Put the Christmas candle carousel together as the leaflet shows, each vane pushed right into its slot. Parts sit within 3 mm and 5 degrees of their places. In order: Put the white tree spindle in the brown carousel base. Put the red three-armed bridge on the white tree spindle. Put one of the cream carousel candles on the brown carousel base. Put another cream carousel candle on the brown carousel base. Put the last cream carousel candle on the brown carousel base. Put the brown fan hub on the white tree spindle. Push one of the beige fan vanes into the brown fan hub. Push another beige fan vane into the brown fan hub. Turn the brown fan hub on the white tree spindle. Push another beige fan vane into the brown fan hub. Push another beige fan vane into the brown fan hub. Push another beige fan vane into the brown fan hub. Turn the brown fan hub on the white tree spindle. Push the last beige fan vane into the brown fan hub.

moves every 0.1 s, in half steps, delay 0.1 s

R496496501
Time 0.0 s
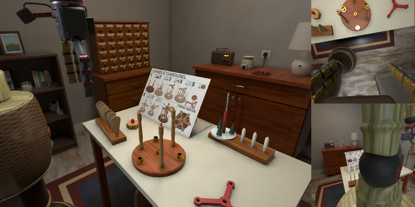C522 R453534356500600500552500415132e369414392

B501497500
B502491500
B505482500
B508472500
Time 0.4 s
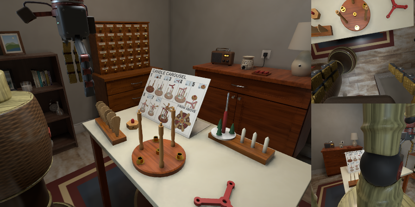C522 R454533355500600500552500415132e371414391

B510463500
B512455501
B514449501
B515443500
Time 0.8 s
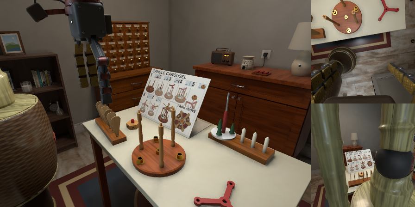C522 R468534343500600500552500415132e382414380

B516438500
B517435501
B518434501
B518433500
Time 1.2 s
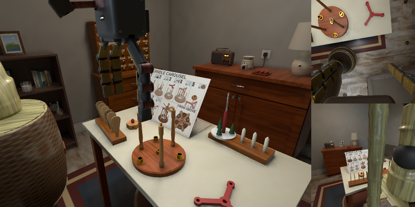C522 R488534324500600500552500415132e402414362

B517434500
R496496501 B517436501
B516440501
B515445500
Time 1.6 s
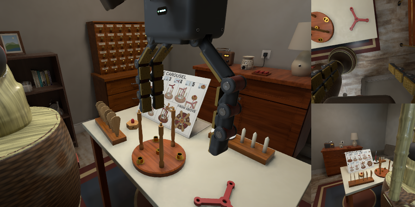C522 R510534304500600501552501415132e423414342

B513452500
B511459500
B509467500
B506476501
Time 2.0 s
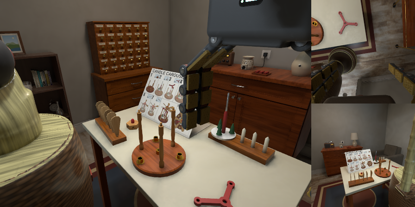C522 R525534290500600501552501415132e439414327

B504485501
hold
hold
hold
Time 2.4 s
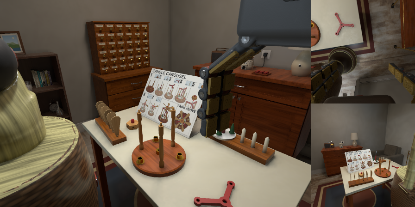C522 R529534287500600501553501415132e444414322

hold
hold
R507500519500496500460
R513500546500492500460
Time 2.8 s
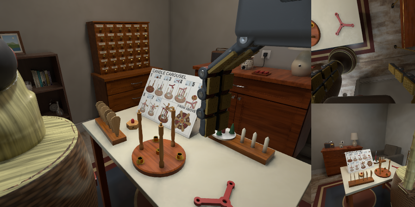C522 R529534287500600501553501415132e445414322

R521504579500486500460
R529508602500482498500
R536510613500480498500
R537510617502480500460
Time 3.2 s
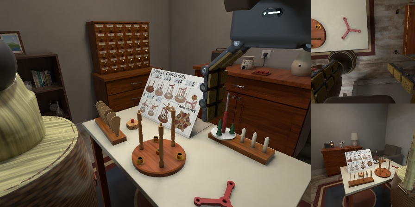C522 R535536305500600499562500421126e447414326

R537510619504478499460
R537510619504478499460
R537510619502478500460
R537512619502478500460
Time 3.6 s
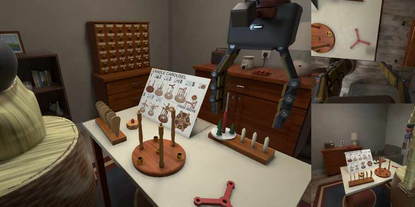C522 R544539330499600499573500432091e453416333

R537512619503478497460
R537510619503478497463
R537508619502478500500
R538510620502478500500
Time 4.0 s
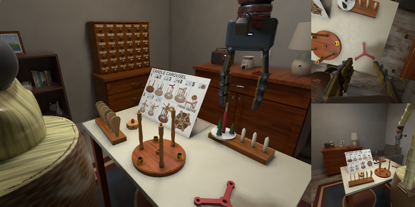C522 R553542356499600499583500445054e462420342

R538512620504478499500
R537512619504476499500
R539510618501476498500
R539510618501478498500
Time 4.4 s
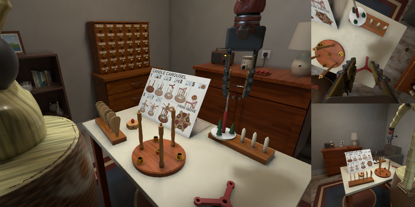C522 R562545382499600500592501460040e472427353

R537510619503480497500
R539512618504478499500
R539512618502478500500
R538512614502480500500
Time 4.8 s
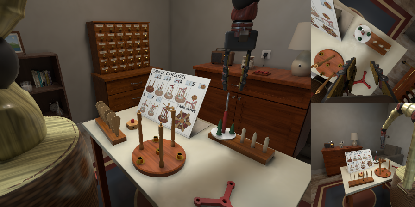C522 R571548407499600500597501475040e481436366

R533514603501482498500
R526514582503484497500
R516518550503490497500
R506522517
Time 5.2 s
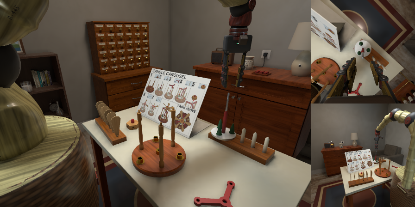C522 R577551427499600500599501487040e489449378

R500518500
R499510496502500500500
hold
R500502498
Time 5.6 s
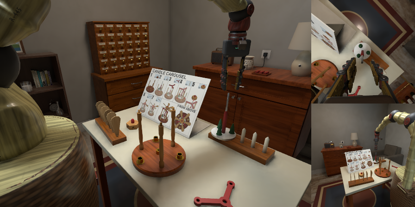C522 R578555429500600500599500488040e491452380

hold
hold
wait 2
R499494494
R498492492
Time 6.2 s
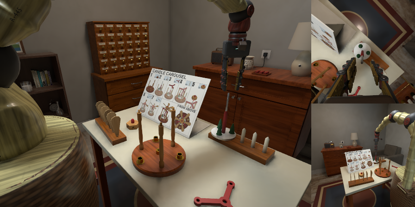C522 R578556429500600501599500488040e491452380

hold
R497496497
hold
hold
R496512499500498500500
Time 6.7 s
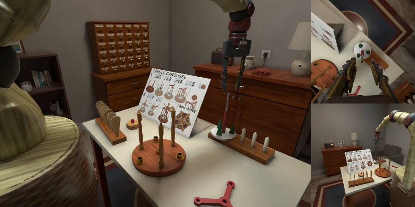C522 R578555429500600501599500488040e491452380

R492530500
R491548498
R498554499
R500556498
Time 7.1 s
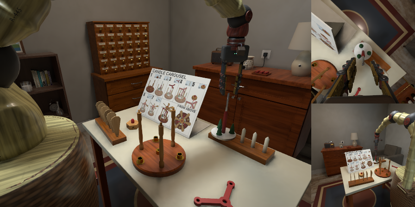C522 R577561429500600500599500489040e491454381

R500556498
R497556497
R495558497
R497554497
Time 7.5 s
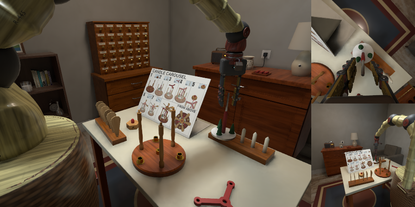C522 R577575429499600500599501489040e494460382

R497552497
R500540498
R498526499500498500460
R498514499
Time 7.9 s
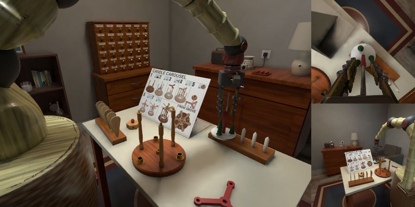C522 R577586429499600500599501489040e497466384

R500508498
R499502496
hold
hold
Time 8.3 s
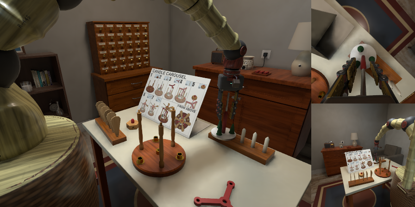C522 R577589429499600500599501490039e497468384

R498496499
hold
hold
hold
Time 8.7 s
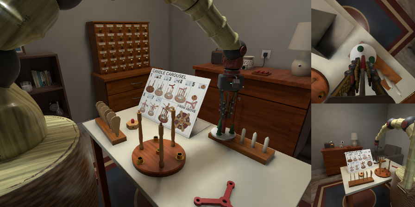C522 R577589429499600500599501490015e497468384

R500478498
R500456498
R500428498
R498414499
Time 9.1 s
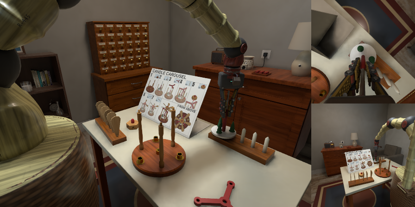C522 R577585429500600500599500490014e496465383

R500408498
R500412498
R501432498
R500456498
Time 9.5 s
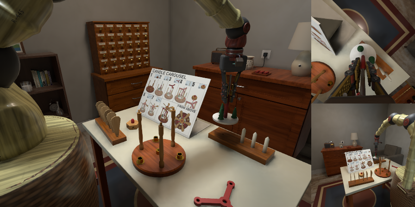C522 R577567429500600500600500490014e492456381

R500474498
R500480498
R498488499
hold
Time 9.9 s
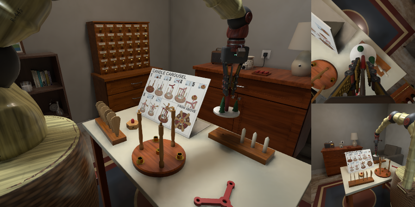C522 R577561429499600500600501490014e491454381

hold
hold
R499496496
R497494495
R481486488
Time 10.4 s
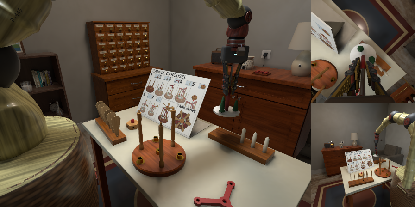C522 R577561429499600500600501490014e491454381

R460476479
R434458465
R414448453500502500500
R403444448
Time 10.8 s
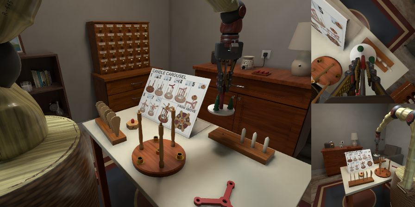C522 R567555424500600501599500490014e485445377

R398446447
R395450448
R393454448
R391460448
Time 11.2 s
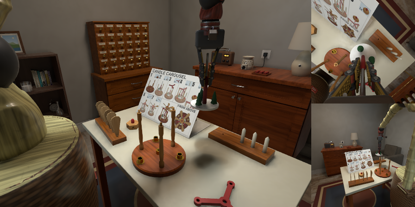C522 R545545413501600501599499489014e466427367

R389464451499502504500
R385470452
R386476456
R396486462499502502500
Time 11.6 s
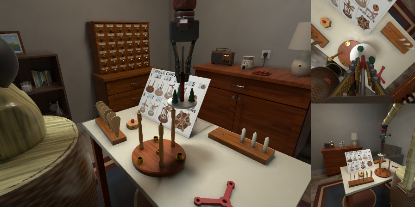C522 R520538403501600501599500488014e446416356

R410492470
R435498479
R460500487499500504500
R477500491
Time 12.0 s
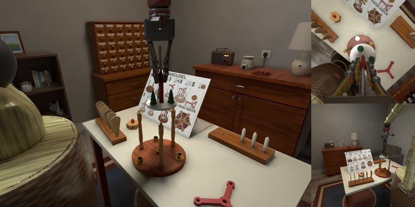C522 R503537398500600500599500487014e431411348

R488498495
R493496496
hold
hold
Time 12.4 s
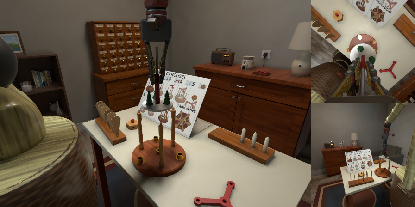C522 R501538397499600500599501487014e430411347

hold
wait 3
R500498498
hold
hold
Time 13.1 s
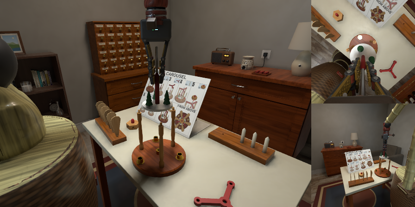C522 R501538397499600500599501487014e430411347

hold
R501514498
R501536498
R499562496
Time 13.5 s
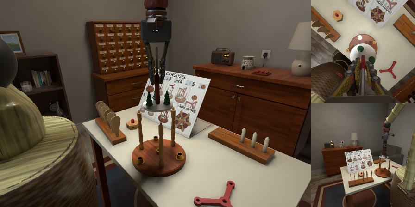C522 R501539397499600500599501487014e431411348

R499578496
R497590497
R497592497
R497588497
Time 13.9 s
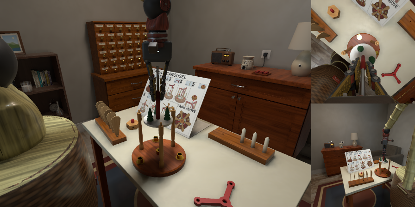C522 R501556398498600500599502487014e439416354

R497580497
R497560497
R499538496
R500520498
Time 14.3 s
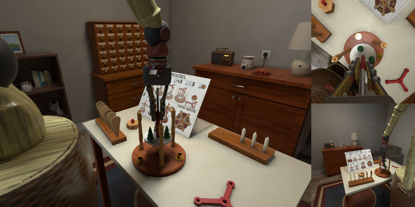C522 R501574397498600500599502487014e448423360

R497512497
hold
hold
hold
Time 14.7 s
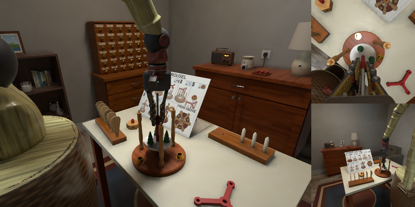C522 R501577397499600500599501487014e450424362

R501508498
R502518500
R502522500
R501518498
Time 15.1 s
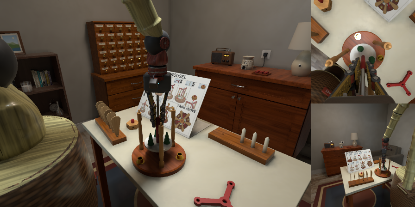C522 R501580398499600500599501487014e452426363

R497518497
R497514497
R499512496
R500508498
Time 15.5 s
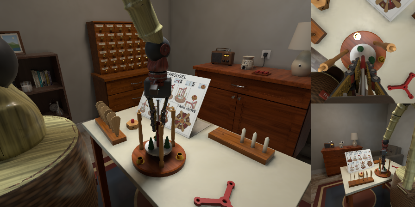C522 R501584398499600500599501487014e454428365

R500504498
hold
hold
R499498496500500500520
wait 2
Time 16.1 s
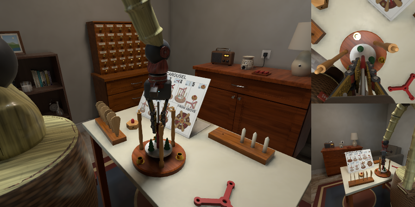C522 R501586398499600500599501487014e455429365

hold
hold
R500498498
hold
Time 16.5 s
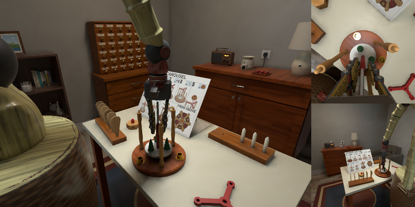C522 R501586398499600500599501487030e455429365

hold
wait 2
R500474498
R500448498
R501422498
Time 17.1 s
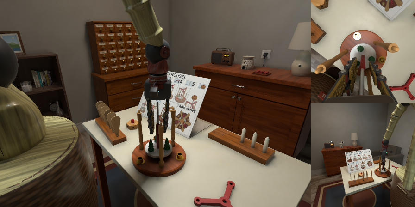C522 R501584398499600500599501487034e454428365

R499408496
R502398500
R503398497500502500506
R514402488500504502500
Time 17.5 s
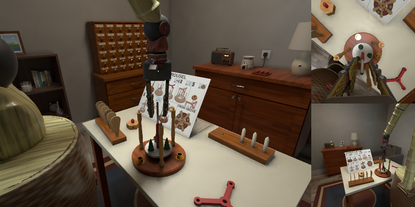C522 R501566398499600500599501487034e444419357

R529414474499506502500
R556462451498514500500
R578516433498520500500
R586550423500522500500
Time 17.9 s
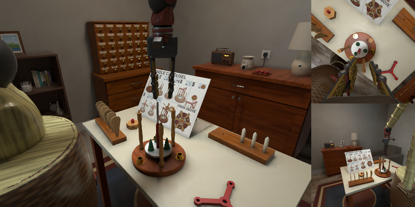C522 R507550392500600500598501482037e439415351

R588558423500522500500
R584558422500522498500
R584558422497522497500
R582560422497522497500
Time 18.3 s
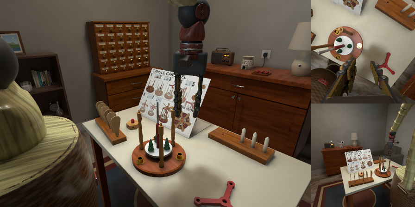C522 R526562377498600501594502466040e455421351

R580564425499522496500
R579570429499520496500
R574578432498518499500
R562592444498516499500
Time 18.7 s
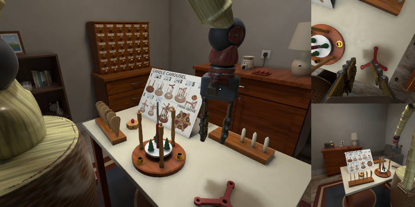C522 R544576361499600501588502452040e473431347

R547602456499514496500
R524600473
R506588490
R496566499
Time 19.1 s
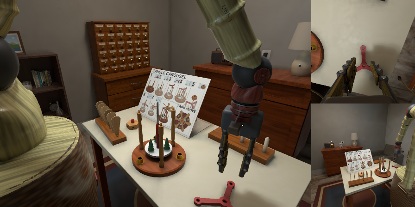C522 R555596351498600501583502444040e489446344

R494544501
R498524500
R496514501
R498504500
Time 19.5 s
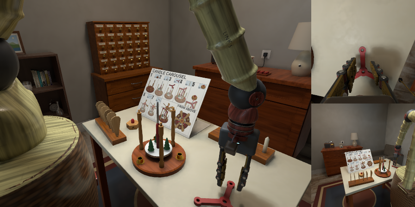C522 R555608351499600500583501444040e494453345

hold
hold
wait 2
R497496503
hold
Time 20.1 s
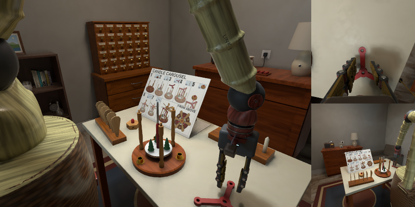C522 R555609351500600500583500444040e494454345

hold
R496498501
hold
hold
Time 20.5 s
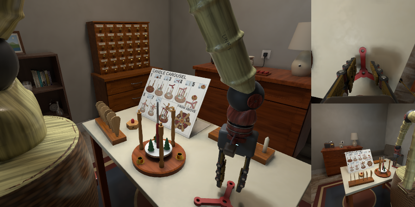C522 R554609352500600500583500444040e494454345

R498510500
R498524500
R496530499
R498522500500500500460
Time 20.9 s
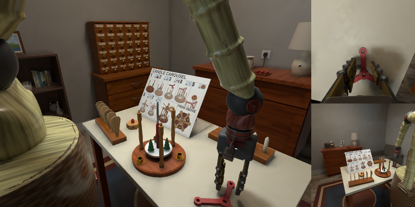C522 R554613352499600500583501444040e495456345

R498512500
R498506500
R498502500
hold
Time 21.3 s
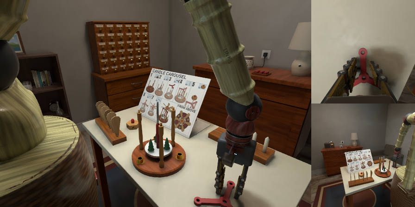C522 R554616352499600500583501444035e497459345

hold
hold
hold
R498478500
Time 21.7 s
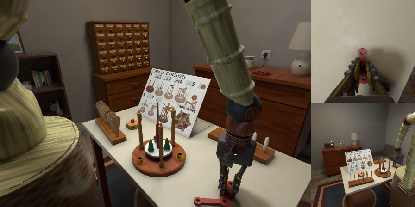C522 R554616352499600500583501444016e497459346

R498456500
R498430500
R496414499
R498408500
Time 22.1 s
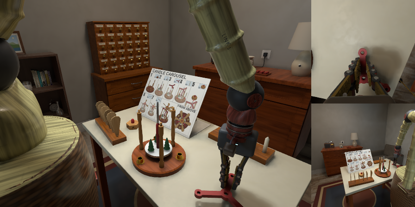C522 R554606352500600500583500444015e494454345

R500414500
R500434500
R498456500
R496474501498502500500
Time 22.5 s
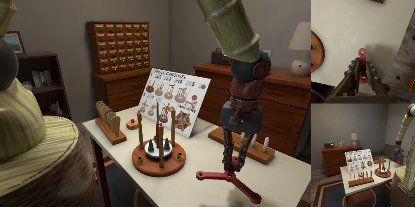C522 R554591352500600500583500444015e486443344

R498482500
R498488500500500500500
hold
hold
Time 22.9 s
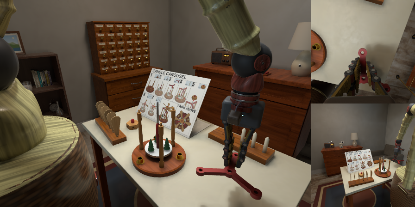C522 R554587352500600500582500443015e484441344

hold
R487482514500502500500
R474464527500504500500
R458442545500508500500
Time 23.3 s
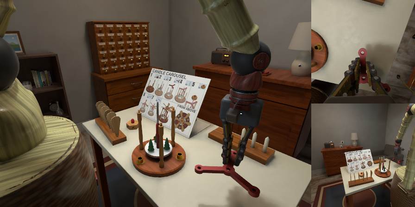C522 R553585353500600500582500443015e483440344

R444430559500512500500
R439422569500512500500
R435420571500512502500
R434422574501514504500
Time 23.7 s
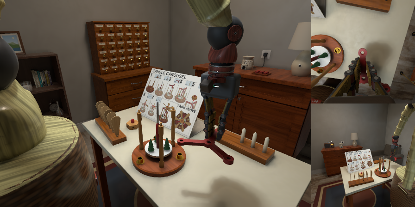C522 R541571366501600500577499436015e470429349

R432426576501514504500
R431430579500514502500
R429434581502514501500
R423444583503516503500
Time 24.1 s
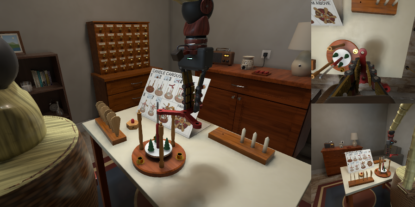C522 R527556383501600499570499428015e454420352

R424454584503516503500
R432466576500514502500
R443478563500512502500
R464500538
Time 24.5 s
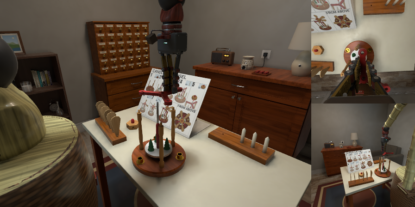C522 R512547401501600499562499421015e443415354

R485516514
R498520500502502501500
R501512496
R499504496
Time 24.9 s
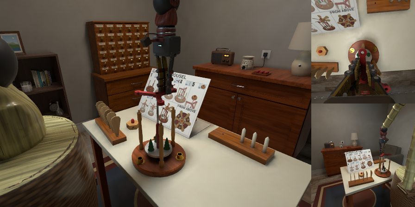C522 R509550404499600500560500420015e442416357

hold
hold
hold
hold
hold
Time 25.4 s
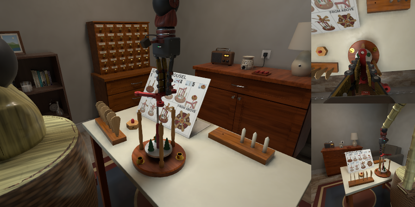C522 R509551404500600500560500420015e442416357

hold
R501496496
R501496494
hold
hold
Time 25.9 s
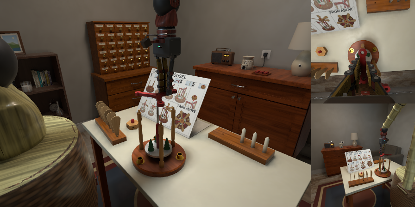C522 R509551404500600500559500420015e442416357

R500498498
hold
R500506498
R497516497502498500500
R497522497
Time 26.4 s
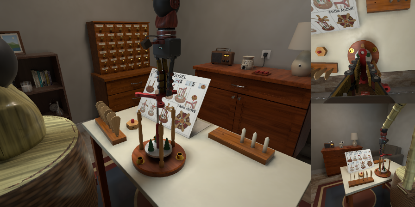C522 R509552404500600500560500420015e443417357

R497520497
R499518496
R499520496
R500528498
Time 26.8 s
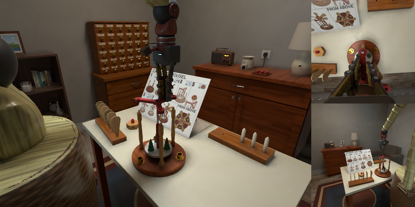C522 R509557404500600501560501420015e445418358

R500536498
R500534498
R499524496
R499516496
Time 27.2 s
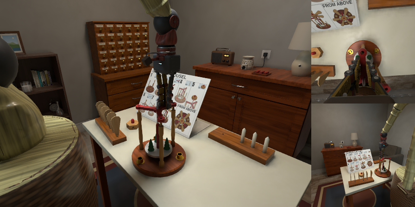C522 R509565404500600501560501420015e449421361

R497514497
R499512496
R500510498
R500504498
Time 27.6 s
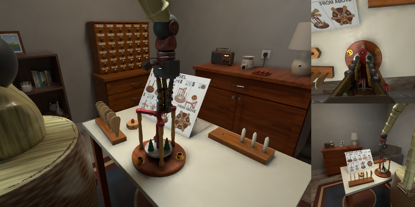C522 R509568404500600501560501420015e450422362

hold
hold
R499500496500500500519
hold
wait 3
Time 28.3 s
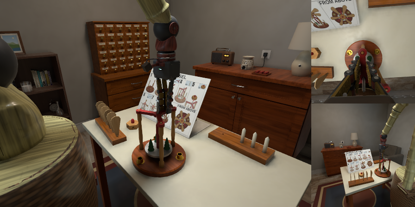C522 R509569404500600501560501420017e451423363

R500496498
hold
hold
hold
hold
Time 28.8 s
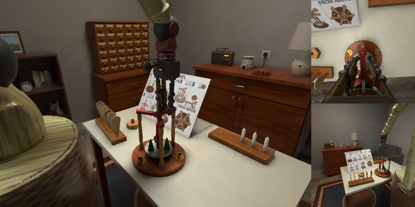C522 R509569404500600501560501420034e451423363

R499478496
R503456497500502500496
R519440495500508500500
R544442493500516500500
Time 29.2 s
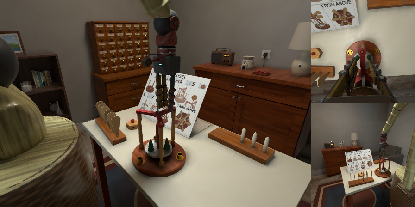C522 R509565404500600501560501420034e449421361

R580470491500528500500
R612506487500540500500
R624530486500546500500
R624534486500548498500
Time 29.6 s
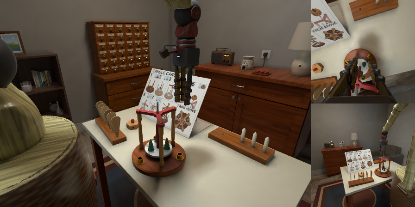C522 R528560402499600501539501408030e456423361

R620534485500548498500
R620534485501548496500
R622534485501548496500
R622534485499550496500
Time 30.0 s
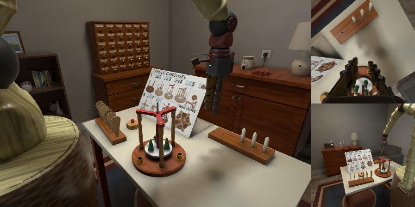C522 R555568399499600501504501400030e476435364

R622534487499550496500
R622536487501548496500
R622536487501548496500
R618534488499546496500
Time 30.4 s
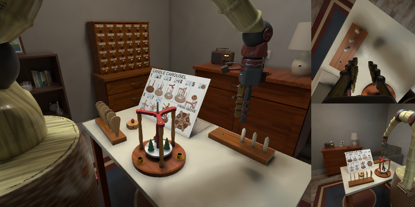C522 R582575396499600501468500405030e494451366

R609534490499540496500
R591534492501534496500
R554530493501522496500
R522526497501510496500
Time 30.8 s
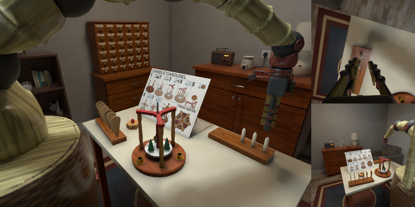C522 R604583394499600500443500418030e509472366

R502518501
R499510502
R499504502
R498502500500500500500
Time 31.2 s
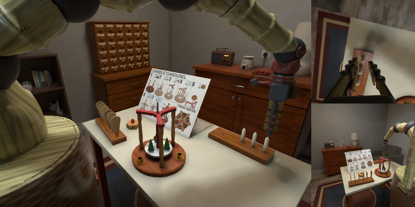C522 R606587394501600500441501419030e511477366

hold
hold
hold
hold
R494494501
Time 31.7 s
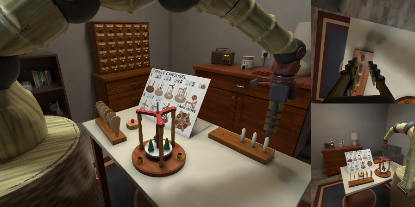C522 R606588394501600500441501419030e512478366

R493494504
hold
hold
hold
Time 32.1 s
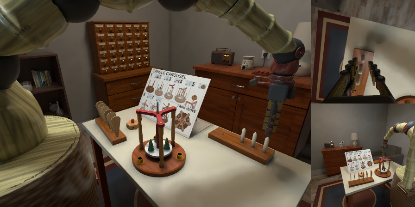C522 R605588394501600500441501419030e511477366

R498512499
R498530499
R498544499
R498542500
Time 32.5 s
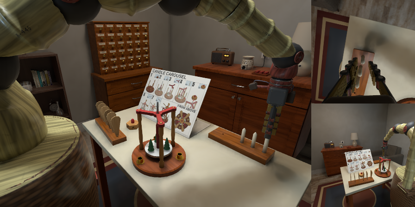C522 R605592394500600500441501419030e512479366

R496532499
R496522499500500500470
R498510499
R496508499
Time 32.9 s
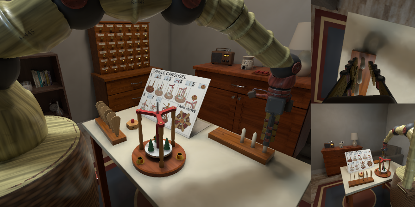C522 R605600394500600500441500419030e513485367

hold
R496498501
hold
hold
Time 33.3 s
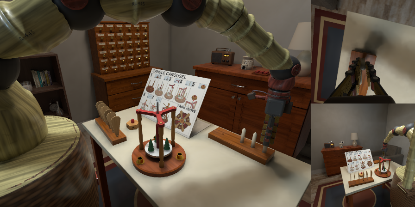C522 R605601394500600500441500419012e514486367

hold
R498478500
R498458500
R498440500
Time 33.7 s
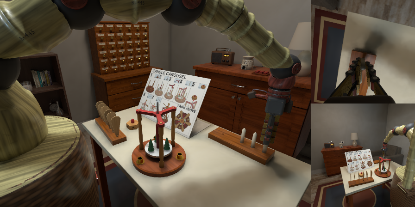C522 R606598394500600500441500419011e513485367

R496436499
R496446499
R498460499
R498476500
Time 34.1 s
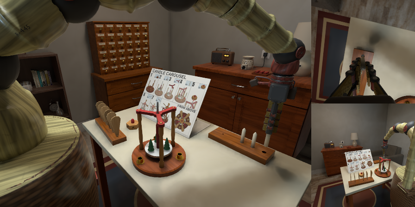C522 R605587394501600500441501419011e511477366

R498482500
R496488501
hold
hold
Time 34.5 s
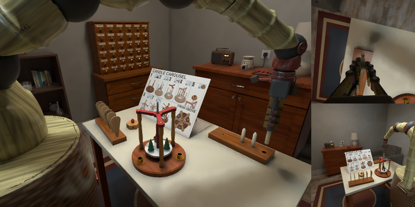C522 R605584394500600500441500419011e511476366

hold
R475496498500494500500
R448494496500486500500
R414490494500478500500
R389488494498474500500
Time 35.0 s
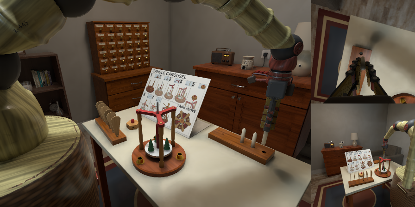C522 R601585394500600500445501417011e508470366

R374488492498470500500
R372490492499468502500
R372492492499468504500
R372492492499468504500
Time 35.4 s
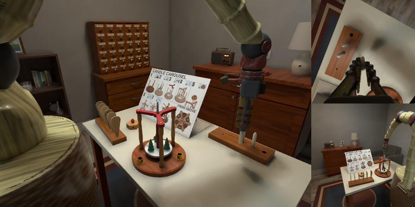C522 R579583392502600500461501408011e494452364

R370492491499468502500
R370490491499468502500
R370490491499468504500
R374492490499468504500
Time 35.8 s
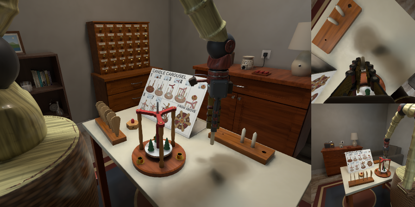C522 R548582391502600500487500401011e478438363

R387496491499470502500
R407502492499476502500
R443514495499486504500
R477524497501494504500
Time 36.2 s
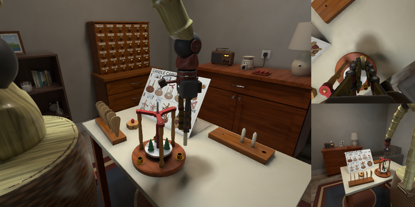C522 R523581389501600499509499400011e465430361

R496522499500498502500
R501512498
R500502498
hold
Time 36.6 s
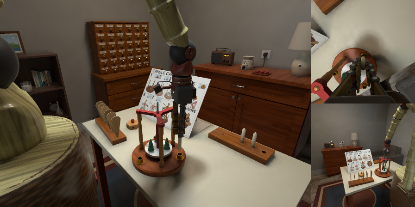C522 R521586389499600499512499401011e466432363

hold
R500496498
hold
hold
hold
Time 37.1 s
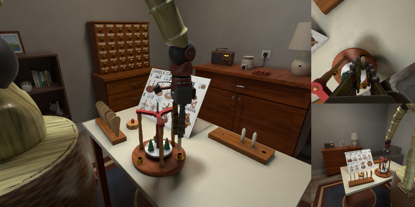C522 R520586389500600499512499401011e466432363

hold
R501498496
hold
hold
hold
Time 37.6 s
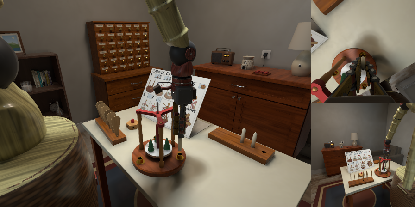C522 R521586389500600499512499401011e466432362

R500508500
R500520500
R500524498
R500520498
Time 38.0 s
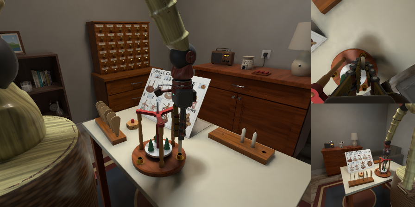C522 R521590389500600499512499401011e468434363

R498516499
R497514497
R500512498
R500510498
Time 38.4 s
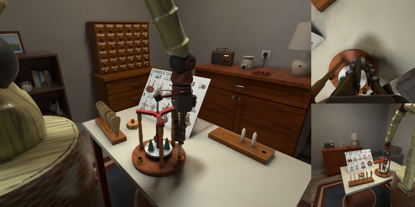C522 R521594389500600499512499401011e470437365

hold
hold
hold
hold
R500498498500500500516
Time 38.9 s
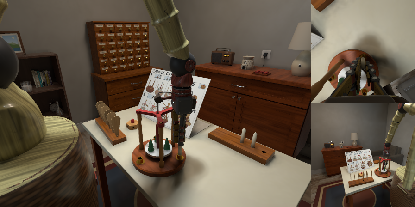C522 R521595389500600499512499401011e471438365

hold
hold
hold
hold
hold
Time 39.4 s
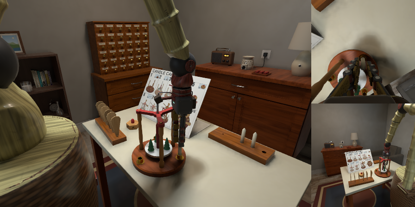C522 R521595389500600499512499401024e471438365

hold
hold
R500478498
R500458500
R500444500
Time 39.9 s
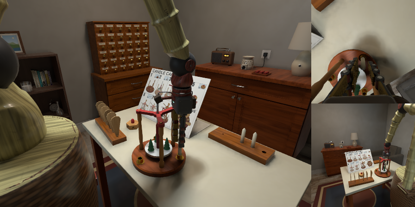C522 R521594389500600499512499401028e470437365

R504446499500502500503
R541456507500512500500
R579470514500522500500
R610486519500530502500
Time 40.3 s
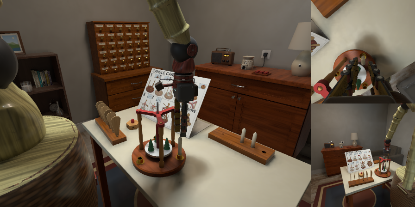C522 R524583390500600499508499400028e466432362

R623496522500534500500
R625500521500534498500
R622500520501534498500
R624498519501536498500
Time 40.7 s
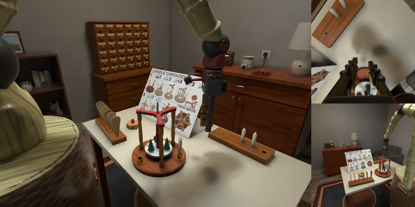C522 R550582395499600499484499401031e480441365

R625498521501536498500
R625500523501536496500
R623500522501536496500
R612502520501532496500
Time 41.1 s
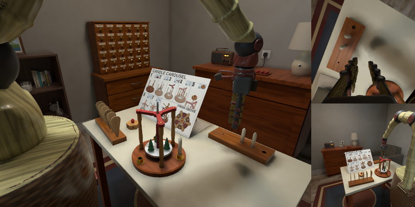C522 R577582399499600499458499409031e496455368

R593504516501526496500
R558514510501516498500
R526520504501508498500
R504518501
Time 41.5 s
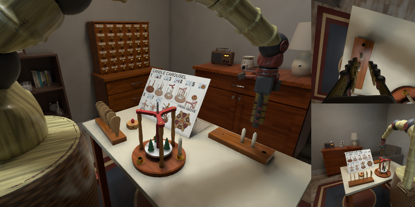C522 R598584403499600500442499419031e507472370

R498508500
R496504501
hold
hold
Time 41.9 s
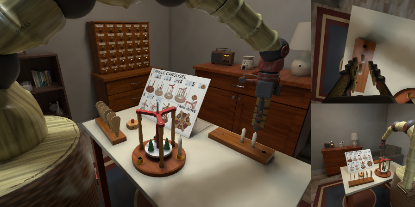C522 R599588403500600500441500419031e508474371

hold
hold
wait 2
R496494499
hold
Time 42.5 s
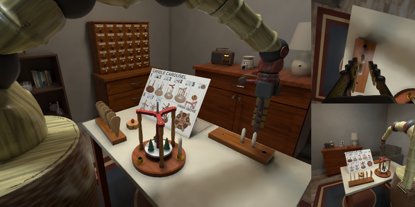C522 R598588403500600500441500419031e508474371

hold
hold
R498514500
R496530501
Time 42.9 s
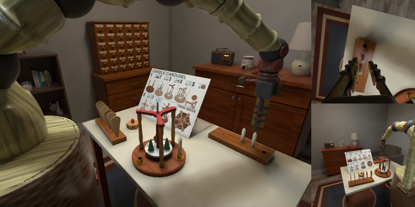C522 R598588403500600500441500419031e508474371

R496544499500498498500
R498542499
R496534499
R498522500500500500469
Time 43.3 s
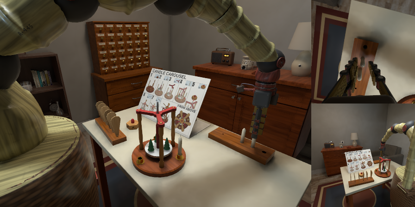C522 R598597403500600500441500419031e509479371

R498510500
R496508499
hold
hold
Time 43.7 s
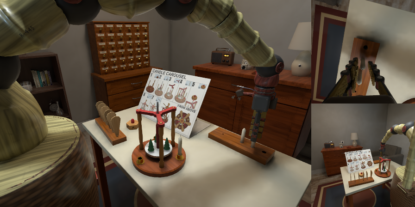C522 R598601403500600500441500419025e510482372

hold
hold
hold
R498478499
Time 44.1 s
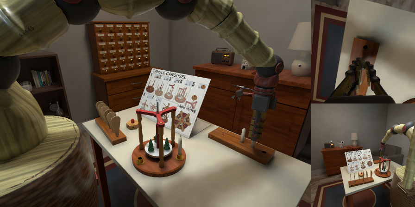C522 R598601403500600500441500419012e510482372

R498458499
R498440499
R498438499500500500500
R498446500
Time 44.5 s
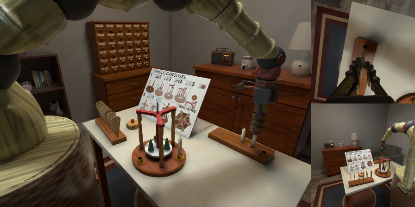C522 R598592403501600500441500419012e509477371

R498460500
R498476500
R498484500
R498488499
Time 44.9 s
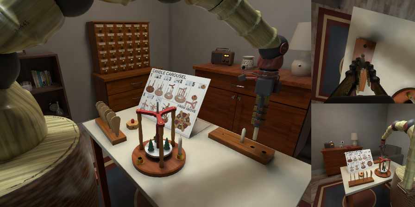C522 R598585403500600500442500419012e507472371

R498492499
hold
hold
R492474502
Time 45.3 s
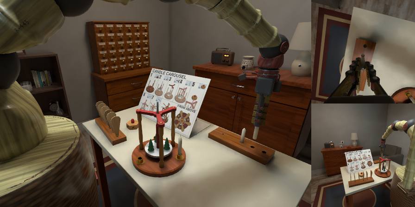C522 R598584403500600500442500419012e507472370

R483452506500498500500
R453436518500492500500
R417440531500486500500
R395450540498482500500
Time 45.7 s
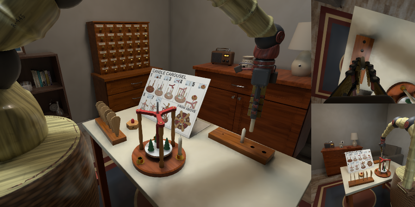C522 R592575405501600500445501417012e503464370

R383464543499480502500
R379476542499478502500
R380478540499478502500
R377476534499480504500
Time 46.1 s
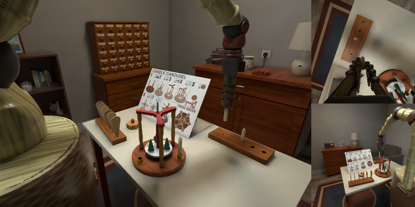C522 R567568415502600499458500409012e487447373

R375476528499482504500
R374478523501482504500
R373480519500482502500
R372480509499484502500
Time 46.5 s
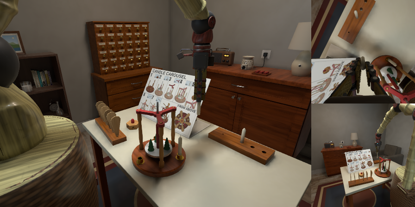C522 R544564421501600499469500405012e471435374

R372482500499486504500
R372490490501488504500
R377504485501488504500
R391534485499490502500
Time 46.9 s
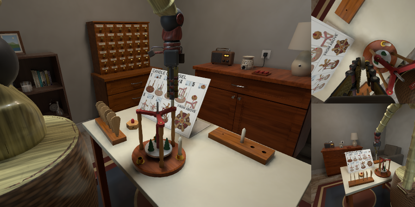C522 R513562421501600499481500402012e454425371

R411566489499492502500
R449586494
R483586496
R499568496
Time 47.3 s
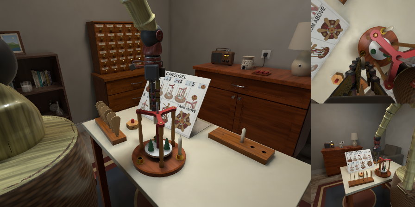C522 R497577420500600498486498401012e449426373

R499542496
R497520495
R497510497
R500504498
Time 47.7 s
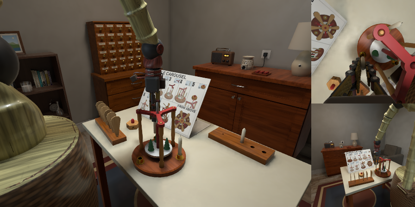C522 R497586420500600499486499401012e454432377

hold
hold
hold
hold
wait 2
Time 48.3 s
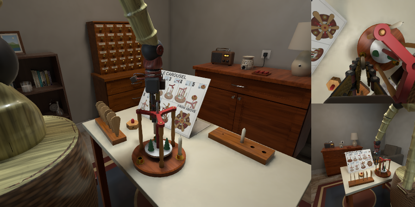C522 R497587420500600499486499401012e454432378

R501498496
hold
R501496496
hold
R500496498
R500500498
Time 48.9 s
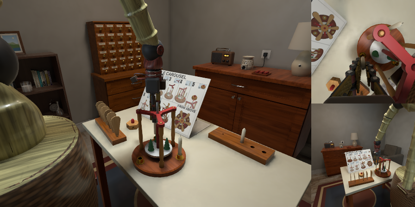C522 R498587420500600499486499401012e454432378

R501508498
R501518498
R500522498
R500520498
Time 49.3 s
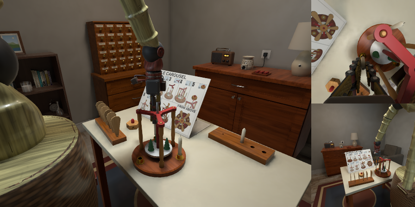C522 R498589420500600499486499401012e456434379

R499516496
R499514496
R500512498
R500510498
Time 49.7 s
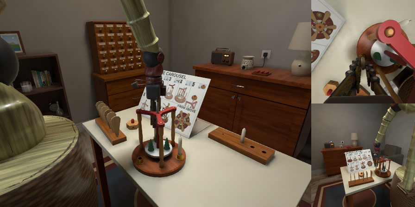C522 R498593420500600499486499401012e458436381

hold
hold
hold
R500498498500500500516
hold
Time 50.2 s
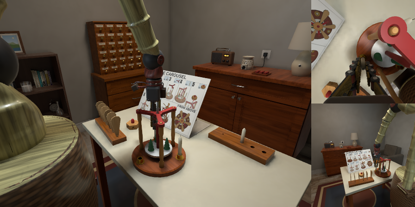C522 R498595420500600499486499401012e458437381

hold
hold
hold
hold
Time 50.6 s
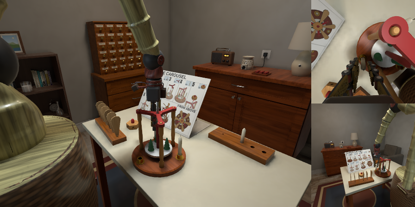C522 R498595420500600498486498401024e458438382

hold
hold
R500478498
R500460498
R500448498
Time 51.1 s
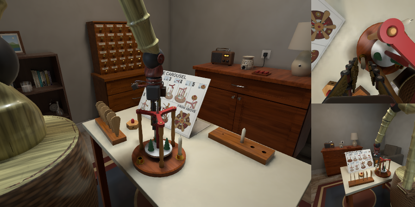C522 R498593420500600499486499401028e458437381

R499444496500500500503
R503428497
R514414499
R536404497500502502500
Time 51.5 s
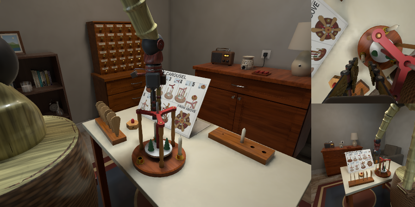C522 R499579420500600499486499401030e453430375

R560406494500504502500
R591426492500506500500
R611454489500508500500
R621484489498508500500
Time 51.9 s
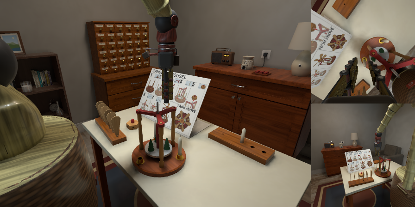C522 R514562419500600500482500402031e452424369

R623500489500508500500
R620512487500510498500
R618518486500510498500
R616526486500508498500
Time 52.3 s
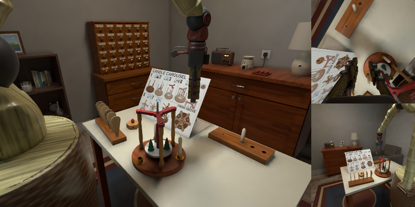C522 R537562417499600500477499403031e467431371

R618532488501508496500
R616540488501508496500
R613546489501508498500
R610550487501508498500
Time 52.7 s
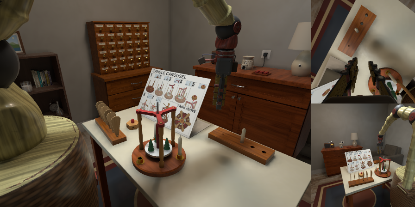C522 R565570414499600499470499405031e484444373

R608550488501508496500
R595546491501506496500
R574542492501506496500
R544536495
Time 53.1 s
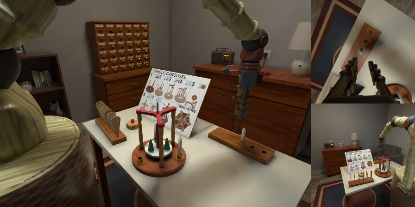C522 R587581412499600500465499406031e500462375

R516528498
R502518500
R498512499
hold
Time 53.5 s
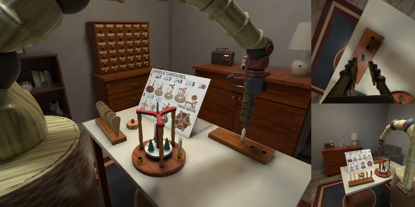C522 R592587411500600500464500407031e504470375

R498500500500500500500
hold
hold
hold
hold
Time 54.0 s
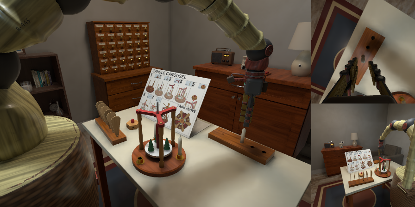C522 R592588412500600500464500407031e504471375

hold
R496496499
hold
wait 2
R498514499
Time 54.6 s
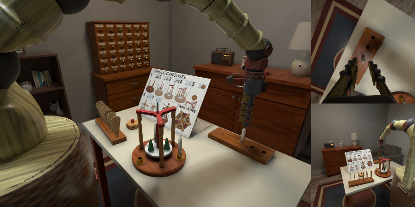C522 R591588412500600500464500407031e504471375

R498530499
R498542499
R498542499
R498534499
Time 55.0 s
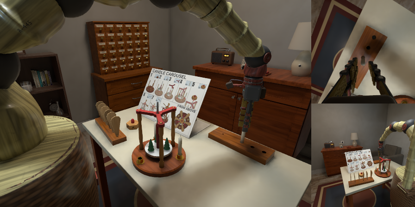C522 R591595412500600500464500407031e505474376

R498522499502500500469
R498512499
R496506499
R498502499
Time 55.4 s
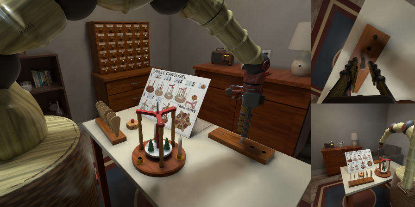C522 R591600412500600501464500407031e507478376

hold
hold
hold
hold
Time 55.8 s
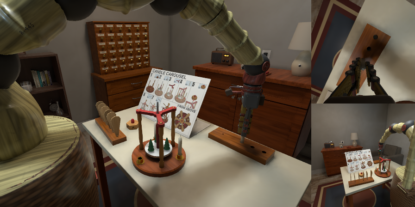C522 R591601412500600501464501407012e507478376

R496478499
R498458500
R498440500
R498438499
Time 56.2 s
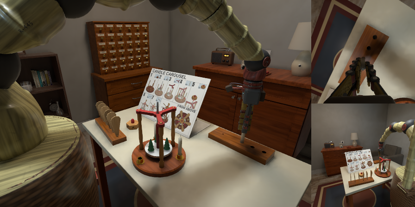C522 R591595412500600501464501407011e506476376

R498446499
R498460499
R500474500
R500482500
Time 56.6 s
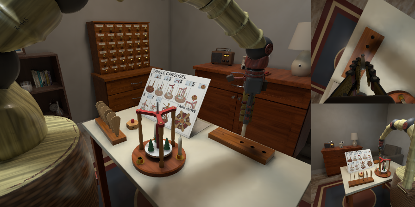C522 R591586412500600501464501407011e504469375

R498490499
hold
hold
hold
R478488493
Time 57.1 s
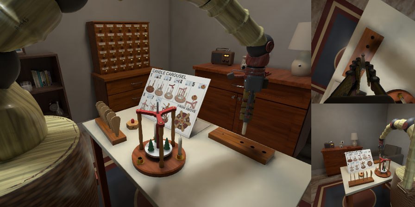C522 R591584412500600501464501407011e504469375

R455476486500498500500
R429458478500496498500
R407448471498496500500
R393442468499494502500
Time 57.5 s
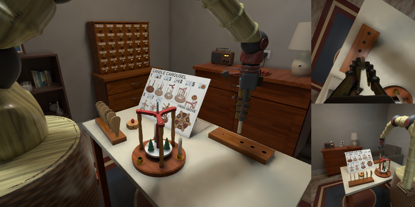C522 R583580409501600501466501406011e497458373

R391442467499494502500
R391444467499494504500
R391444467499494504500
R391442467
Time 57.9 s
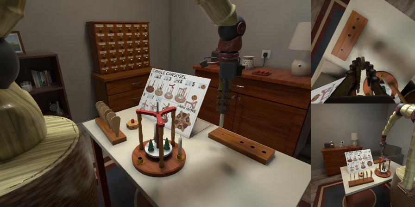C522 R560569402501600501470501405011e480439367

R389442467499496502500
R389444467499494504500
R389446467499494504500
R387448468499494504500
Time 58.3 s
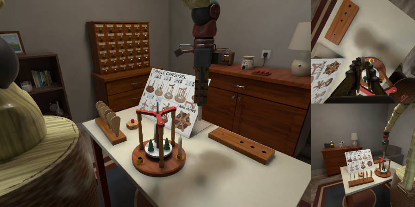C522 R539559397502600501473501404011e460424359

R385450466499494502500
R385454466499492502500
R383462469499492504500
R382484473499492504500
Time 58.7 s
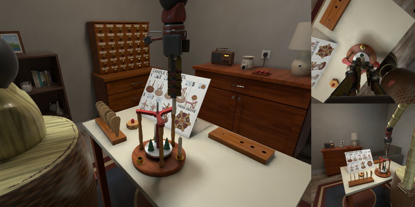C522 R511547389502600501478501402011e438414349

R386510479499492504500
R406552486499492504500
R434588491501494504500
R464614496501496504500
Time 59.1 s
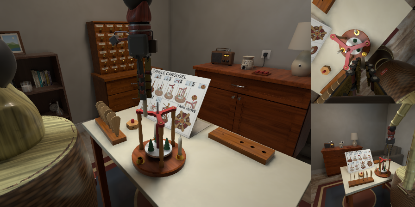C522 R488550385501600500484500401011e423411342

R485618497
R493606496
R495588495
R497560497
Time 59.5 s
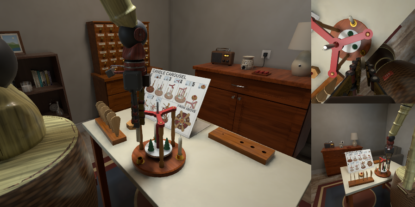C522 R483573385498600499486499401011e437419353

R500538498
R500520498
R500512498
R501504498
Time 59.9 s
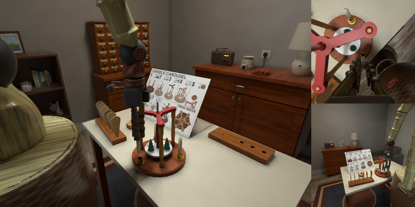C522 R482586385499600500485500401011e444424357

hold
hold
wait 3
R501498498
hold
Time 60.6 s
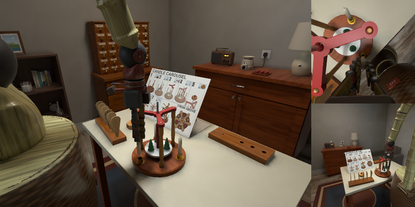C522 R483587385499600500485500401011e445424358

hold
hold
R501506498
R501514498
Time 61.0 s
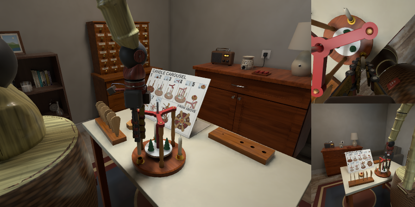C522 R483587385499600500485500401011e445424358

R501518498
R499518496
R499516496
R499512496
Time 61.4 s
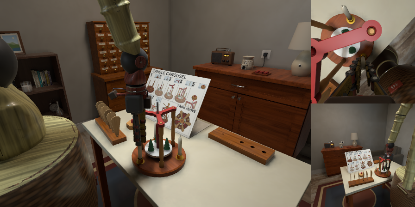C522 R483591384499600500485500401011e448427360

R500510498
R500512498
R500510498
R500506498
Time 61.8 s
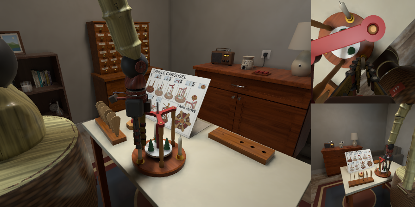C522 R483594384499600500485500401011e451429362

R500502498
hold
hold
R500498498502500500516
hold
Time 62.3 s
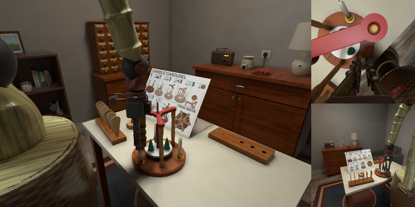C522 R483595385499600500485500401011e451430362

hold
R500498498
hold
hold
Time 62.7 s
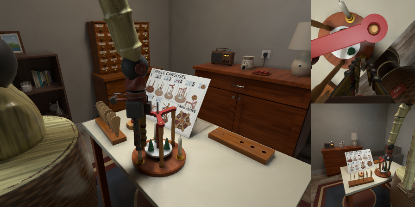C522 R484595385499600501486500401020e451430362

hold
hold
hold
hold
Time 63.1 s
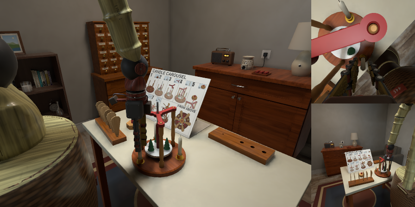C522 R483595385499600501485500401028e451430362

R500478498
R500458498
R500446498
R494444499500496500500
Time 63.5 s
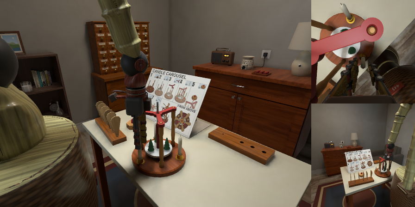C522 R483591385499600501485501401028e448427360

R472444513500480500500
R448448531500462500540
R431460546498448500540
R428470559500440500540
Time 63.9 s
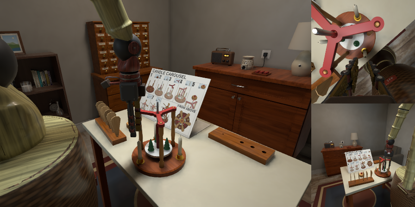C522 R478580388500600501500501400028e437420355

R437480577500438502540
R447488593500438502540
R465496609500440502540
R478504621501444504540
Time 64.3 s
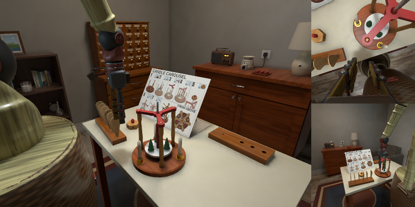C522 R464575404501600499543499410039e430419360

R494510627503450503537
R507514628502456501500
R514518626502460501500
R516524624504462501500
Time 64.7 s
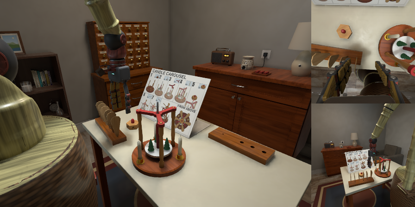C522 R463577431500600499573499432074e434424377

R517536619504464501500
R516550609504466501500
R510570574502478500500
R505580538504488499500
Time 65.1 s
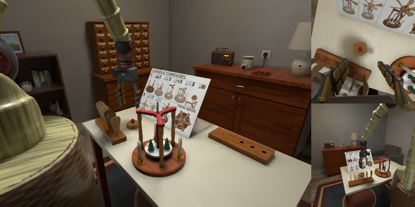C522 R466585457499600499589500454084e439436396

R500566510
R501542498
R501524496
R500514498
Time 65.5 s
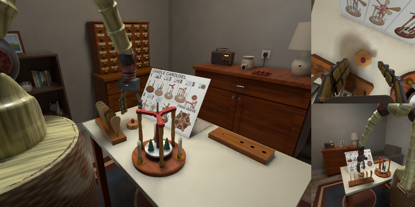C522 R467599462499600499591500459084e442446405

R500506500
hold
hold
hold
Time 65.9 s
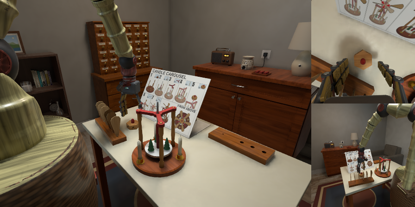C522 R467602462500600500591500459084e443448406

R499514496
R500532498
R499544496
R500542498
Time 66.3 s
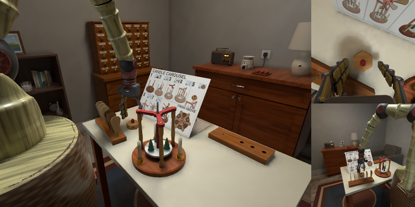C522 R467607462500600500591500459084e443450407

R497536497
R497524497502500500460
R499514496502500500460
R500506498500500500460
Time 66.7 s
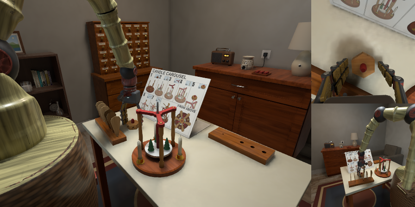C522 R467614462500600500591500459084e445456411

hold
R500498500500500500460
R500496498502500500460
R500496498502500500460
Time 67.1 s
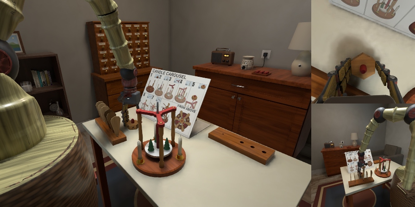C522 R467615462500600500591500459063e445457412

R499496496500500500490
R500496498500500500490
R500496498500500500490
hold
hold
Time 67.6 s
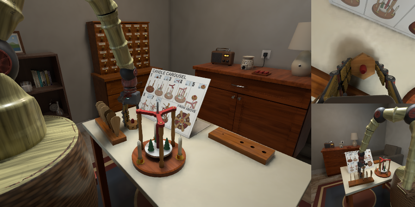C522 R467615462500600500591500459061e445457411

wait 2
R500478498
R501456498
R501430498
R499416496
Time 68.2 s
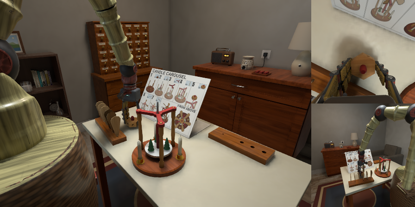C522 R467610462500600500591500459061e444454410

R500408498
R500414498
R500432500
R500456498
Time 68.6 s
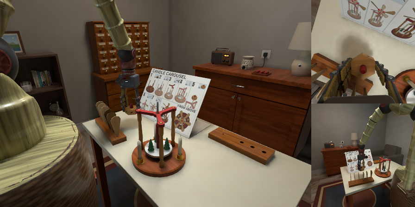C522 R467592462500600501591500459061e441442402

R500472500
R500480500
hold
hold
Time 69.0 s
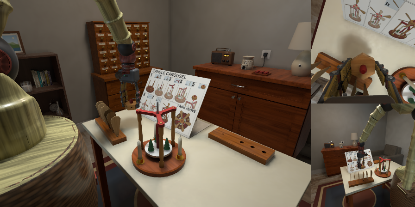C522 R467587462500600500591500459061e440438399

hold
hold
R502474493500502500500
R506448484500506500500
R519426460500516500500
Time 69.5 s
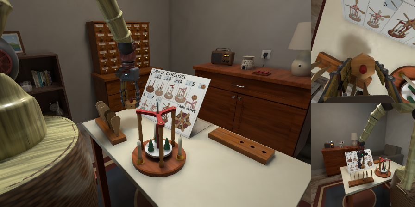C522 R468584462500600500591500458061e439437398

R533422432500528500500
R547428412500538500500
R553438398498542500500
R556444394498546500500
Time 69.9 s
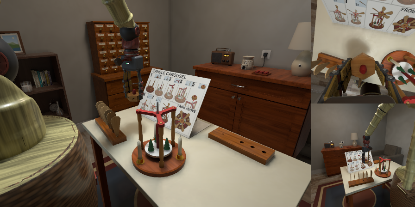C522 R474570449500600501581501442061e438427383

R556444394498548499500
R554444394496546499500
R554444394496546499500
R556444394496546499500
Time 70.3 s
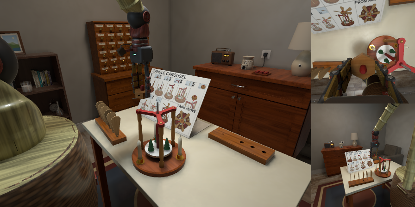C522 R487557424500600501554501416061e437418366

R556446394498546500500
R552452403498542500500
R543464415496536499500
R526490446496522499500
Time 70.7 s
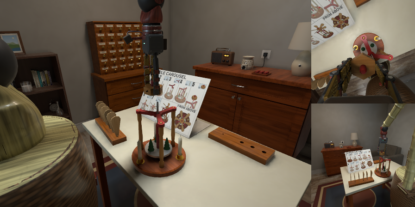C522 R498547403499600502524502403061e434413353

R513512476498510499500
R504520493
R501512498
R497504497
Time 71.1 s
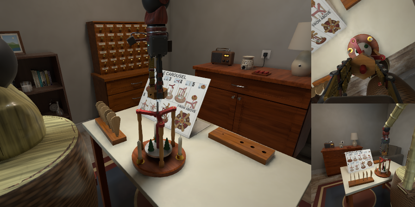C522 R501549398500600500516500401061e435414351

hold
hold
hold
hold
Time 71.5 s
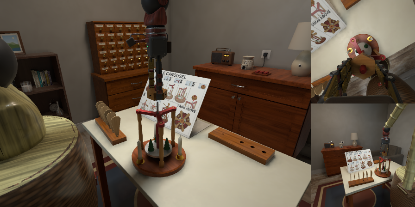C522 R501550398500600500517500401061e435414351

R501508498
R499516496
R499518496
R499516496
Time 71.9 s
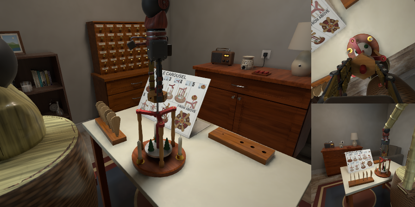C522 R501553398500600500517500401061e437414352

R499514496
R500512498
R498512499
R497514497
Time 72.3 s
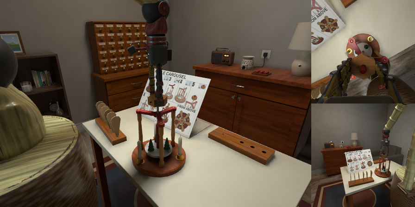C522 R501556398500600500517500401061e438416354

R499512496
R500506498
R500502498
hold
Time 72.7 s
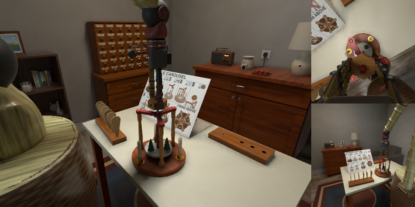C522 R501559398500600500517500401061e440416355

hold
R499500496500500500517
hold
hold
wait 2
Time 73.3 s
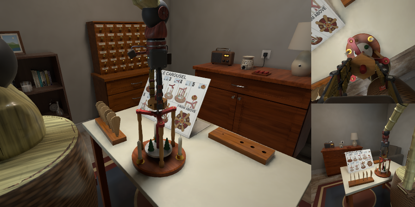C522 R501559398500600500517500401062e440417355

hold
hold
hold
hold
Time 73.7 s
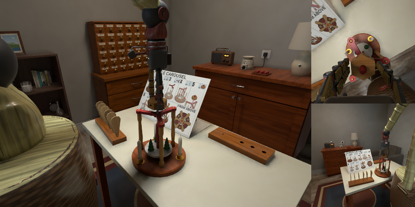C522 R501559398500600500517500401078e440417355

hold
R500478498
R500458498
R499446496
R495448497
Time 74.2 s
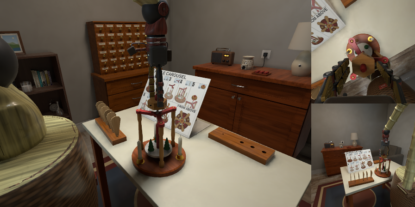C522 R501555398500600500517500401078e438415353

R483454508500496500500
R462470522500490502460
R433496539500484502460
R410520553502478501460
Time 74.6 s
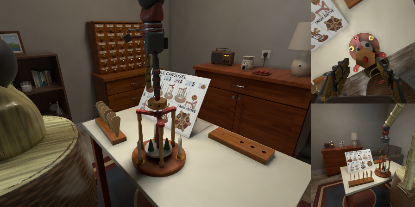C522 R497546400500600500520500402078e432412350

R399532560502474501500
R398536562505474503460
R399538560505476503460
R401542557505476503460
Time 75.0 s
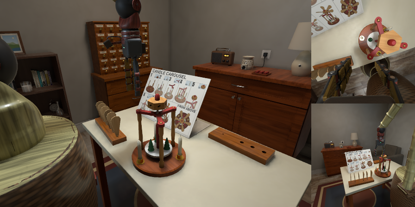C522 R477552413500600501537501407063e427413353

R405554556505476503465
R415566550505480503500
R444576532503486503500
R474578512
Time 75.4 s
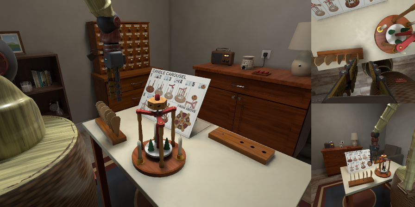C522 R457564426499600502552502415028e426417363

R492562502
R498540499
R499522496504500501500
R499512496
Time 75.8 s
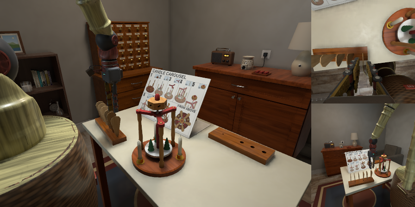C522 R453578428498600502554503416020e430423373

hold
R500500498
hold
hold
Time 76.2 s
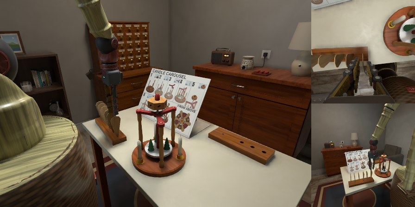C522 R453580428498600503554504416020e430424374

R500514498
R500532498
R498544499
R498544500
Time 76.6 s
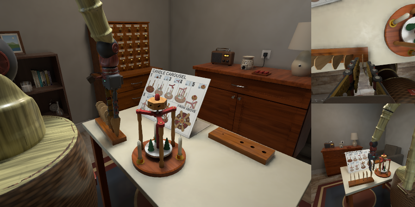C522 R453585428498600503554504416020e432426377

R498536499
R500524498500498500480
R499514496
R500508498
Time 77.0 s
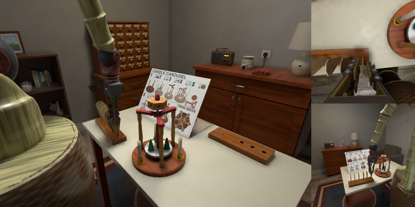C522 R453593429497600502555503417020e434431383

hold
hold
hold
hold
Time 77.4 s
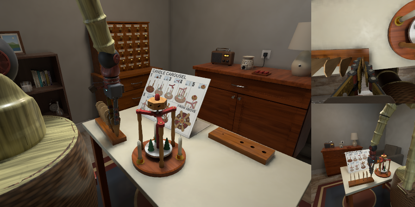C522 R453594429498600503555504417003e435432384

hold
R499480496
R499458496
R501432496
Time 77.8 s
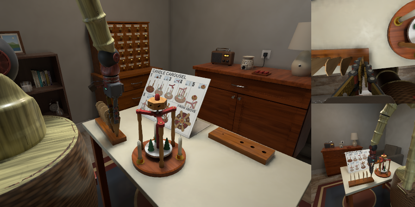C522 R453591429498600503555504417002e434431383

R501416496
R501410498
R501414498
R501434498
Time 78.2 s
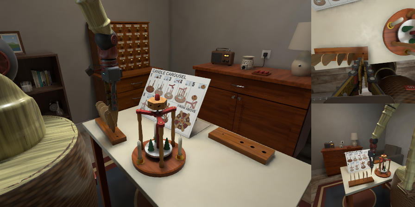C522 R453574428498600503555504417002e429422372

R501454498
R501474498
R500482498
R500490498
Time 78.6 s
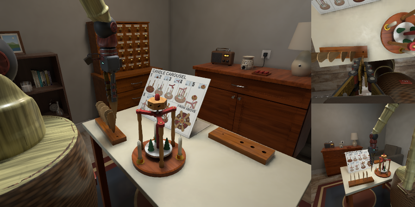C522 R453566428498600503555504417002e426417365

hold
hold
R499496494495496495500
R500494490485490489500
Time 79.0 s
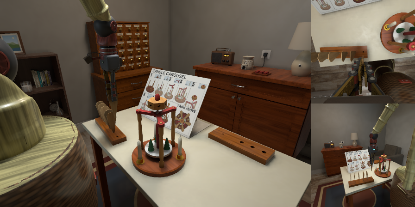C522 R453565428498600502555503417002e426417364

R499494486475482481500
R501494485467476475500
R500492484462472470500
R502490483461472468500
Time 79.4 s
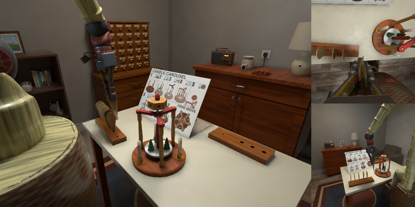C522 R454564425513598483565478427002e424418370

R502490483461470468500
R502492481459470469500
R502492481459470469500
R500492484459470469500
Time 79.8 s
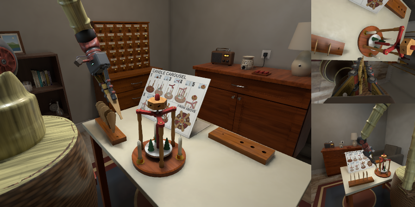C522 R454563422541583462570445454002e419423382

R500490484459470469500
R500490484459470469500
R502490481459472469500
R502492481459472469500
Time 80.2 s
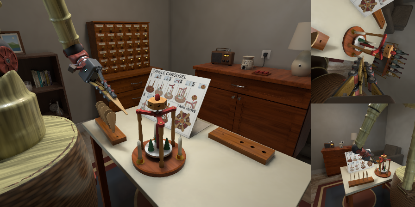C522 R454561420566558452561421489002e411431395

R500492484459470469500
R500490484459470469500
R505490480459470469500
R513490476462472470500
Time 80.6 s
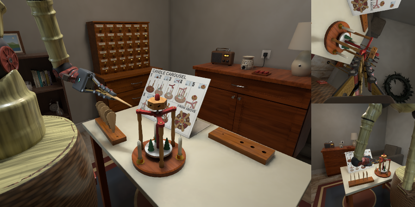C522 R455559417586526456540412526002e402443406

R535494473474480478500
R554498470486490487500
R552502475
R533500484498498500500
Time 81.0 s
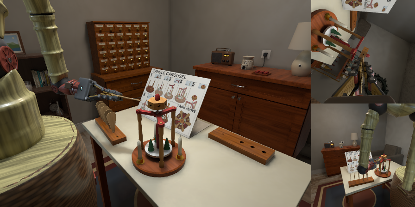C522 R463559412593507464523414544002e400453412

R518498489
R510498491500500500500
hold
hold
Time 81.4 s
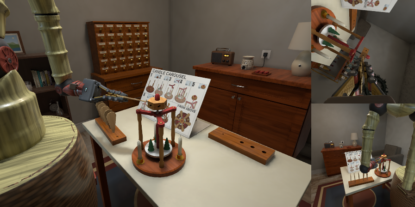C522 R467559410593507465523414545002e404453412

hold
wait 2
R505498495
R511498493
R513498493
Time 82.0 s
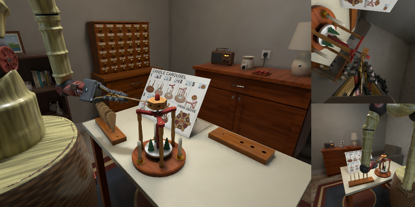C522 R468560410593507464523414545002e404453413

R513498493
R511496493
R509496494
hold
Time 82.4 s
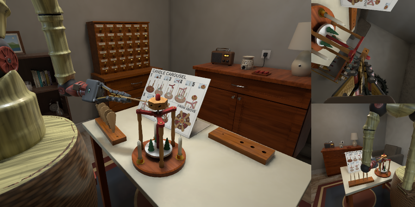C522 R470560409593507464523414545002e407453413

hold
hold
R509498494
R517498492
R517498492
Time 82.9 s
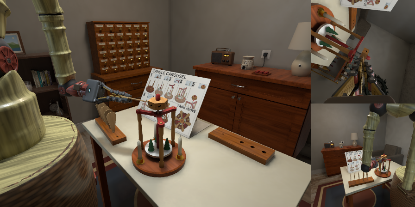C522 R471560409593507464523414545002e408453413

R510498491
R504498493
hold
hold
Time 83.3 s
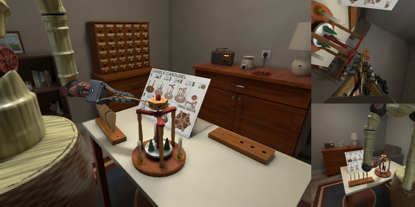C522 R474560408593507465523414545002e409453412

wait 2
R501498498500500500524
hold
Re502504481
hold
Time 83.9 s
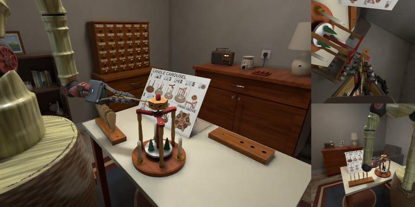C522 R474560408593506464523414545002e410453413

Re501502485
hold
hold
hold
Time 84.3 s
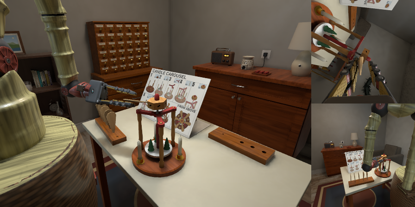C522 R474560408593507465523414545030e410454411

hold
hold
R482496502
R465496509
R454496513
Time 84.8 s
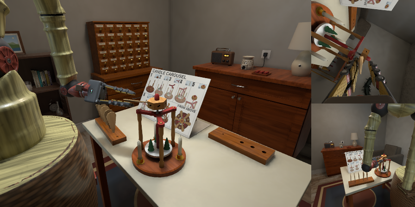C522 R472560408593507465523414545030e409453411

R452498516500500500490
R449498519502502501500
R443500520505504503500
R443502528517512510500
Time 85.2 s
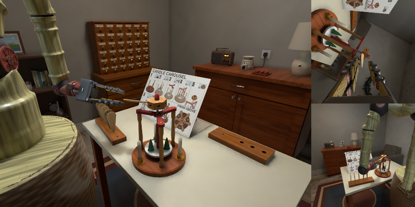C522 R461560413593508464524414544030e401454411

R448506533528522520500
R467506533536528528500
R484508527540530529500
R492506525543530531500
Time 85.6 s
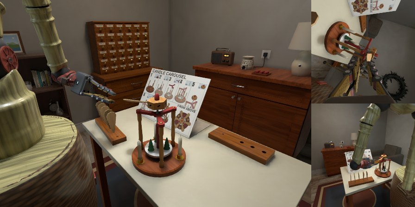C522 R452562420584529454542412521020e399448408

R491506523541530531500
R489504523540530529500
R489506523540530529500
R490506525541530531500
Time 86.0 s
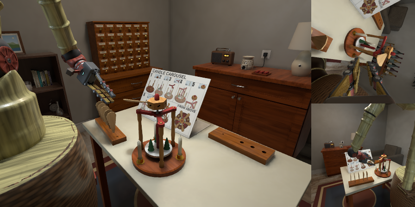C522 R450564425564560451561422483020e408438400

R492506525543530531500
R491504523542530529500
R489504523540530529500
R488506526540530529500
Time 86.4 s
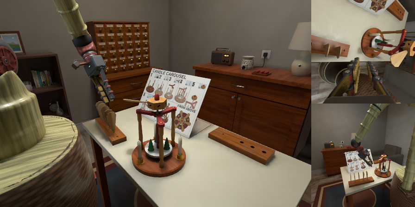C522 R448566431538585462567447448020e416429390

R490506527540528529500
R490508525540528529500
R490512525540528529500
R492530518530522523500
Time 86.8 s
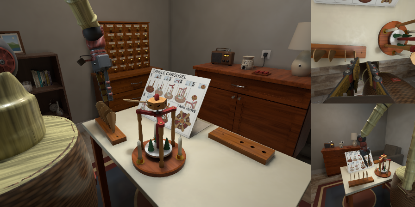C522 R446568438512598485561480423020e421424380

R497546511520514516500
R497548503510508508500
R498534499
R499520494
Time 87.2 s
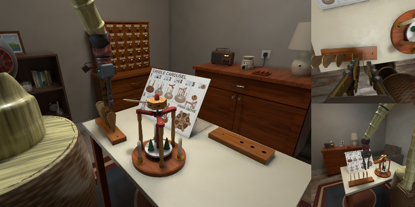C522 R445576441502600497554496416020e425426380

R498512492
R499504494
hold
hold
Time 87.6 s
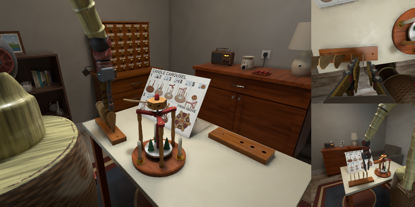C522 R445580440502600497554497416020e426428382

R500514498
R501532496
R501544496500498500500
R501544496
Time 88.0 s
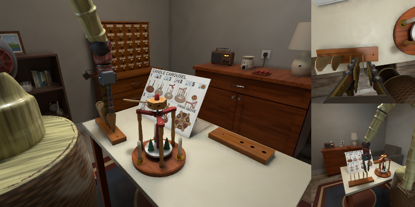C522 R445585440502600497554496416020e427430384

R501536496
R499524494502500500480
R499514496
R499508494
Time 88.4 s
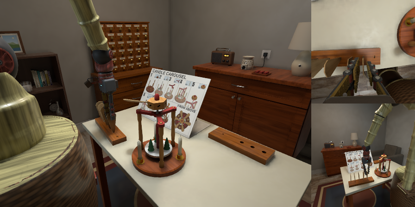C522 R446593440502600497555497416020e428434389

hold
R500498498
hold
hold
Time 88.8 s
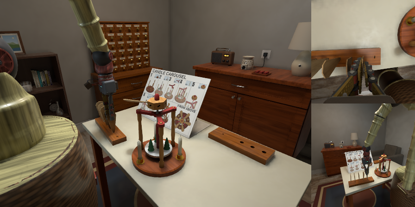C522 R446594440502600497555497416003e429435390

hold
R500478498e497496488
R498458500e492484477
R498432500e488470466
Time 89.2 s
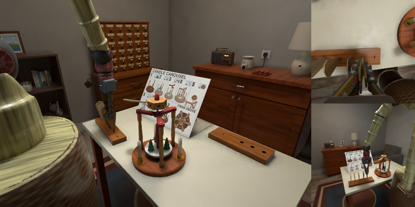C522 R446591440502600497555497416002e428435389

R498416500e486462458
R498410500
R499414502
R499432502
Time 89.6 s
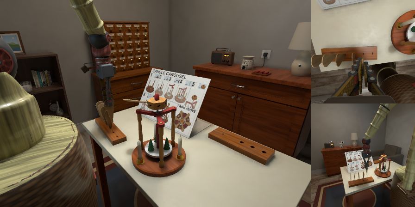C522 R445574440502600498555497416002e425426378

R500456500
R500474498
R500482498
hold
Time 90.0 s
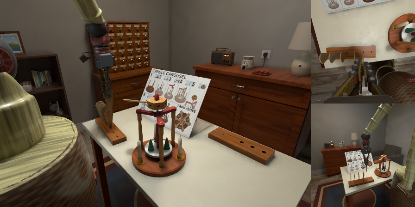C522 R445566441502600497555497416002e423422373

hold
R500496498
R500496498
R501496496500502500500
R504492483499508506500
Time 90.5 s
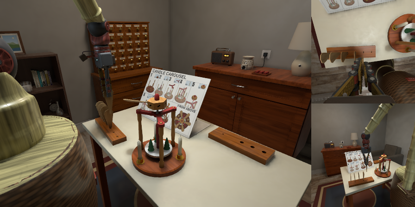C522 R445565441502600497555497416002e423422372

R511484469499516515500
R518476448497526523500
R523472435497536532500
R524468428496542536500
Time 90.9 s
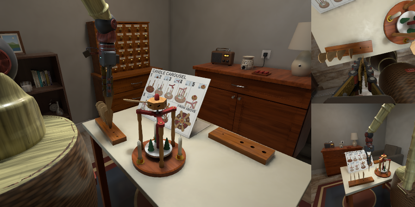C522 R448562433488599497542502409002e426420368

R524466428495544538500
R524468428495544538500
R524468430495544538500
R524470430495544538500
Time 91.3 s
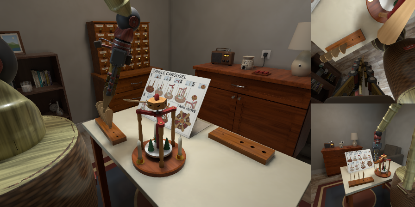C522 R453555418461592505508509401002e432418360

R526472430495542538500
R528476429495542538500
R528478431495544538500
R531480435495544538500
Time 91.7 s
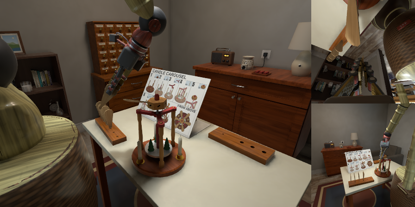C522 R459549404440578520474504404002e440418354

R534484436495542538500
R538488437493542541500
R539492439495542540500
R541496441495542538500
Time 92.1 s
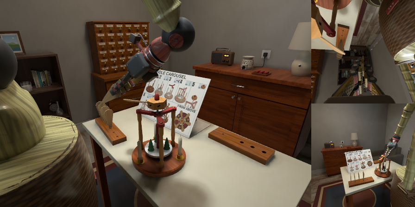C522 R467546391430559540445490417002e453422348

R542500442495542538500
R544504446495544540500
R547508449497544540500
R548512453497542540500
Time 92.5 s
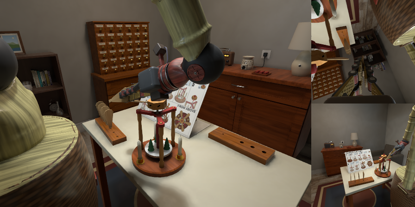C522 R478547379432539562427469439002e468429337

R549514457495542538500
R550518461495544538500
R550518461495544538500
R550520461497544540500
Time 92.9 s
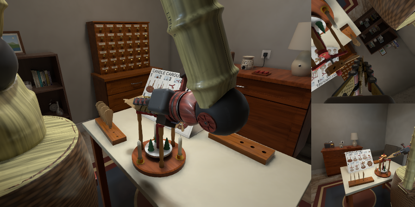C522 R489550369447523581423447465002e480439324

R552520461497544538500
R554522460495544538500
R555522462495542538500
R544520477497536532500
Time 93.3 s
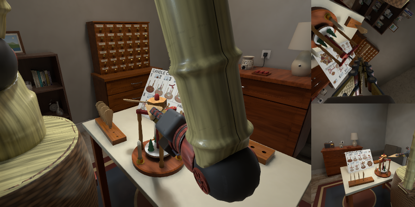C522 R502555360471512595434425489002e485449310

R530516497497526523500
R512508516497514513500
R498502525
R493500522
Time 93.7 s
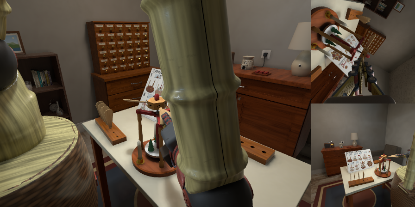C522 R508558360484510598445416500002e487453305

R495500514
R497498505
hold
R496496501
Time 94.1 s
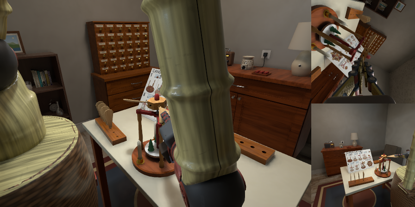C522 R507558362484510598445416500002e487452307

hold
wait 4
R496498501
R495498503
hold
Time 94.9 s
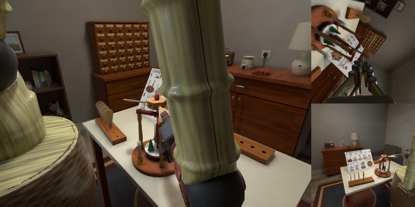C522 R507558362484510598445416500002e487452307

hold
hold
R497496505
R497496511
R495496514
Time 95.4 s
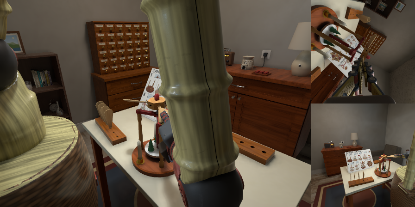C522 R507558363484510598445416500002e487452307

R495498514
R495498512
R496498509
hold
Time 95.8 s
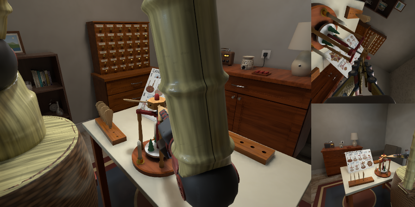C522 R507558366484510598445416500002e488452309

hold
hold
R496498509
R494498518
R495498520
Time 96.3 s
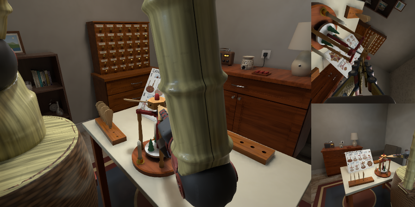C522 R506558367484510598445416500002e488452310

R495498514
hold
R496498501
hold
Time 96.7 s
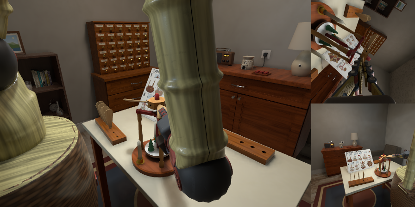C522 R506559369484510598445416500002e488452311

hold
R497498503500500500524
hold
hold
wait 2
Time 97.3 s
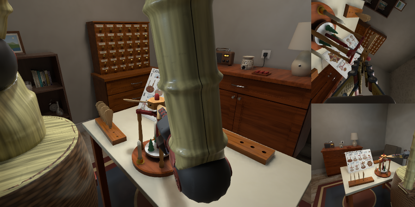C522 R506559370484510598445416500004e488452311

hold
R498496499
hold
hold
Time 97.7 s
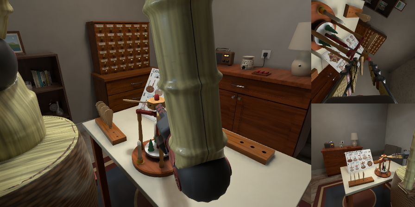C522 R506559370484510598445416500030e488452311

hold
R500496484
R504496464
R507496451
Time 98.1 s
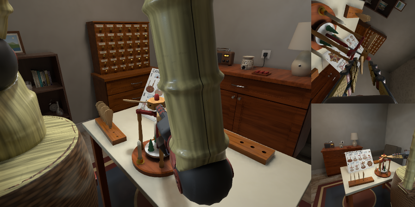C522 R506559367484510598445416500030e488452310

R508496447500500500506
R507492443500498498500
R504490441498492492500
R492480461497478478500
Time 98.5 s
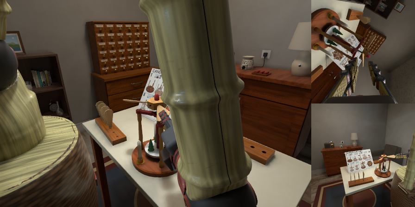C522 R508558355484511598444417500030e487453303

R478470487496464466500
R472466513492458461500
R469466526492456459500
R468468528494456458500
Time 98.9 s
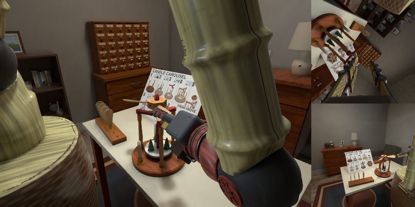C522 R504553353464522591427432487036e484447307

R468470528494456460500
R472470527494456460500
R476470528494456458500
R478472530494456460500
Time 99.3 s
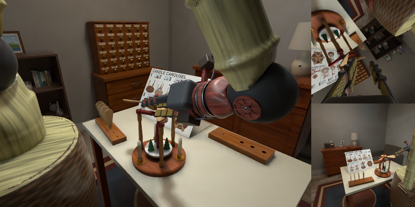C522 R498547359446540574418455464036e478436320

R481476533494456460500
R484478535494456460500
R488478536492456459500
R491482537492458459500
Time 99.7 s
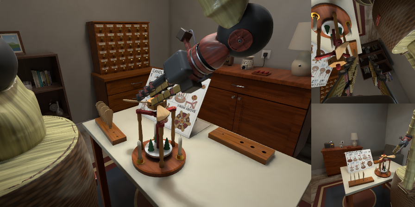C522 R495542367440561552424477439036e466425332

R493484541494458460500
R498486542494458460500
R504488542494456460500
R506492542494456460500
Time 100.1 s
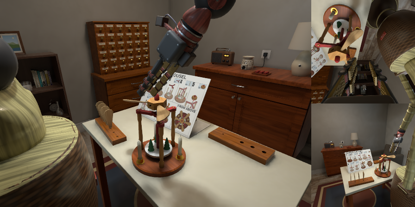C522 R494540376449581530443494418036e452418341

R509494543494458460500
R511496547496458460500
R513496546496458460500
R515496546494458460500
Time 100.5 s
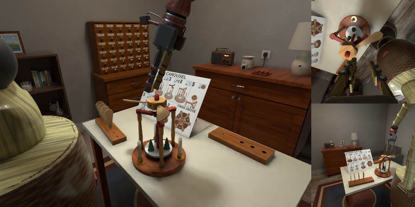C522 R497540386468594512472502404036e441414346

R515496546494458460500
R512498542497462464500
R510504534497468470500
R507512521500480482500
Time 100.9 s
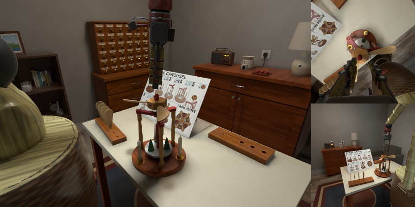C522 R500540396494600501502501400036e432413347

R502522508500492492500
R501520498
R499512496
hold
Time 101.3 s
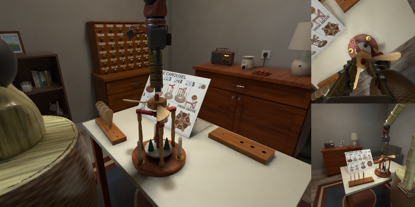C522 R501544398500600500509500400036e432413349

R498498499
R500498498
Re498510499
hold
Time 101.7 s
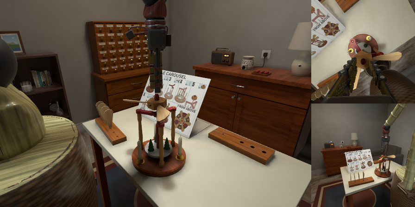C522 R500545398500600500508500400036e432414349

hold
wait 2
R501496496
hold
hold
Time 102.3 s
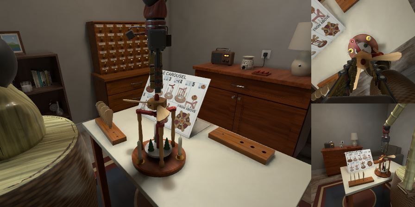C522 R501545398500600500508500400036e432414349

hold
R499514496
R499528496
R499530496
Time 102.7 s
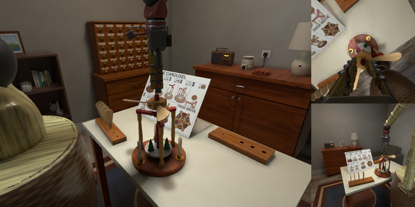C522 R501545398500600500508500400036e432414349

R499524496502500500464
R499518496
R499510496
hold
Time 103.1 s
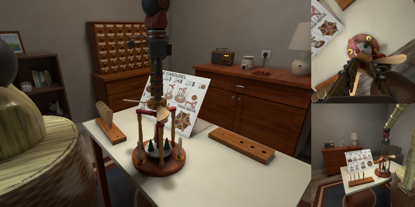C522 R501552397500600501508501400036e435416351

hold
hold
hold
hold
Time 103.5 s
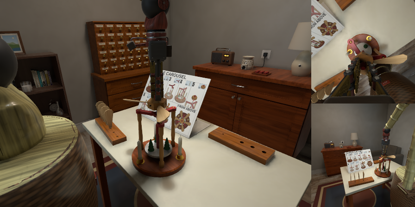C522 R501553398500600501508501400017e435416351

R499496496500490500500
R499496496500478500500
R500498498500470500500
R500498498500464500500
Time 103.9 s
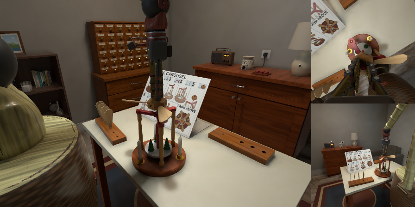C522 R501553397500600501514501401017e435416351

R500496498500456500500
R499496496500452500500
R499498496500450500500
R499498496500448500500
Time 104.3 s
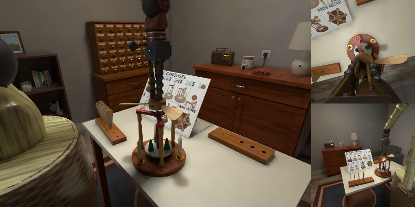C522 R501553397500600500546500411017e435416351

R500496498500448500500
R500496498500450500500
R500496498500454500500
R499498496500460500500
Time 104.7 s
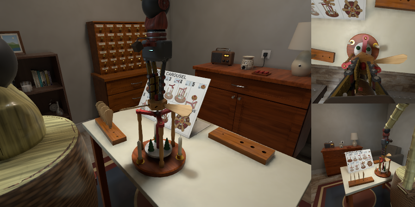C522 R501553398500600500576500435017e436416351

R499498496500468500500
R499498496500476500500
R499496496500486500500
hold
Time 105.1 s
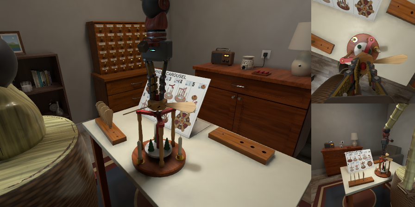C522 R501553398500600500590501456017e436416351

hold
R499498496500500500515
hold
hold
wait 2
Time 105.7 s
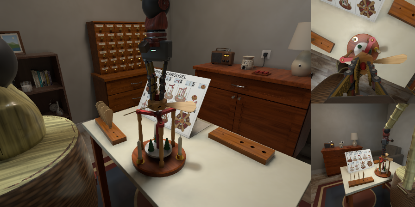C522 R501553398499600501591501458017e436416351

R500496498
hold
hold
hold
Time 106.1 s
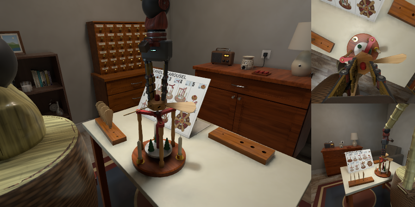C522 R501553398499600500591501458032e436416351

hold
R499478496
R500458498500500500488
R496444499
R487442505501504498500
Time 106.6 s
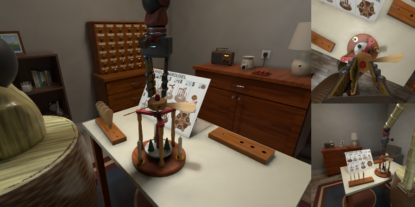C522 R501548398500600500591501458032e434415350

R457466525509510494500
R423498546514518490500
R407528556516520490500
R405546558518522489500
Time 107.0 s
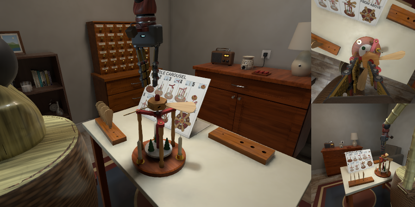C522 R492542403505600505588498452020e424412345

R405556558520522489500
R407556558520522489500
R410552553518520489500
R411548550518518491500
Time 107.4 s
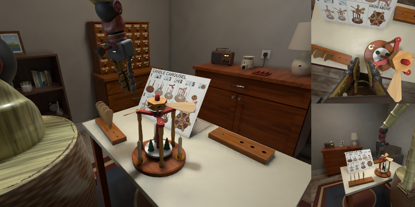C522 R472553416516598515578497438020e418414343

R413546550518518491500
R417546547517518492500
R415548548517518492500
R410552551518520491500
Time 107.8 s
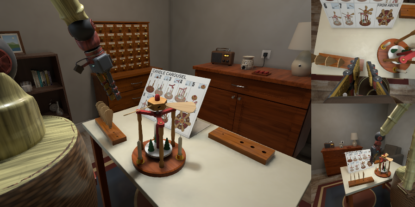C522 R455564428528594522568497427020e416422345

R412554552518520491500
R423550548517516492500
R443544537513510495500e486546543
R473536523508506500500e491520546
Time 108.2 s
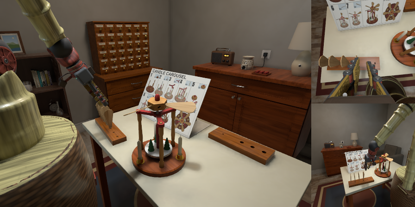C522 R437575439539588527556501417020e412438349

R497526511504502501500e497510538
R505516505e500504525
R504508499
R500502498
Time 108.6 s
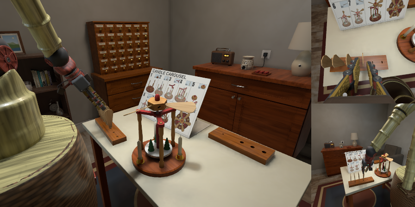C522 R435581443541586529554503416020e411441356

hold
hold
hold
R507512502
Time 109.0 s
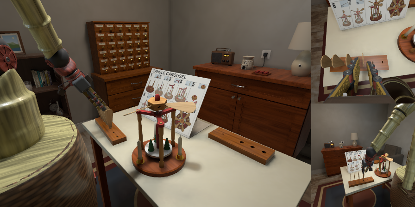C522 R435582443541586530554503416020e411442357

R514528507
R519538512
R519538512502500501500
R515530509
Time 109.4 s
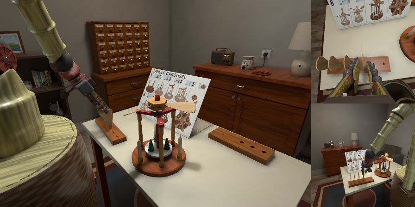C522 R437588445541587529554503416020e412446361

R511520503502498500480
R507510502
R502506501500500500500
R502502500
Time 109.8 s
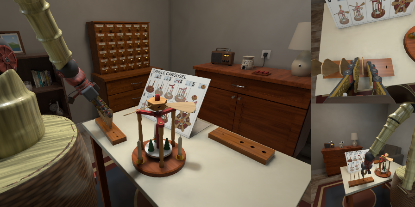C522 R440593447540586530555504416020e412450364

hold
hold
hold
hold
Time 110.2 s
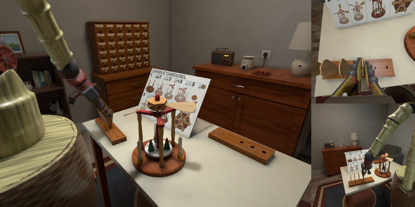C522 R440594448540587530554504416003e413450364

R500478498
R500456498
R501432496
R503416495
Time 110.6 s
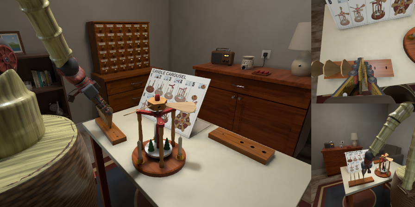C522 R440591448540587530554504416002e413448362

R503408495
R501412498
R501434498
R501456498
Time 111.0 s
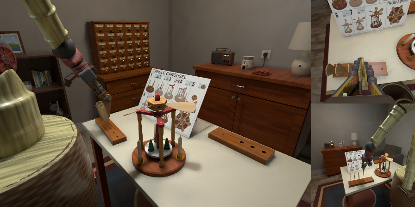C522 R441572447540586531555505416002e413436354

R501474498
R500482498
R499490496
hold
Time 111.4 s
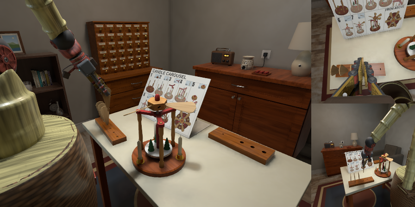C522 R441566447540587530554504416002e413432352

hold
R514494497491500498500
R529492493479498497500
R546490493466498494500
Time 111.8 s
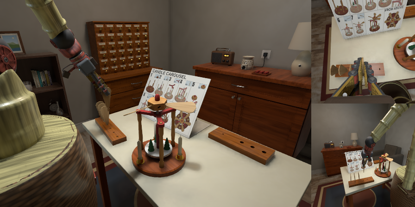C522 R442565446540587528554502416002e413431353

R560488492455498492500
R567486488447496492500
R568486485442496491500
R568486485442496490500
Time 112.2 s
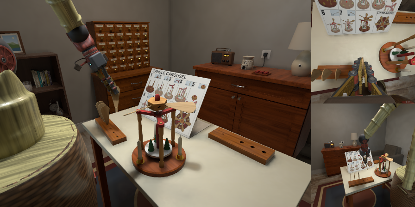C522 R454563445543590501556474422002e416428369

R567484486441496488500
R567484486443496487500
R568484485444496489500
R568484485442496490500
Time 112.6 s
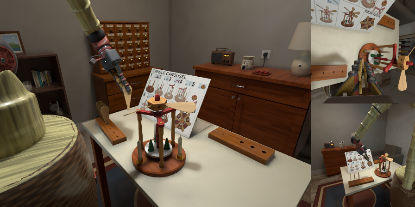C522 R468561442548580465556441442002e422435390

R569484487441494488500
R569484487441494488500
R568482485444494489500
R560486477454496491500
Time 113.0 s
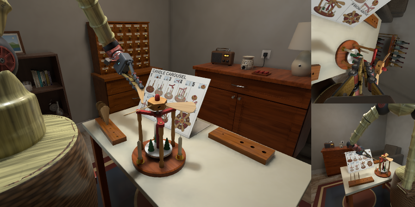C522 R483558440553556436554420474002e429448408

R546490468465496492500
R526492465
R511496469493498498500
R503498477
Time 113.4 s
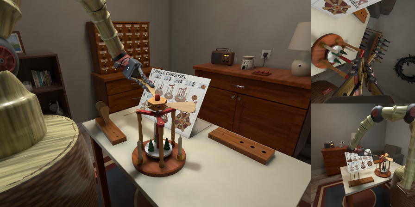C522 R493557435556536426551414497002e434457415

R503500485
R502498493
Re506492517
Re504492517
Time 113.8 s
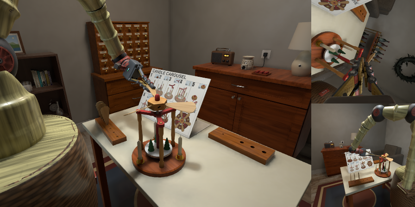C522 R494557432557535426550414498002e434456414

hold
hold
R498498490
R499500486
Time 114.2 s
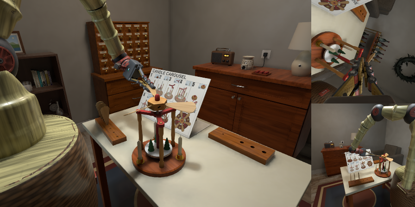C522 R494557432557535426550414498002e435455415

R500500484
R502498483
R503498485
R501498487
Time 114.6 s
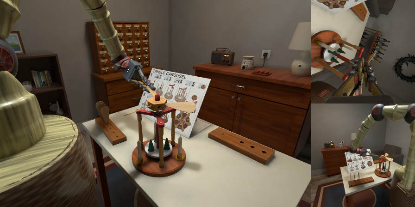C522 R494557429557535426550414498002e435454414

hold
hold
hold
R502496489
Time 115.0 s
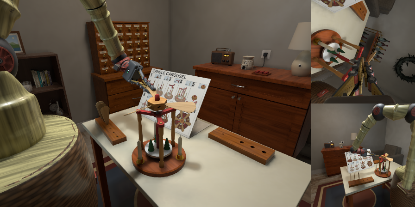C522 R494558428557535426550414498002e435454413

R503498481
R503498481
R501498485
hold
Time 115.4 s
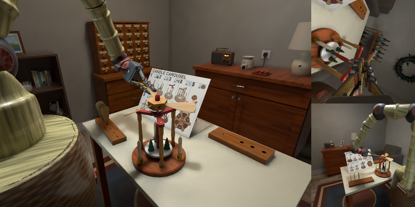C522 R495558425557535426550414498002e435453412

hold
hold
hold
R501498496502500500524
hold
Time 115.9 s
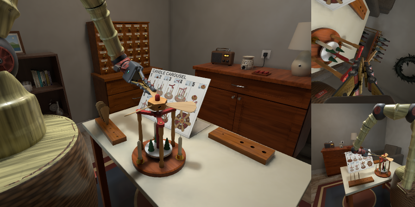C522 R495558425557535426550414498002e435453412

hold
hold
hold
R499496496
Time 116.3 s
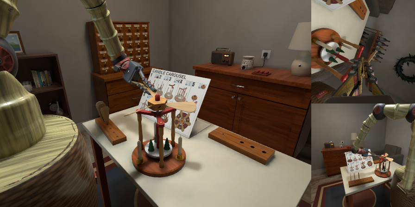C522 R495558425557535426550413497007e435453412

hold
hold
hold
hold
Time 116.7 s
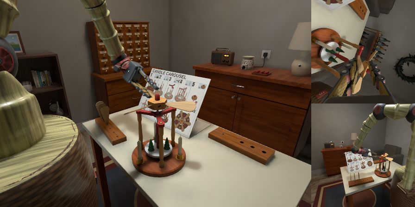C522 R495558424557535426550413497030e435453412

hold
hold
hold
R488490511
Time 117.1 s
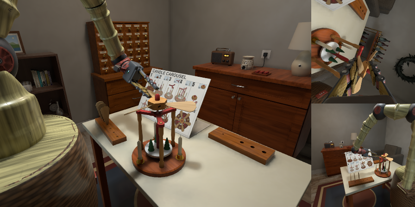C522 R495558425557535426550413497030e435453412

R476486527
R468482537500500500500
R466482537500500500490
R459482543502502501500
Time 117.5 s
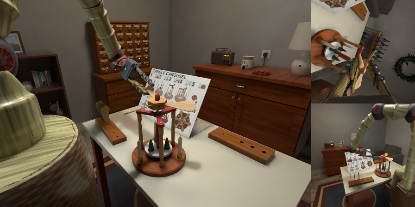C522 R490556431557535426550413498030e433453414

R450484547507504504500
R430494550523508511500
R413510548539514517500
R411518540548518521500
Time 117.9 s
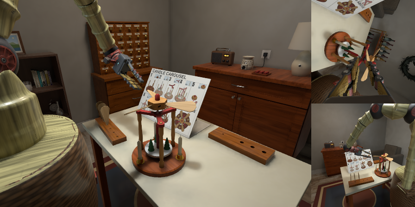C522 R477554442552546428554417486021e427452416

R414522529553522524500
R419524524556522526500
R420524526556522526500
R418524528554522526500
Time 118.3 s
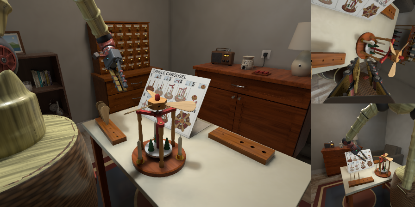C522 R461559449536574443561435454020e423442407

R417524531554520526500
R416526529556520527500
R418528526554520526500
R435542520544518520500
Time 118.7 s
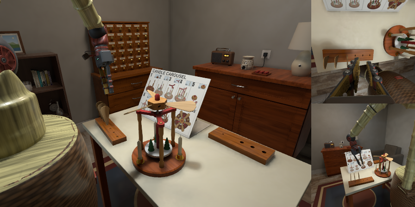C522 R441566457512597478559475423020e421433394

R454556513532512515500
R475554506519506510500
R492538500
R499524496
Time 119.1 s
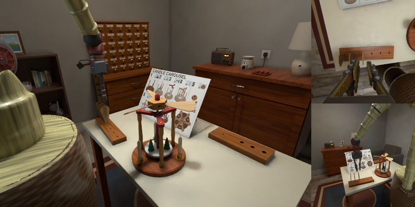C522 R433576460503600496555495417020e420433389

R501512494
R499504494
R499498496
hold
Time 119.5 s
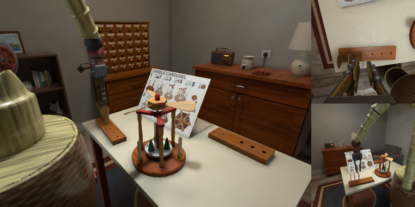C522 R433580459502600497555496416020e420435390

hold
R501514496
R501532496
R501544496
R499544496
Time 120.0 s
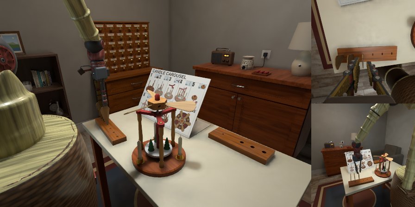C522 R433584459502600497555496416020e421437392

R499536496500500502500
R501524494500500502480
R501512496
R499508496
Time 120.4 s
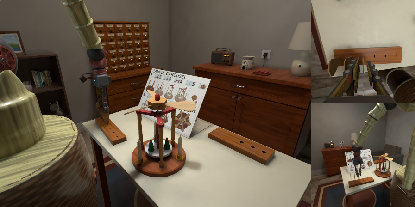C522 R433592459501600496555496416020e422441397

hold
hold
hold
hold
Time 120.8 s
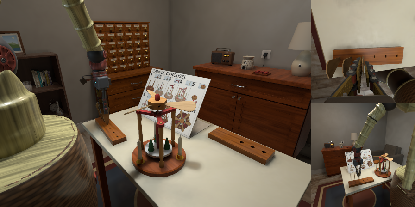C522 R433594459501600496555496416004e422442397

hold
R500478498
R498458499
R498432500
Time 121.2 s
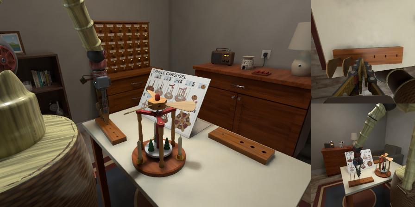C522 R433594459501600496555496416002e422441397

R498416500
R496408501
R496414501
R498434500
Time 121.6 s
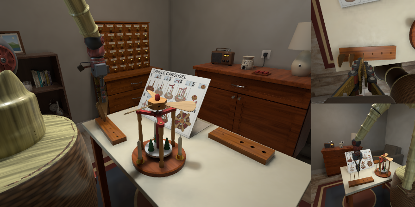C522 R432576459501600497555497416002e420433388

R498454500
R500474500
R500482500
R500490498
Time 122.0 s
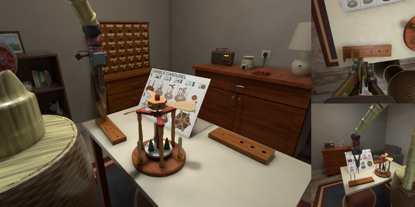C522 R432566460501600497555497416002e420428384

hold
hold
R503496487494496493500
R508494475487490489500
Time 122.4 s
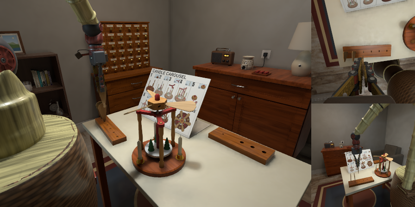C522 R432565460501600497555497416002e420428384

R515494461477482481500
R521492452468476477500
R524490447462472472500
R524490447459470469500
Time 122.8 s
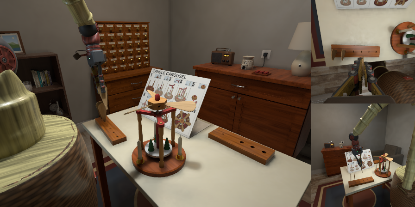C522 R435564453514597482563477426002e417429386

R524492445459470469500
R524490445459470469500
R524490447459470469500
R522490447459470469500
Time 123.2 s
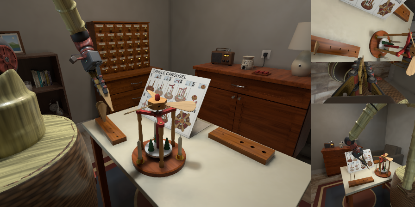C522 R441563442540583461568444452002e412433393

R522490447459470469500
R522490447459470469500
R524492447460470471500
R525490449462470470500
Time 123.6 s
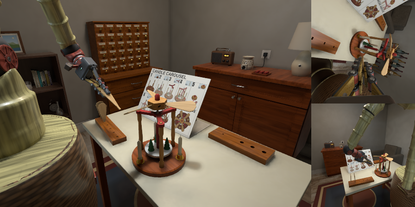C522 R445561431566558452560421487002e406439400

R524490447461470468500
R524490445459470469500
R529490443460470471500
R540490443464472472500
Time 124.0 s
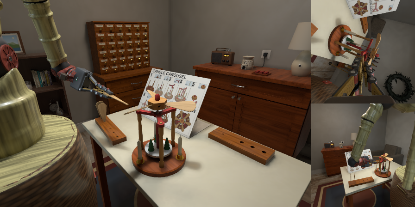C522 R451560421586527456540411524002e399447405

R552494450477482481500
R559500463487492491500
R550500477
R532500486
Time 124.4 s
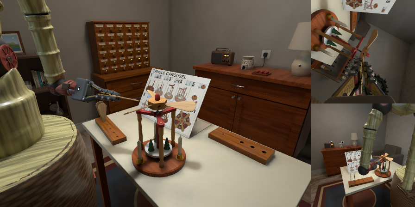C522 R461559411594507466522413545002e400454408

R516498490
R510498491
hold
hold
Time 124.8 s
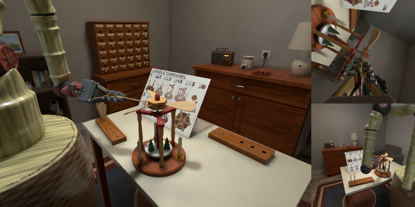C522 R466559409594506466522414545002e404454408

hold
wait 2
R505498497
R512498497
R513498495
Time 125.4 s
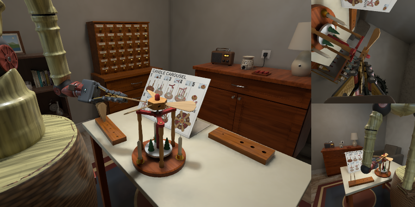C522 R467559409594506466522414545002e404454408

R513498493
R511498493
R509498494
hold
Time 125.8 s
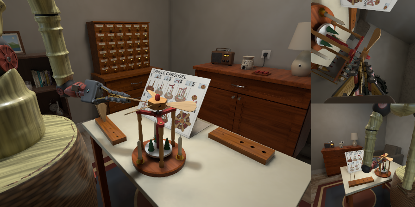C522 R470560408594506466522414545002e406454408

hold
hold
R509498496
R517498492
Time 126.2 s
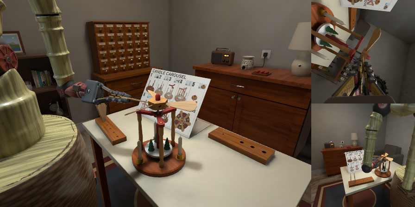C522 R471560408594506466522414545002e407454408

R517498492
R511498493
R505498495
hold
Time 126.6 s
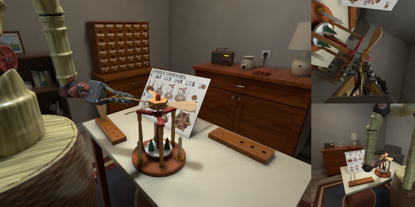C522 R474560407594506466522414545002e409454408

hold
R501496498500500500524
hold
hold
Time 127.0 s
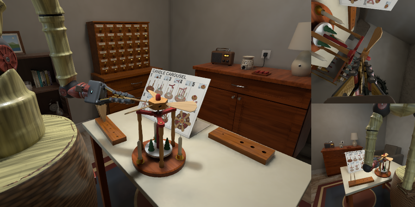C522 R474560407594506466522414545002e409454408

R501498496
hold
hold
hold
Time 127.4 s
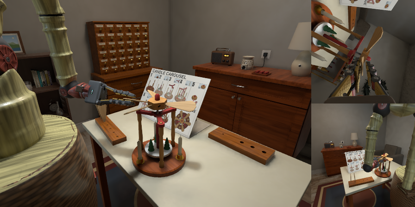C522 R474560407594506466522414545019e409454408

hold
hold
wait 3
R481498505
R464498511
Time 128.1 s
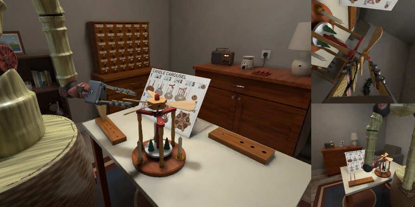C522 R474560407594506466522414545030e409454408

R452496514
R448498515502500501490
R441500521
R437500528505504505500
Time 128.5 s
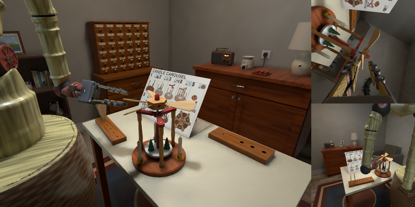C522 R465560410594507467522414545030e402454408

R434506543518516514500
R437512561532526523500
R450514566540530529500
R464514564543532531500
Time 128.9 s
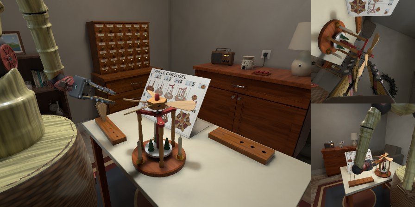C522 R451562420589520459534411531020e397452408

R470514561543532533500
R469514559543532533500
R469514557543532533500
R469514559543532533500
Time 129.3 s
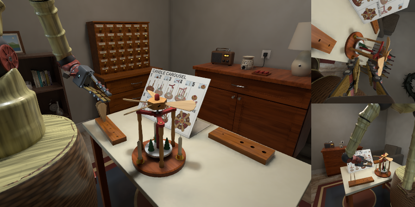C522 R443566434570552452556418494020e402445406

R471512559545532532500
R471512559545532532500
R469512559543532535500
R468512561543532535500
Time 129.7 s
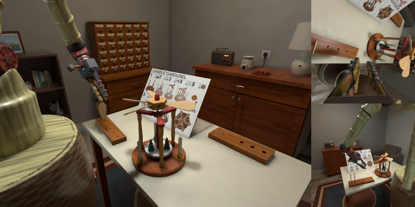C522 R437570447544580459567440456020e409439402

R468512563545532532500
R468512563543532531500
R469512559540530529500
R475514551535524526500
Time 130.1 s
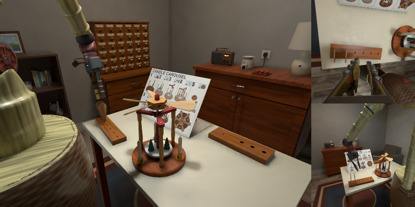C522 R430573461517597480563474427020e415436397

R485520532523516517500
R493524514513508509500
R497522503
R500512498
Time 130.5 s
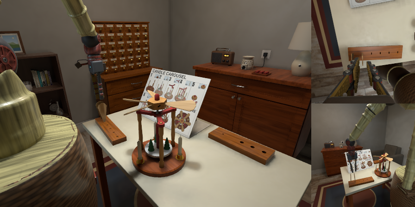C522 R426578469502600496555495417020e418436397

R501504496
hold
hold
R499496496
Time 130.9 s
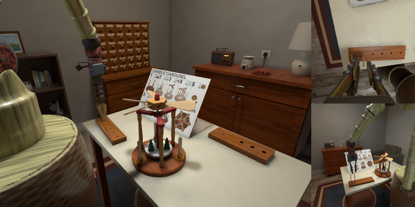C522 R426580469502600497555496416020e418437397

R499500496
R499514496
R501530496
R501542496
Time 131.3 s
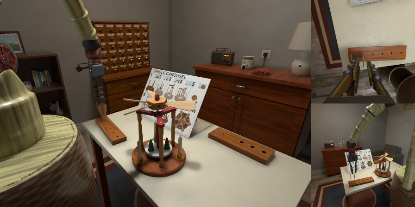C522 R426583469502600497555496416020e418438398

R501544496
R501536496
R501524494500500500480
R499512496
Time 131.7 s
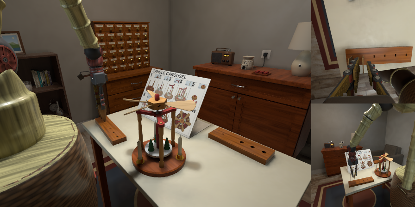C522 R427592469502600496555496416020e419443402

R499508496
hold
hold
hold
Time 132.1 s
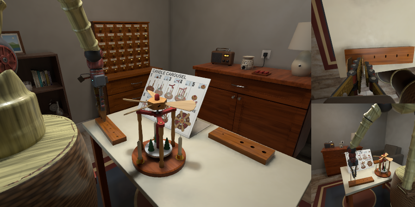C522 R427594469502600496555496416003e419445404

hold
hold
R500478498
R498456499
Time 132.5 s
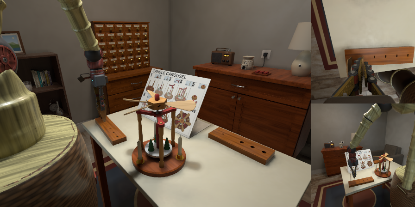C522 R427594469502600496555496416002e419445404

R498432500
R498416500
R497408503e496466466
R497412503e495470470
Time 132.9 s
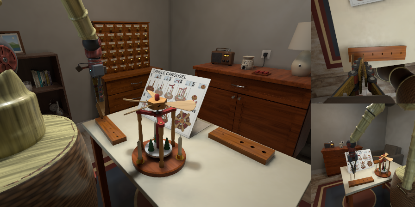C522 R426578469502600497555497416002e418437397

R498434500e498480482
R499454502e498488492
R500476498
R500482500
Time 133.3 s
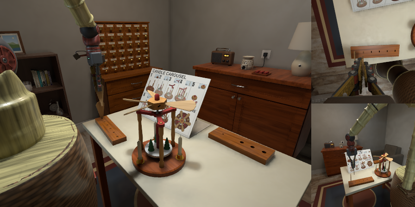C522 R426566470502600497555496416002e417432391

hold
R499494496
hold
hold
R507490480499508506500
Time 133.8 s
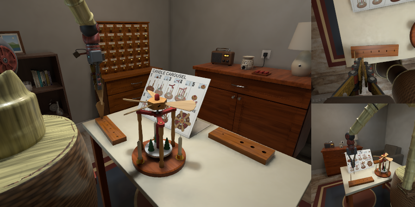C522 R426565470502600496555496416002e417431390

R519482458499518513500
R533470434499528523500
R543464415497536532500
R548462408496540536500
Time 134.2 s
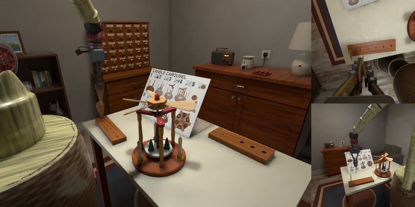C522 R430562462492600497544501410002e421427384

R545462407495542538500
R542464411493544539500
R541464414493544539500
R541464414493542539500
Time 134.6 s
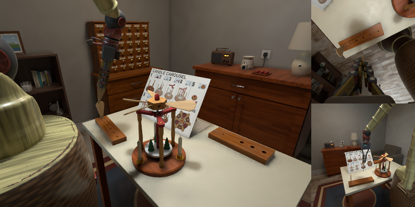C522 R440554443464593502513508401002e429422370

R541464416495542538500
R541466416495542538500
R542466418495542538500
R540466418493542541500
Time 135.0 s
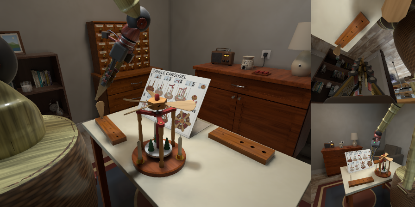C522 R449547425442580516479504402002e436421360

R540466418493542541500
R544466417495542540500
R546468417495542538500
R547472416493542539500e550518461
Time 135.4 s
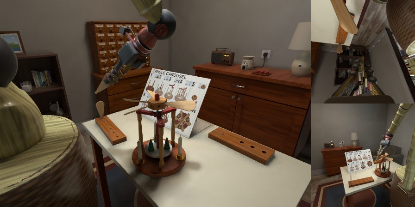C522 R458540408429561536449492414002e444421351

R547478416493542541500e556522458
R552482417495542540500e563526454
R556488418495542540500e568528448
R559498420495540540500e571534444
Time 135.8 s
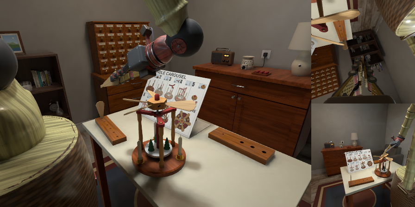C522 R469535391430541558429472435002e454425341

R562508423495540540500e569542438
R565520429495542540500e570548433
R568532434497542538500e567556430
R570546442497544538500e565566430
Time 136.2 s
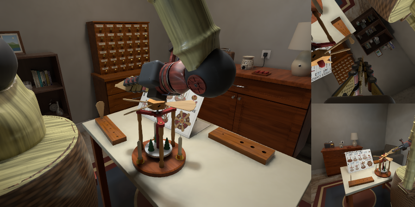C522 R483537374442524578425448459002e468433328

R570558450495544540500
R573564453495544540500
R572564458494542536500
R557556474495536530500
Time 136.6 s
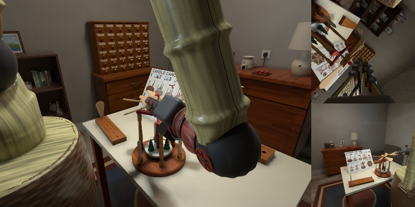C522 R499549362465511593434427484002e481447312

R537542493496526524500
R515524513497516513500
R500510525
R493500522
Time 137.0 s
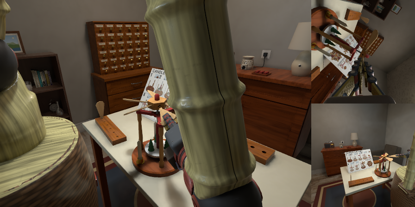C522 R509558359482508598446416497002e486456306

R495498514
R497498505
hold
hold
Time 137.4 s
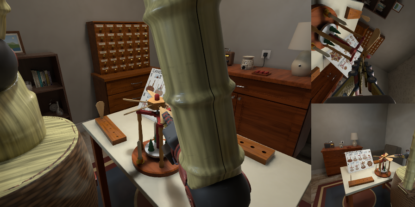C522 R508559362483508598446416498002e486455308

hold
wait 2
R496496501
R495496503
hold
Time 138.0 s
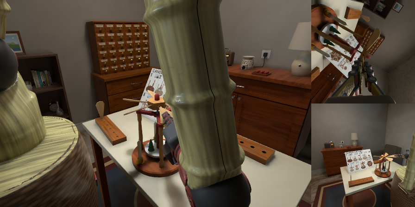C522 R508559362483508598446416498002e486455308

R497498503
hold
hold
R495498505
R495498512
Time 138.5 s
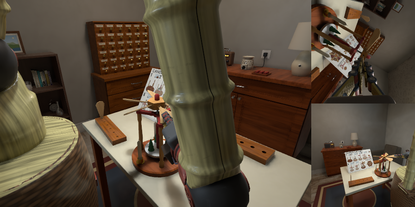C522 R508559363483508598446416498002e486455308

R496498515
R495498514
R495498512
R494498510
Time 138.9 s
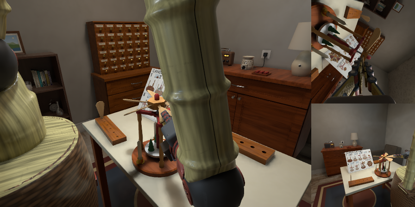C522 R508559366482508598446416498002e487455310

hold
hold
hold
R497496495
R498496484
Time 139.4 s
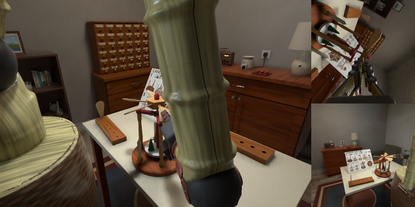C522 R508559366483508598446416498002e487455310

R500496484
R501496487
R499496494
R498496499
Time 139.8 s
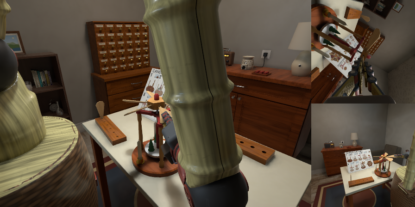C522 R508559363483508598446416498002e486455308

hold
hold
R497496505500496498500
R498494511499494496500
R499494515499496496500
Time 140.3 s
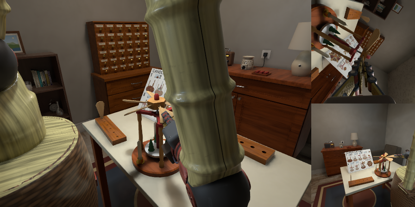C522 R508559364481509598445416497002e486455309

R497496515
R493498514
R493498512
hold
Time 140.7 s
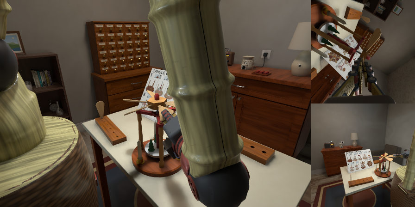C522 R508559367480509598444417496002e487455311

R499496502
hold
hold
R494498508
R494498516
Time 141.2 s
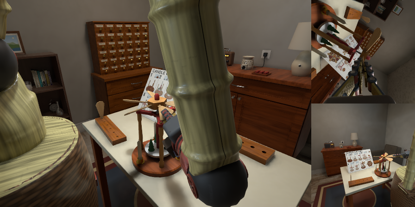C522 R508558367480509598444417496002e487455311

R494498516
R495498512
hold
hold
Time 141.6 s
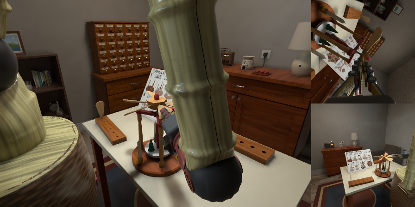C522 R507559370480509598444417496002e487454313

R497498503500498498500
hold
hold
hold
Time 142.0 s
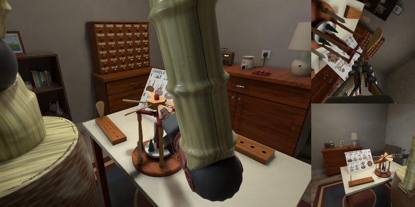C522 R507559370480509597444417496002e487455313

R496498501500500500524
hold
hold
R497496503
hold
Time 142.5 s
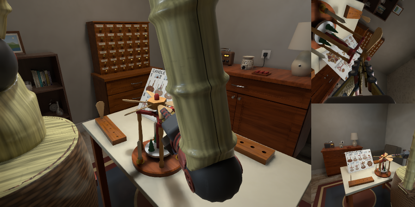C522 R507559370480509598444417496002e487455313

hold
hold
hold
hold
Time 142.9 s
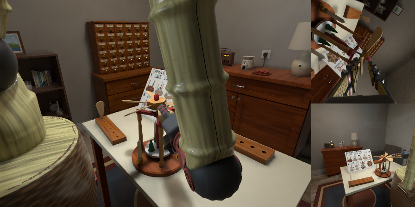C522 R507559370480509597444417496030e487455313

hold
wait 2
R502496481
R506496464
R507496453
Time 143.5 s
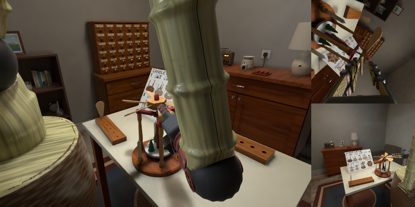C522 R507559369480509597444417496030e487455312

R509496451500500500506
R509496444500498498500
R507492443497492495500
R494480460493480481500
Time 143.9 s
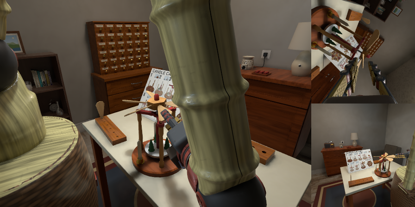C522 R510558357479509597443418496030e487456306

R478468487490468467500
R468464512488460460500
R465464527488458458500
R464464531488458458500
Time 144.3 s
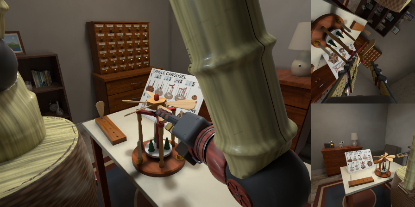C522 R507554353464522591430430488036e483448309

R466466531488458460500
R471468532488458460500
R474470535488458460500
R478472536488458458500
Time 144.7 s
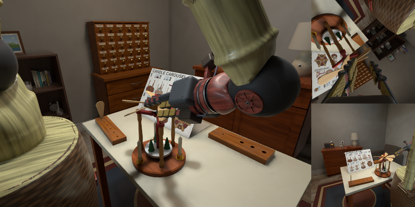C522 R500547360448544574418452470036e473435323

R480474538488460458500
R485476539488460460500
R487480540488460460500
R492482543488460460500
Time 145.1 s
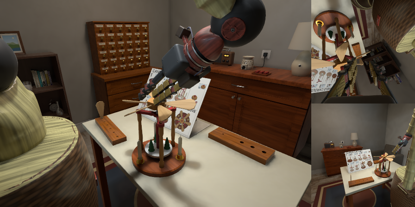C522 R496542368446567551418473449036e458424335

R496484544488460460500
R501488547488460460500
R506492548488460460500
R510494549488460460500
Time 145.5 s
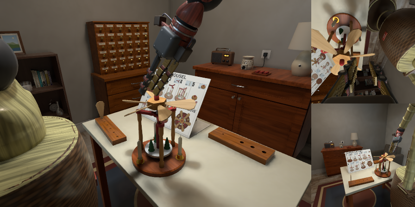C522 R495540378457586528432490427036e444418342

R512494551488460460500
R514496550490460459500
R514496550491460461500
R511498545491466465500
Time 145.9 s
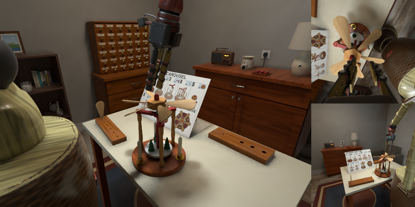C522 R498540389479597509456499410036e434415345

R509504537493472471500
R505514521496482483500
R502522508500492492500
R501520498
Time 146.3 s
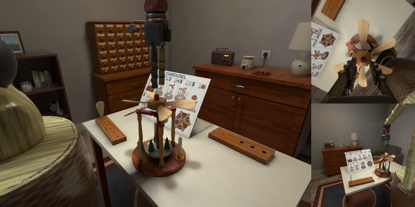C522 R500541398498600500475500403036e430415347

R499510496
R499502496
hold
hold
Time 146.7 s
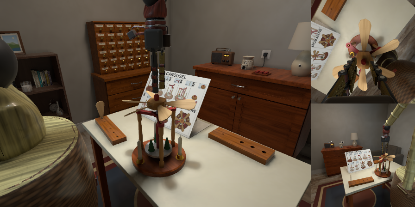C522 R500545398500600500477500403036e430416348

hold
hold
R499498496
R501498494
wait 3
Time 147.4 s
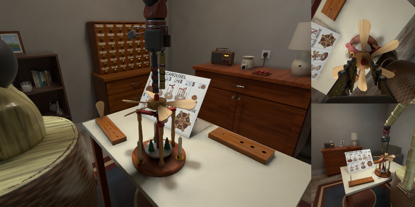C522 R501545398500600501477501403036e431416348

R500512498
R499528496
R499532496498500500500
R500524498500500500464
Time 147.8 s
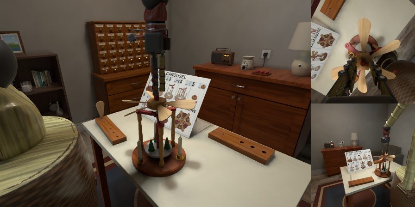C522 R500548398500600500477500403036e432417349

R500516498
R499510496
R499502496
hold
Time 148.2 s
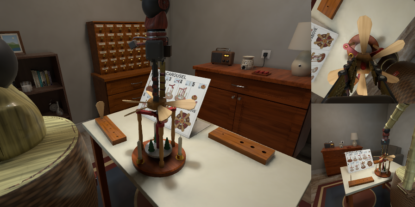C522 R501553398499600500477500403036e434418351

hold
hold
hold
hold
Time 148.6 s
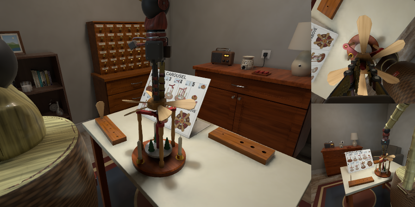C522 R501553398500600500477500403017e434418351

R499496496500488500500
R499496496500476500500
R500496498500466500500
R500496498500458500500
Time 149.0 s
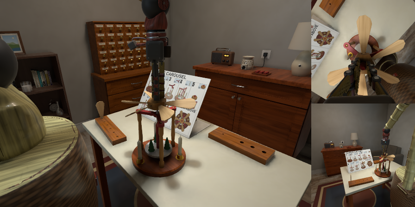C522 R501553397500600500485500401016e434418351

R500498498500452500500
R499498496500446500500
R499496496500440500500
R500496498500438500500
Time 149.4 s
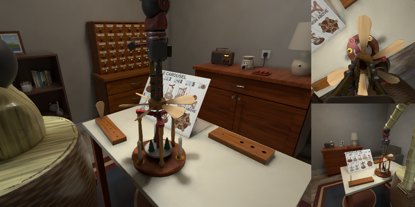C522 R501553398500600500521500402016e435418351

R500496498500436500500
R500498498500434500500
R499498496500436500500
R499496496500438500500
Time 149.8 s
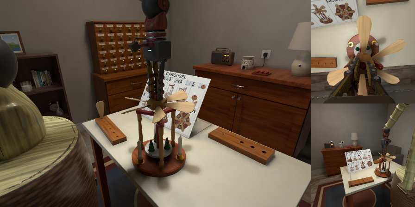C522 R501553398500600500564500423016e435418351

R499496496500440500500
R500496498500442500500
R500498498500448500500
R500498498500454500500
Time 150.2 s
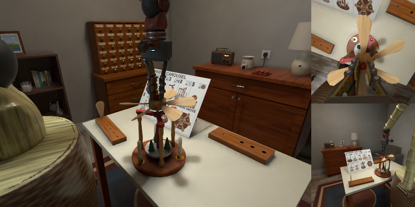C522 R501553398500600500589500454016e435418351

R499496496500462500500
R499496496500472500500
R499496496500484500500
hold
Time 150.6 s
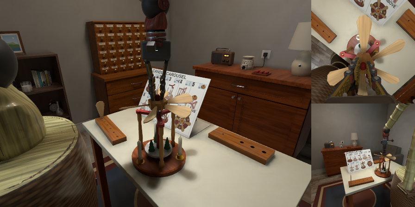C522 R501553398500600500599500487016e435418351

hold
R500496498500502500515
hold
hold
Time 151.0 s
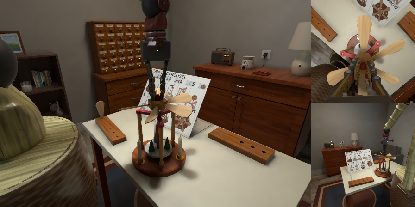C522 R501553398500600500599500489016e435418351

R499498496
hold
hold
hold
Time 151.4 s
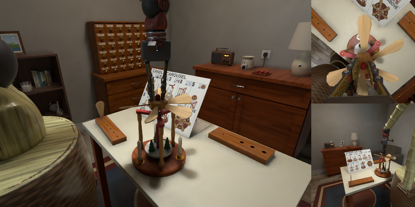C522 R501553398500600500599500489027e435418351

hold
hold
hold
R500478498
R498460499500500500489
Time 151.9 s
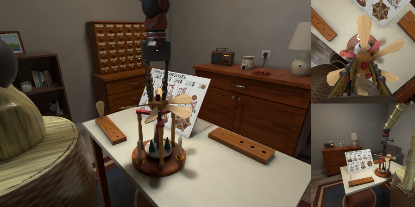C522 R501553398500600499599500489032e435418351

R491452506502502500500
R476460518500506500500
R453482544500514500500
R430506569500522502500
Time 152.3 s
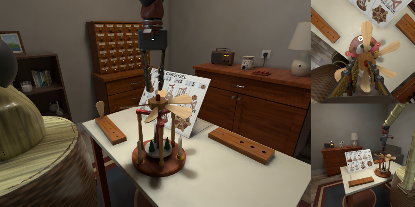C522 R497544401500600500599500485022e430415349

R416522578502526501500
R413526581502528501500
R413526581503528503500
R415526581503528503500
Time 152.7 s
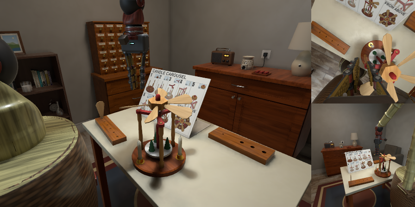C522 R480549419500600499594500466021e428416353

R414528579503528503500
R413528581505528503500
R413528581505528503500
R413526581503528503500
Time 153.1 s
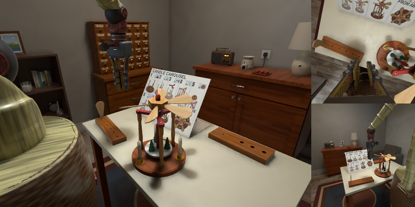C522 R462555437500600500585501448021e427419363

R413526583503528503500
R413526583505528505500
R413526581505528505500
R413526581505528503500
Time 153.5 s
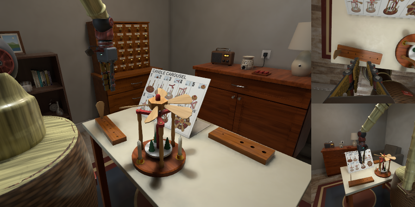C522 R443561455498600501573502431021e424423376

R413530581505528503500
R418534576503526503500
R438546558503520503500
R460554537503512503500
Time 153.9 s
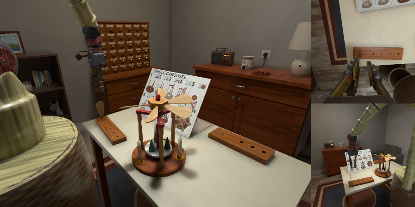C522 R425569472498600502558503418021e419430390

R481548515502506501500
R495534503
R500522498
R500512498502500501500
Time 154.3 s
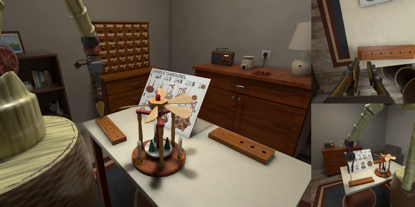C522 R422579476498600502554503416021e417436398

R500504498
hold
hold
hold
R500514498
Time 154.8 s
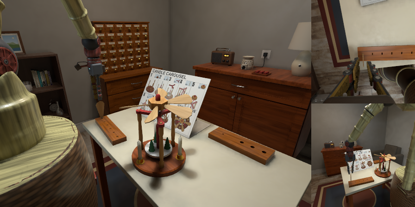C522 R422580476497600503554504416021e417437399

R500532498
R498544499502500500500
R498544499
R499536496
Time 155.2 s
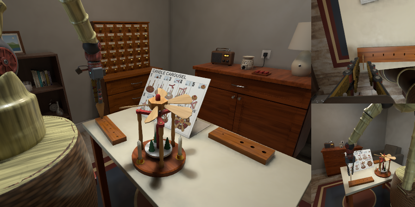C522 R422586477497600503554504416021e418441402

R500522498502500501479
R500512498
R499508496
R500502498
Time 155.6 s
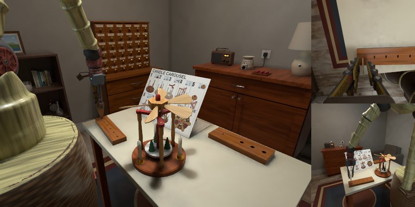C522 R422593476497600504554505416021e418444405

hold
R500496498
hold
hold
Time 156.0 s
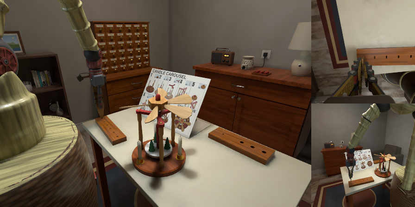C522 R422594477497600504554506416004e418445406

R499478496
R501456496
R501430496
R502416493
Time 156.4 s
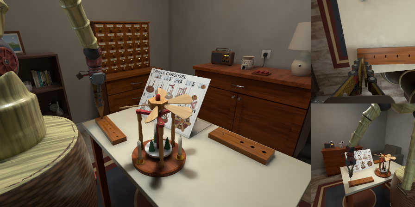C522 R422590477497600505554506416002e418442403

R503408495
R503414495
R501434498
R501454498
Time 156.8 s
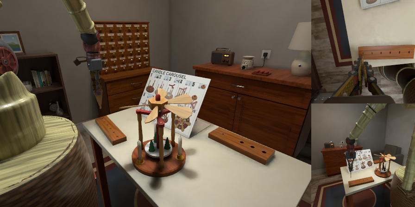C522 R422572475497600505554506416002e417432394

R501474496
R501482498
R499490496
hold
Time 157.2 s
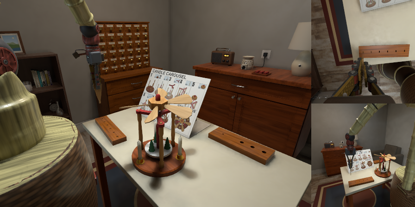C522 R423565475497600504554506416002e417430391

hold
hold
R504494491493496496500
R506490484483490490500
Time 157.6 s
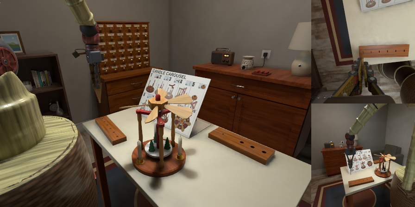C522 R423565475497600504555505416002e417429391

R509486479471486484500
R514484474462482478500
R517484469455478476500
R517482467453476475500
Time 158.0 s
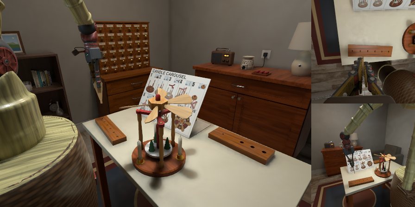C522 R425563471510598482563480425002e415432397

R517480467452476473500
R517480467452476473500
R519482467452476473500
R520482464453476475500
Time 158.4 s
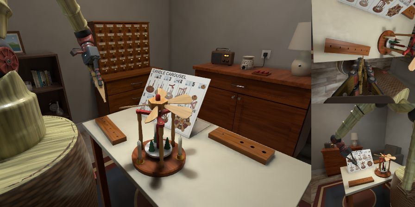C522 R429559464532582453567445450002e410440409

R522482464453476475500
R523480461452476473500
R529480458450476473500
R536482452450476473500
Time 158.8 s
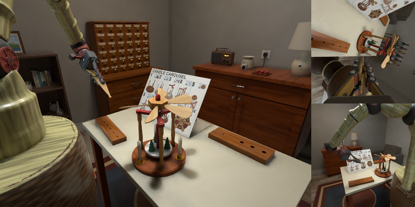C522 R434556457555555437561422485002e404450418

R550484443452476473500
R561488431455478474500
R576494422465482482500
R587502417476488487500
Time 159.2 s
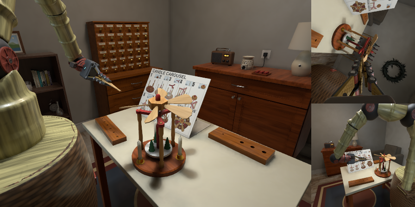C522 R445553445572521434546414522002e402457423

R591506418
R588510421
R576510432500500500500
R560508444
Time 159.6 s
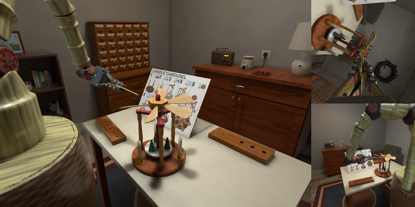C522 R465555428575514436541414530002e411456420

R540504461
R524502473
R514500482
R509500487
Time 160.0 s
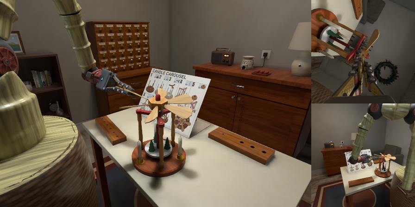C522 R473557421575513436541414530002e417455418

R506500492
hold
hold
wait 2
R502498493500500498500
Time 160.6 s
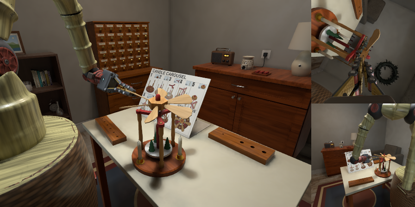C522 R474557420575514436541414530002e418454417

R508498490
R510500489500500498500
R509498487
R507498488
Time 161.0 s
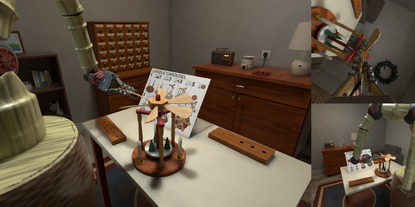C522 R475558419576512436540413530002e419455417

R506498490
hold
hold
hold
hold
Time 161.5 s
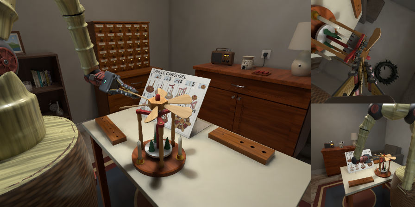C522 R477558417576512436540413530002e420455417

R506498492
R511498487
R511498487
R508498490
hold
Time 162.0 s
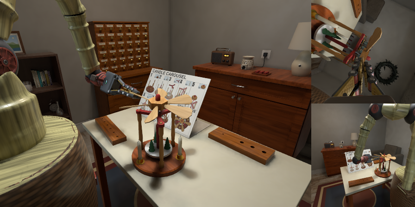C522 R478558416576512436540414530002e421455417

R501498496
hold
hold
R500496498
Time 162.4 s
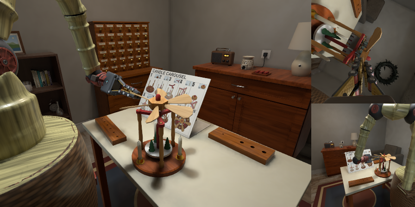C522 R479558416576512436540413530002e421455417

R498496499502500500524
hold
hold
hold
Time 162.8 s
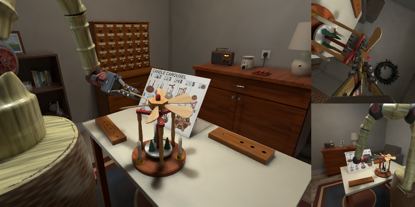C522 R479558416576512436540413530002e421455417

hold
hold
hold
hold
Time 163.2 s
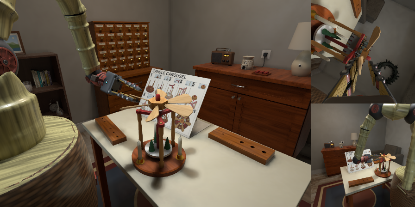C522 R479558416576512436540413530030e421455417

hold
hold
hold
hold
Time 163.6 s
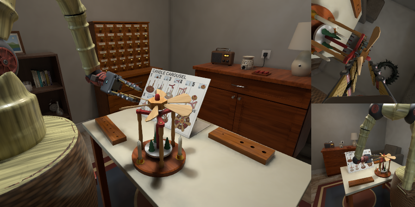C522 R479558416576512436540413530030e421455417

R487496507
R474496519
R465494525
R463492526500500500530
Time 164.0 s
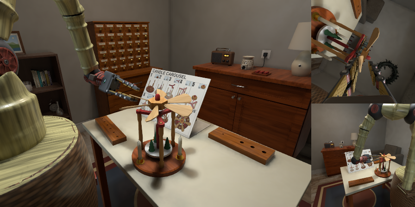C522 R475558419576512436540413530030e419455417

R463484527
R463474527
R463464527
R467458525
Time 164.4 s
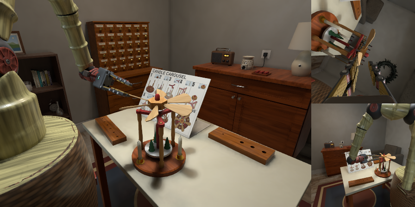C522 R467554425576513436540413530030e414455418

R474462519
R484472510
R491484504
R494490501
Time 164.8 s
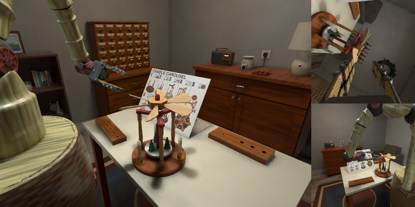C522 R462548430576513436540413530057e410451417

R496492501
hold
hold
hold
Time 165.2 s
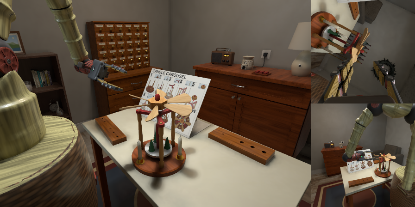C522 R461547430576513436540413530060e410451417

hold
hold
hold
hold
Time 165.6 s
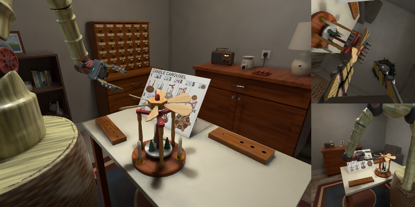C522 R461547430576513436540413530060e410451417

hold
hold
hold
hold
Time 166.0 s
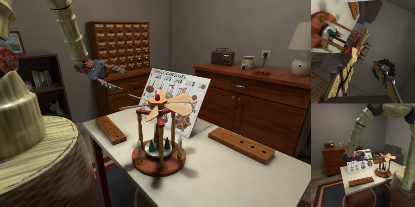C522 R461547430576513436540413530060e410451417

done
